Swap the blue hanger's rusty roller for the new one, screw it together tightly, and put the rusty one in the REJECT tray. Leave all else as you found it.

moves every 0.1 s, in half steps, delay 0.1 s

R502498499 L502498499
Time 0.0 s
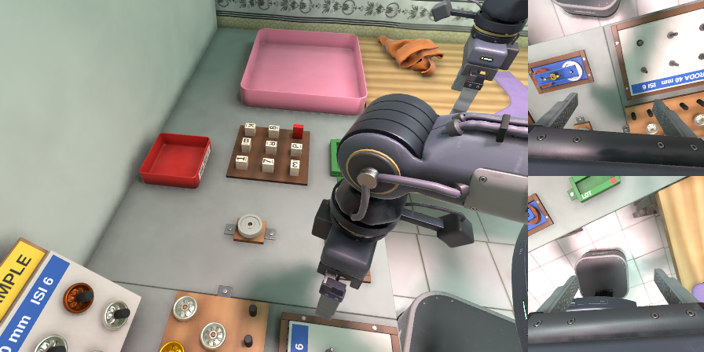C547 R597592379500600500543500590110e674522379 L530607300500600500457500410110e593530257

B503498503
B512494510
B524487520
B536481530
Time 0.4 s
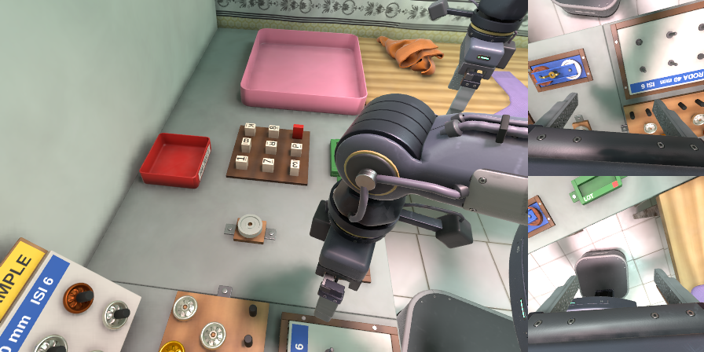C547 R591592381500600500541500591110e668522383 L527607299500600500459500409110e591530259

B545477538
B553473544
B555472546
B557471548
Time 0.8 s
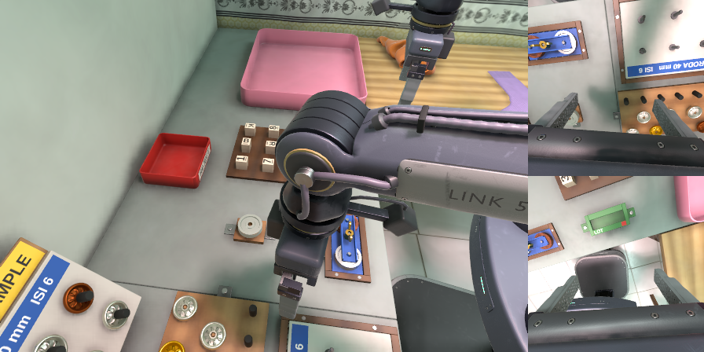C547 R567592389500600500530500596110e644522400 L513607301500600500470500404110e582530268

B557472548
B550475542
B545477538
B534482529
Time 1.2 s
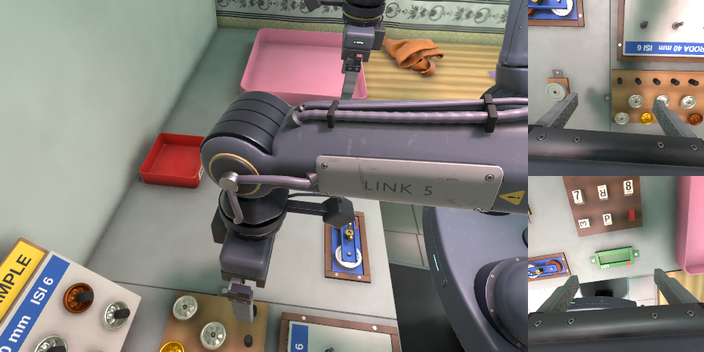C547 R541592394500600500517500599110e616522415 L499607299500600500483500401110e571530275

B523488520
B510495509
hold
hold
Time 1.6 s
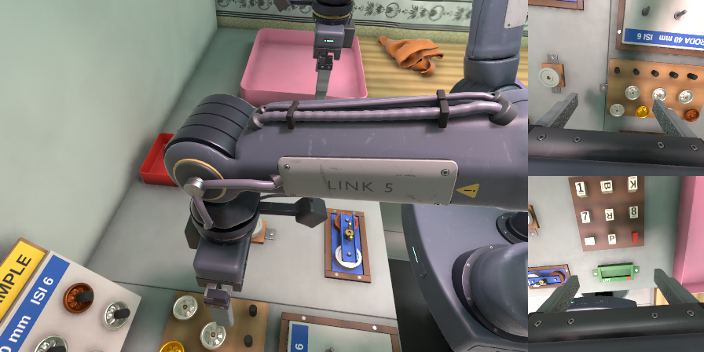C547 R534592394500600500513500599110e608522418 L495607298500600500487500401110e569529277

R500500500
hold
hold
hold
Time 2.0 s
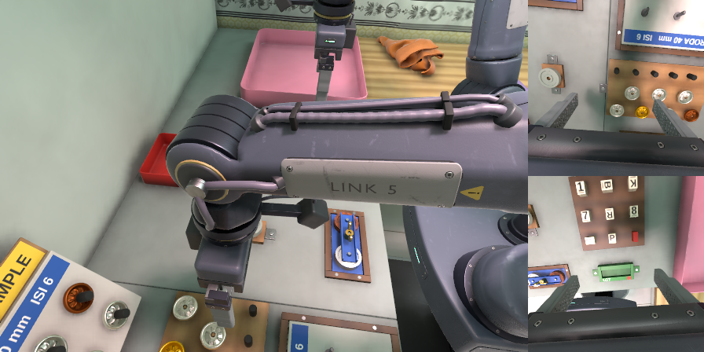C547 R534592394500600500513500599110e608522418 L495607298500600500487500401110e568530277

hold
R498502513500496504460 L514500508500512500460
R492506527499492510460 L528502519500524500460
R486512546498488517460 L539502526500532500460
R481514558498484522500 L544502526500536500460
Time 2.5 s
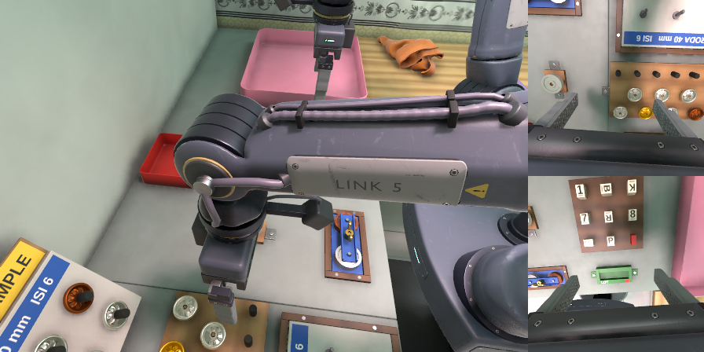C547 R532593398496600499510501600110e610522420 L498608301500600500476500403098e571528276

R478516564500482525500 L545504528500538500464
R478516564501482527467 L543504529500538500500
R479516566501482527500 L545504528500538500500
R479514562502482524500 L545502528500536500500
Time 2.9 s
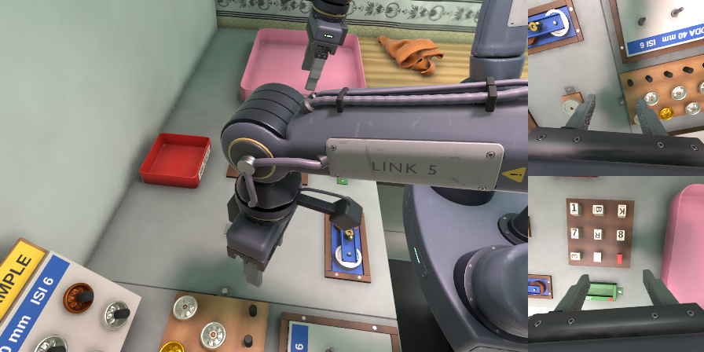C547 R527597411478598497496502600066e617522422 L507609306500600500450500413054e576526275

R484510550502486520500 L544502526500536500500
R489506534501492515500 L542504527500538500500
R495502516502496508500 L544504526502538499500
L545504528502536499500
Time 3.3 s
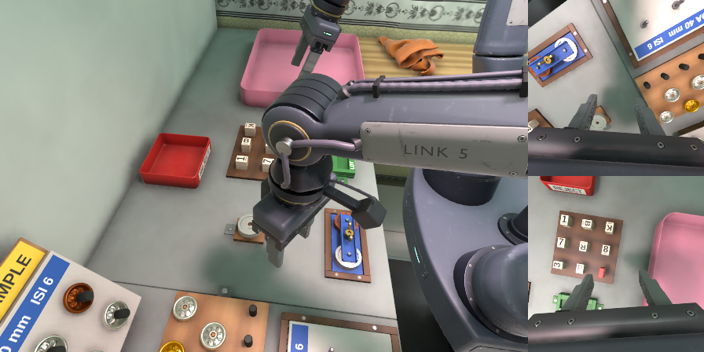C547 R524599421466594495487500599066e619522422 L516610312500600500428500430054e580525274

R502498499 L544504526500536500500
L542504527500538500500
L542504527500538500500
L545504528500536500500
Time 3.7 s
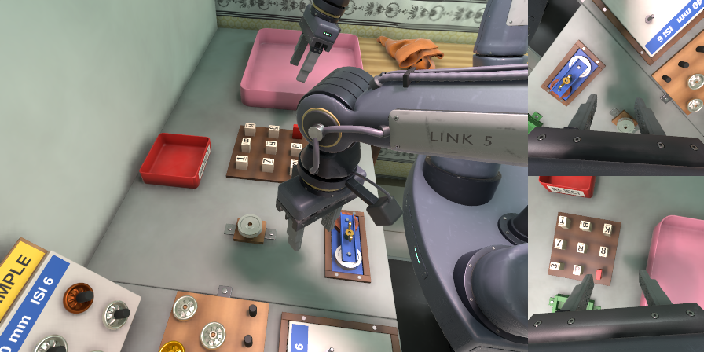C547 R524599421466594496487500599066e619522422 L525611318500600500412500452054e583524273

L545504528500536500500
L544502526502536499500
L544504526502538499500
L545504528500538500500
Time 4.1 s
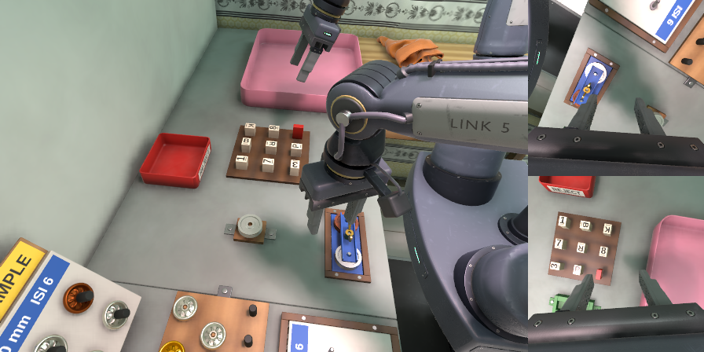C547 R524599421466594496487500599066e619522422 L534612324500600500403500477054e586523273

L543508529500538500500
L542512527500536500500
L537526523500532500500
L530538518500524500500
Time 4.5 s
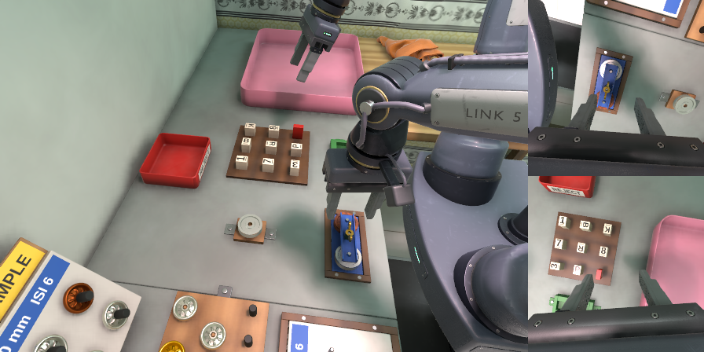C547 R524599421466594496487500599066e619522422 L543614330500600500400500504054e586523274

L519542510500514500500
L508540502
L502524499
hold
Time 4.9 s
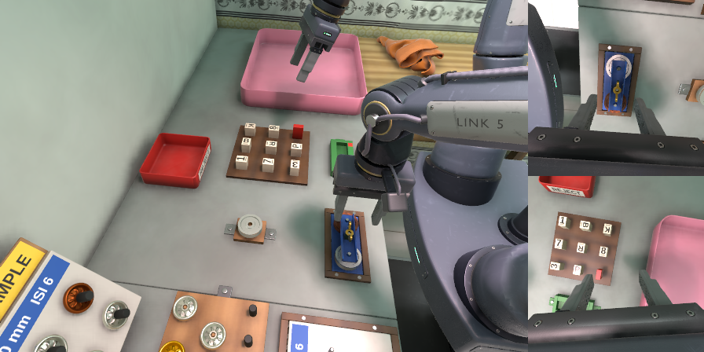C547 R524599421466594496487500599066e619522422 L546623332500600500401500513054e582523276

hold
hold
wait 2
R504498498
hold
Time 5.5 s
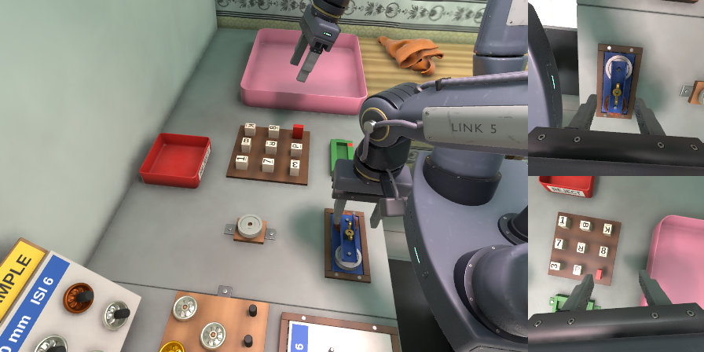C547 R524599421466594496487500599066e619522422 L546623332500600500401500513054e582523276

hold
hold
L501512497502500499482
L501526497
L499534498
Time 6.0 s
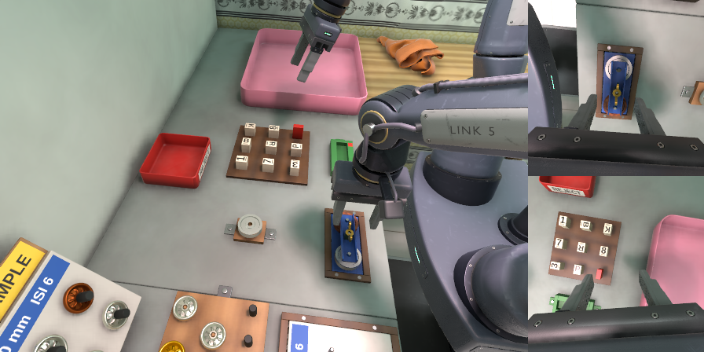C547 R524599421466594496487500599066e619522422 L546626332500600501401500513052e581524276

L500532500
L501528497
L501524497
L502514499
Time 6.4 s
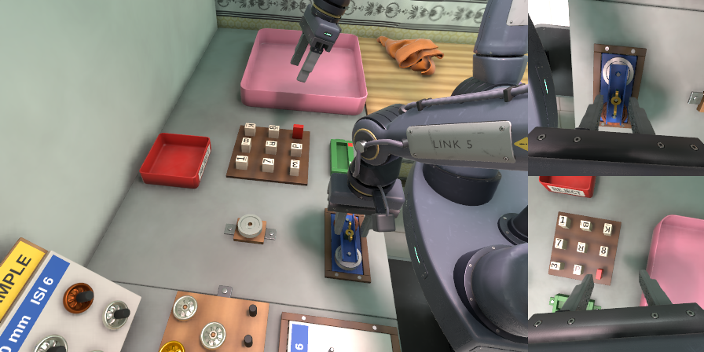C547 R524599421466594496487500599066e619522422 L545632332501600501401500513036e577525278

hold
hold
L502500499501502502470
hold
L502500499500500500500
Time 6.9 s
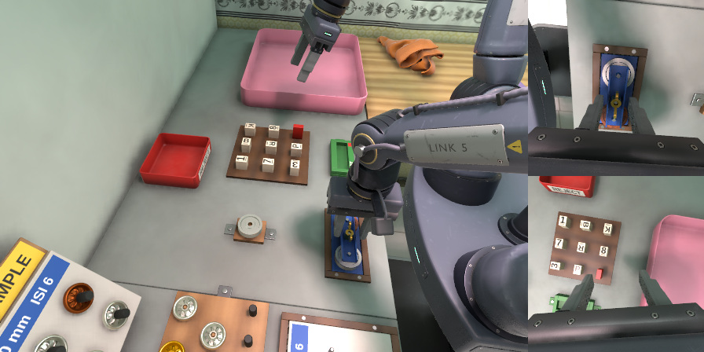C547 R524599421466594496487500599066e619522422 L545633332500600501401500514036e577525279

hold
hold
hold
R502498499
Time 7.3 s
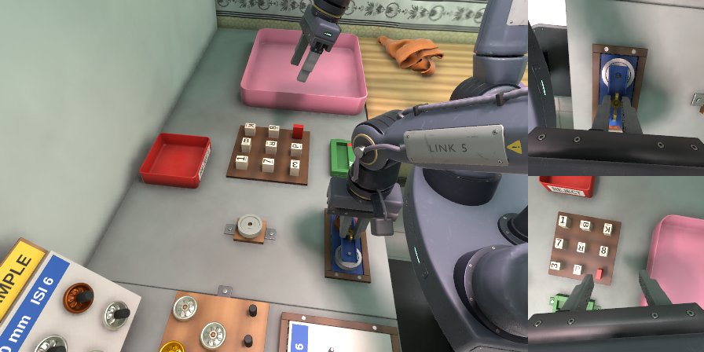C547 R524599421466594496487500599066e619522422 L545633332500600501401500513014e576525279

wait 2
L502498499500458500500
L502498499500414500500
L502498499500394500500
L502498499500394500500
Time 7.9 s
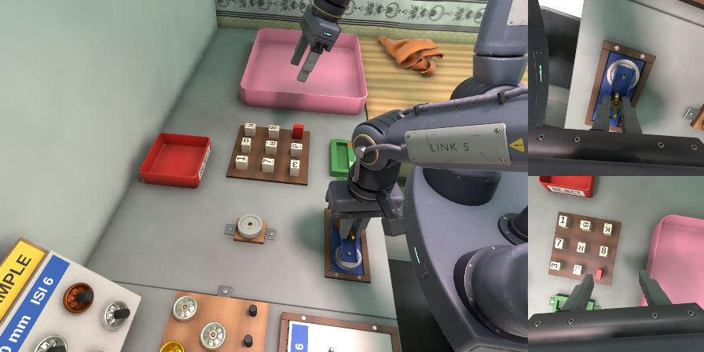C547 R524599421466594496487500599066e619522422 L545633332500600501403500475014e578524280

L500498500500392500500
L500498500500392500500
L500498500500394500500
L502498499500394500500
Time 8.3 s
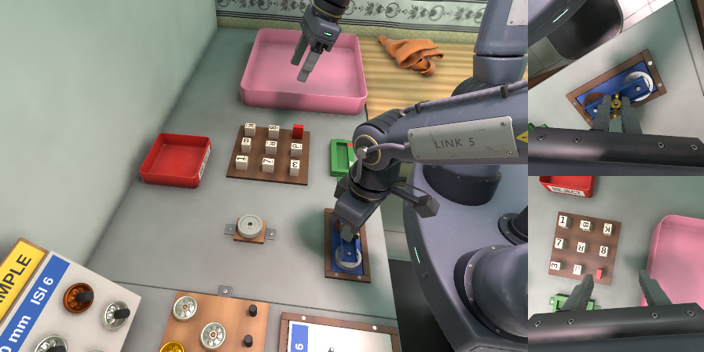C547 R524599421466594496487500599066e619522422 L545633332500600500449500414014e580523284

L501498497500394500500
L501498497500394500500
L501498497500392500500
L502498499500394500500
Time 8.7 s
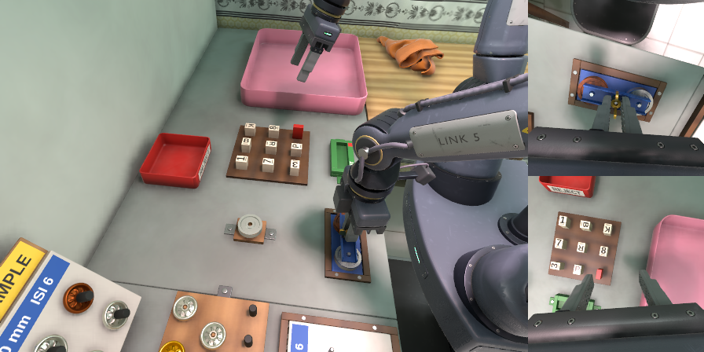C547 R524599421466594496487500599066e619522422 L545633332500600500523500403014e583522287

L502498499500394500500
L502498499498394501500
L501498497498392501500
L503498496500394500500
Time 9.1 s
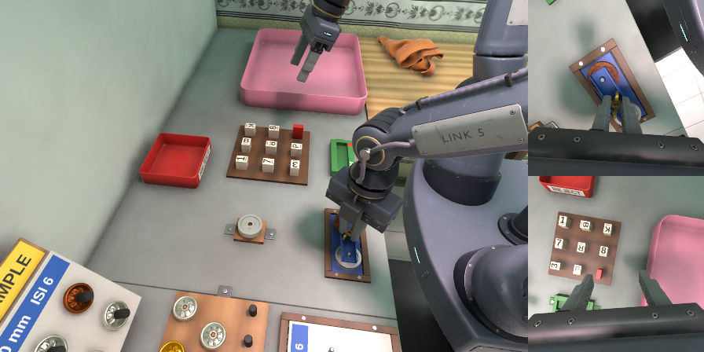C547 R524599421466594496487500599066e619522422 L545633332500600499585500447014e585521291

L503498496500394500500
L503498496500392500500
L504498498500392500500
L504498498500396500500
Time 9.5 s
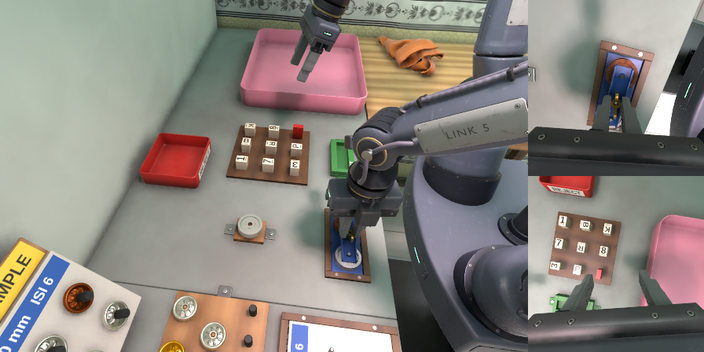C547 R524599421466594496487500599066e619522422 L545633332500600500598500522014e588520295

L504498498499408498500e522496536
L504498498499418498500e530498552
L502498499500430500537e537500564
L502498499498456501500
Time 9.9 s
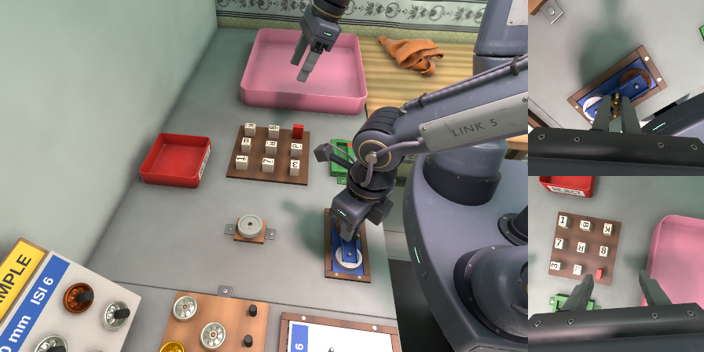C547 R524599421466594496487500599066e619522422 L545633332501600500564499577014e594519305

L502498499498482501500e514502526
hold
hold
hold
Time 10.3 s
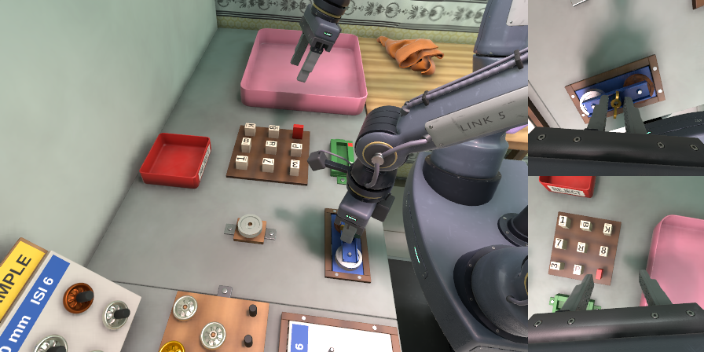C547 R524599421466594496487500599066e619522422 L545632332500600500553500585036e596519308

hold
hold
hold
L502498499500546500500e505500509
L502498499502592499500e498500501
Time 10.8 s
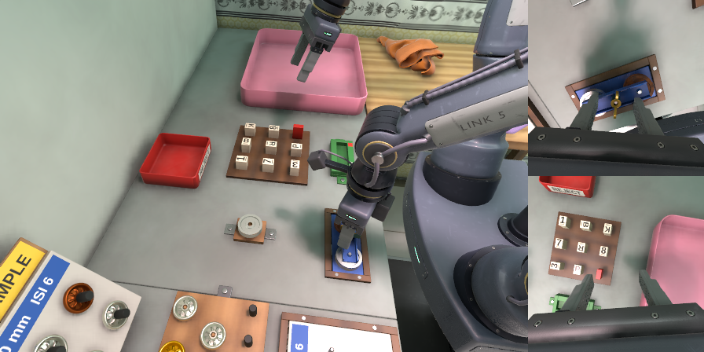C547 R524599421466594496487500599066e619522422 L545633332500600499556500583051e596519308

L502500499502616499500
L501500497500616500500
L501500497500614500500
L502498499502616499500
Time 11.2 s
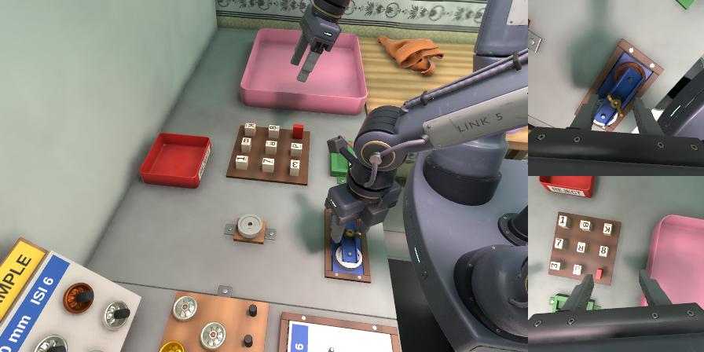C547 R524599421466594496487500599066e619522422 L545633332501600499599500517051e593519303

L502498499502616499500
L501498497500614500500
L503500496500616500500
L504500498502614499500
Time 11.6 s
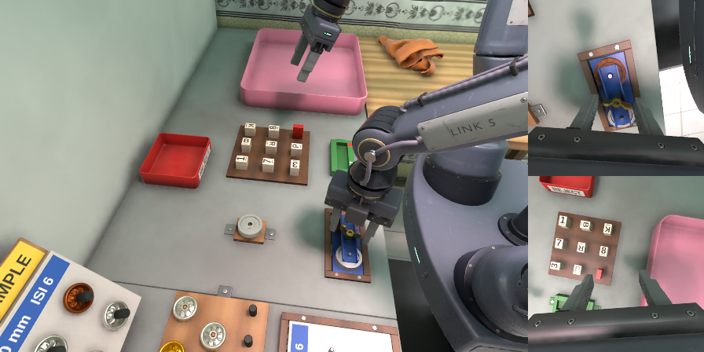C547 R524599421466594496487500599066e619522422 L545633332500600499578499438051e589520296

L502500499502616499500
L502500499500614500500
L502498499500614500500
L502498499500614500500
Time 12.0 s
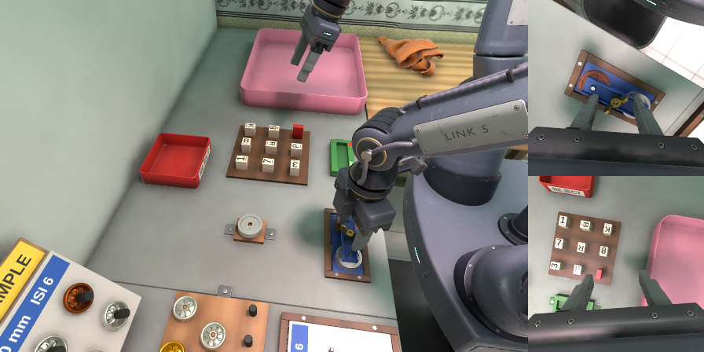C547 R524599421466594496487500599066e619522422 L546633332500600499507499400051e585520291

L502498499500616500500
L502500499499616498500
L502500499499614498500
L502500499502616499500
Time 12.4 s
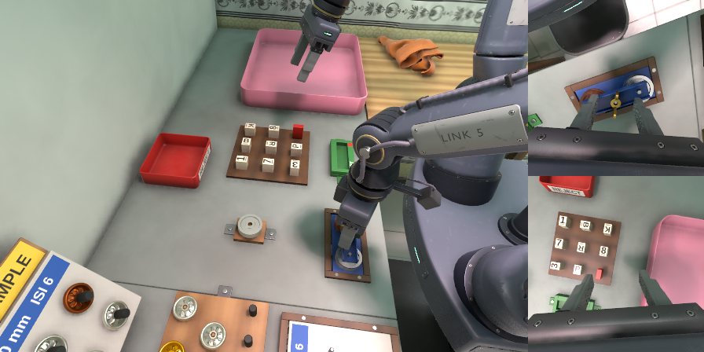C547 R524599421466594496487500599066e619522422 L546633332500600499430499428051e582522287

L502500499502614499500
L502500499500614500500
L502498499500616500500
L502498499502614499500
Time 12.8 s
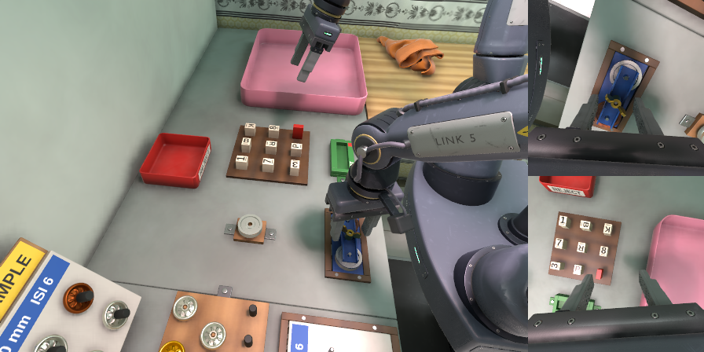C547 R524599421466594496487500599066e619522422 L546633332500600499400500502051e580523283

L502500499502618499500
L502500499500616500500
L502500499500614500500e493506490
L502498499500616500500
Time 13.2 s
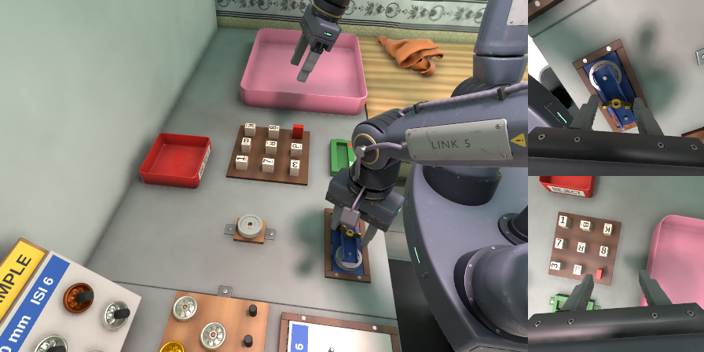C547 R524599421466594496487500599066e619522422 L546633332500600499435501576051e577524280

L502498499502614499500
L502500499502612499500
L502500499500614500500
L502500499500610500460
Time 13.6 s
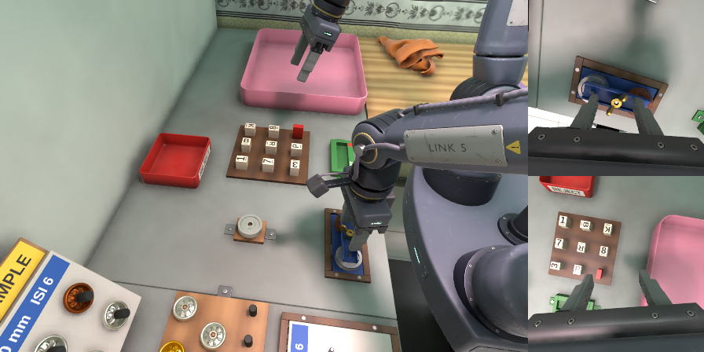C547 R524599421466594496487500599066e619522422 L546633332501600500512500599051e575526277

L502500499500572500460
L502498499500532500460
L502498499
L502498499500500500468
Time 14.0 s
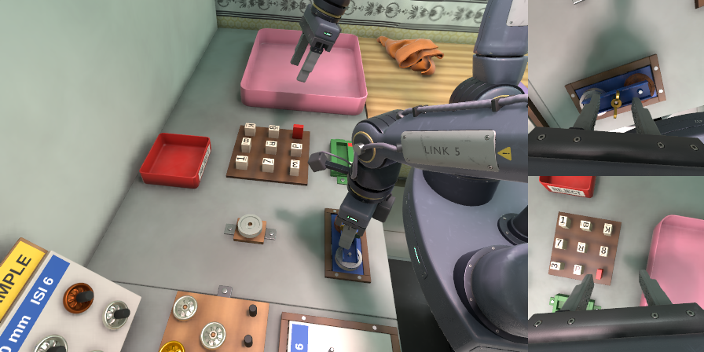C547 R524599421466594496487500599066e619522422 L546633332500600499554500584031e574527276

hold
hold
hold
hold
L502500499500454500500
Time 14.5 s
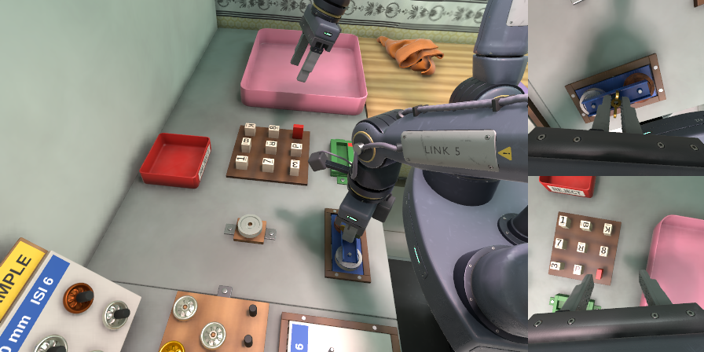C547 R524599421466594496487500599066e619522422 L546633332500600499553500584014e574527276

L502500499501408502500
L502498499501384502500
L502498499500384500500
L502498499500384500500
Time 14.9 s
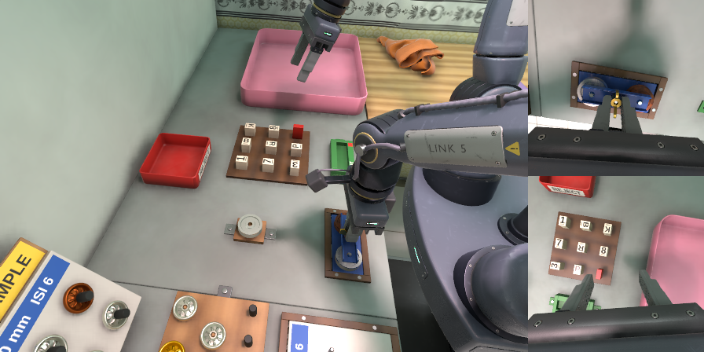C547 R524599421466594496487500599066e619522422 L546633332500600500483500599014e576525278

L501498497498386501500
L501498497498386501500
L501498497498386501500
L501498497498384501500
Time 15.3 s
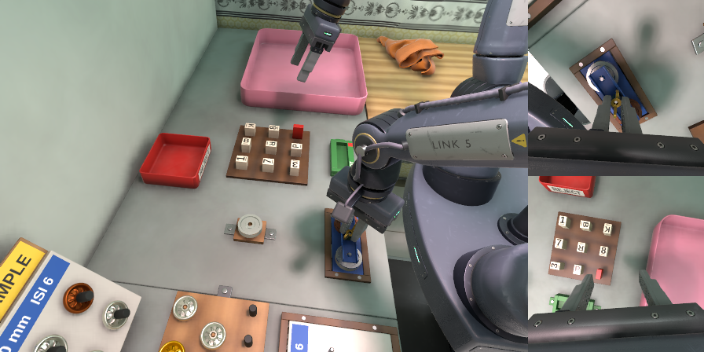C547 R524599421466594496487500599066e619522422 L546633332500600500416500554014e579524282

L503498496500384500500
L503498496500384500500
L503498496498382501500
L503498496498382501500
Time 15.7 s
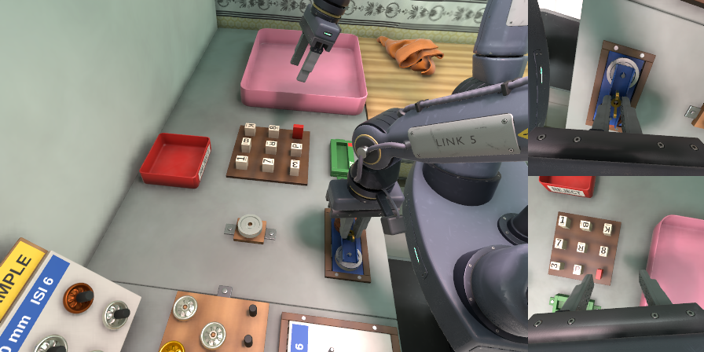C547 R524599421466594496487500599066e619522422 L546633332500600500404500474014e581523285

L503498496498386501500
L503498496500384500500
L503498496499384498500
L504498498499386498500
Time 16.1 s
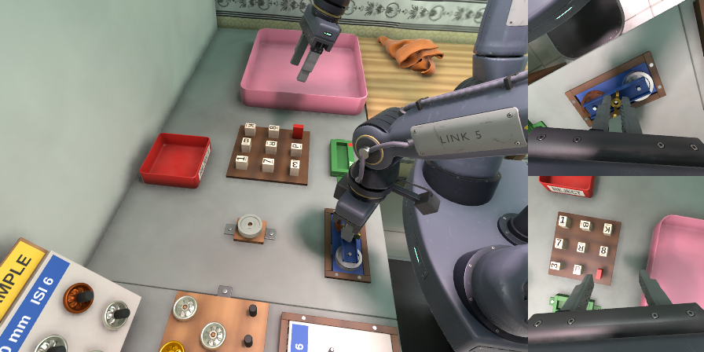C547 R524599421466594496487500599066e619522422 L545633332500600500454500411014e584521288

L505498497498384501500
L505498497498384501500
L504498498500382500500
L504500498499384498500
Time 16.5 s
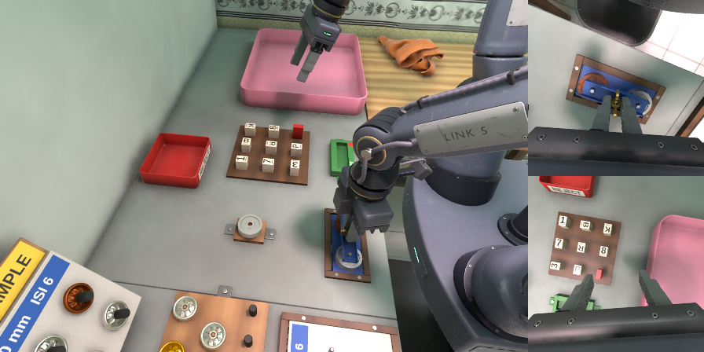C547 R524599421466594496487500599066e619522422 L545633332500600500536500407014e586520292

L504498498499386498500
L504498500498386501500
L504498500498386501500e520494532
L504498500500384500500
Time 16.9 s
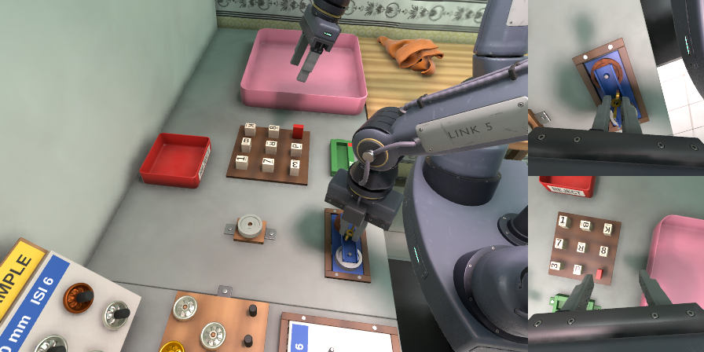C547 R524599421466594496487500599066e619522422 L545633331501600499593499463014e590519297

L504498500500384500500
L504498500500384500500
L503498501498386501500
L503500501498384501500e531502554
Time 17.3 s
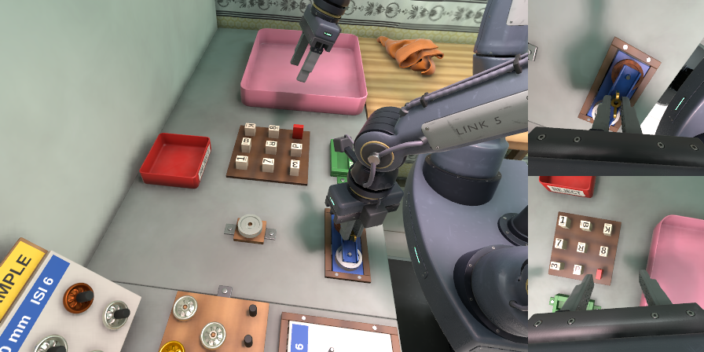C547 R524599421466594496487500599066e619522422 L546633331501600500589499545014e594519304

L502500499498392501537e542508577
L502498499500428500500e537510569
L502498499500468500500
hold
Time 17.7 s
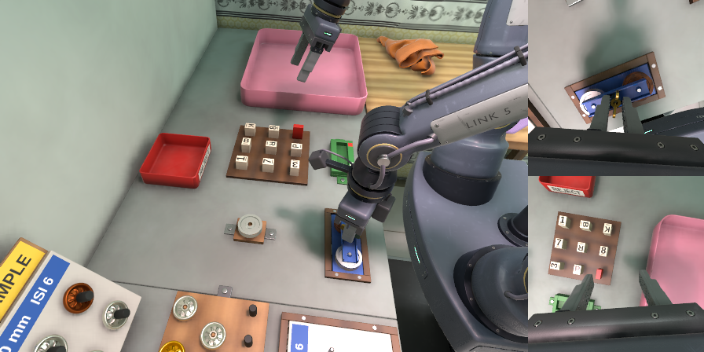C547 R524599421466594496487500599066e619522422 L546632332501600500554499584032e600520316

hold
L501500497499500503500
hold
L502500499500500500500
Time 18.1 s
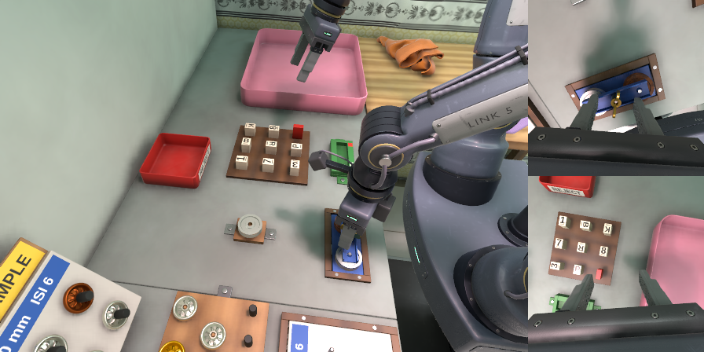C547 R524599421466594496487500599066e619522422 L546632332500600500554500584051e601521316

hold
hold
hold
L502498499500544500500e501500502
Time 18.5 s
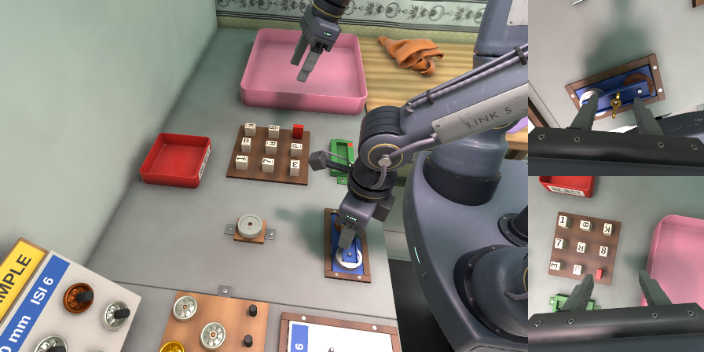C547 R524599421466594496487500599066e619522422 L546633332501600500554500584051e601521316

L502498499500588500500
L502498499502608499500
L501500497502610499500
L501500497502610499500
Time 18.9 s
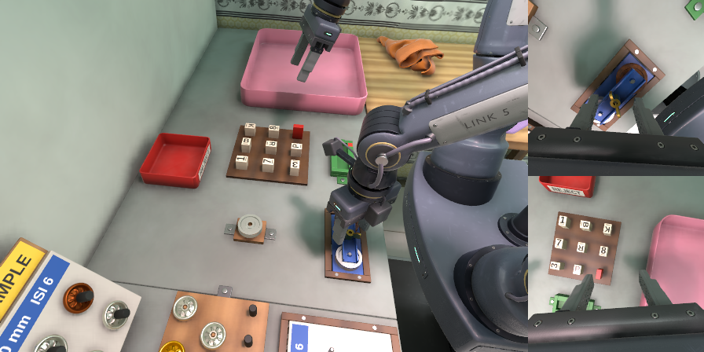C547 R524599421466594496487500599066e619522422 L546633332501600500596499530051e597520310

L504498498500608500500
L502498499500608500500
L502498499502608499500
L502498499502608499500
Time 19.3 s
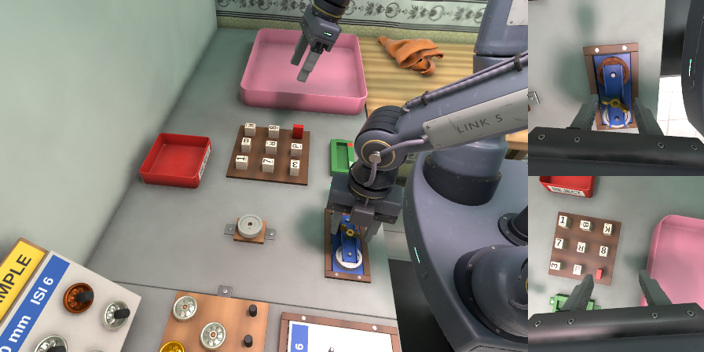C547 R524599421466594496487500599066e619522422 L546633332501600499588499453051e592519301

L502498499502608499500
L502500499502608499500
L502500499502610499500
L502500499500608500500
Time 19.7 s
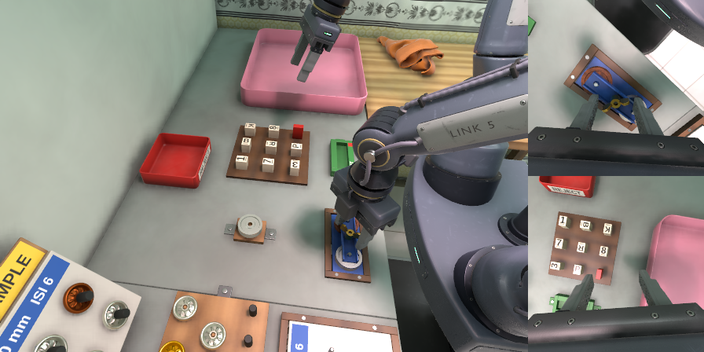C547 R524599421466594496487500599066e619522422 L546632332501600500529499404051e588520295

L502498499500610500500
L502498499502610499500
L501498497502608499500
L501500497500610500500
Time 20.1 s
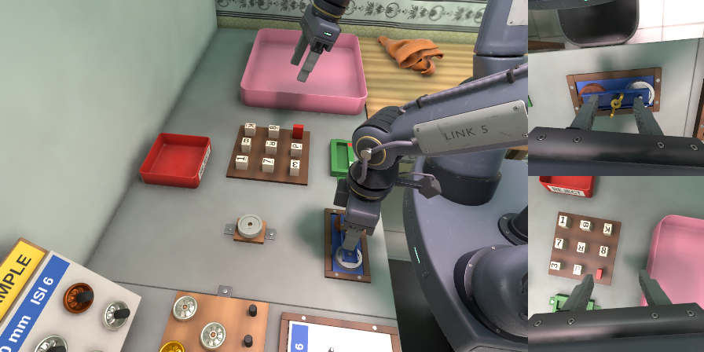C547 R524599421466594496487500599066e619522422 L546632331501600500451500413051e585521290

L502500499500608500500
L503500501502608499500
L502498499502608499500
L502498499500610500500
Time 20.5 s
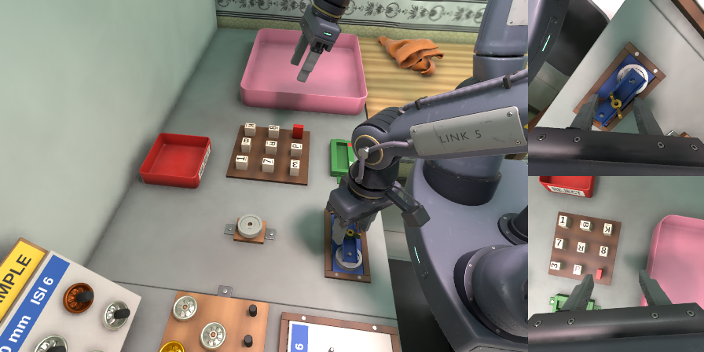C547 R524599421466594496487500599066e619522422 L546632332501600499404501472051e582522287

L502498499500610500500
L502500499502608499500
L501500497502610499500
L502500499502608499500
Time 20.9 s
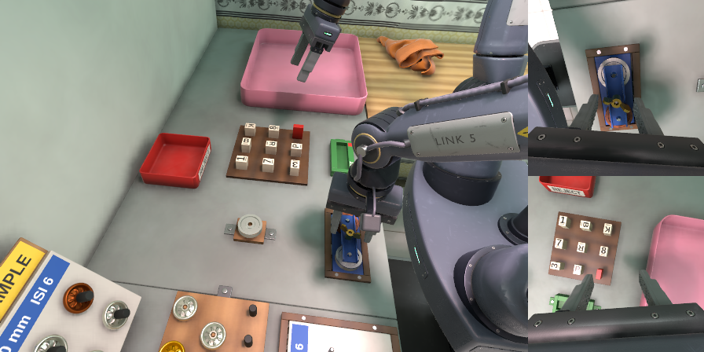C547 R524599421466594496487500599066e619522422 L546633331501600499413501549051e580523283

L502498499501612502500
L502498499501610502500
L502498499500610500500e493504490
L502500499502610499500
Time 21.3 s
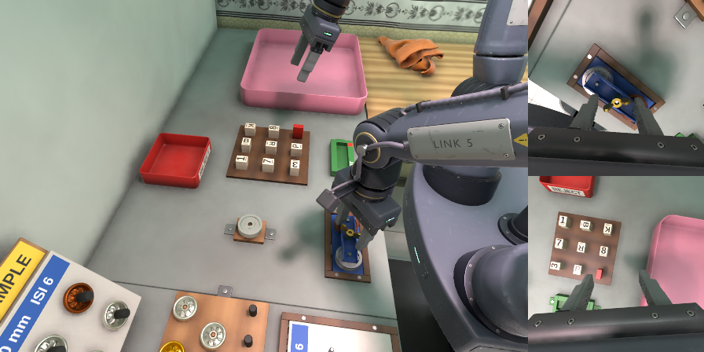C547 R524599421466594496487500599066e619522422 L546632331500600499474501597051e578524280

L500500500502610499500
L502500499500608500500
L502498499500604500460
L502498499500570500460
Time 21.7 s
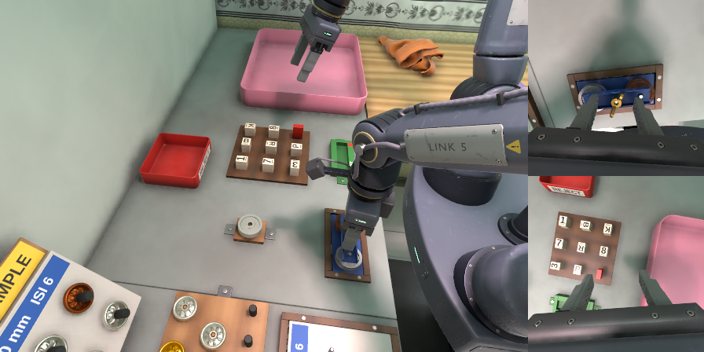C547 R524599421466594496487500599066e619522422 L546632332500600499549500587051e575526277

L502500499500532500460
hold
L502500499500500500460
L500498500500498500474
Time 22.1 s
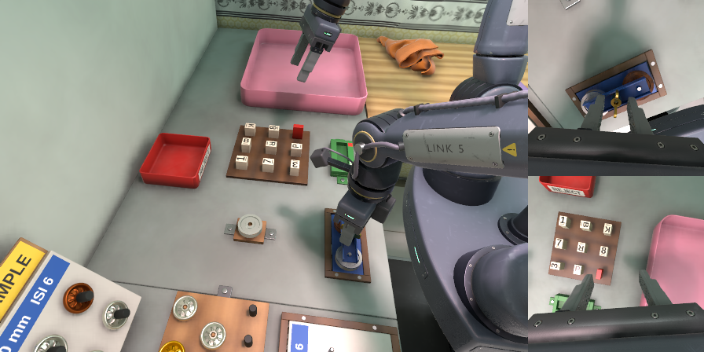C547 R524599421466594496487500599066e619522422 L546633331500600499561500579018e575526277

hold
hold
L502498499
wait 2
L502498499500456500500
L502498499500412500500
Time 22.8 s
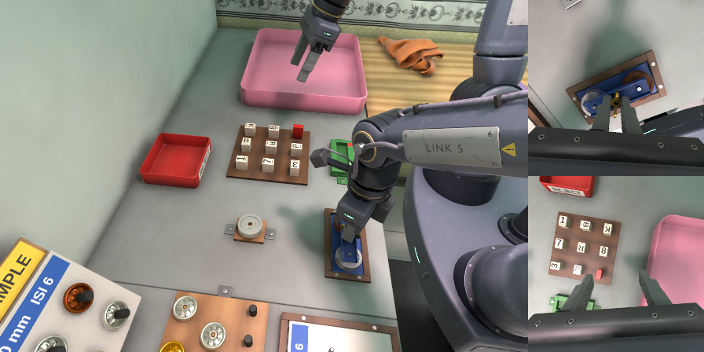C547 R524599421466594496487500599066e619522422 L546633331501600499558500581014e575526277

L502498499501394502500
L502498499501390502500
L502498499498388501500
L501498497498392501500
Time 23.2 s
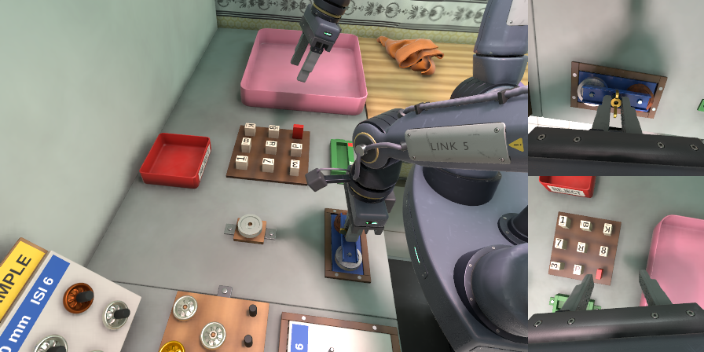C547 R524599421466594496487500599066e619522422 L546633332500600500485500599014e578524280

L501498497500390500500
L501498497500388500500
L503498496498390501500
L503498496498390501500e516492521
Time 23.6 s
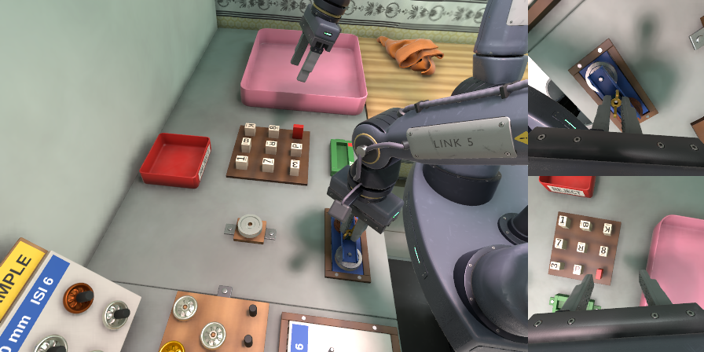C547 R524599421466594496487500599066e619522422 L546632332500600500419500559014e580523283

L503498496497392499500
L503498496497390499500
L503498496497390499500
L503498496500388500500
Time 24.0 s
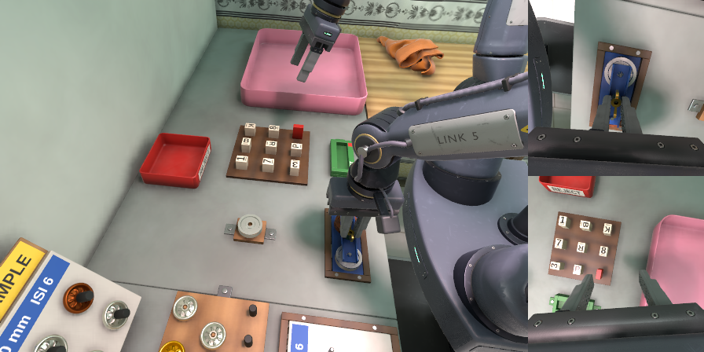C547 R524599421466594496487500599066e619522422 L545632332500600500401500484014e583522287

L504498495500390500500
L504498495498390501500
L504498495497392499500
L505498497499392498500
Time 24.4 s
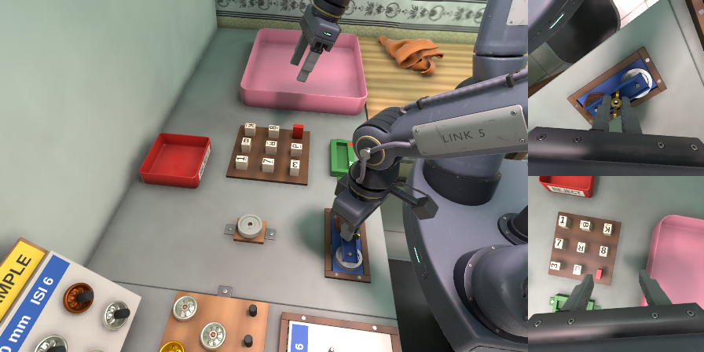C547 R524599421466594496487500599066e619522422 L545632332500600500442500419014e585521290

L505498497499390498500
L505498497499392498500e516496525
L505498497499390498500
L504498498497392499500
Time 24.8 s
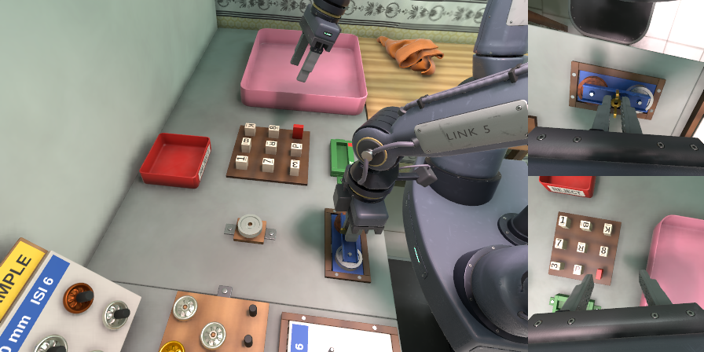C547 R524599421466594496487500599066e619522422 L545632332501600500517500401014e588520294

L504498500497390499500
L504498500500388500500
L504498500500390500500
L504498500500390500500
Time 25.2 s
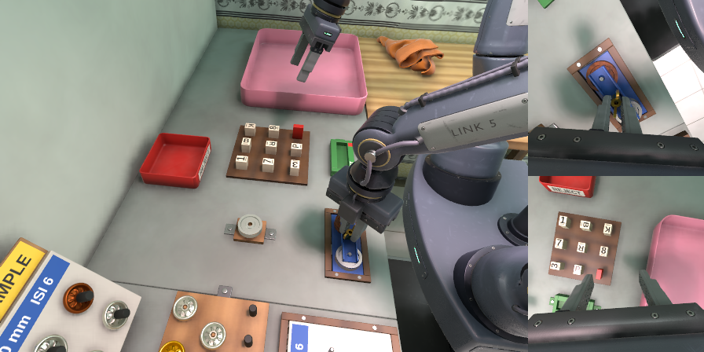C547 R524599421466594496487500599066e619522422 L545632331500600500582500443014e592519300

L504498500500390500500
L504498500500390500500
L503498501498392501500
L503498501497390499500
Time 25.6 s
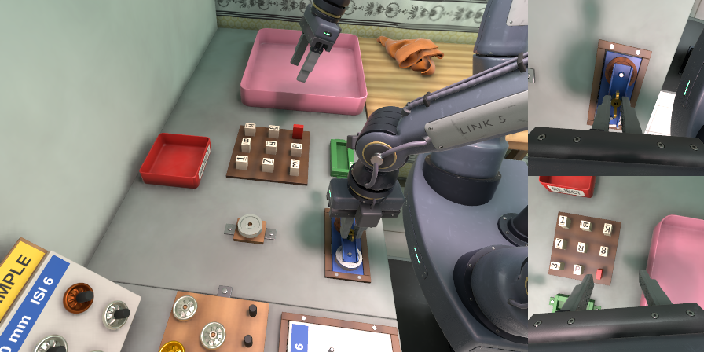C547 R524599421466594496487500599066e619522422 L546632331500600500598500519014e596519307

L502498499500390500500e527506554
L502498499500398500537e536512567
L502498499498432501500e531514561
L502498499498470501500e520510537
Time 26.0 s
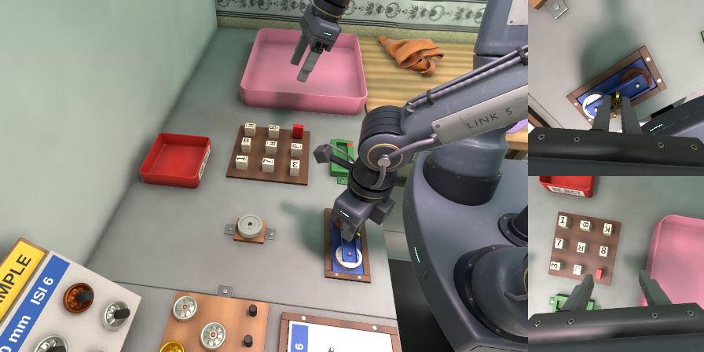C547 R524599421466594496487500599066e619522422 L546632332501600500559500581014e602521319

hold
hold
hold
hold
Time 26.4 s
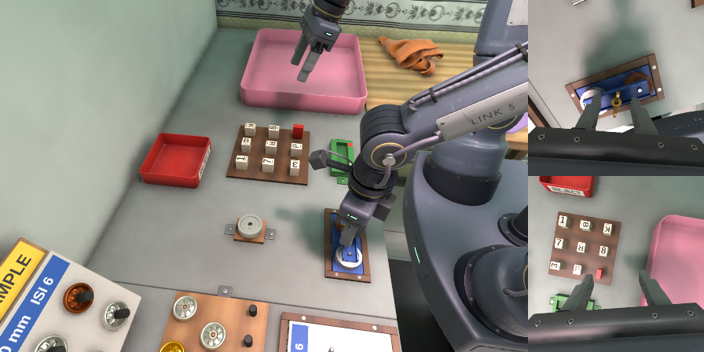C547 R524599421466594496487500599066e619522422 L546632332500600500554500584051e603522321

hold
hold
L501498497500546500500
L501498497502592499500
L502498499502614499500
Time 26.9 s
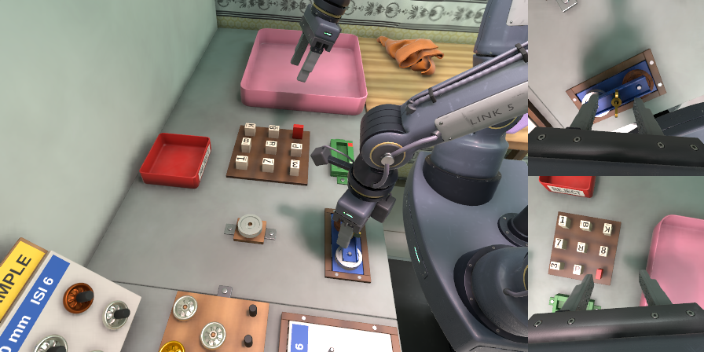C547 R524599421466594496487500599066e619522422 L546632332501600499577500564051e601521316

L502500499502616499500
L502500499500616500500
L502498499500614500500
L502498499502614499500
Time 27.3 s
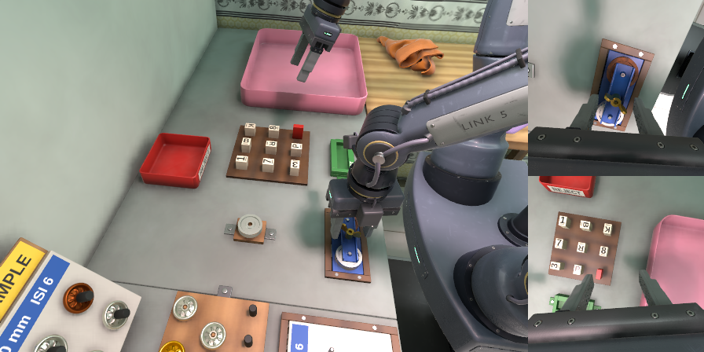C547 R524599421466594496487500599066e619522422 L546632332501600499599499485051e596519306

L501498497502614499500
L501498497502616499500
L502498499500616500500
L502500499500614500500
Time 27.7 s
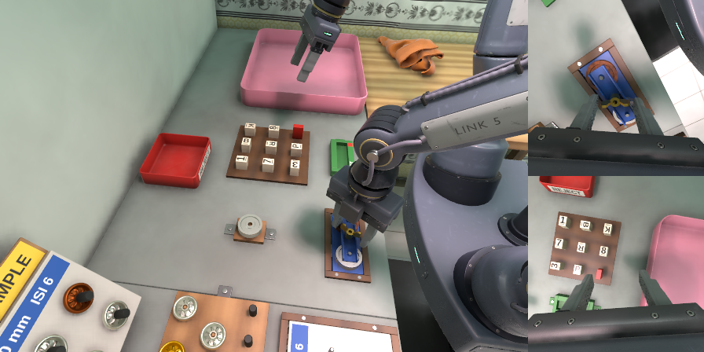C547 R524599421466594496487500599066e619522422 L546632332501600499555499416051e591519298

L502500499500614500500
L502500499499614498500
L502498499499614498500
L500498500502614499500
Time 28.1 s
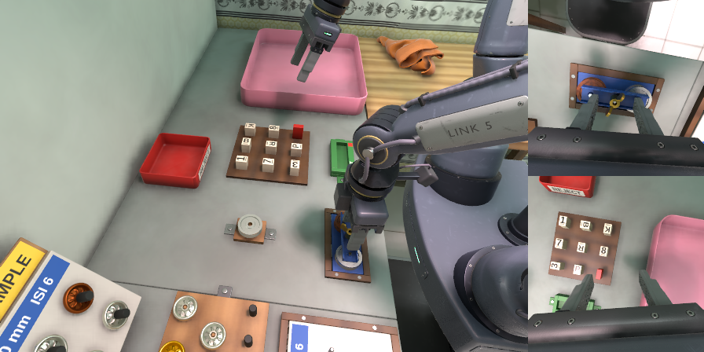C547 R524599421466594496487500599066e619522422 L546632332501600498475499403051e587520293

L502498499502612499500
L502500499502614499500
L502500499500614500500
L502500499500616500500e489504488
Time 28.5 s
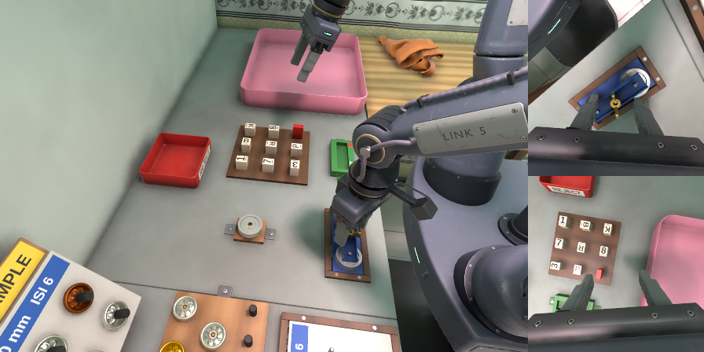C547 R524599421466594496487500599066e619522422 L545632332500600499412500453051e584521288

L502498499500614500500
L502498499502614499500
L501500497502614499500
L502500499500614500500
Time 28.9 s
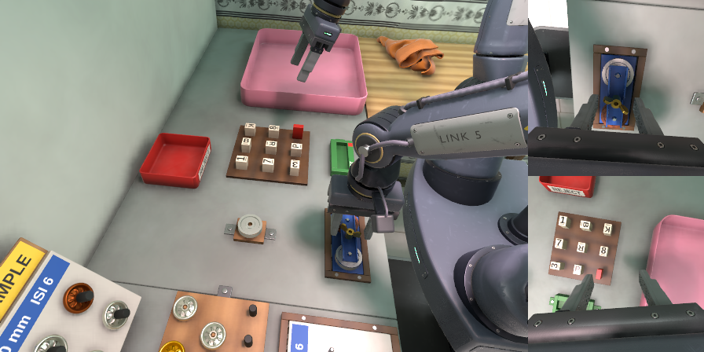C547 R524599421466594496487500599066e619522422 L545632332500600500406500534051e582522285

L500498500500614500500
L500498500500616500500
L502500499500614500500
L502500499500616500500
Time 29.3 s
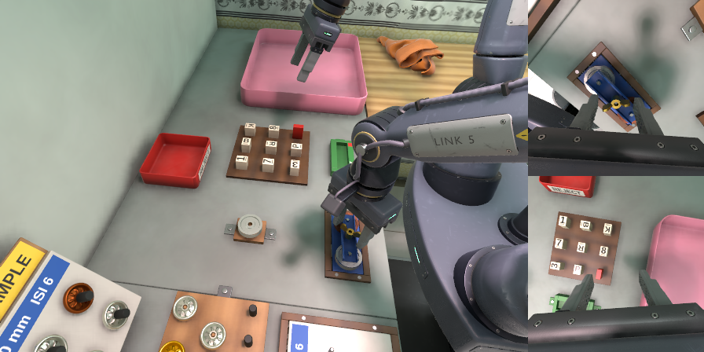C547 R524599421466594496487500599066e619522422 L545632332500600499461501592051e579524282

L502498499502618499500
L502498499502616499500e492506489
L502500499502608499460
L502500499500572500460
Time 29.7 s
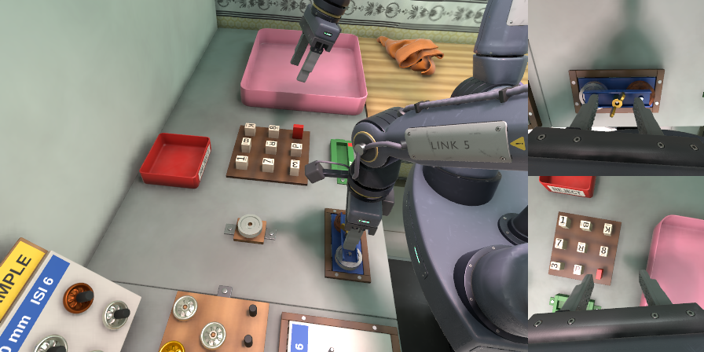C547 R524599421466594496487500599066e619522422 L545632332500600500541500591051e577525279

L502500499500532500460
hold
L502498499500502500460
L502498499500500500472
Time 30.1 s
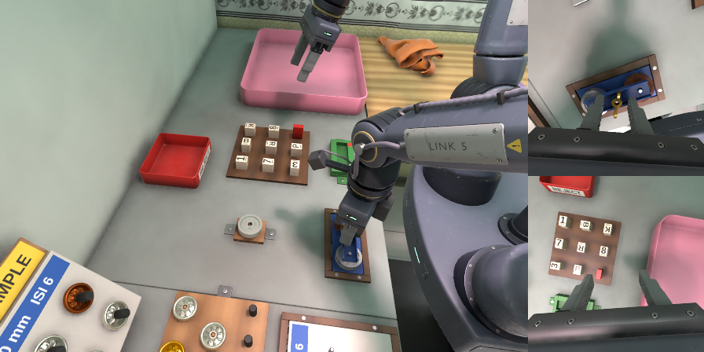C547 R524599421466594496487500599066e619522422 L545632332501600500554500584020e576525278

hold
hold
hold
L502500499500454500500
L502500499500408500500
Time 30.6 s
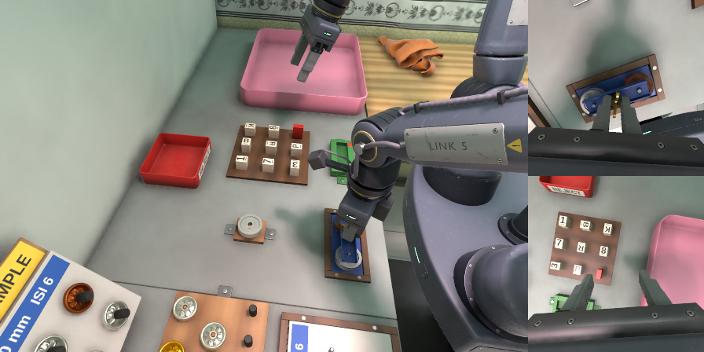C547 R524599421466594496487500599066e619522422 L545632332501600500551500586014e577525279

L502500499498386501500
L502498499498384501500
L502498499498386501500
L502498499498386501500
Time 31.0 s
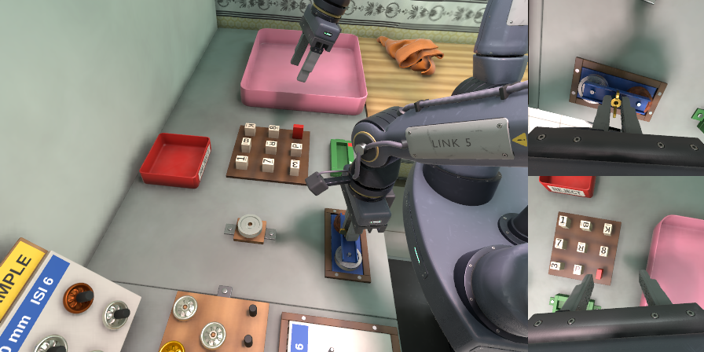C547 R524599421466594496487500599066e619522422 L545632332500600500473500596014e579524282

L502498499498386501500
L502498499498382501500
L502498499500384500500
L502498499500386500500
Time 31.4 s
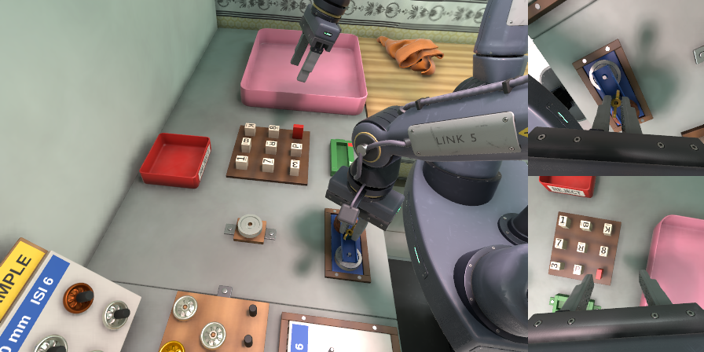C547 R524599421466594496487500599066e619522422 L545632332500600499411501545014e581522285

L502498499498384501500e515492524
L502498499498386501500
L502498499498384501500
L502498499500386500500
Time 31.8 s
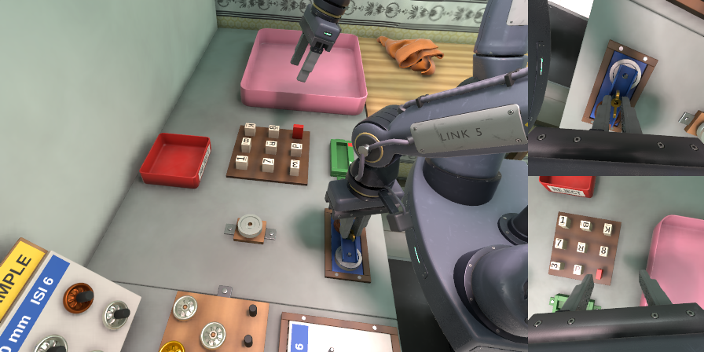C547 R524599421466594496487500599066e619522422 L545632332500600499407500464014e584521289

L502498499500384500500
L502498499499386503500
L502498499498384501500
L502498499498384501500
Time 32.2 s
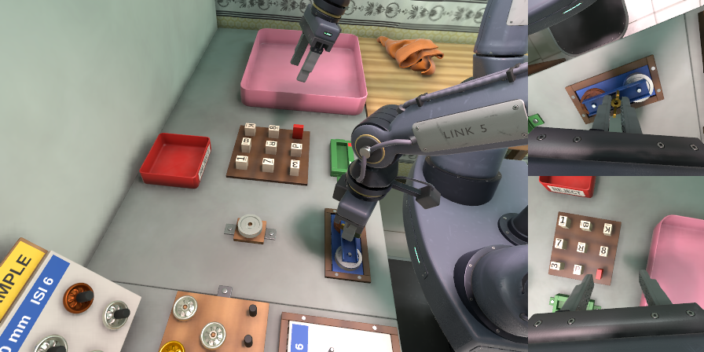C547 R524599421466594496487500599066e619522422 L545632332500600499464499407014e587520293

L502498499498386501500
L502498499499386503500e521496530
L502498499501386502500
L502498499500386500500
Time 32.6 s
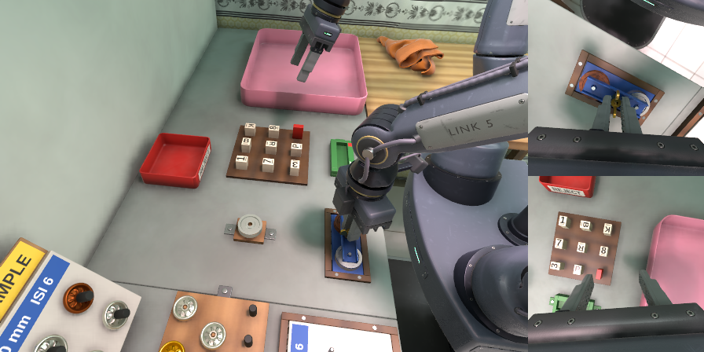C547 R524599421466594496487500599066e619522422 L545632332501600499545499411014e591519298

L502498499500384500500
L502498499498384501500
L502498499498382501500
L502498499498394501537
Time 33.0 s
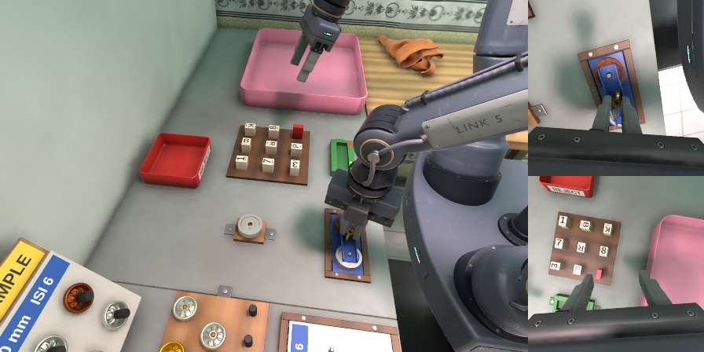C547 R524599421466594496487500599066e619522422 L545632332501600500596499474014e595519305

L502498499500428500500
L502498499500470500500
L502498499500492500500
hold
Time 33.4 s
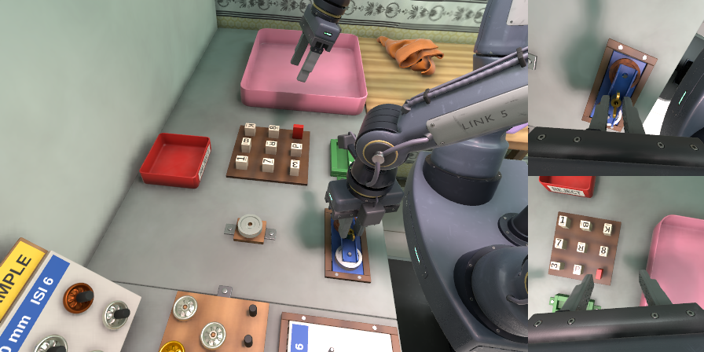C547 R524599421466594496487500599066e619522422 L545632332501600500599499517033e597519308

hold
hold
hold
hold
L502500499500544500500
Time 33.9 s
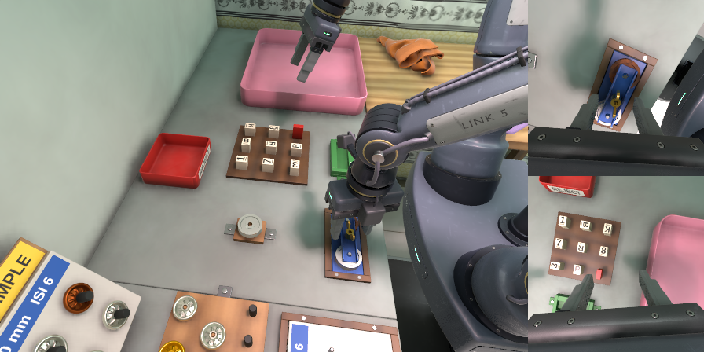C547 R524599421466594496487500599066e619522422 L545632332501600500599499517051e597519308

L502500499500588500500
L501500497503610501500
L501498497502608499500
L502498499502608499500
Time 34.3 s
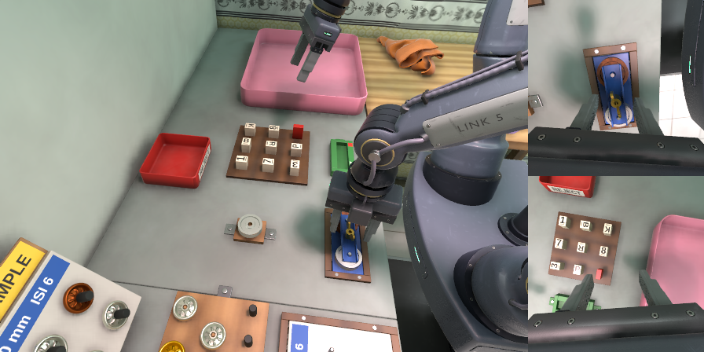C547 R524599421466594496487500599066e619522422 L545632332501600500587499450051e593519301

L502498499502612499500
L502500499502610499500
L502500499502610499500
L502500499503608501500
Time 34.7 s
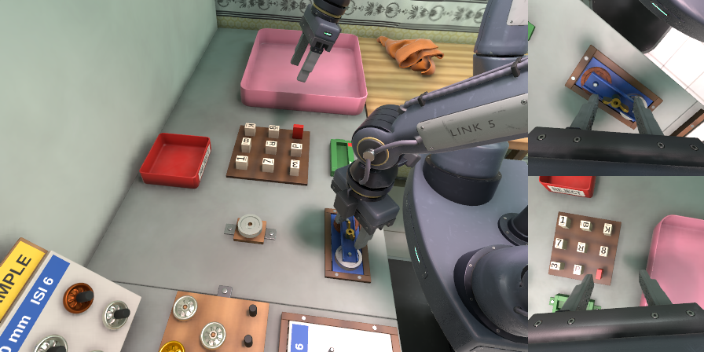C547 R524599421466594496487500599066e619522422 L545632332502600500524500403051e588520295

L502500499501610502500e489504483
L502498499500608500500
L502498499500612500500
L501500497502610499500
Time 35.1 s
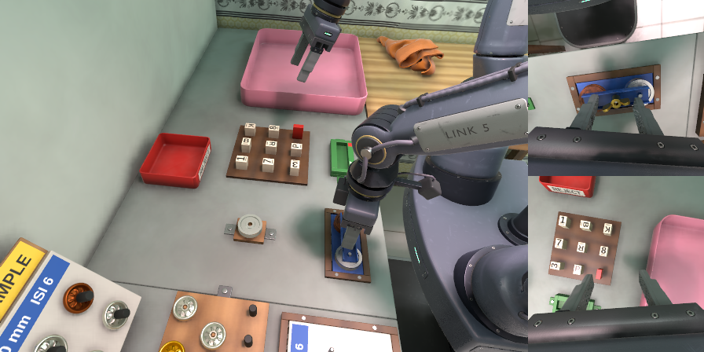C547 R524599421466594496487500599066e619522422 L545632332501600500447500415051e586520291

L502500499502610499500
L502500499502608499500
L502498499500608500500
L502498499500610500500
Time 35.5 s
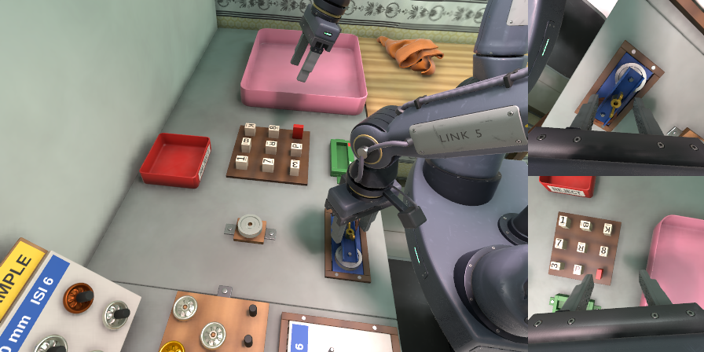C547 R524599421466594496487500599066e619522422 L546632332502600499403501478051e583522287

L502498499502610499500
L502500499502612499500
L502500499503608501500
L502500499502608499500e493504490
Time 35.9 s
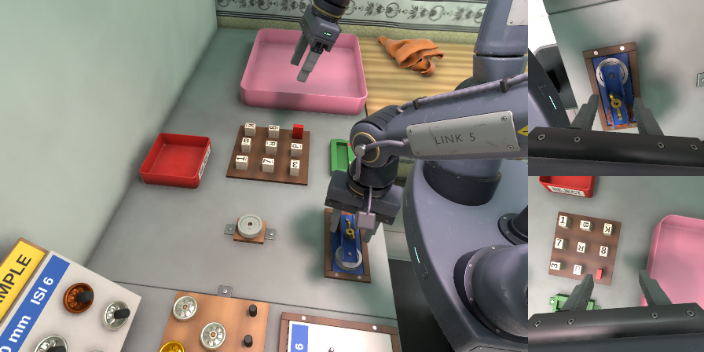C547 R524599421466594496487500599066e619522422 L546632332501600499416501554051e580523284

L502500499502610499500
L500500500500610500500
L501498497501602502477
L502498499503568501500
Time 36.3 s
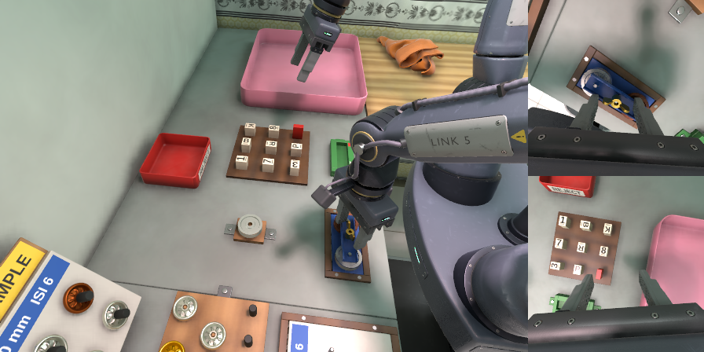C547 R524599421466594496487500599066e619522422 L545632332501600499478501598051e578524281

L502498499502532499500
L502500499
hold
hold
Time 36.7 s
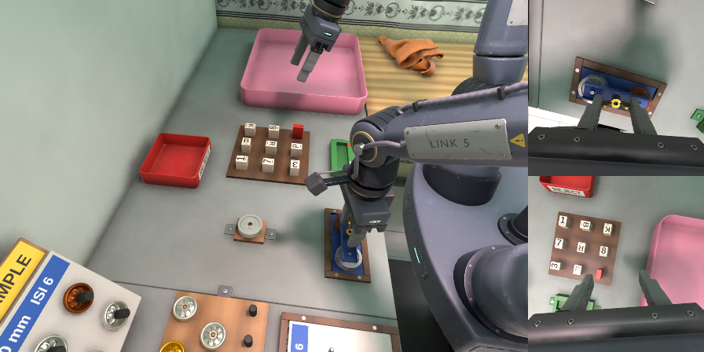C547 R524599421466594496487500599066e619522422 L545632332501600500492501600039e578524280

hold
hold
L502500499498456501500
L502500499498414501500
L502500499498394501500
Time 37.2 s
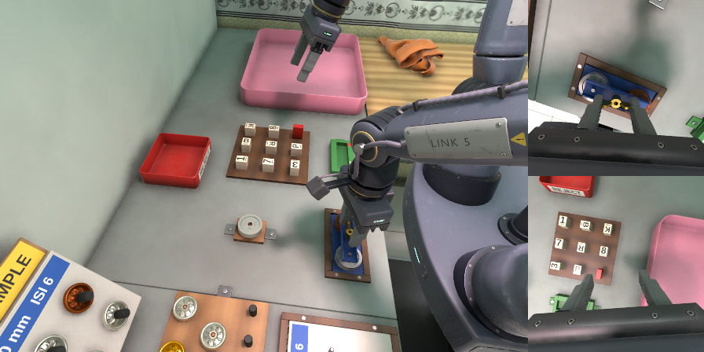C547 R524599421466594496487500599066e619522422 L545632332501600500464501593039e579524282

L502500499498392501500
L502500499498394501500
L502500499497392499500
L502500499499394498500
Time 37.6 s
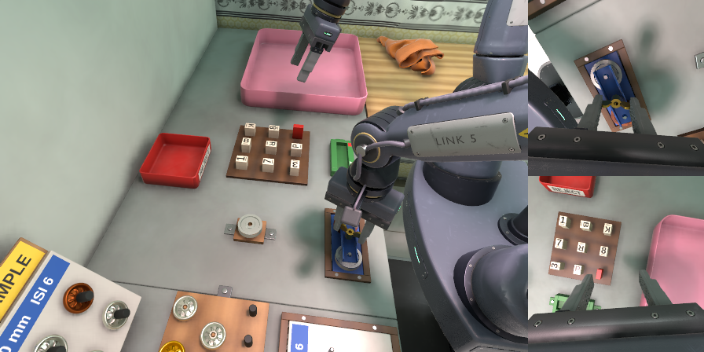C547 R524599421466594496487500599066e619522422 L545632332501600500409501541039e581523284

L502500499500394500500
L502500499498394501500
L502500499497394499500e512494523
L502500499499392498500
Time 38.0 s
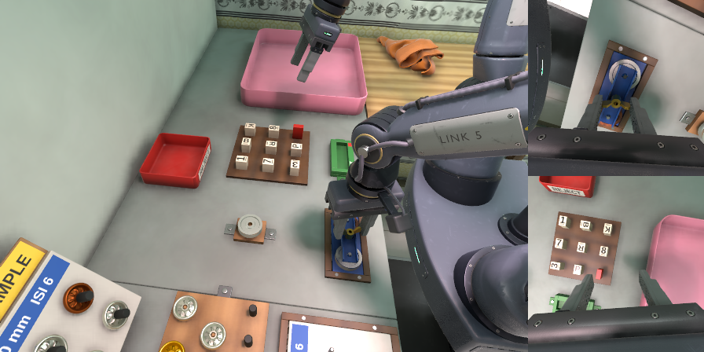C547 R524599421466594496487500599066e619522422 L545632332501600500406501466039e584521288

L502500499500394500500
L502500499498392501500
L502498499498392501500
L502498499498394501500
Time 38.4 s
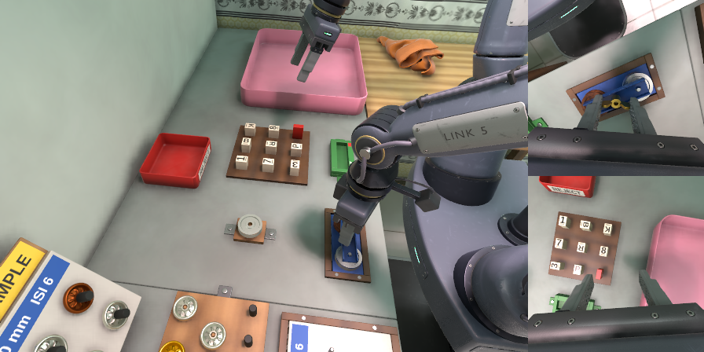C547 R524599421466594496487500599066e619522422 L546632332501600500456501410039e586520291

L502498499498392501500
L502498499498394501500e515494528
L502498499498392501500
L500500500498394501500
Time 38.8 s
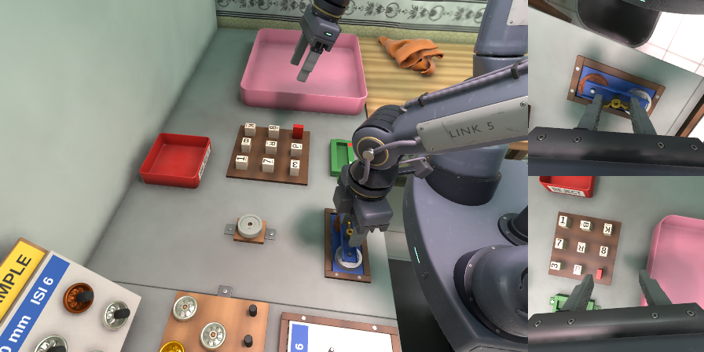C547 R524599421466594496487500599066e619522422 L546632332501600500532500405039e589519296

L501500497500400500500
L502498499500432500500
L502498499500470500500
L502496499
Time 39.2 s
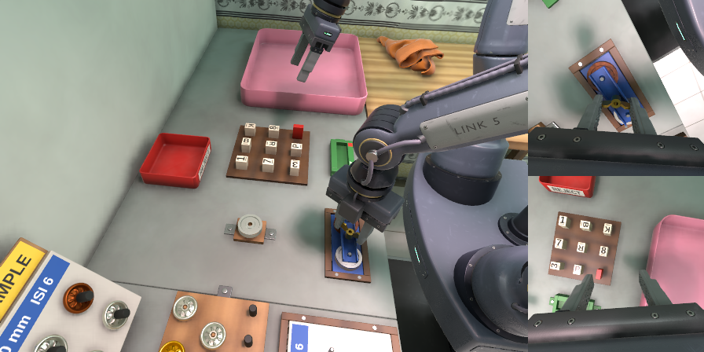C547 R524599421466594496487500599066e619522422 L545632332501600500573499432039e592519299

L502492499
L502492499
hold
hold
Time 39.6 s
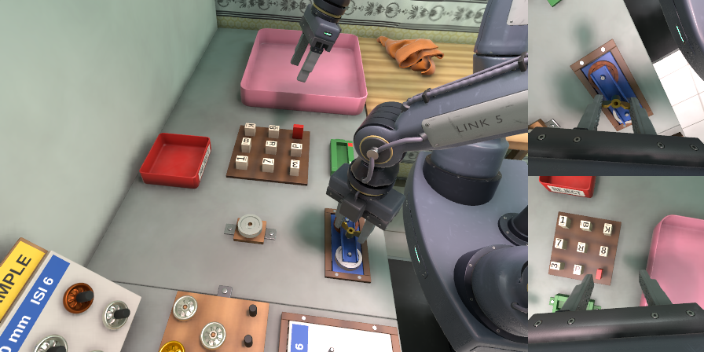C547 R524599421466594496487500599066e619522422 L546631332501600500574499432039e592519299

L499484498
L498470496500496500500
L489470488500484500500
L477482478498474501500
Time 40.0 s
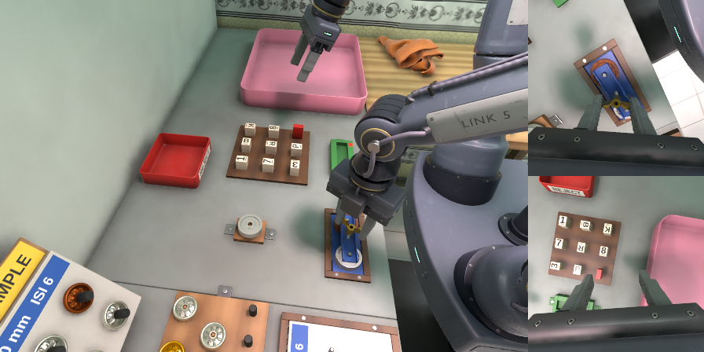C547 R524599421466594496487500599066e619522422 L544626331501600500577499436040e594518296

L470490473498466501500
L469496472500464500500
L469500472501464502500
L466500471501464502500
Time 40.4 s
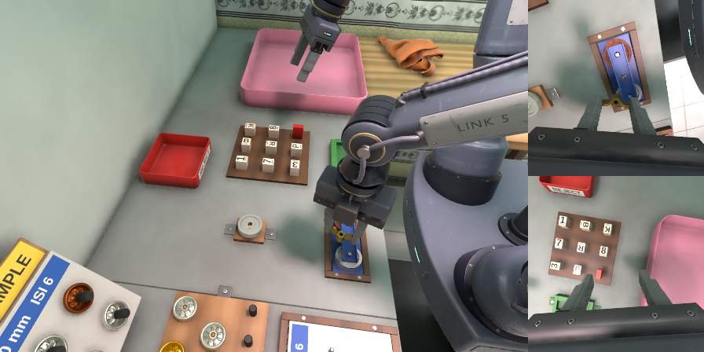C547 R524599421466594496487500599066e619522422 L537625325501600500590499457039e592519297

L469498472499464503500
L469498472498462501500
L469498472500464500500
L467500472500464500500
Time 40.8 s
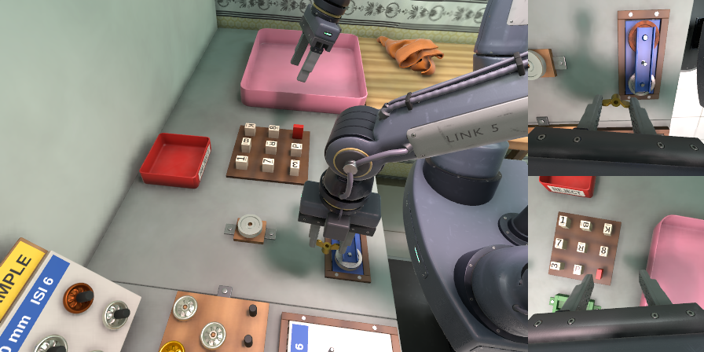C547 R524599421466594496487500599066e619522422 L530625320500600500598500482039e589519299

L466500471501464502500
L469502472501464502500
L469506472501464502500
L471514475498466501500
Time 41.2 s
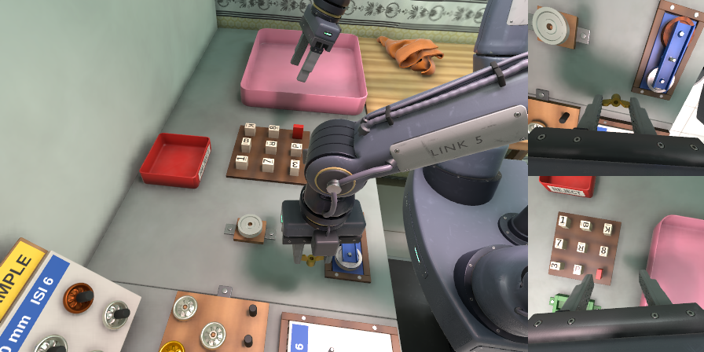C547 R524599421466594496487500599066e619522422 L523626314500600500600500509039e585521301

L478528480498474501500
L489540488500486500500
L497540495
L501536497501498502500
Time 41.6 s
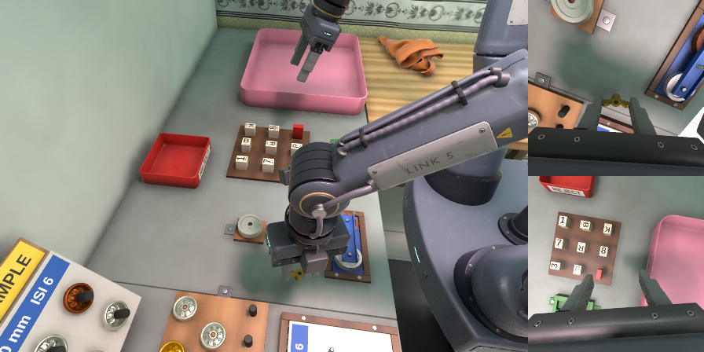C547 R524599421466594496487500599066e619522422 L520633311500600500598500521039e579523305

L502522499
hold
hold
hold
L503504501
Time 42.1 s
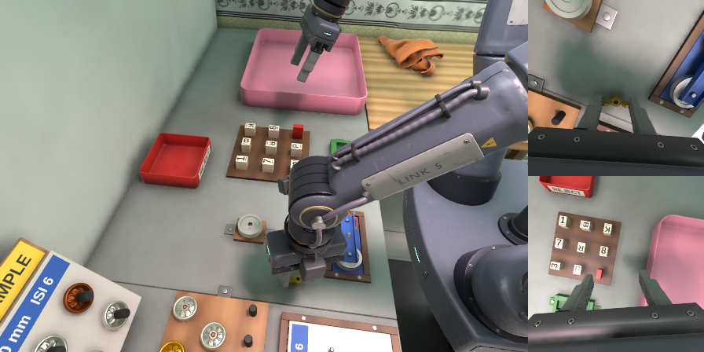C547 R524599421466594496487500599066e619522422 L520636311499600500598501522039e578524306

L504510503500500500515
hold
L500502500
hold
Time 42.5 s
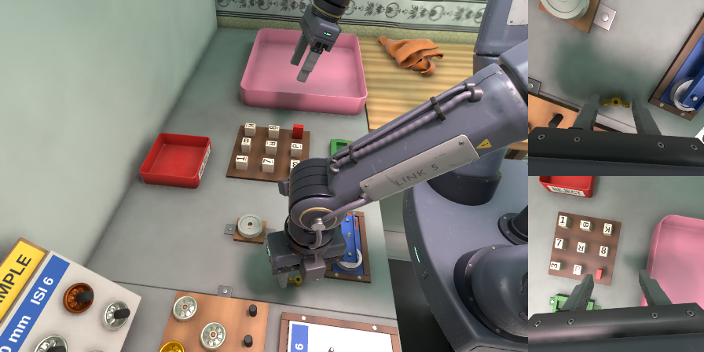C547 R524599421466594496487500599066e619522422 L520638312499600500598501522054e577525307

hold
hold
L502482499
L504466500500500500492
L509452504500502500500
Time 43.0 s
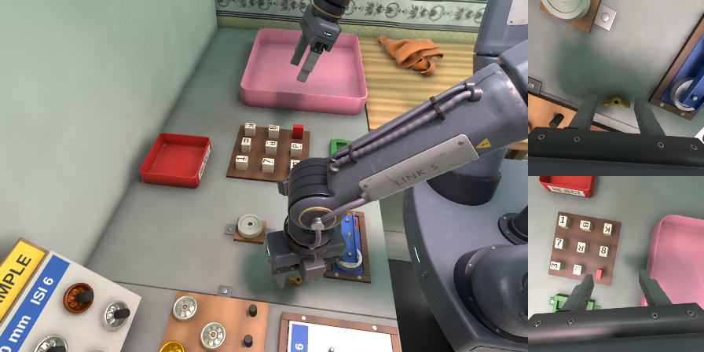C547 R524599421466594496487500599066e619522422 L520635311499600500598501522054e579524306

L518450513500508500500
L540464531500516500500
L562480548499524498500
L578492560499530498500
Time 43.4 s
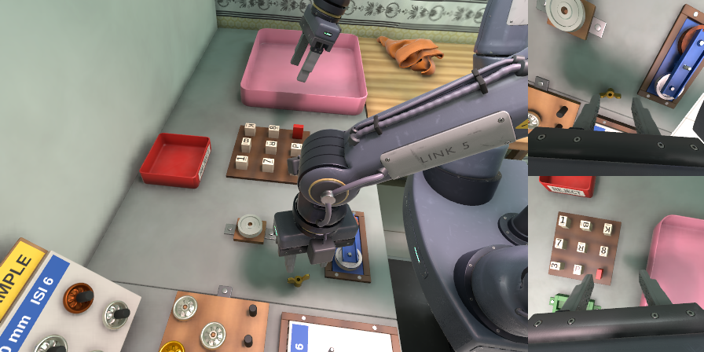C547 R524599421466594496487500599066e619522422 L526627316499600500599501514046e588520303

L582498563500532500500
L574502557502528499500
L562504548502524499500
L541514530501516497500
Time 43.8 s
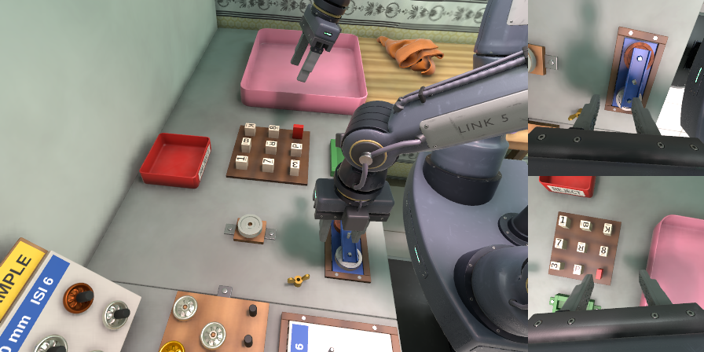C547 R524599421466594496487500599066e619522422 L541627329500600500600500493046e596518301

L523520517499508498500
L507516505500502500500
hold
hold
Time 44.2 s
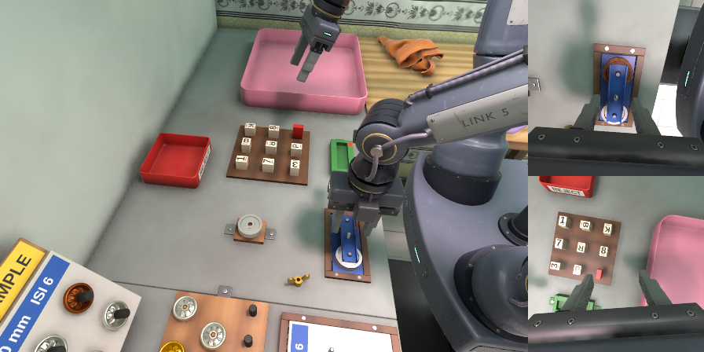C547 R524599421466594496487500599066e619522422 L545630332500600500599500487046e596519304

hold
L502510499
L504520498500498500500
L503526496
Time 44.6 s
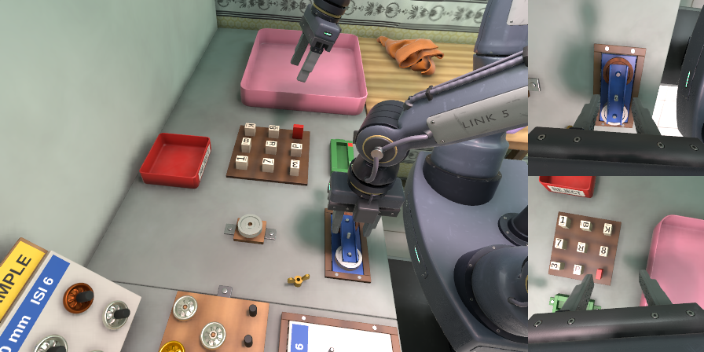C547 R524599421466594496487500599066e619522422 L545632332500600500599500487046e594519305

L501522497
L501514497
L502504499
hold
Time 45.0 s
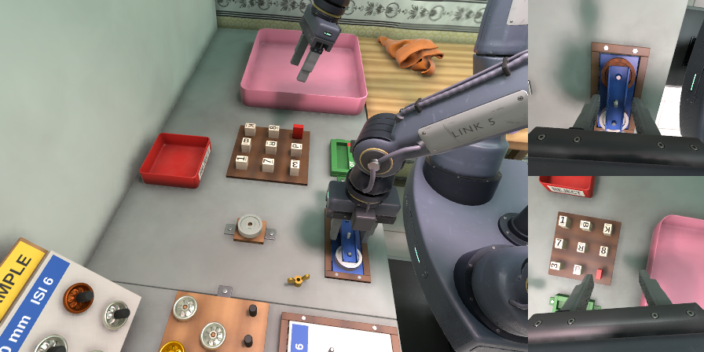C547 R524599421466594496487500599066e619522422 L545636332500600500599500488046e593520307

L502498499501500502469
hold
hold
hold
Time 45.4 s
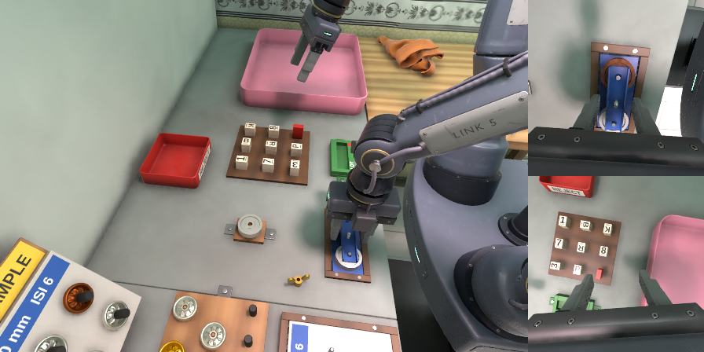C547 R524599421466594496487500599066e619522422 L545636332500600500599500488046e593520307

hold
hold
hold
hold
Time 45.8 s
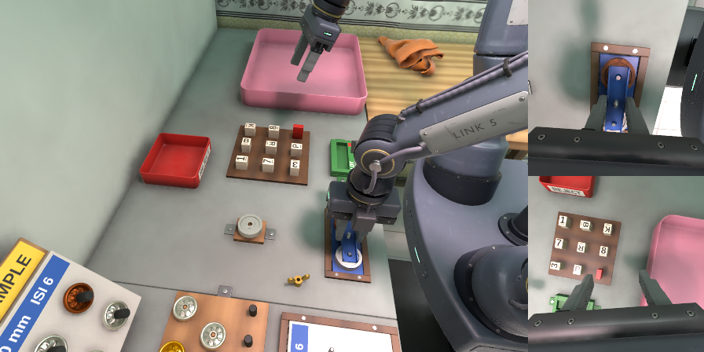C547 R524599421466594496487500599066e619522422 L545636332500600500599500488026e593520307

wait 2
L502484499
L500468500
L491460500
L474464503
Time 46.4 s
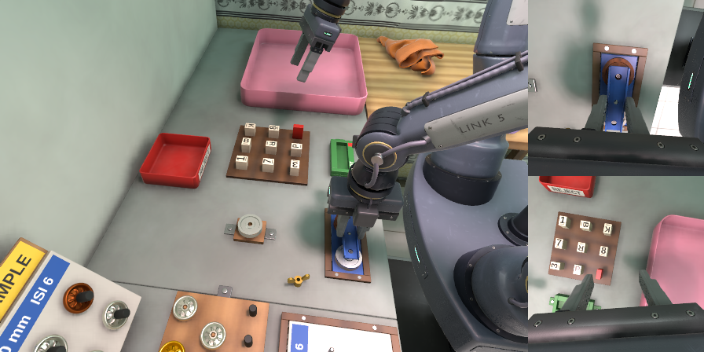C547 R524599421466594496487500599066e619522422 L545631332500600500599500488026e595519304

L445478507
L419492510
L416506509
L427514508
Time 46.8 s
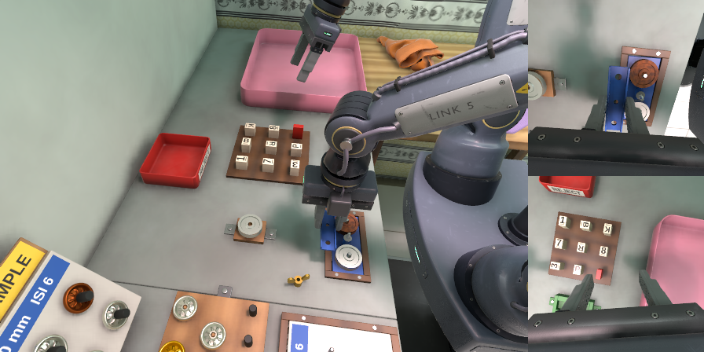C547 R524599421466594496487500599066e619522422 L530628334500600500599500488026e587522310

L453526505e458524536
L479536503
L493538499
L499534498
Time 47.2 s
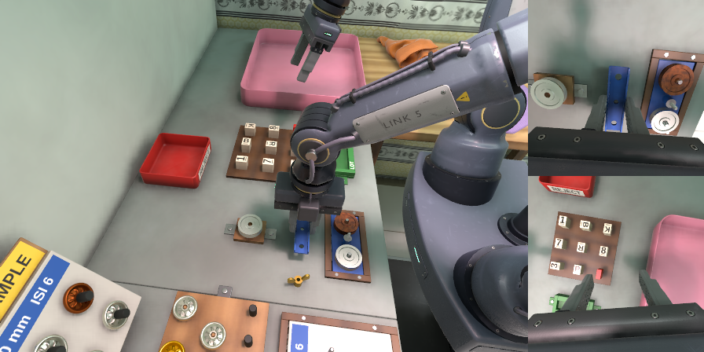C547 R524599421466594496487500599066e619522422 L523635335500600500599500488026e580526316

L501522497
hold
hold
hold
L502502499
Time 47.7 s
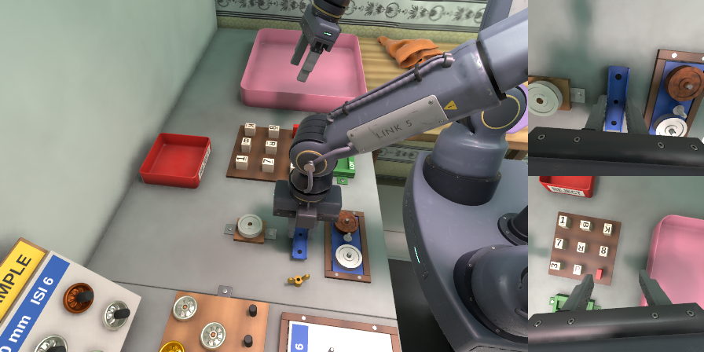C547 R524599421466594496487500599066e619522422 L523638335500600500599500488026e578527317

L502508499
L502512499
L502510499500500500520
L502506499
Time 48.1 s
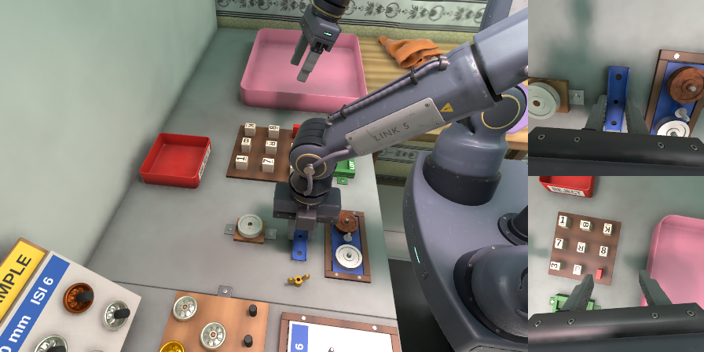C547 R524599421466594496487500599066e619522422 L523640335500600500599500488026e577527317

hold
hold
hold
hold
R507504483502492499500 L502482499
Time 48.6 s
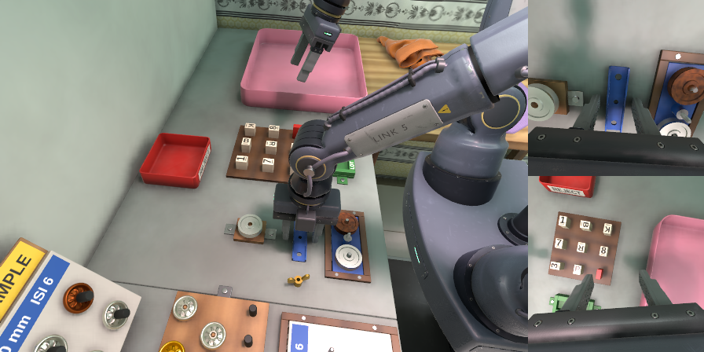C547 R524599421466594496487500599066e619522422 L523641335500600500599500488046e577527318

R513510466505482497500 L504462498502500499487
R520516448511474494500 L508448498508500498500
R521520438511470492500 L517448498517500498500
R523524433511466492500 L527460495526500497500
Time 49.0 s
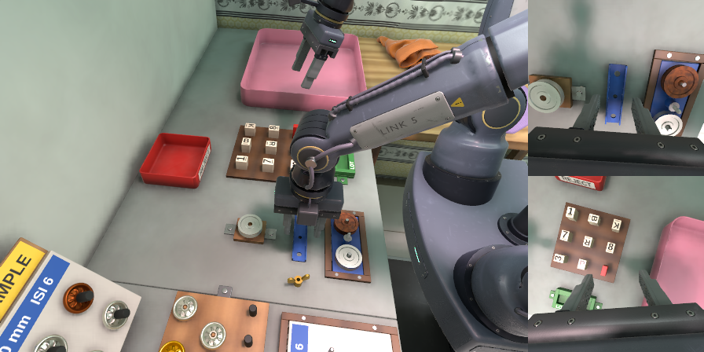C547 R527602414469595496473495596066e619522422 L524633335501600504599500488040e581524310

R524524435511466492500 L533476494534500495500
R525524432511464492500 L536486494538500495500
R523524433510466493500 L536492494538500495500
R524524435509466491500 L538492495538500495500
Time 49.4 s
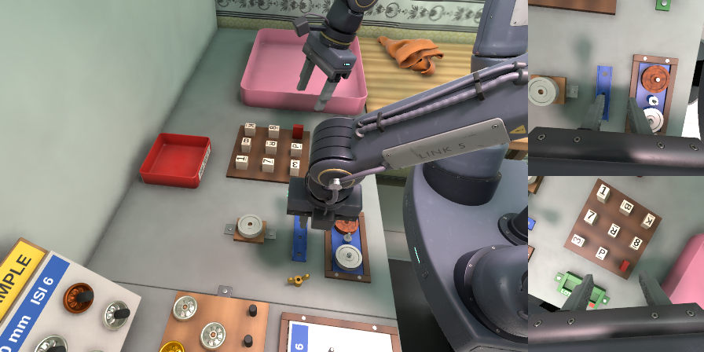C547 R531607400476597497450490586066e615522421 L531628334503596528599500488033e584521294

R525524434509464491500 L538490495538500495500
R524522435507466492500 L536490494538500495500
R524522435507466492500 L537490493538500495500
R522522436507466492500 L537492493538500495500
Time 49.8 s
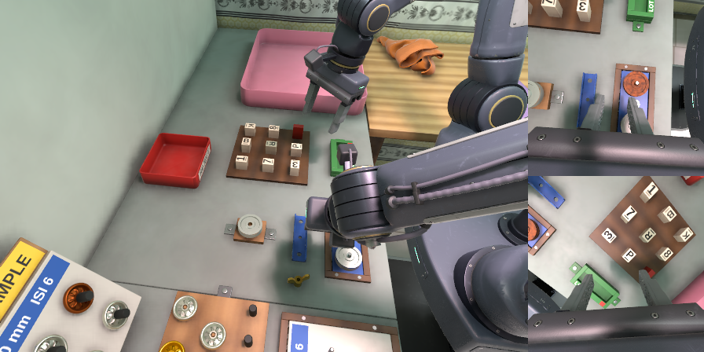C547 R536612386483599498429489570066e609522419 L538627333507584553599500488033e586521281

R523522437505466493500 L534496495537500496500
R524524435504464491500 L529508503530500497500
R525524434504464491500 L524522507521500497500
R524522435504464491500 L515532510512502498500
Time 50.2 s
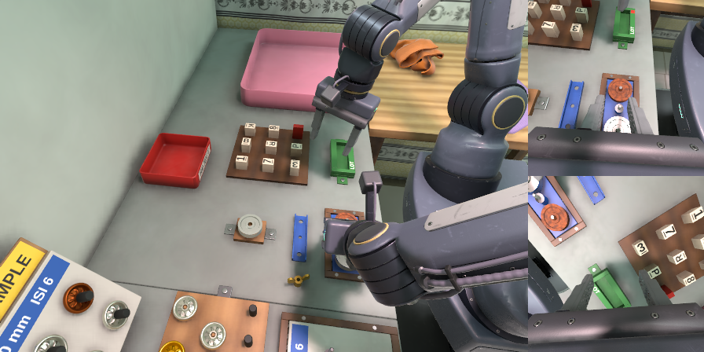C547 R540617372490599499413492549066e600523415 L544627333508569572599500488033e582523277

R524524435504464491500 L508532511
R523524433501464490500 L502520508
R523524433501466490500
R517524439501474493500 L502500499
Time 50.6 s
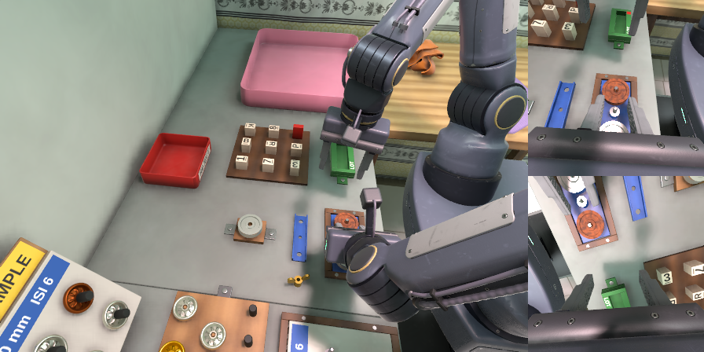C547 R545623359497600499403497525066e590525409 L546633334509566574599500488033e576525279

R511524444500482496500
R505524450499490498500
R500522454500496500500
R498522458
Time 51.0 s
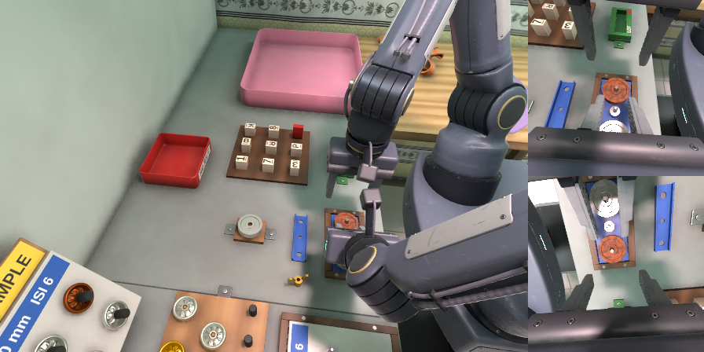C547 R547628347500600500401500513066e582528402 L546633334509566574599500488033e576525279

R498518467
R499510482
hold
hold
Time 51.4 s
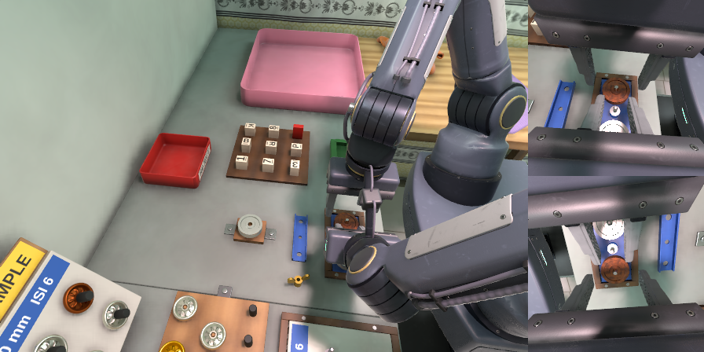C547 R546631341500600500401500513066e579530398 L546633334509566574599500488033e576525279

hold
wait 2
L504498503
hold
hold
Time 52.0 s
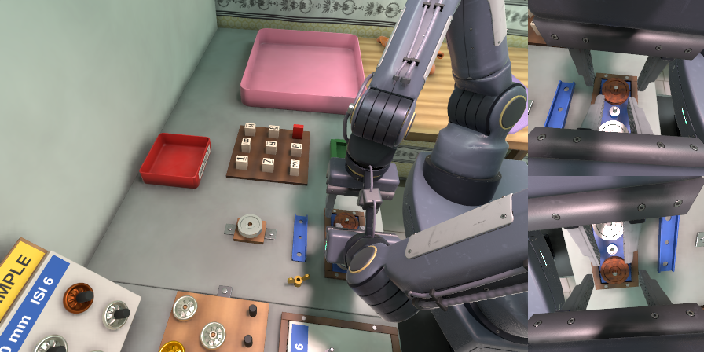C547 R546631341500600500401500513066e579530398 L546633334509566574599500488033e576525279

L501500502
hold
R501500502
R504508503 L502508499
R505518502500498500500 L502518499498498501500
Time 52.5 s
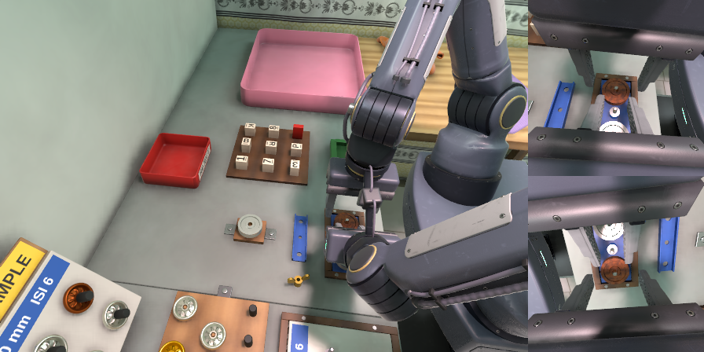C547 R546631341500600500401500513066e579530398 L546633334509566574599500488033e576525279

R504524500 L500524500
R503526501 L500522500
R503524501 L502518499
R503520501500500500470 L502514499
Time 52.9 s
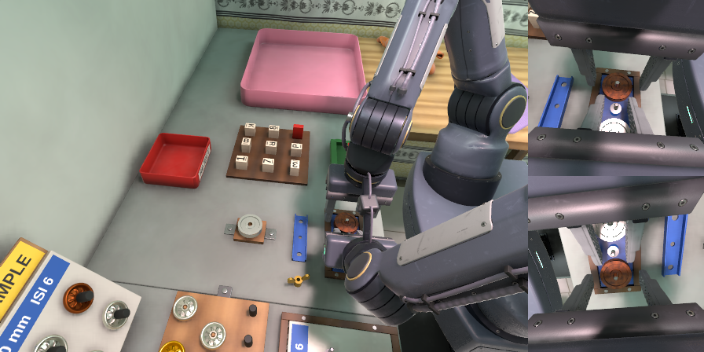C547 R546637341500600500401500512066e576531396 L546638334509567574599500488033e571528280

L503512501
R500504500 L500514500
L502516499
L502516499
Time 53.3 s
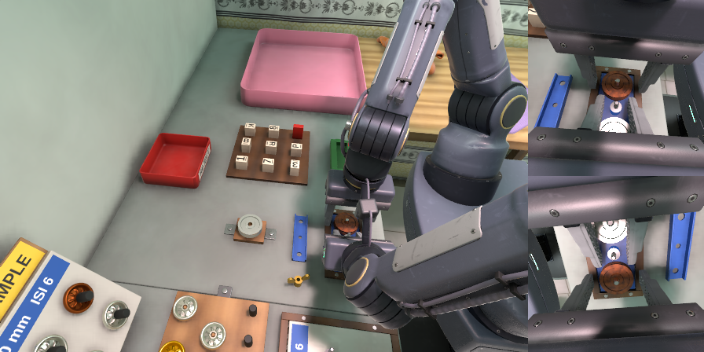C547 R547639341500600500401500512058e575532396 L546638334509566575599500488033e570528280

hold
hold
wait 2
R501490502
R501482502
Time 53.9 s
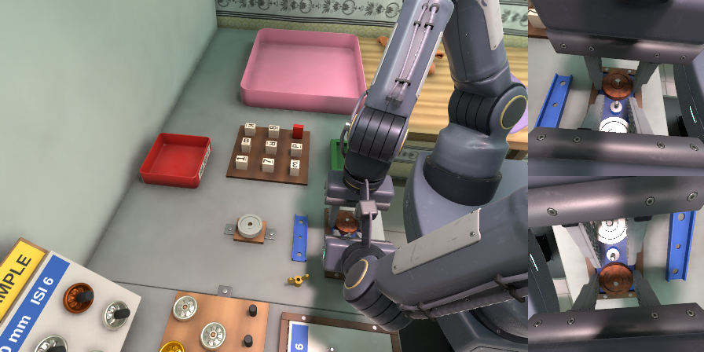C547 R546639341500600500401500513047e575532396 L546638334509565575599500488033e570528280

R503476501
R503476501
R501472502
R501472502
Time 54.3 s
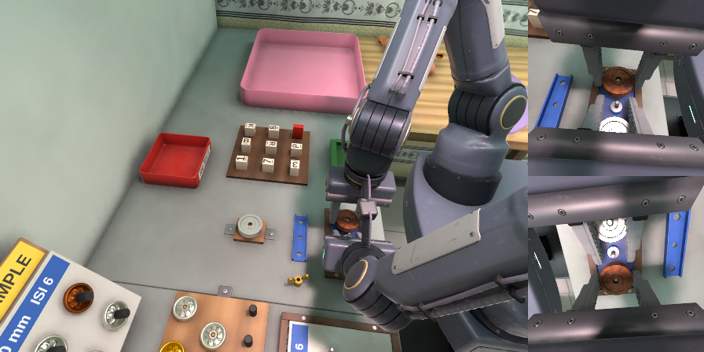C547 R547635341500600500401500513047e577531397 L546638334509565575599500488033e570528280

R502474499
R502480499
R500488500
hold
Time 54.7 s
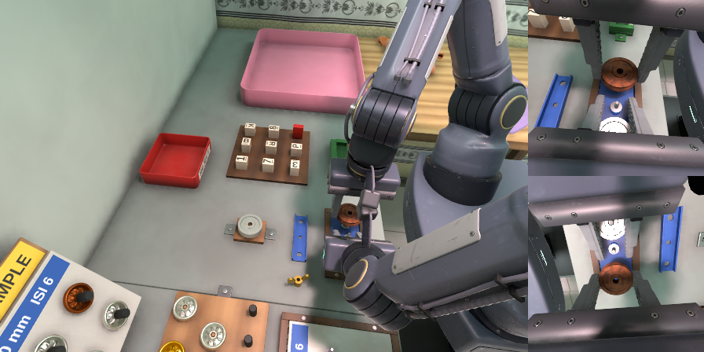C547 R547631341500600500401500513047e579529398 L546638334509565575599500488033e570528280

R503502501
hold
R501498502
R500482509
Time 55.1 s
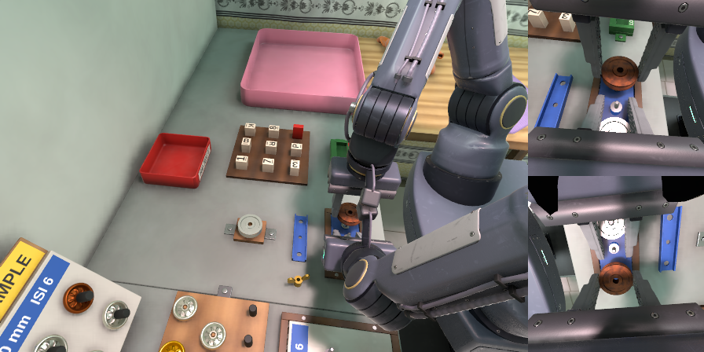C547 R547631341500600500401500512047e579529398 L546638334509565575599500488033e570528280

R503466521500504500500 L502514499
R502466546500518500500 L502500499
R501474570500530500500 L502484499
R499484582500538500500 L502460504
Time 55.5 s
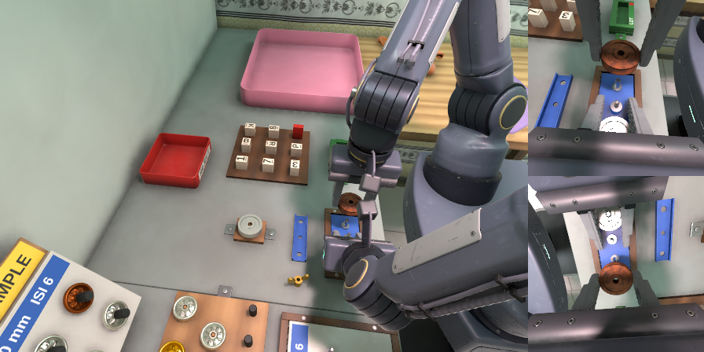C547 R547625348500600500402500521047e586527405 L545638334509566574599500488033e572527279

R500488584502540499500 L499444503496500502533
R502490583502540499500 L483446502490500503500
R500490584500538500500 L463458504481500503500
R498492585501538502500 L447474506472500504500
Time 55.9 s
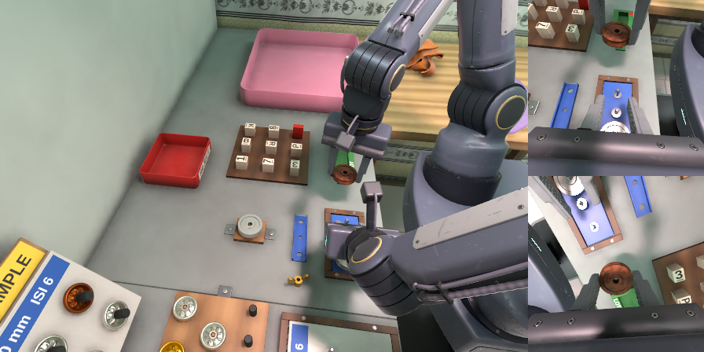C547 R546623365501600500412500547047e596524413 L543628334508570571599501489041e582523278

R497492583502538499500 L438490507466502505500
R499492582502540499500 L433498507463500504500
R499490582500540500500 L431500508463500504500e478502569
R500490584501540502500 L433498507464500506500
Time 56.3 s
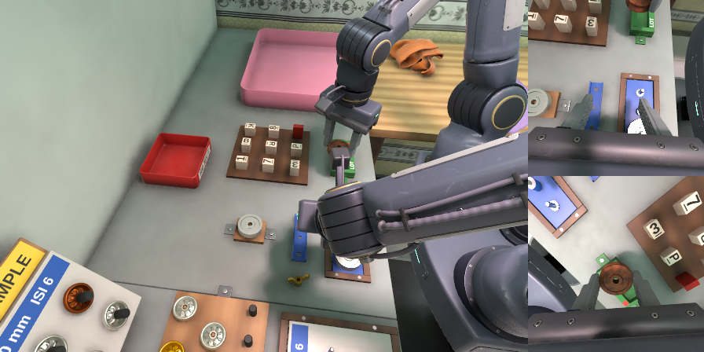C547 R546621383501600500429500570047e604523418 L529626336506585552599500488066e580523289

R499490582501538502500 L435498506466500505500
R499490582502538499500 L432498505466500505500
R500492580502538499500 L431498503464500506500
R500492580500538500500 L432496505464500506500
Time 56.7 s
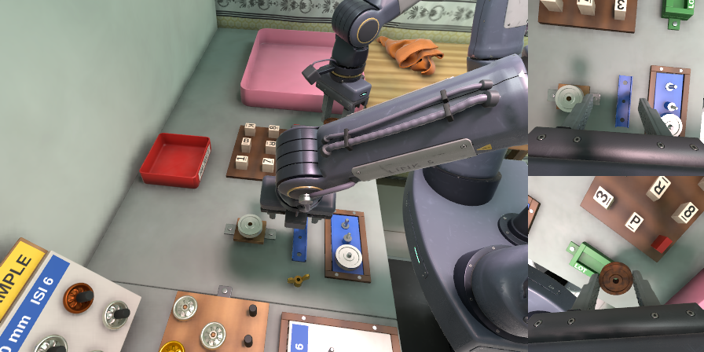C547 R545619400501600500451500587047e611523421 L515626337504596529599500487066e574525304

R500490580500538500500 L434496504466500505500
R501492568500532500500 L440502503468500504500
R500494550503524501500 L449510503472500504500
R501496527503514501500 L467522502483500502500
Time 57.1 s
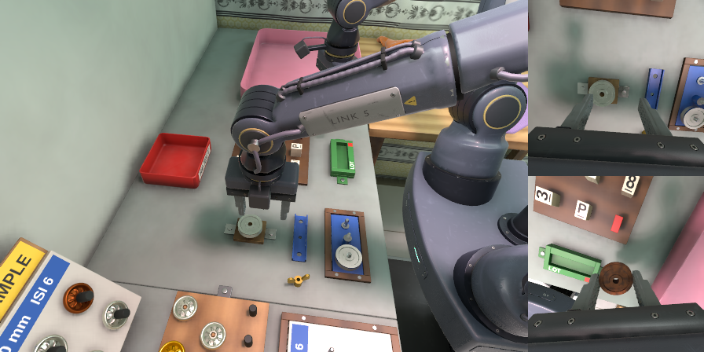C547 R545618416501600499474501597047e614523422 L501625338501600505599500487066e568533319

R500496509 L487528498
L498520496499500503500
R501498497500500500500 L502506499
hold
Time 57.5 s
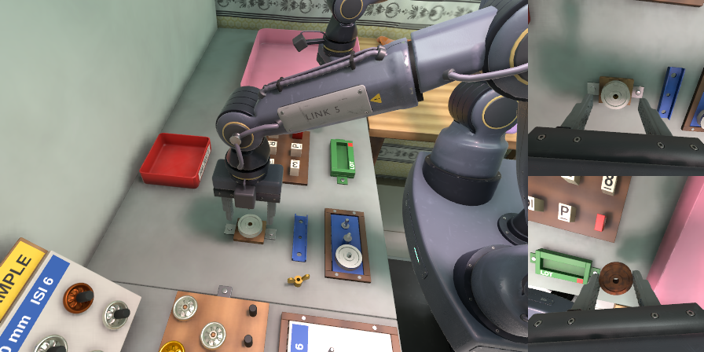C547 R545618418500600500478500598047e614523422 L498630338500600499599500487066e566535321

hold
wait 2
R503498496
L503498496
hold
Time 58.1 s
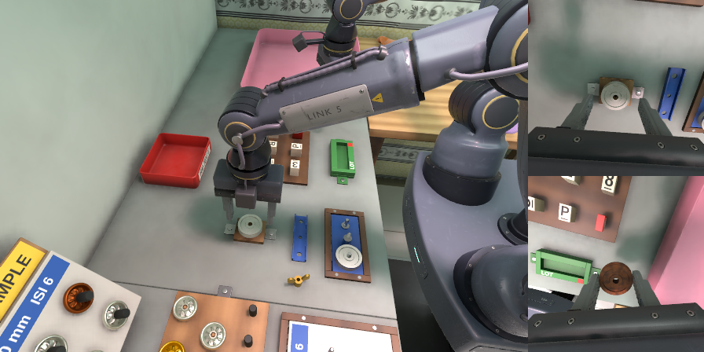C547 R545618418501600500478500598047e614523422 L498630338499600500599500487066e566535321

hold
hold
L500508500
L499518498502500499500
R501500497 L501524497
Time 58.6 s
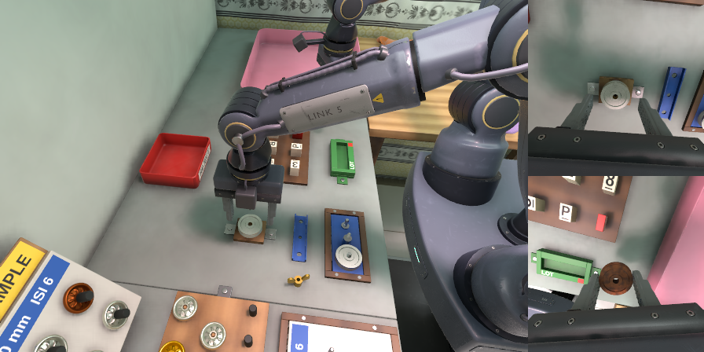C547 R545618418500600500478500598047e614523422 L498631338499600500599500487066e565535321

L501522497
L502520499
L502518499
L502510499
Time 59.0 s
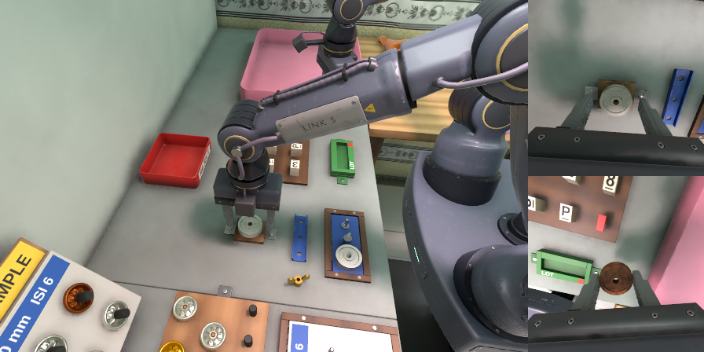C547 R545618418501600500478500598047e614523422 L498636338500600500599500487066e564537322

hold
hold
L502498499500500500470
hold
L501500497
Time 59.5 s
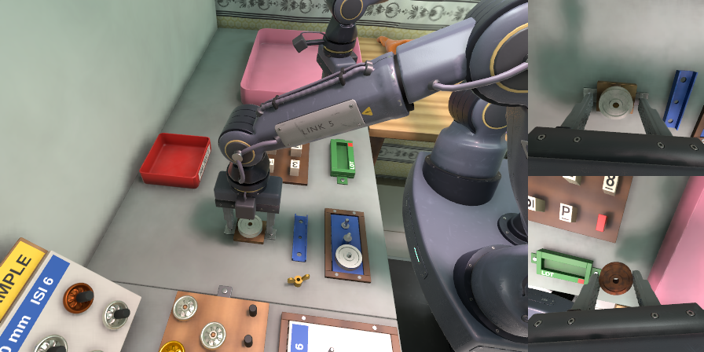C547 R545618418501600500478500598047e614523422 L498637338500600500599500487064e563537322

hold
hold
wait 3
L502482499
L502466499
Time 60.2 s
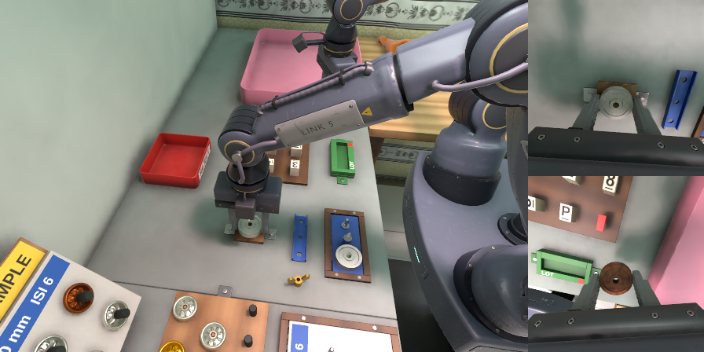C547 R545618418501600500478500598047e614523422 L498637338500600500599500487047e564537322

L512456500
L525458500
L558470502
L587486505
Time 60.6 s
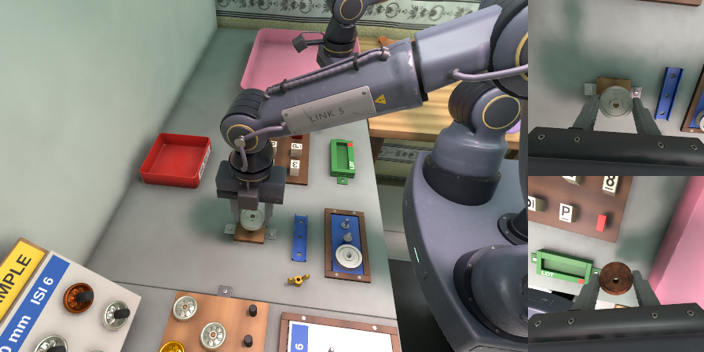C547 R545618418501600500478500598047e614523422 L502628338500600500599500487047e570532320

L606494506
L615496506
L617498505
L617500505
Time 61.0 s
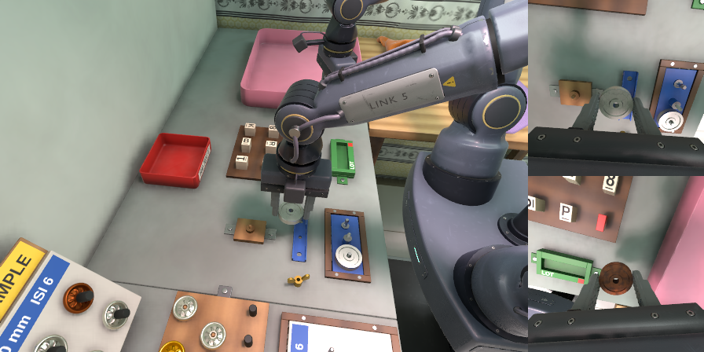C547 R545618418501600500478500598047e614523422 L524627340500600500599500487047e586523315

L603502505
L589504504
L558514502
L530522500
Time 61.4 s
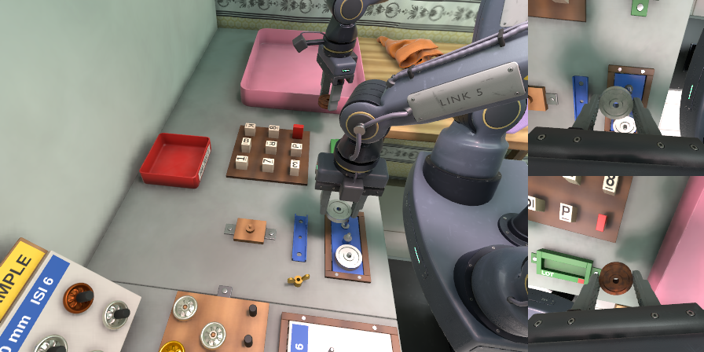C547 R545618418501600500478500598047e613523422 L544628341500600500599500487047e597520310

L512516500
hold
L504498498
hold
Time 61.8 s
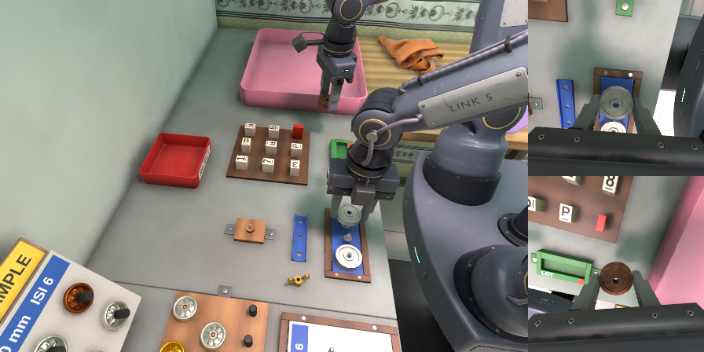C547 R545618418501600500478500598047e613523422 L546631341500600500599500487047e596520311

L501500497
L501508497
L502516499
L502520499
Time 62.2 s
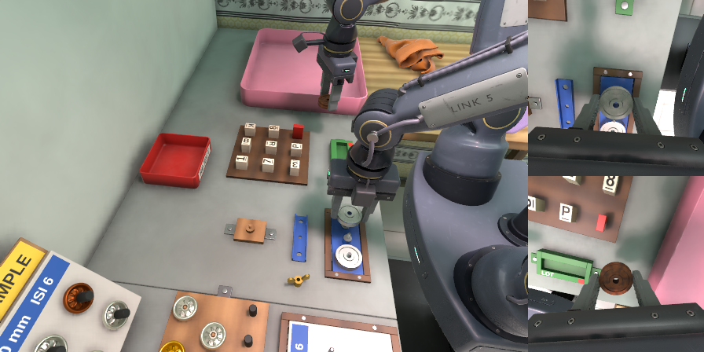C547 R545618418500600500478500598047e614523422 L546632341500600500599500487047e596520312

L502520499
L502516499
L502516499
L502516499
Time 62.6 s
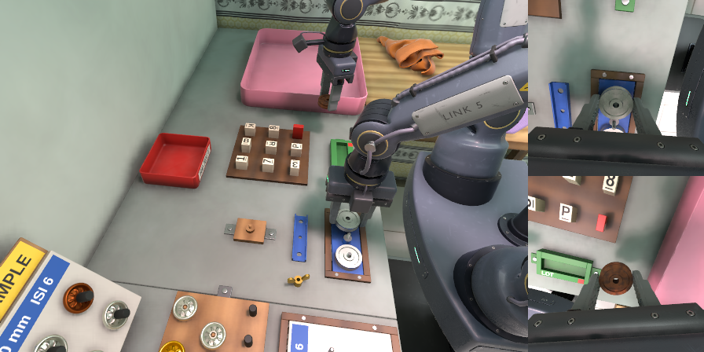C547 R545618418500600500478500598047e614523422 L547637341500600500599500487047e594521315

L501516497
L501510497
hold
hold
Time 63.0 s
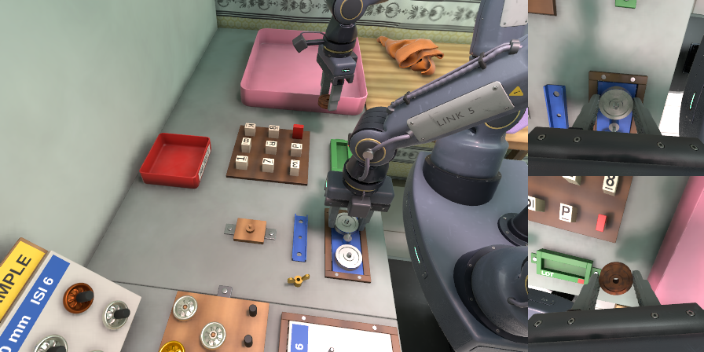C547 R545618418500600500478500598047e614523422 L546639341500600500599500487047e592522316

L502502499500500500519
hold
hold
hold
hold
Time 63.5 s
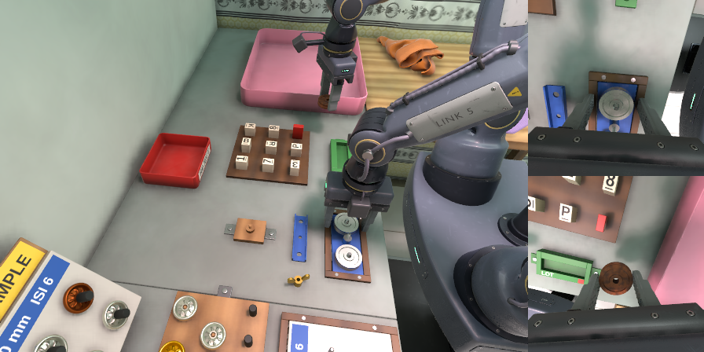C547 R544618418501600500478500598047e613523422 L546640341500600500599500487066e592522316

hold
L502488499
L502470499
L491458496500500500480
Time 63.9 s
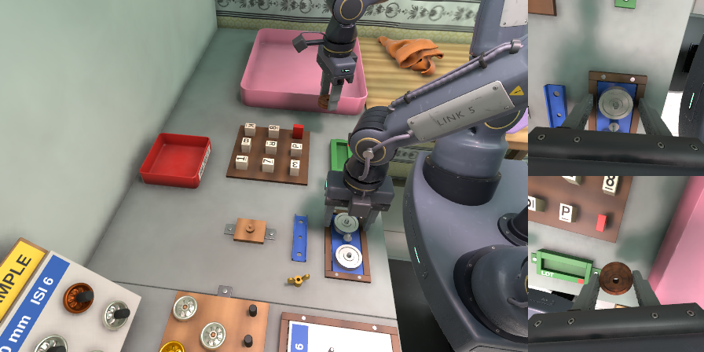C547 R545618418501600500478500598047e614523422 L547637341500600500599500487066e594521315

L474454489
L446464484
L417482477
L408500473
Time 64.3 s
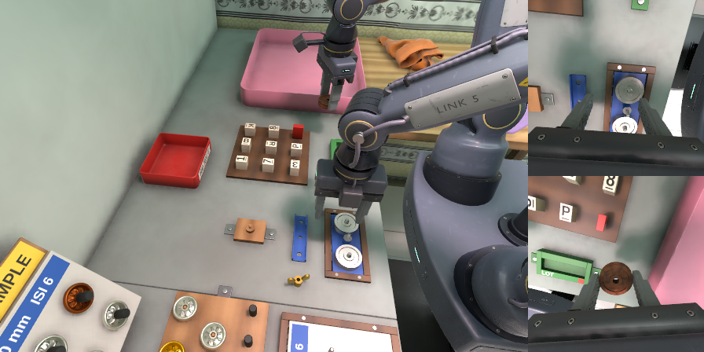C547 R545618418500600500478500598047e613523422 L536630338501600500599499487055e590521312

L416510475
L446518484501500502500
L477528492
L494526497
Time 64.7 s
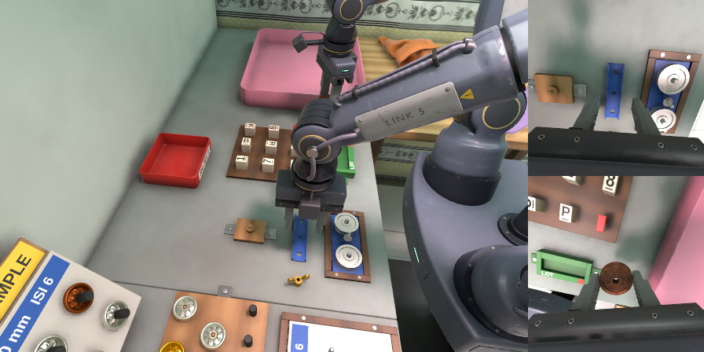C547 R545618418500600500478500598047e614523422 L523634335501600500599499487046e581525315

L499514498
hold
hold
L503510501
L503520501500498500500
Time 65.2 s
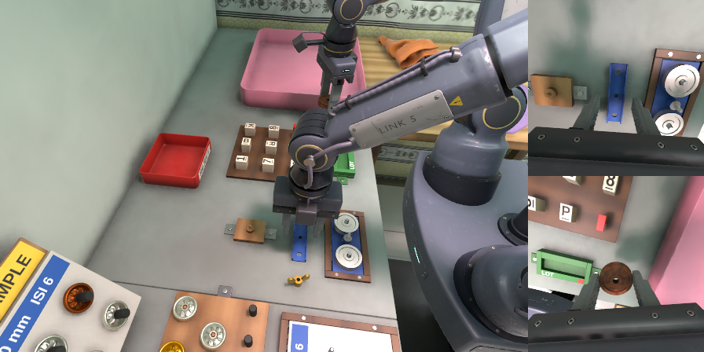C547 R545618418500600500478500598047e614523422 L523636335500600500599500487046e579526316

L504526500
L502522499
L502512499501500502500
hold
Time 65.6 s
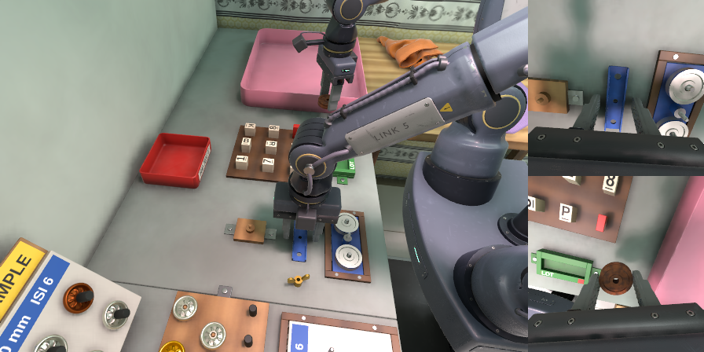C547 R545618418501600500478500598047e614523422 L523641335500600500599500488046e577528318

hold
L501498497500500500469
hold
hold
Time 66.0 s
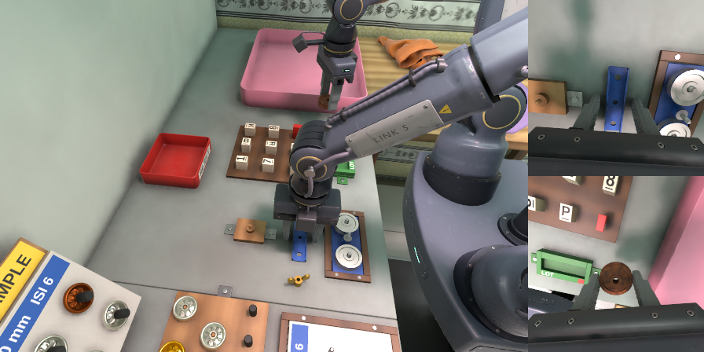C547 R545618418501600500478500598047e614523422 L523641335500600500599500488044e577528318

L502500499
hold
hold
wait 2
L502484499
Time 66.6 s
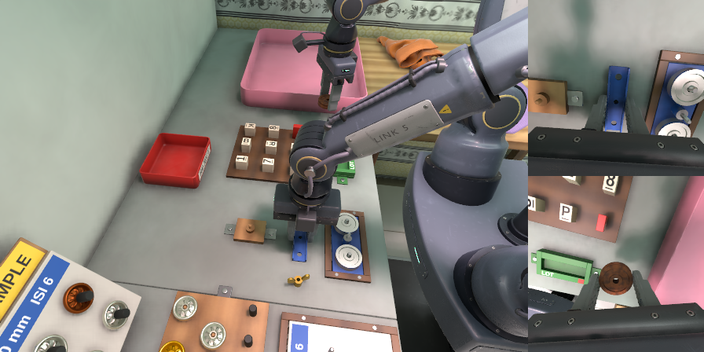C547 R545618418501600500478500598047e614523422 L523641335500600500599500488026e577528318

L502468499
L500454500
L502450499
L508448498e530486488
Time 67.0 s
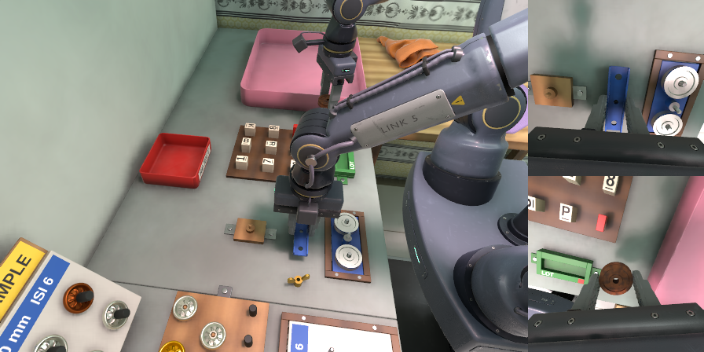C547 R545618418501600500478500598047e614523422 L523633335500600500599500488026e581525315

L519454497
L546468493
L576484488
L591494487
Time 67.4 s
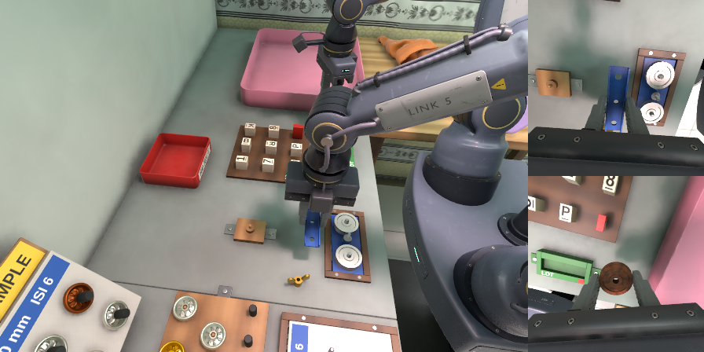C547 R545618418501600500478500598047e614523422 L532626334500600501599500488026e591521310

L586502487
L561512490
L533518494
L514512497
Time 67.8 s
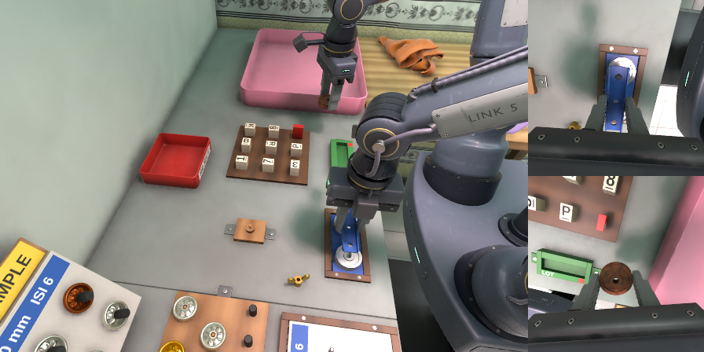C547 R545618418501600500478500598047e613523422 L545628332500600500599500488026e598519304

hold
hold
hold
L499506498
L499514498500498500500
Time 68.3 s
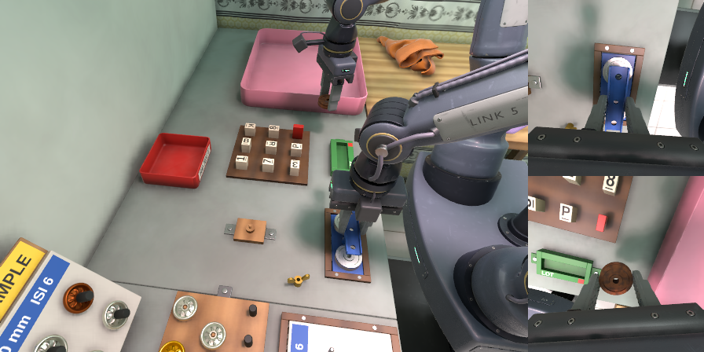C547 R545618418500600500478500598047e614523422 L546629332500600500599500488026e598519305

L499518498
L502516499
L502514499
L502514499
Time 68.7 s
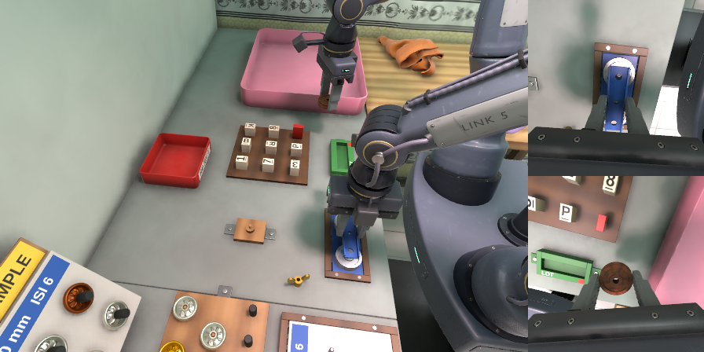C547 R545618418500600500478500598047e614523422 L545633332500600500599500489026e596519307

L502514499
L502512499
L502506499
L502502499
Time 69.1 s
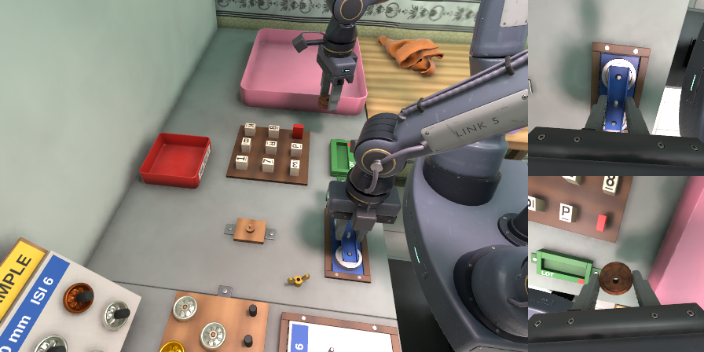C547 R545618418500600500478500598047e614523422 L545636332500600500599500489026e594520309

hold
R502498499
L502500499500500500520
hold
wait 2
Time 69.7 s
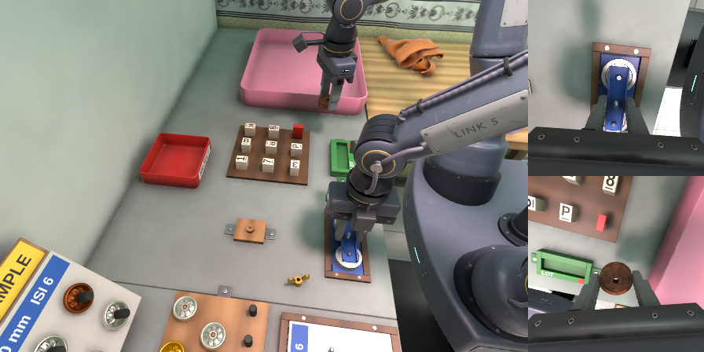C547 R545618418501600500478500598047e614523422 L545636332500600500599500489037e594520309

hold
hold
L501496497
L501484497
L499470498500500500508
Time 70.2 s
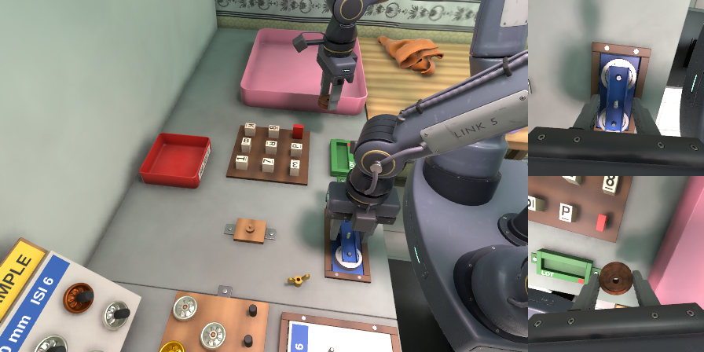C547 R545618418501600500478500598047e614523422 L545635332500600500599500489046e595520308

L490462490500496500500
L474464478500490500500
L453478460500482500500
L434490445500474500500
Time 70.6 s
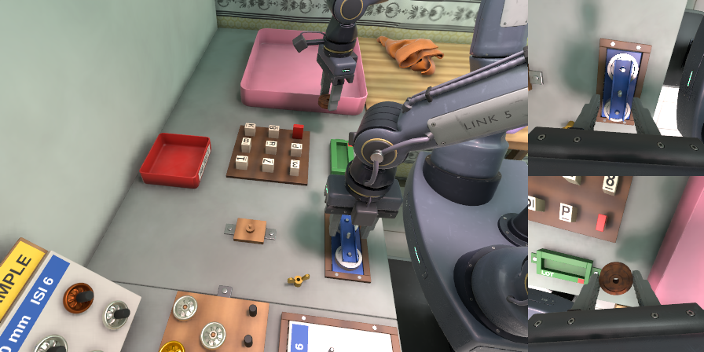C547 R545618418500600500478500598047e614523422 L541628329500600500600500494051e595519304

L425498438500472500500
L427500437500472500500
L436502446498474501500
L449506457498480501500
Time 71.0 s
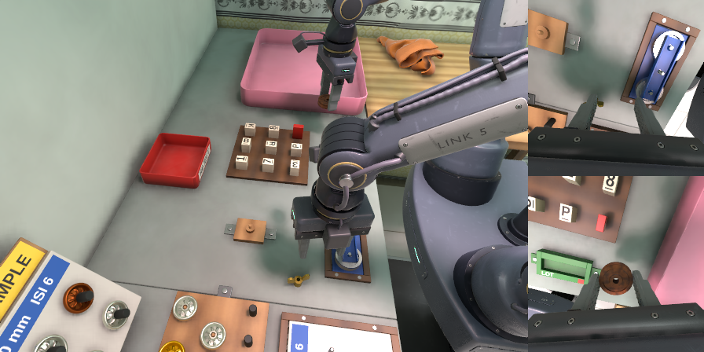C547 R545618418500600500478500598047e614523422 L526628316501600500599499514054e586521306

L469516472499488503500
L485522485501494502500
L497516495
hold
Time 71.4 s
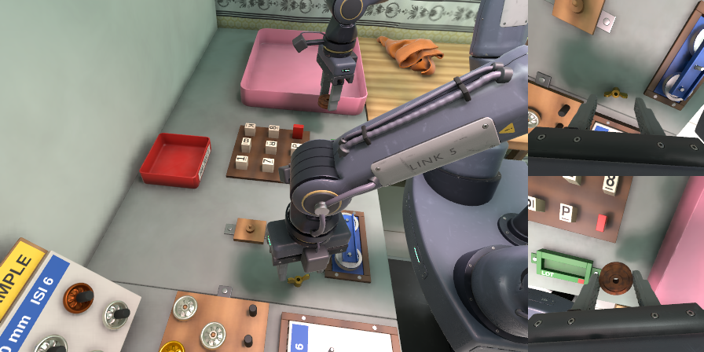C547 R545618418500600500478500598047e614523422 L520632311500600500598500522054e581523307

hold
hold
hold
L502508499
L503516501
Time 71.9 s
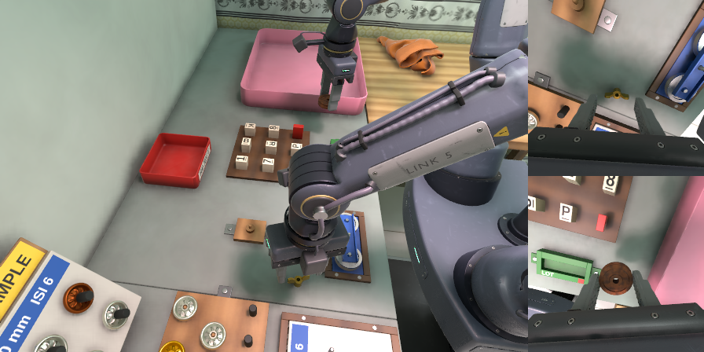C547 R545618418501600500478500598047e614523422 L520632311500600500598500522054e580524307

L504522500
L503522501
L502522499
L502518499
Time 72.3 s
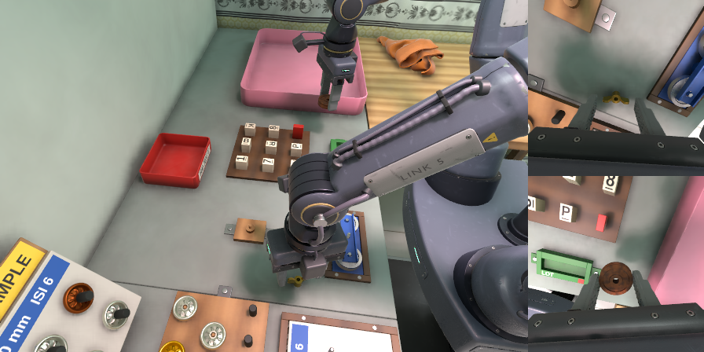C547 R545618418500600500478500598047e614523422 L520637311500600500598500522054e577525309

L502510499
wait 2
L502498499500500500474
hold
L502500499
hold
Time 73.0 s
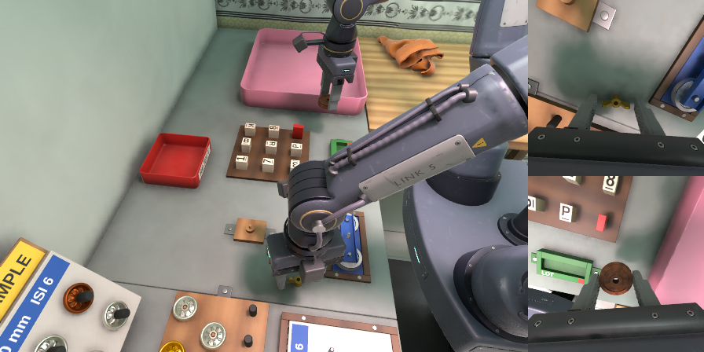C547 R545618418501600500478500598047e614523422 L520639311500600500598500522054e577525309

hold
hold
hold
hold
L502484499
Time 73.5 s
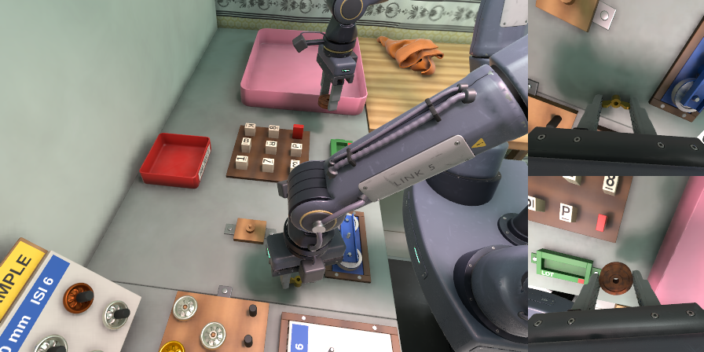C547 R545618418501600500478500598047e614523422 L520639311500600500598500522039e577526309

L502468499
L502456499
L502452499
L506452503
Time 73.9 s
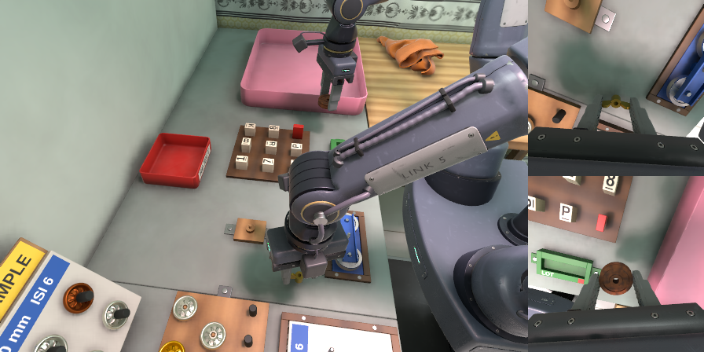C547 R545618418501600500478500598047e614523422 L520632311500600500598500522039e581523307

L515456510500498500500
L535466527500494500500
L557480542500492500500
L573492556500490500500
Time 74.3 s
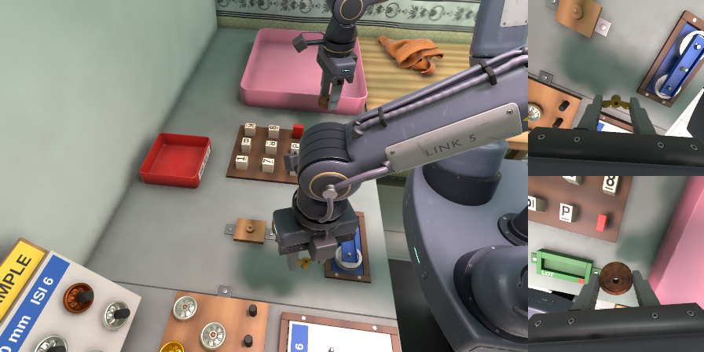C547 R545618418501600500478500598047e614523422 L525624315500600500597500525039e590520305

L579498562500490500500
L576500561500490500500
L567504552502492499500
L546512534502494499500
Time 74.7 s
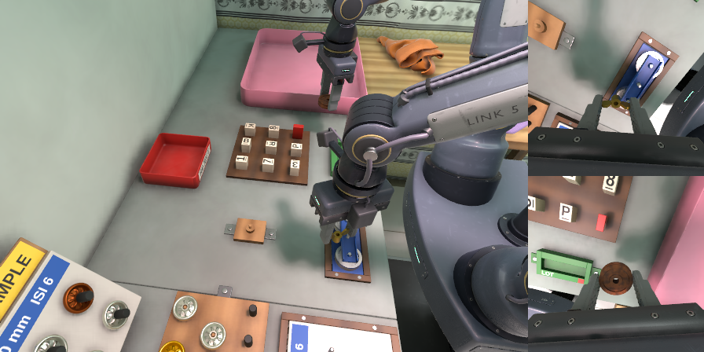C547 R545618418501600500478500598047e614523422 L541624328499600500595501531039e601518307

L525518516
L511512508499498498500
L505504502
hold
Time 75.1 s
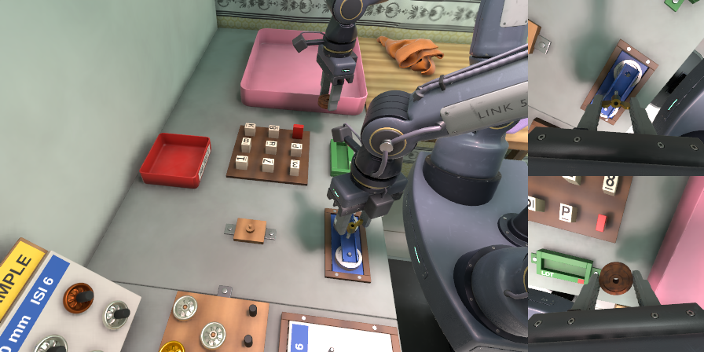C547 R544618418501600500478500598047e613523422 L545627332500600500594500534039e602519309

hold
L501508497
L501516497
L501518497
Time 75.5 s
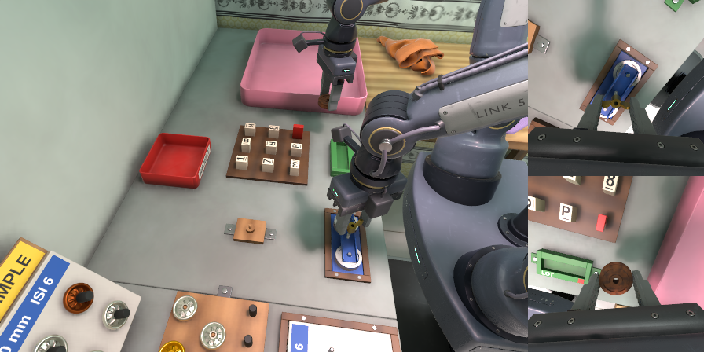C547 R545618418500600500478500598047e614523422 L545628332500600500594500534039e601519310

L502516499
L502514499501500502500
L502514499
L502508499
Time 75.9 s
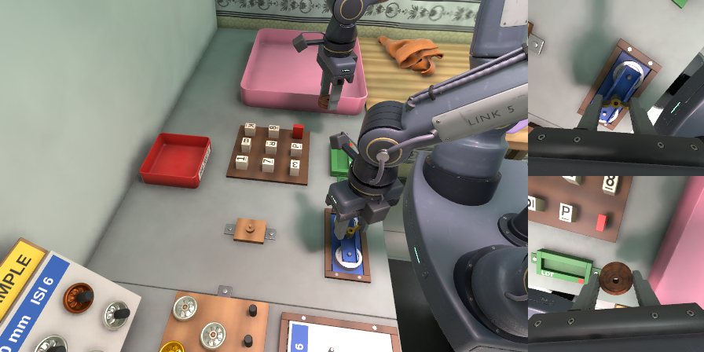C547 R545618418501600500478500598047e614523422 L545631332500600500594500534039e599520312

hold
hold
L502502499500544500500
L502502499500588500500
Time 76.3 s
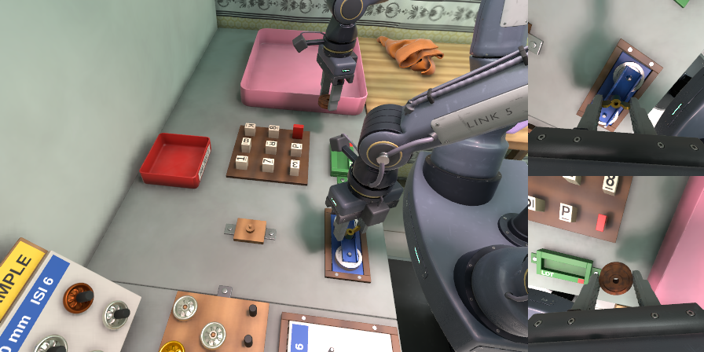C547 R545618418501600500478500598047e613523422 L545632332500600500595500532039e598520311

L502502499502612499500
L501502497502610499500
L501502497500612500500
L501502497499612498500
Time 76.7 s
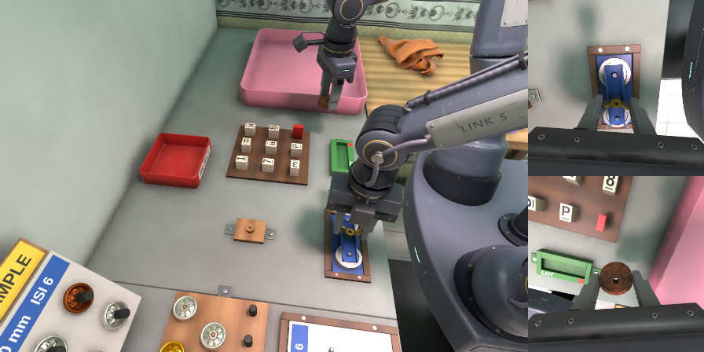C547 R545618418500600500478500598047e614523422 L545632332500600501590500457039e593519302

L501502497499614498500
L501502497500610500500
L501502497500614500500
L502502499499614498500
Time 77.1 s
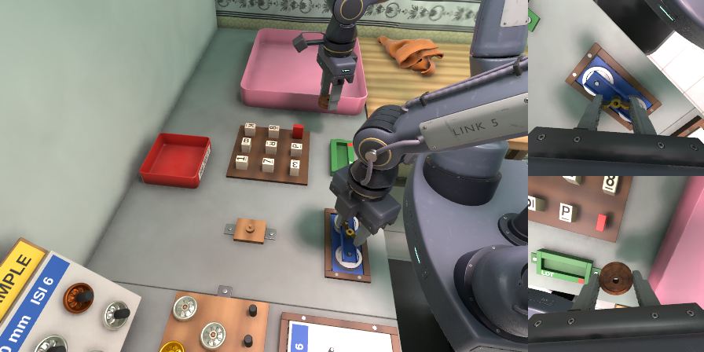C547 R545618418500600500478500598047e614523422 L545632332500600500532500405039e589520296

L502502499499614498500
L502502499500612500500
L502502499500612500500
L502502499500612500500
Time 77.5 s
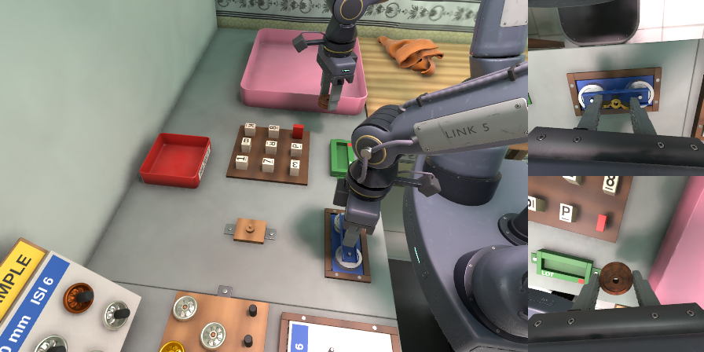C547 R545618418500600500478500598047e613523422 L545632332501600499453500412039e586520291

L502502499502610499500
L502502499501612497500e487504489
L502502499500612500500
L502502499500614500500
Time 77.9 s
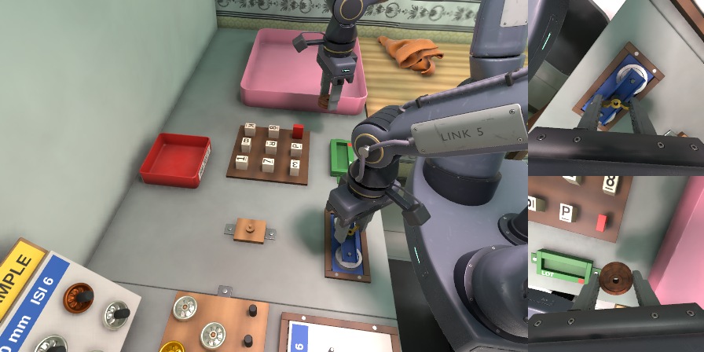C547 R545618418501600500478500598047e613523422 L545632332501600499404500471039e583521288

L502502499502612499500
L502502499500612500500
L502502499499612498500
L502502499499610498500
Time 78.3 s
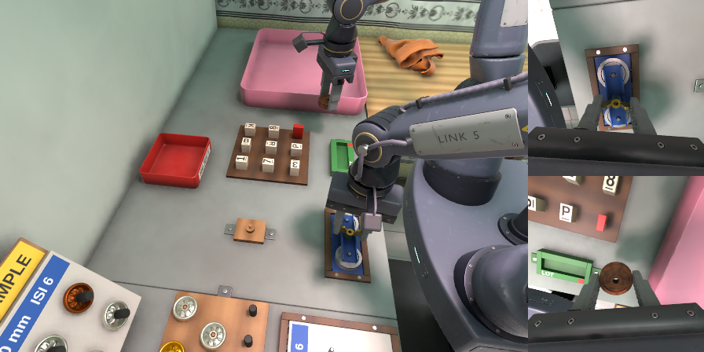C547 R545618418500600500478500598047e614523422 L545632332500600499413500549039e581523284

L502502499500610500500
L502502499502612499500
L502502499499614498500
L502502499499614498500
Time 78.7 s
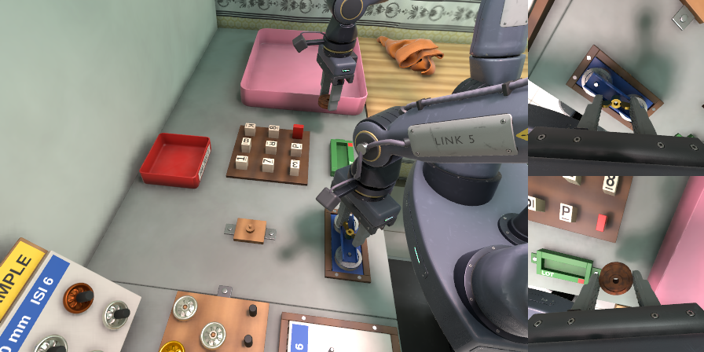C547 R545618418500600500478500598047e614523422 L545632332499600499474500597039e578524281

L502502499500612500500
L502502499500606500512
L502502499500570500500
L502502499500532500500
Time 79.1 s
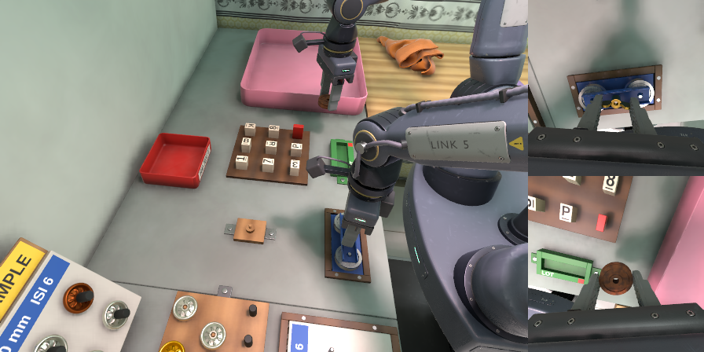C547 R545618418500600500478500598047e614523422 L545632332499600500547501588039e576525278

hold
hold
hold
hold
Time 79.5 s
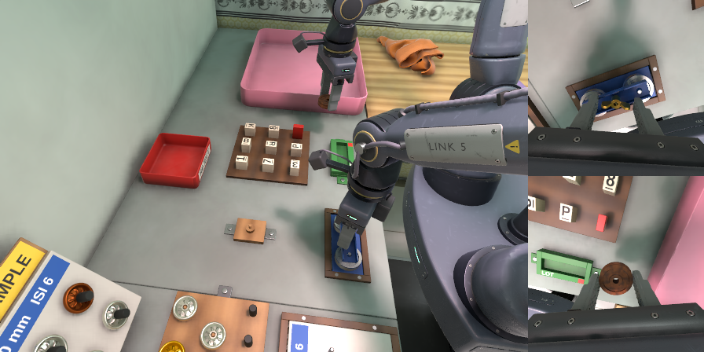C547 R545618418501600500478500598047e614523422 L545633332499600500554501584051e576526278

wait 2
L502498499500454500500e508494511
L502498499502408499500
L502498499502386499500
L502500499501384502500
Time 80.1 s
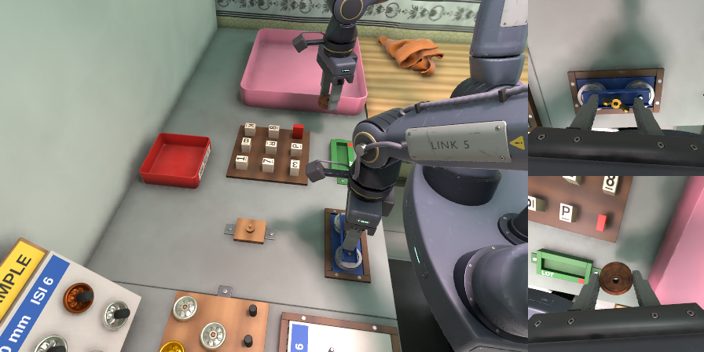C547 R545618418501600500478500598047e614523422 L545632332500600500504500600051e578524280

L502500499501384502500
L502498499500386500500
L500498500500386500500
L500498500501384502500
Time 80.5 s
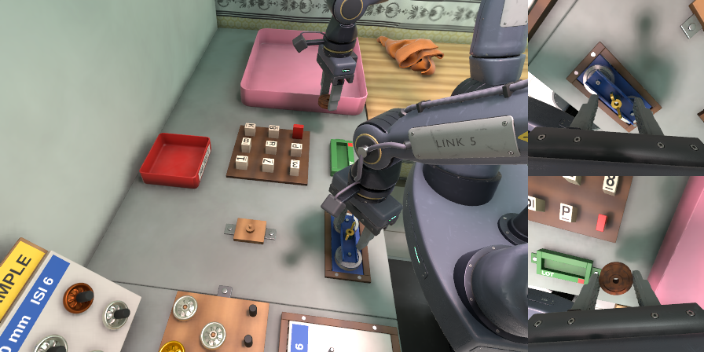C547 R545618418501600500478500598047e614523422 L545632332499600500428500570051e580523283

L502500499501386502500
L502498499500384500500
L502498499502384499500e514492522
L502498499501386502500
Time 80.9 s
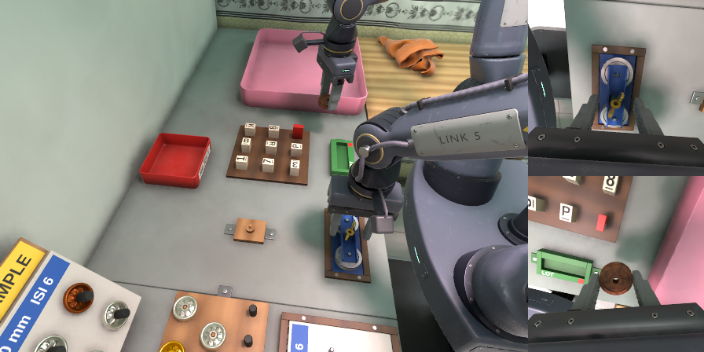C547 R545618418501600500478500598047e614523422 L545632332499600500400499493051e583521287

L502500499501386502500
L502500499500386500500
L501500497502386499500
L502498499501384502500
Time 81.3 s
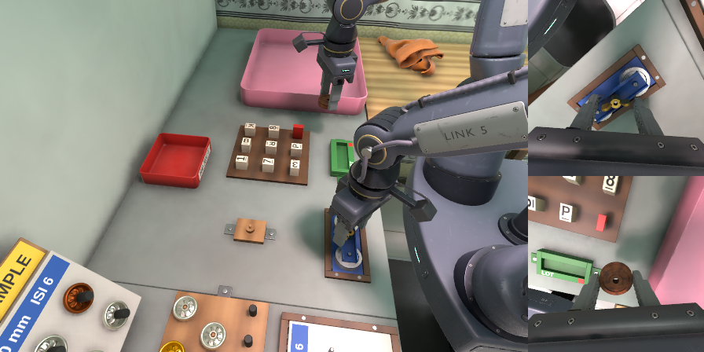C547 R545618418501600500478500598047e613523422 L545632332499600499437499422051e586520291

L502498499501384502500
L502498499500384500500
L502500499502384499500
L502500499503384501500e521496530
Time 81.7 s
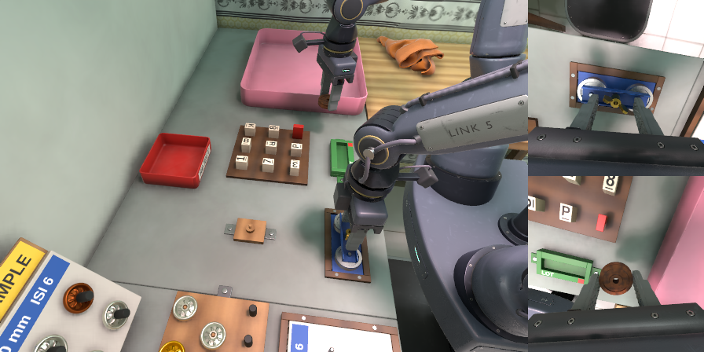C547 R545618418501600500478500598047e613523422 L545632332499600499516499401051e589519295

L504500498501386502500
L502498499501386502500
L502498499500384500500
L502498499500384500500
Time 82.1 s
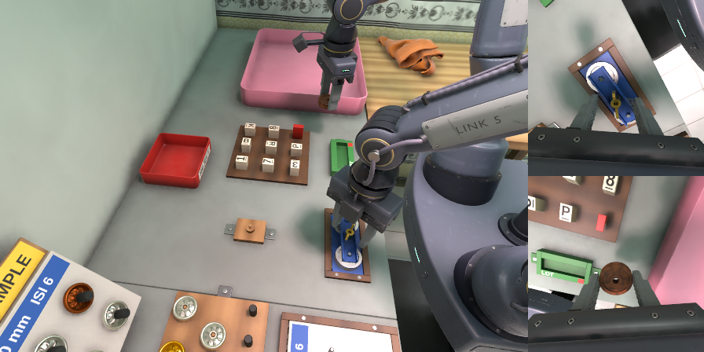C547 R545618418501600500478500598047e614523422 L545632332500600499584500445051e593519302

L502498499501386502500
L502500499501384502500
L502500499501384502500
L502500499501386502500
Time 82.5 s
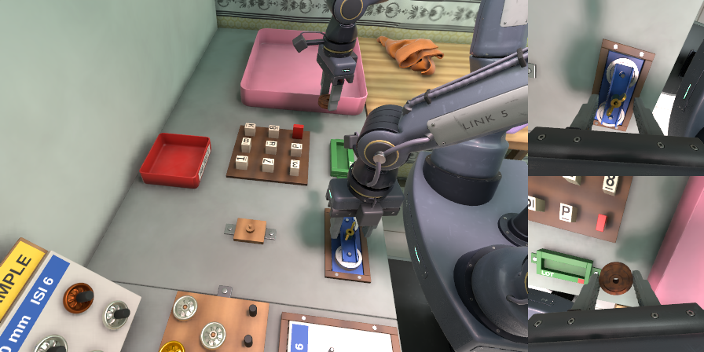C547 R545618418501600500478500598047e614523422 L545632332500600499597501525051e598519311

L502498499503386501500
L502498499502394499477e528516560
L502498499500428500500
L502500499500470500500
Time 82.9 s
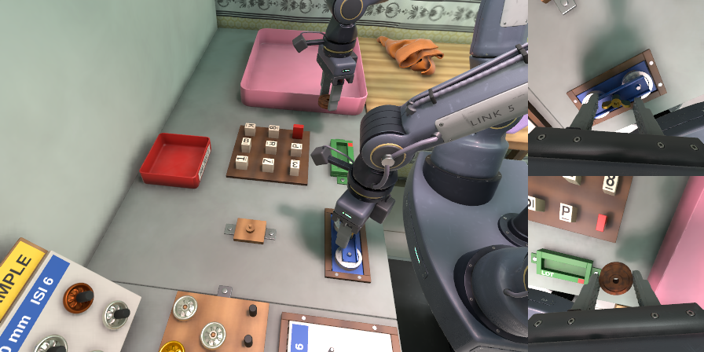C547 R545618418501600500478500598047e614523422 L545632332500600500556500583050e604522321

L501500497500492500500
hold
hold
hold
hold
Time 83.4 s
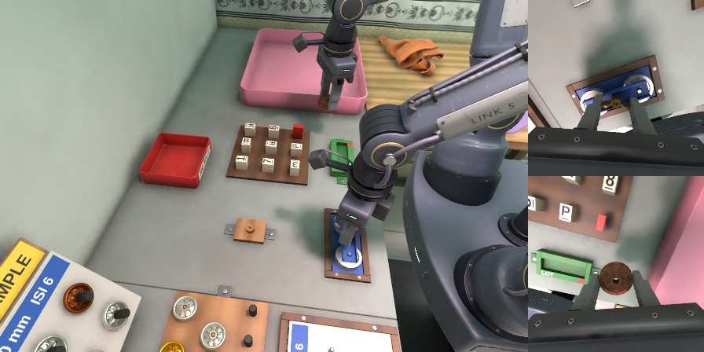C547 R545618418500600500478500598047e613523422 L545632332500600500553500585039e604522322

L501500497500548500500
L501500497500594500500
L501500497500614500500
L501500497500616500500
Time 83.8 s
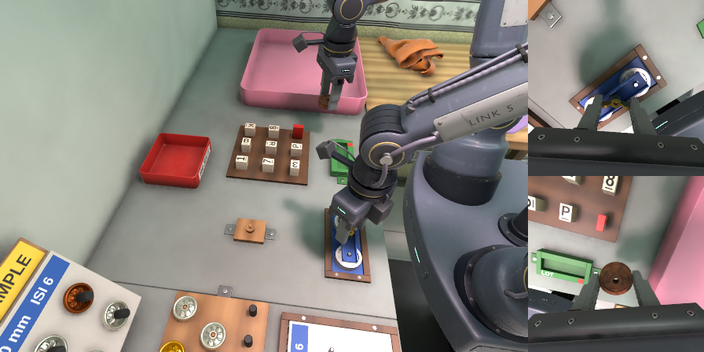C547 R545618418500600500478500598047e613523422 L545632332500600500589500546039e600520314

L501500497500616500500
L501500497498614501500
L502500499498614501500
L502500499499614498500
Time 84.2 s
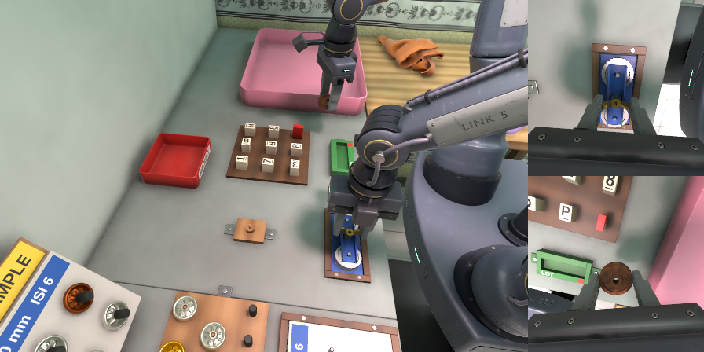C547 R545618418500600500478500598047e614523422 L545632332499600499594500465039e595519305

L501500497499614498500
L501500497500616500500
L501500497498616501500
L502500499497618499500
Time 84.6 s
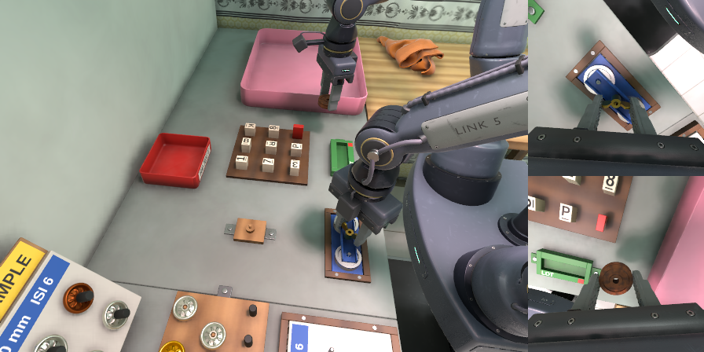C547 R545618418500600500478500598047e614523422 L545632332499600500537500407039e591519297

L502500499497614499500
L502500499497614499500
L502500499497616499500
L502500499497616499500
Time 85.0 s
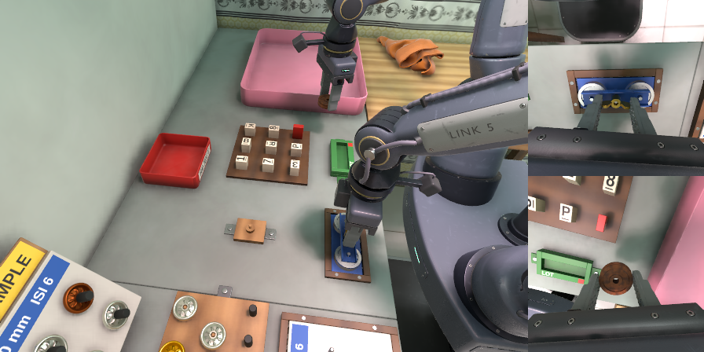C547 R545618418500600500478500598047e614523422 L545632332499600500456499410039e587520292

L502500499498616501500
L502500499498614501500
L502500499498614501500
L502500499498616501500e490504490
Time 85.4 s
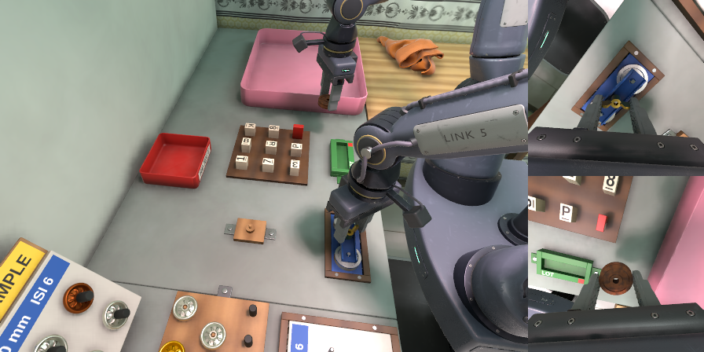C547 R545618418501600500478500598047e614523422 L545632332499600500404499473039e584521287

L502500499498614501500
L502500499498616501500
L502500499500614500500
L502500499500614500500
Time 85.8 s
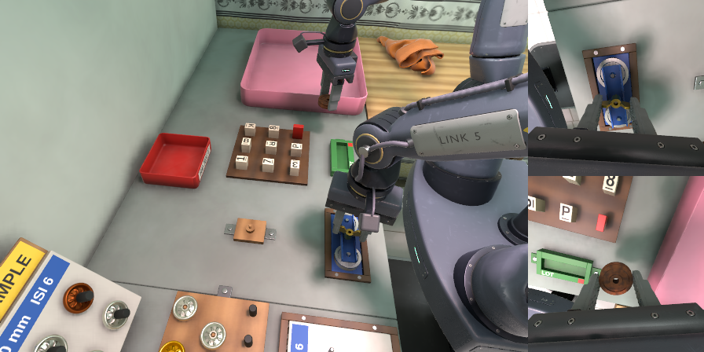C547 R545618418500600500478500598047e614523422 L545632332499600500415499552039e581522284

L502500499500616500500
L502500499500614500500
L504500498498614501500
L504500498498614501500
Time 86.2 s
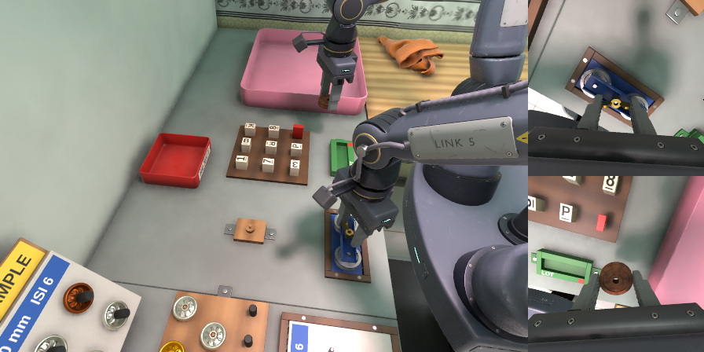C547 R545618418501600500478500598047e614523422 L545632332499600500482499598039e579524281

L504500498497614499500
L502502499497610499512
L502500499497572499500
L502500499500532500500
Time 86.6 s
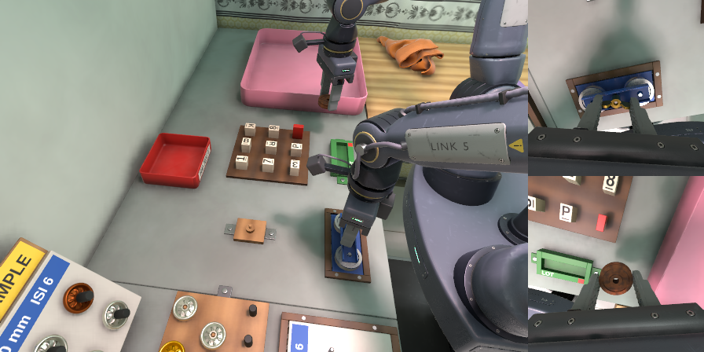C547 R545618418500600500478500598047e614523422 L545632332500600500551500586041e576525278

L502500499500508500500
hold
hold
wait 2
L502500499500454500500
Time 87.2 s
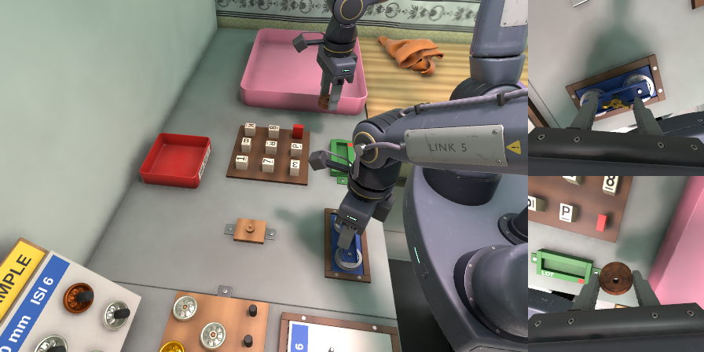C547 R545618418501600500478500598047e614523422 L545632332500600500554500584051e576525278

L502500499500408500500e512492518
L502498499500386500500
L500498500500386500500
L502498499500384500500
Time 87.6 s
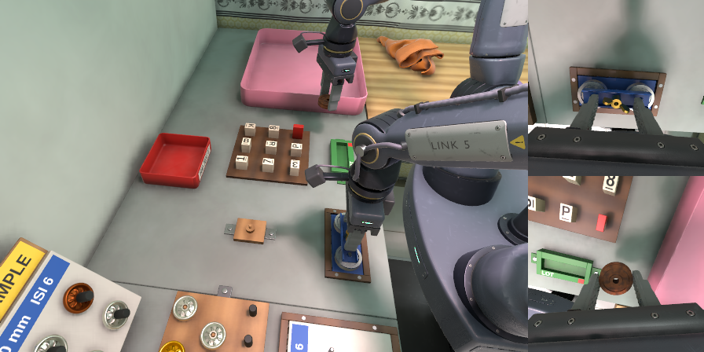C547 R545618418501600500478500598047e614523422 L545633332500600500494500600051e578524281

L502500499500384500500
L502500499500384500500
L502500499500384500500
L502498499500386500500
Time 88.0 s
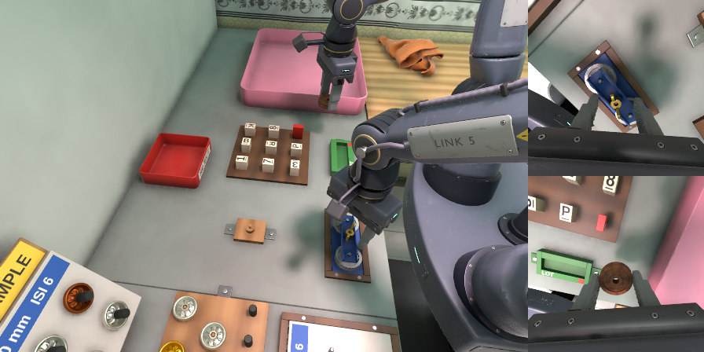C547 R545618418501600500478500598047e614523422 L545633332500600500421500562051e581523284

L502498499500386500500
L502498499500386500500
L502500499500386500500e515492524
L502500499500384500500
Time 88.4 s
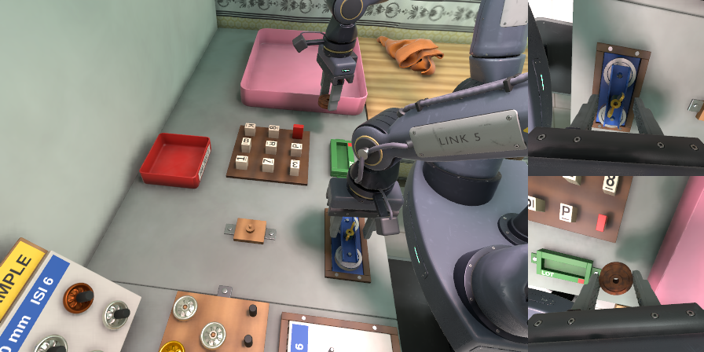C547 R545618418501600500478500598047e614523422 L545633332500600500401500484051e584521288

L502498499500384500500
L502498499500382500500
L502500499500386500500
L502500499500386500500
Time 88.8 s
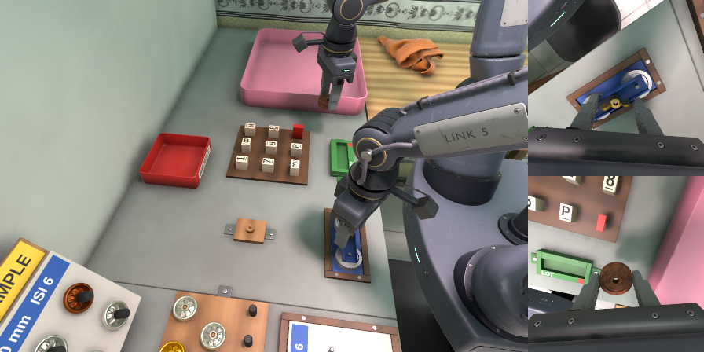C547 R545618418501600500478500598047e614523422 L545632332500600500446500416051e587520292

L502500499500386500500
L502498499500382500500
L500498500500386500500
L500498500500386500500e523498533
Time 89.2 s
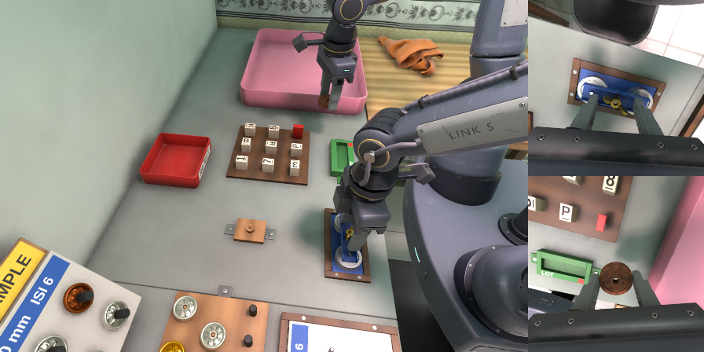C547 R545618418501600500478500598047e614523422 L545633332500600500526500404051e590519297

L502500499501386502500
L502500499501386502500
L502500499500386500500
L502498499500386500500
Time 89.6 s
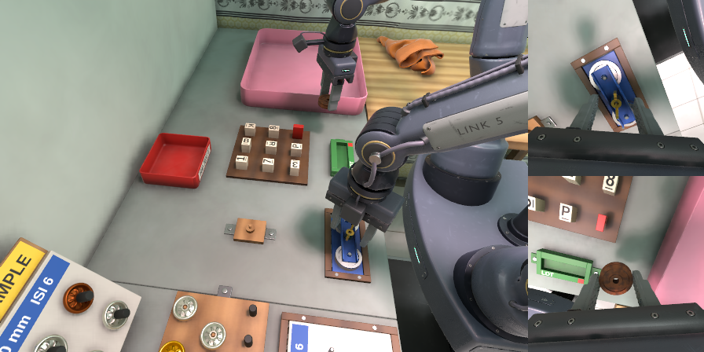C547 R545618418500600500478500598047e614523422 L545633332499600500589501454051e595519304

L502498499500384500500
L502500499500386500500
L502500499500384500500
L502498499500386500500
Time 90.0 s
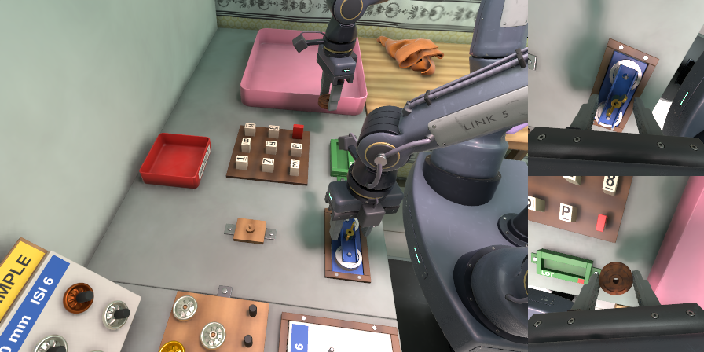C547 R545618418501600500478500598047e614523422 L545633332500600500594500535051e600520314

L504498498500392500477
L502500499501428502500
L502500499500468500500
L501500497500492500500
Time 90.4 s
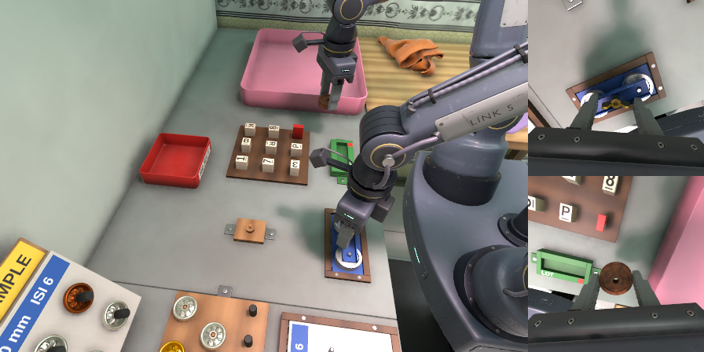C547 R545618418501600500478500598047e614523422 L545633332500600500555500584050e604522322

hold
hold
hold
hold
L501500497500548500500
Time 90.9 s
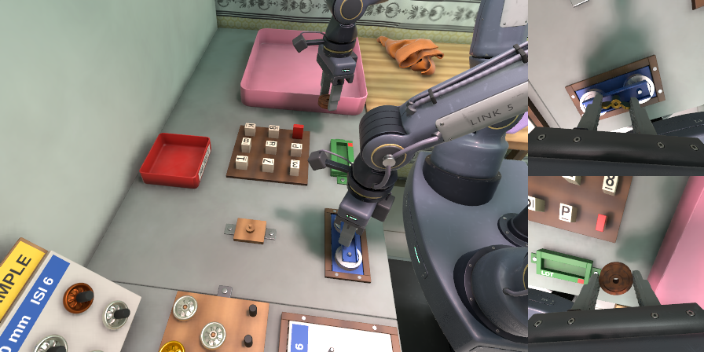C547 R545618418501600500478500598047e614523422 L545633332500600500553500585039e604522322

L501500497500594500500
L501500497500616500500
L501500497500616500500
L502500499500614500500
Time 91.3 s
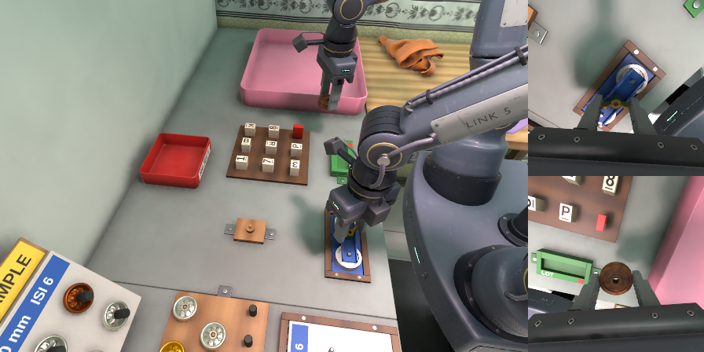C547 R545618418500600500478500598047e614523422 L545633332500600500596500526039e598520312

L502500499500614500500
L502500499500616500500
L501500497502614499500
L501500497502614499500
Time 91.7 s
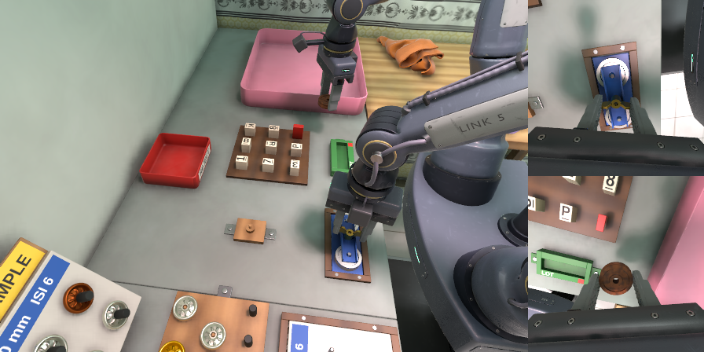C547 R545618418500600500478500598047e614523422 L545633332500600500584500446039e593519302

L501500497500614500500
L502500499500616500500
L502500499500614500500
L502500499500616500500
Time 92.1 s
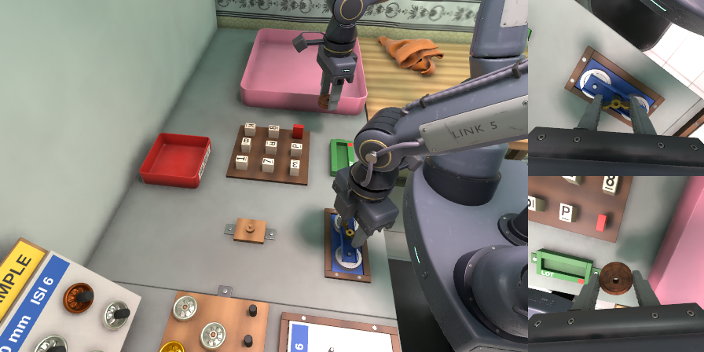C547 R545618418500600500478500598047e614523422 L545633332500600500517500401039e589520295

L500500500500614500500
L500500500500616500500
L502500499500618500500
L502500499500614500500
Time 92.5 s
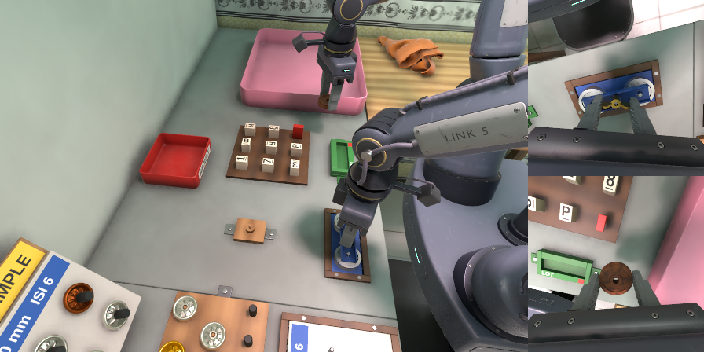C547 R545618418501600500478500598047e614523422 L545633332500600500438500421039e585521290

L502500499500614500500e489502488
L502500499500616500500
L502500499500618500500
L502500499500614500500
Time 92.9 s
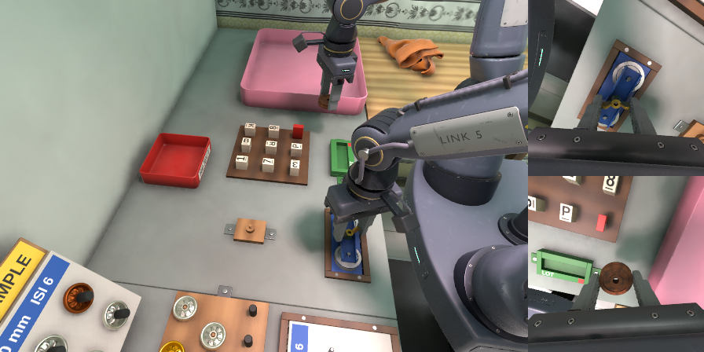C547 R545618418500600500478500598047e614523422 L545633332500600500400500493039e583522287

L502500499500614500500
L502500499500618500500
L502500499500616500500
L504500500500614500500
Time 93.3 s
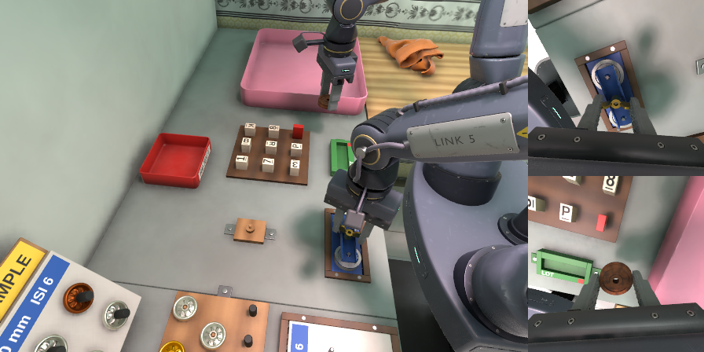C547 R545618418501600500478500598047e614523422 L545633332500600500427500568039e580523284

L504500498500616500500
L502500499500616500500
L502500499500616500500
L502500499500614500500
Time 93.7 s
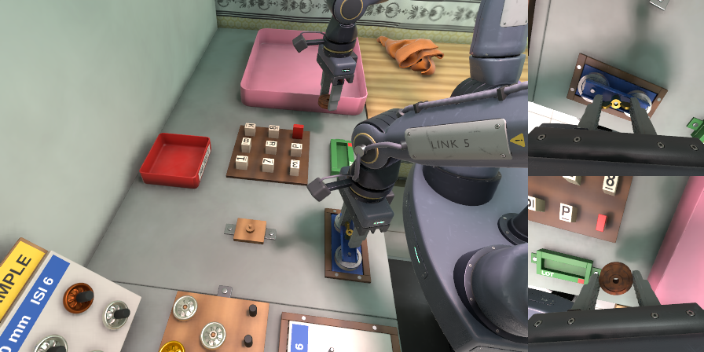C547 R545618418500600500478500598047e614523422 L545633332500600500502500600039e577525280

L502500499500610500512e491506491
L502500499500570500500
L502500499500530500500
hold
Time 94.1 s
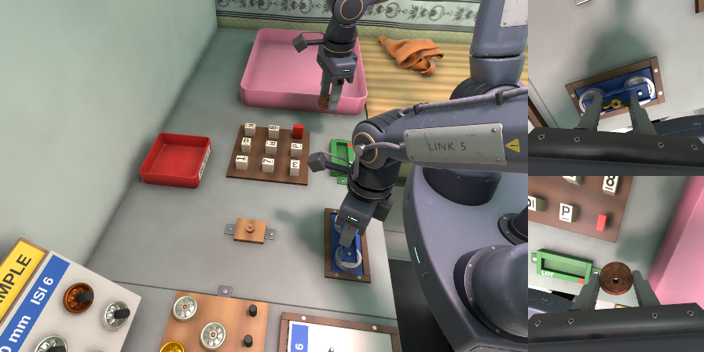C547 R545618418500600500478500598047e614523422 L545633332500600500553500585051e576525279

L502500499500502500500
hold
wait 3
L502498499500456500500
L502498499500412500500
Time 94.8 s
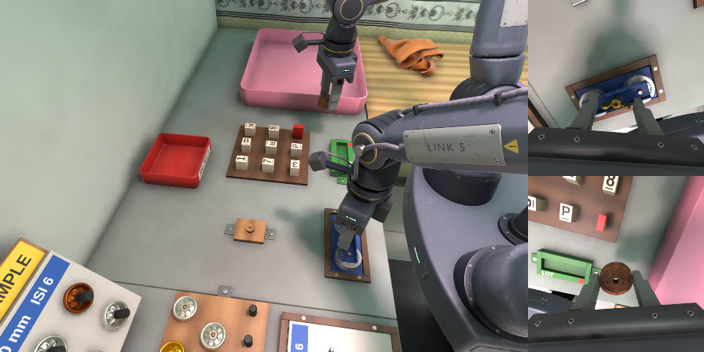C547 R545618418501600500478500598047e614523422 L545633332500600500552500586051e576525279

L502498499501390502500
L502498499501388502500
L502498499500390500500
L500498500500392500500
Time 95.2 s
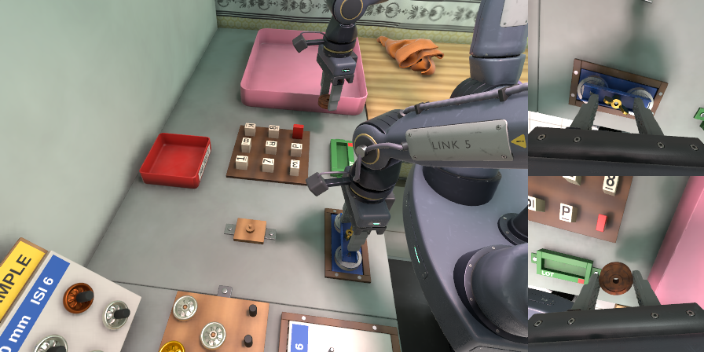C547 R545618418501600500478500598047e614523422 L546633332500600500476500597051e579524282

L500500500500392500500
L502500499500388500500
L502498499500390500500
L502498499500388500500
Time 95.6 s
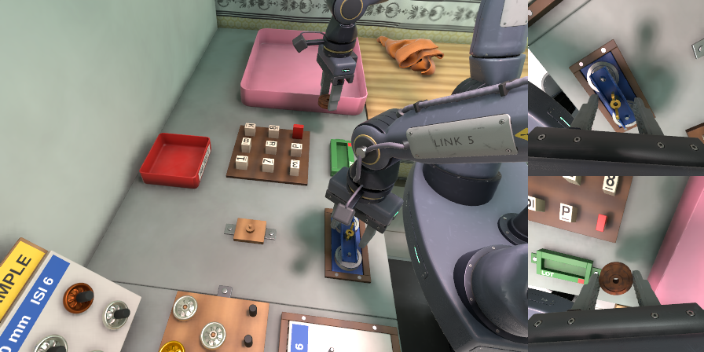C547 R545618418501600500478500598047e614523422 L545633332500600500414500552051e581523285

L502498499500390500500
L502500499498390501500e514492522
L502498499500392500500
L502498499500390500500
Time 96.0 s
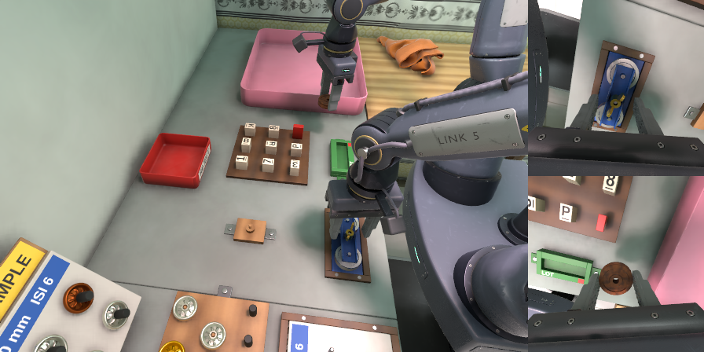C547 R545618418501600500478500598047e614523422 L545633332500600499403500474051e584521289

L501500497500390500500
L502500499500388500500
L502498499500390500500
L502498499500390500500
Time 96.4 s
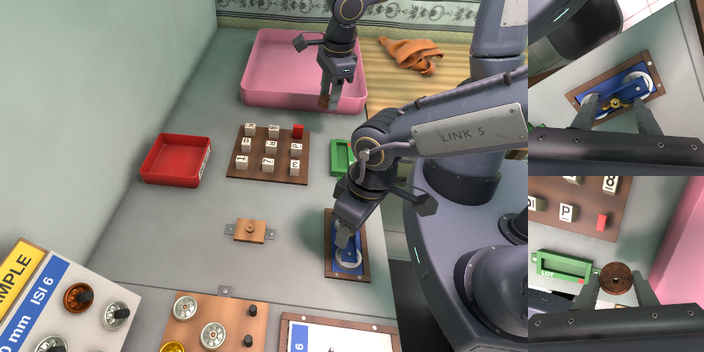C547 R545618418501600500478500598047e614523422 L545633332501600500450500413051e586520292

L502498499500390500500e520494528
L502500499499392503500
L503500501499390503500
L502500499500390500500
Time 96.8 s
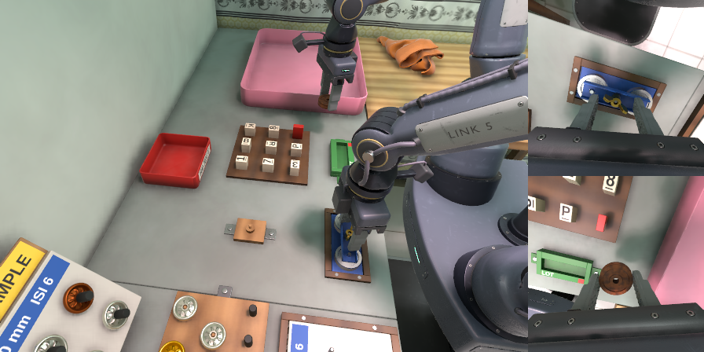C547 R545618418501600500478500598047e614523422 L545633332500600499527499404051e590519298

L502498499502390499500
L502498499500390500500
L502498499500392500500
L502498499501392502500
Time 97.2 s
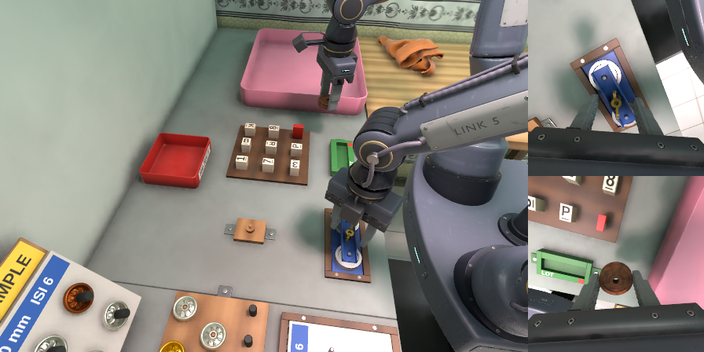C547 R545618418501600500478500598047e614523422 L545633332500600500588499453051e594519304

L502500499501392502500
L502500499500392500500
L502498499500390500500
L502498499498392501500
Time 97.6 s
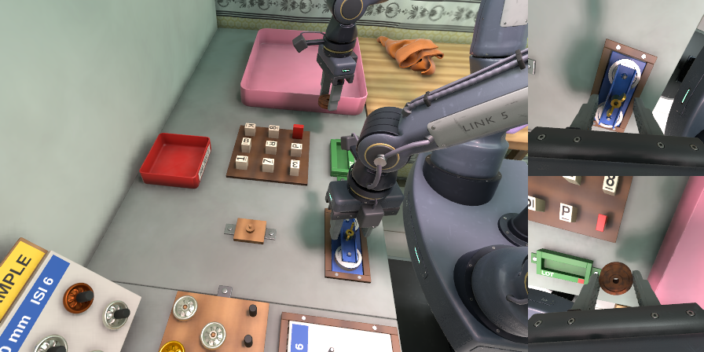C547 R545618418501600500478500598047e614523422 L545633332500600500595500530051e599520312

L502500499498390501500
L501500497500398500477e534522575
L501498497501430502500e531522565
L502498499500470500500
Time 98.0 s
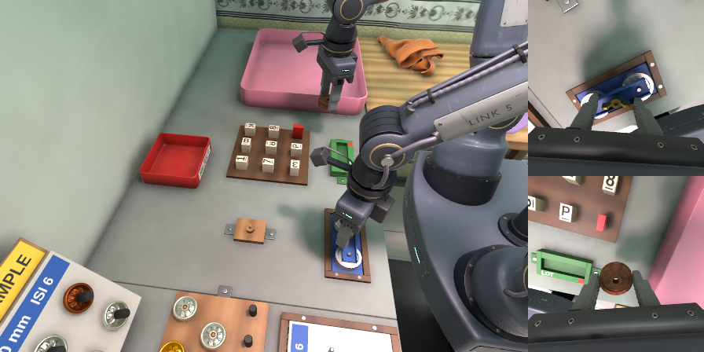C547 R545618418501600500478500598047e614523422 L545633332500600500550500587051e605524326

L502500499500492500500e506506515
Le502504508
hold
hold
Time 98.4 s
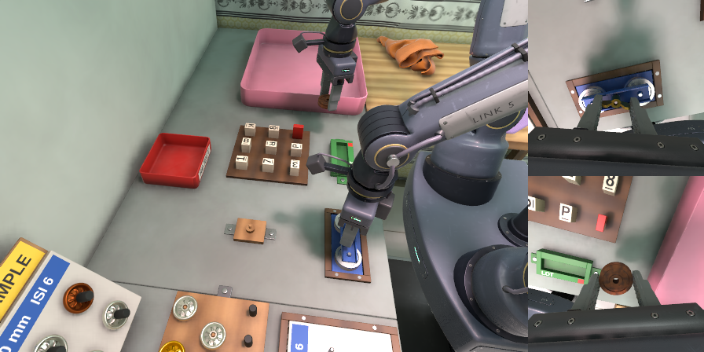C547 R545618418501600500478500598047e613523422 L545632332500600500543501590039e606524328

hold
hold
L502500499500546500500
L502500499500590500500
L502500499500610500500
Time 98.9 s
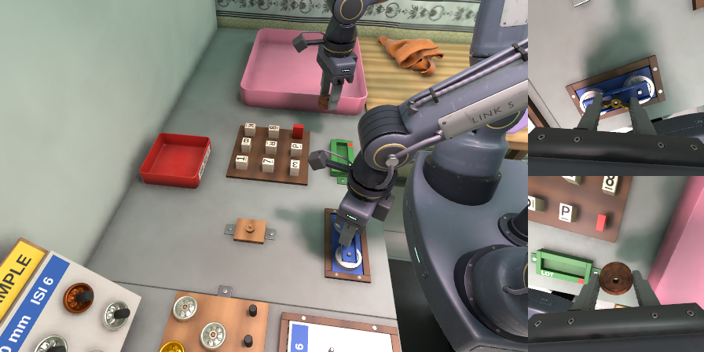C547 R545618418500600500478500598047e613523422 L545632332500600499569501573039e604523323

L501500497500612500500
L501500497502610499500
L501500497502610499500
L501500497500610500500
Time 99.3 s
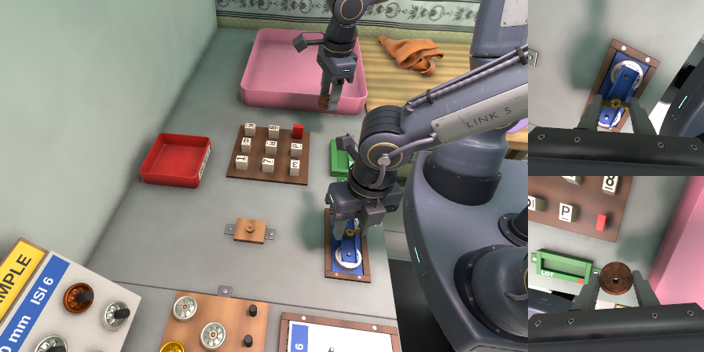C547 R545618418500600500478500598047e613523422 L545632332500600500600500501039e598520312

L501500497499612498500
L501500497499610498500
L501500497500608500500
L501500497500610500500
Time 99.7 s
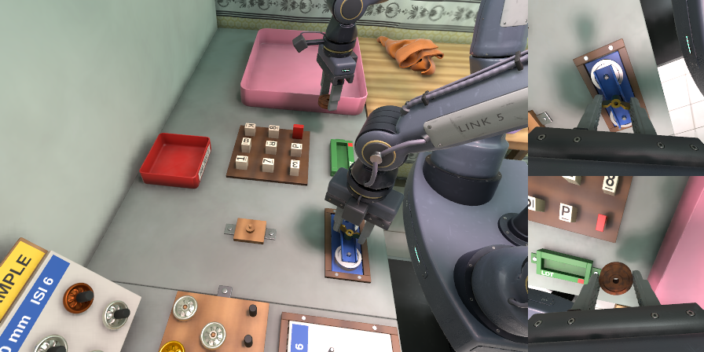C547 R545618418500600500478500598047e613523422 L545633332500600500570500429039e593519303

L501500497499610498500
L501500497499612498500
L501500497499610498500
L502500499500610500500
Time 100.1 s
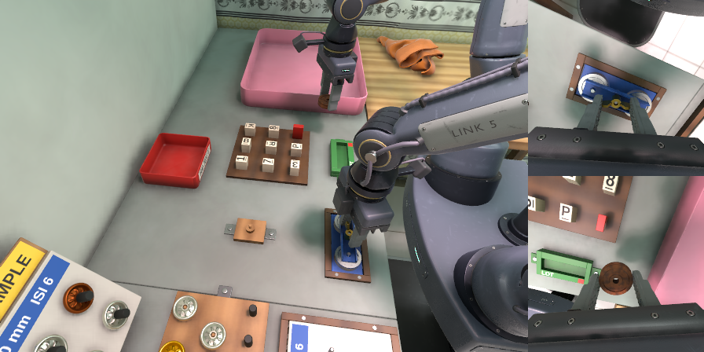C547 R545618418500600500478500598047e613523422 L545633332500600500497500400039e589520296

L502500499498608501500
L502500499498612501500
L502500499500610500500
L502500499500612500500
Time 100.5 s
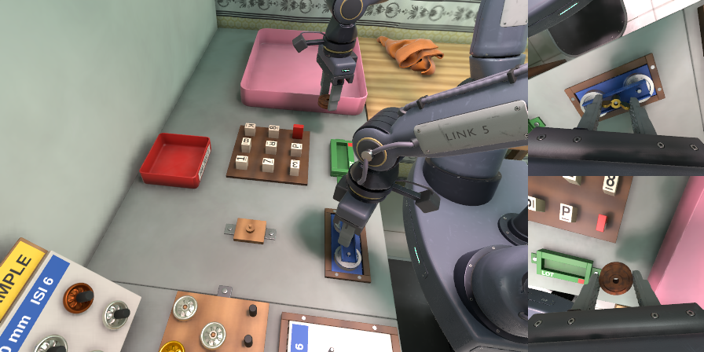C547 R545618418500600500478500598047e614523422 L545633332500600500427500432039e586520291

L502500499498604501512
L502500499500570500500
L502500499500532500500
hold
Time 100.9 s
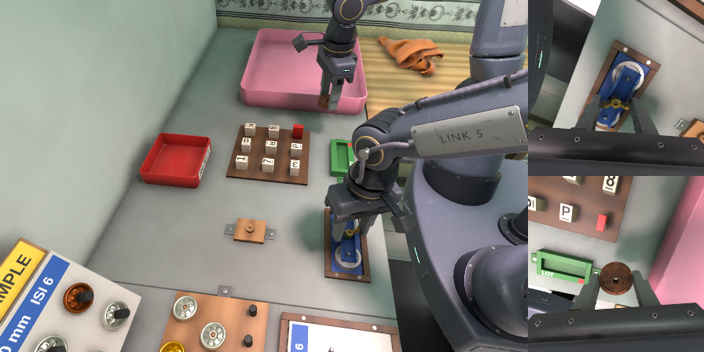C547 R545618418501600500478500598047e614523422 L545633332500600500403500478051e584521288

hold
hold
hold
L502500499500456500500e509496516
L502500499500412500500
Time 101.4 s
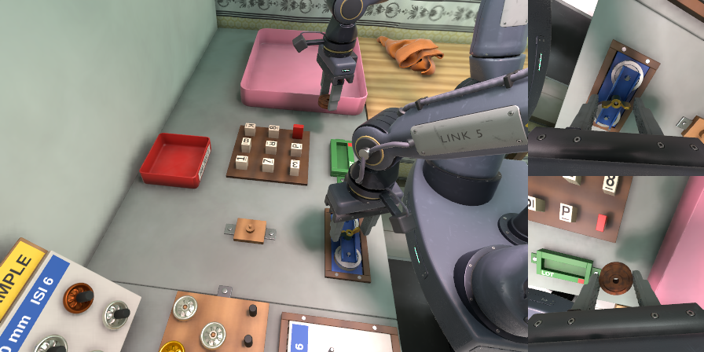C547 R545618418501600500478500598047e614523422 L545633331500600499405500468051e584521289

L503498501500392500500
L502498499500390500500
L502498499500390500500
L502500499498392501500
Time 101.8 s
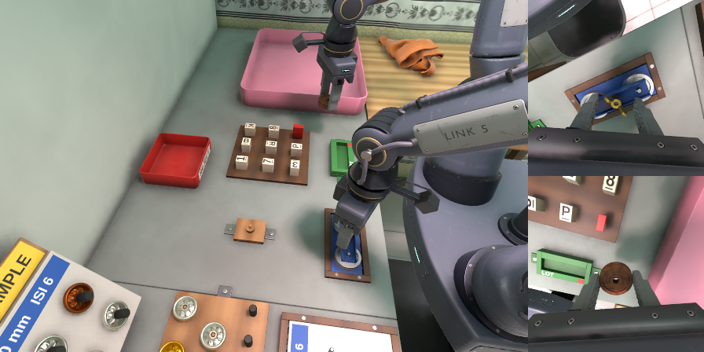C547 R545618418501600500478500598047e614523422 L545633332500600500456500410051e587520294

L502500499498390501500
L500500500501396502460
L499498498501432502460
L501498497500468500460
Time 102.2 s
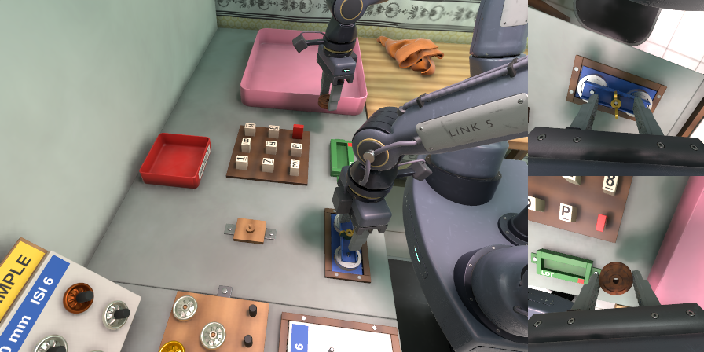C547 R545618418501600500478500598047e614523422 L545633332500600499523499403051e590519298

hold
hold
L502500499500502500465
hold
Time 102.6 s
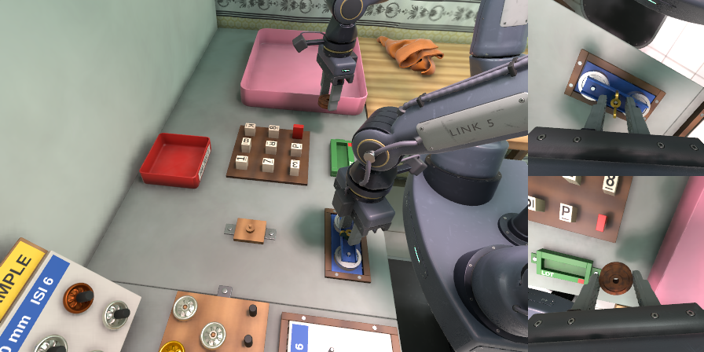C547 R545618418501600500478500598047e614523422 L545633332500600499526499403015e590519298

L502500499500500500500
hold
hold
L502500499500542500500
L502500499500586500500
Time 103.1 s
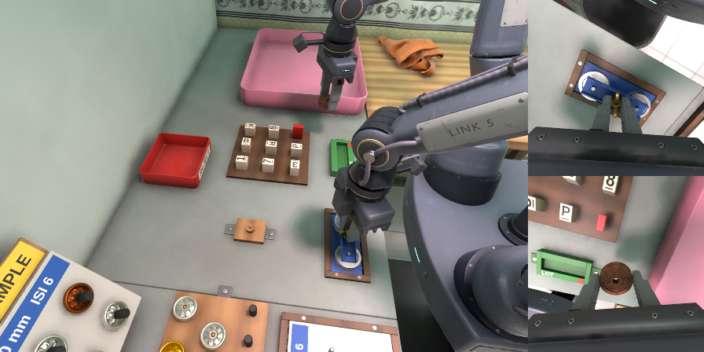C547 R545618418500600500478500598047e614523422 L545633332500600499516499401014e589519298

L502500499500606500500
L502500499500606500500e489504481
L502500499500606500500
L501500497502606499500
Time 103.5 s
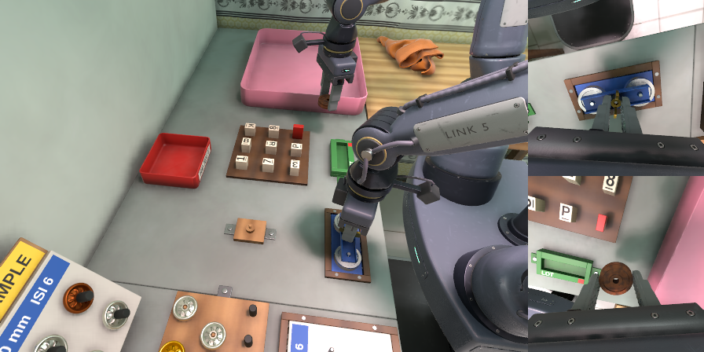C547 R545618418501600500478500598047e614523422 L545633332500600499442499418014e587520293

L501500497501606497500
L501500497500608500500
L501500497500608500500
L501500497500608500500
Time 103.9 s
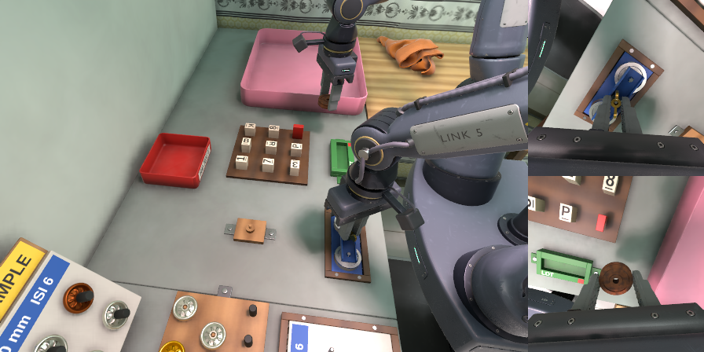C547 R545618418500600500478500598047e614523422 L545633332500600500402500482014e584521289

L501500497500608500500
L501500497500606500500
L501500497500608500500
L501500497500608500500e491502491
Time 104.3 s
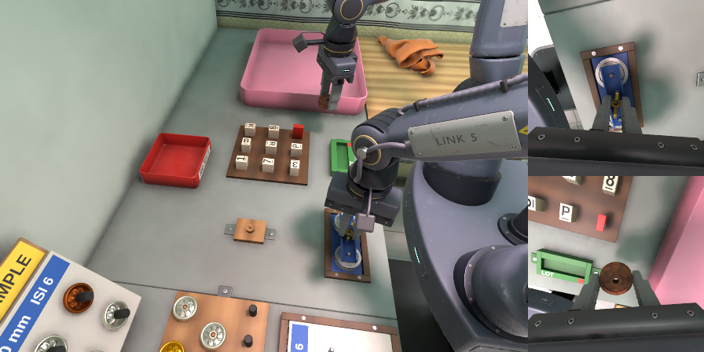C547 R545618418500600500478500598047e614523422 L545633332500600500417500556014e581523285

L501500497500606500500
L501500497500606500500
L501500497500608500500
L501500497500608500500
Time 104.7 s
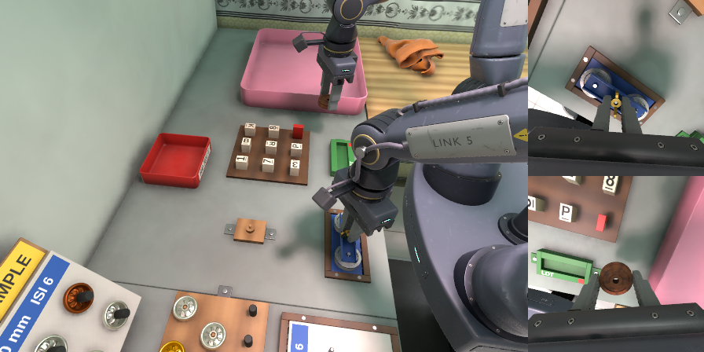C547 R545618418501600500478500598047e614523422 L545633332500600500479500598014e579524282

L502500499500608500500
L504500498500608500500
L504500498500608500500
L501500497500602500500
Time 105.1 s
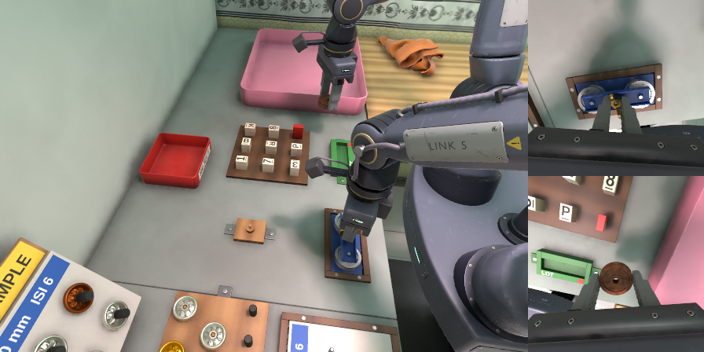C547 R545618418501600500478500598047e614523422 L545633332500600500553500585014e576525279

L501500497498570501500
L501500497498534501500
hold
hold
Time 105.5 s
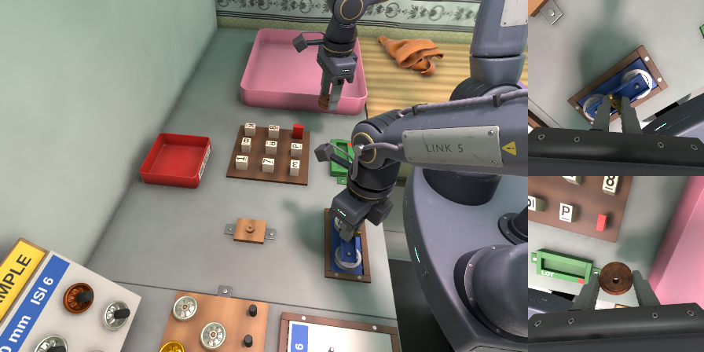C547 R545618418500600500478500598047e614523422 L545633332500600500576500565014e575526278

L501500497500502500520
R499498498 L501500497500498500500
R485494492
R464488483 L501498497498500501500
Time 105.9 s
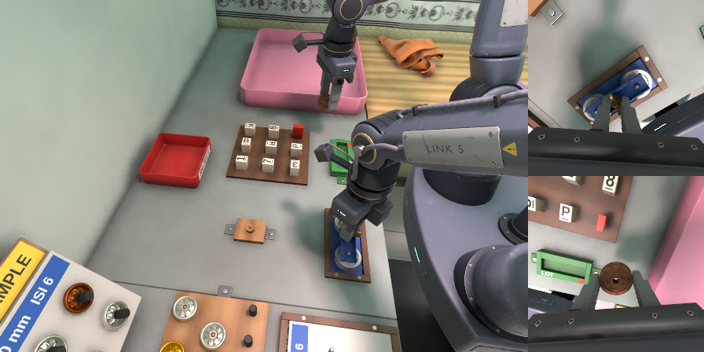C547 R543618417500600500478500598047e613523422 L545633332500600500575500566021e575526278

R436482474 L502484499
R414478467 L502468499
R401474460 L503454496500498500500
R397474458 L504446491500492500536
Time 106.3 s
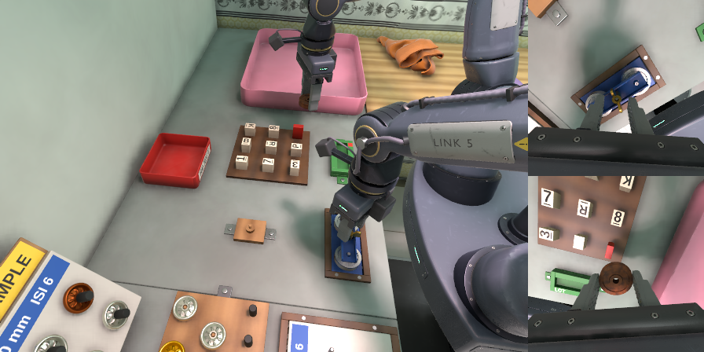C547 R527613411501600500478500598047e598525420 L545627331500600500575500567034e579525276

R397474458 L506448481500482500500
R395478457499502503500 L509456470500472500500
R396488456499504507500 L508466464500468500500
R394498455500506509500 L509472463500466500500
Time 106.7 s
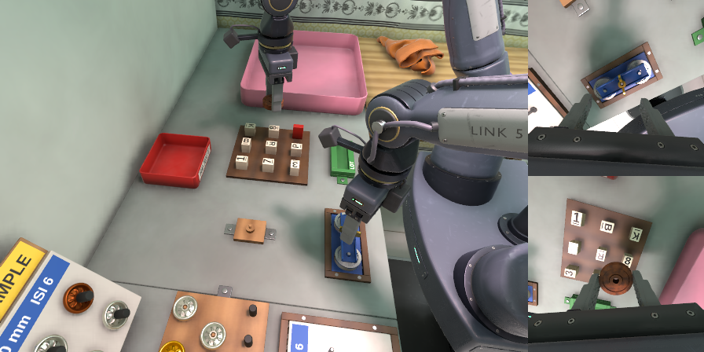C547 R505609402500600500480500598047e580532415 L546618326499600500562501578070e588523271

R393510454500510512500 L509474463499464498500
R393520454499512514500 L510474460499464498500
R398526455498512517500 L509476463500466500500
R398530455498514517500 L510474460500464500500
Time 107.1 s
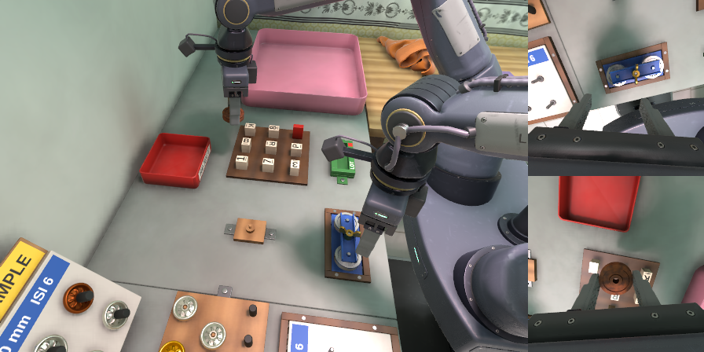C547 R482613392491600500487499599047e564543406 L548613318500600500540500592070e598522267

R408532461499512514500 L509474463500464500500
R419532469498510513500 L508474464500466500500
R436534482 L508478468498470501500
R445538491498504505500 L508480473498474501500
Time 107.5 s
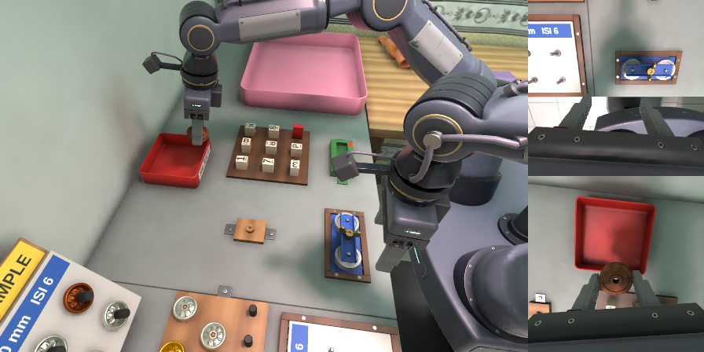C547 R465621385484599499494500600047e552557398 L549608310500600500516500599070e607522264

R458536498 L505488484500486500500
R470530498 L503496494500494500500
R484518500
hold
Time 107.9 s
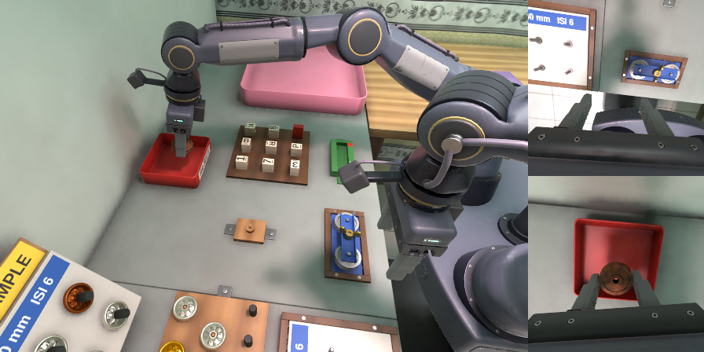C547 R458627385483599499495500600047e546568395 L550607308500600500509500600070e609522264

L503498501
hold
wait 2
R501496502
R502496504 L502498504
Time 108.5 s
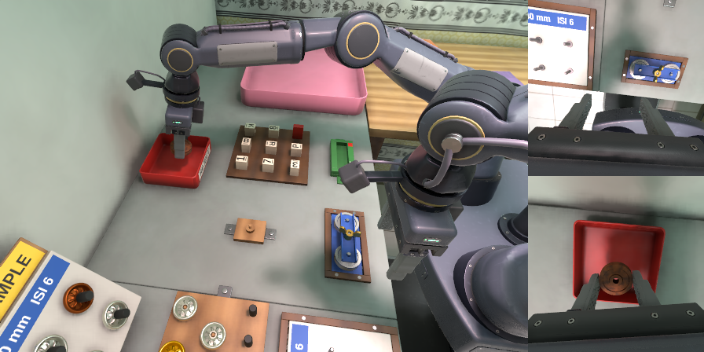C547 R457627385483598499495500600047e546568395 L550607308500600500509501600070e609522264

hold
hold
hold
R507512501 L502500499
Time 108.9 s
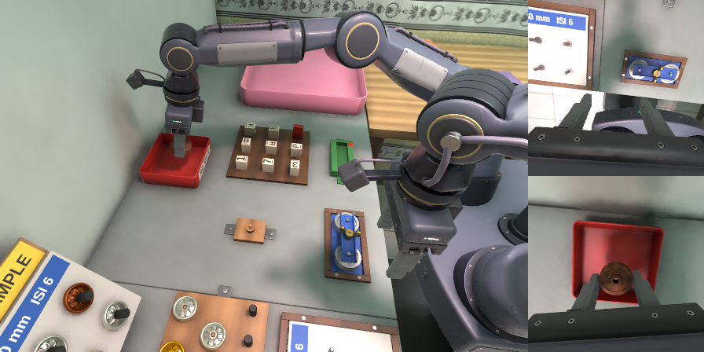C547 R458627385483598499495500600047e546568395 L550606309500600499509501600070e609522264

R511526499
R509536500
R507540501
R503534501
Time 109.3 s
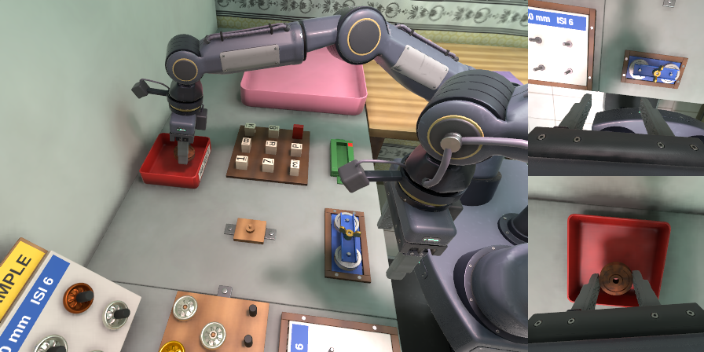C547 R459634385483598499495500600047e546567397 L550607308500600500509501600070e609522264

R503524501
R503518501
R503516501500500500515
hold
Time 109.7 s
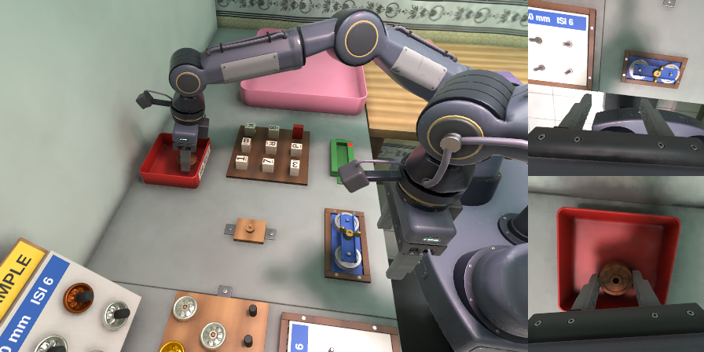C547 R459639385483598499495500600047e546568397 L550607308500600500509501600070e609522264

hold
hold
hold
hold
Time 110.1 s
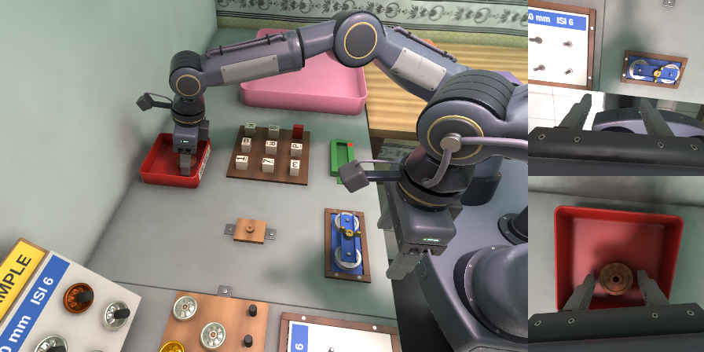C547 R459639385483598499495500600062e546568397 L550607308500600499509501600070e609522264

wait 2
R503480501
R503458501
R502430499
R507416501
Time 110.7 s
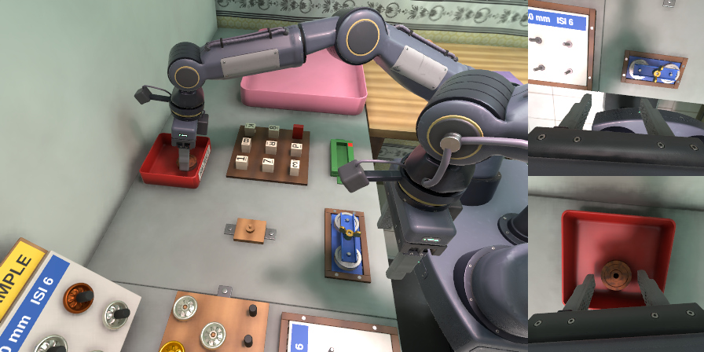C547 R459631385483598499495500600062e547566396 L550607308500600499509501600070e609522264

R524414503
R548418504
R577434504
R599448506
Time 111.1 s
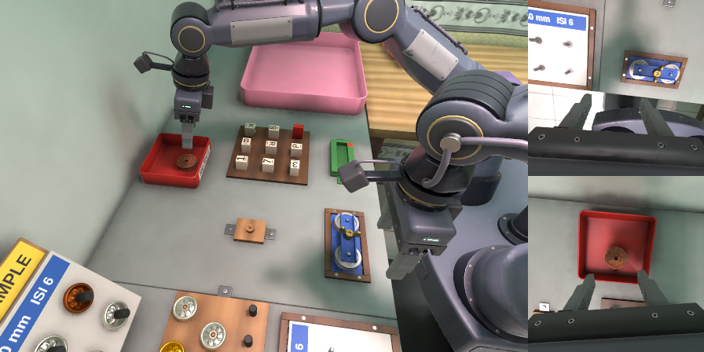C547 R468615385482598499495500600062e555552399 L550607308500600500509500600070e609522264

R608460505
R602466504
R584472504
R556480503
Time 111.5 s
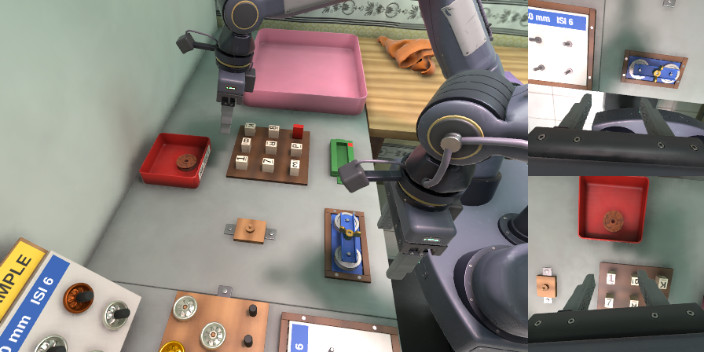C547 R488608386482598499495500600062e573535406 L550607308500600500509500600070e609522264

R529492503
hold
hold
hold
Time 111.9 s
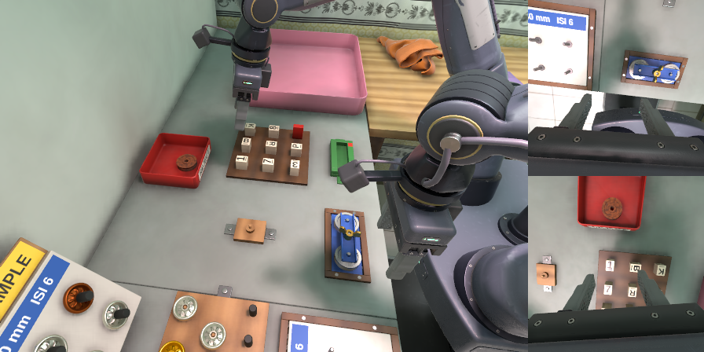C547 R491607386483598499495500600062e576533407 L550607308500600499509501600070e609522264

hold
hold
hold
hold
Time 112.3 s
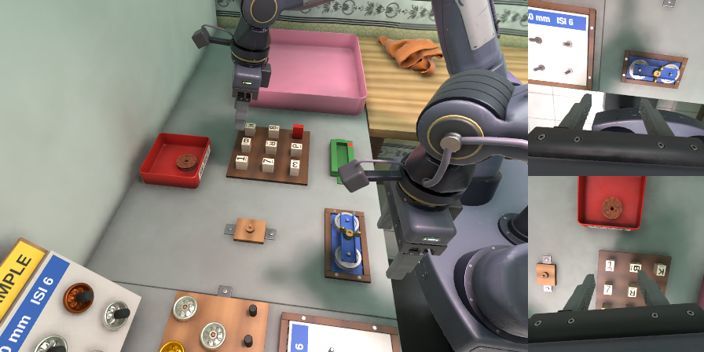C547 R491607387483598499495500600062e576533407 L550607308500600499509501600070e609522264

hold
hold
hold
hold
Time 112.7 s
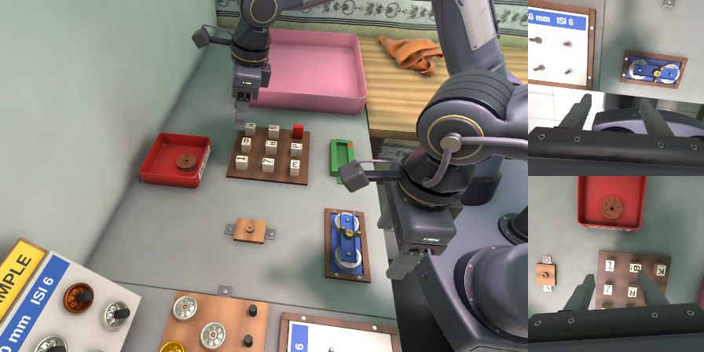C547 R491607387483598499495500600062e576533407 L550607308500600499509501600070e609522264

done
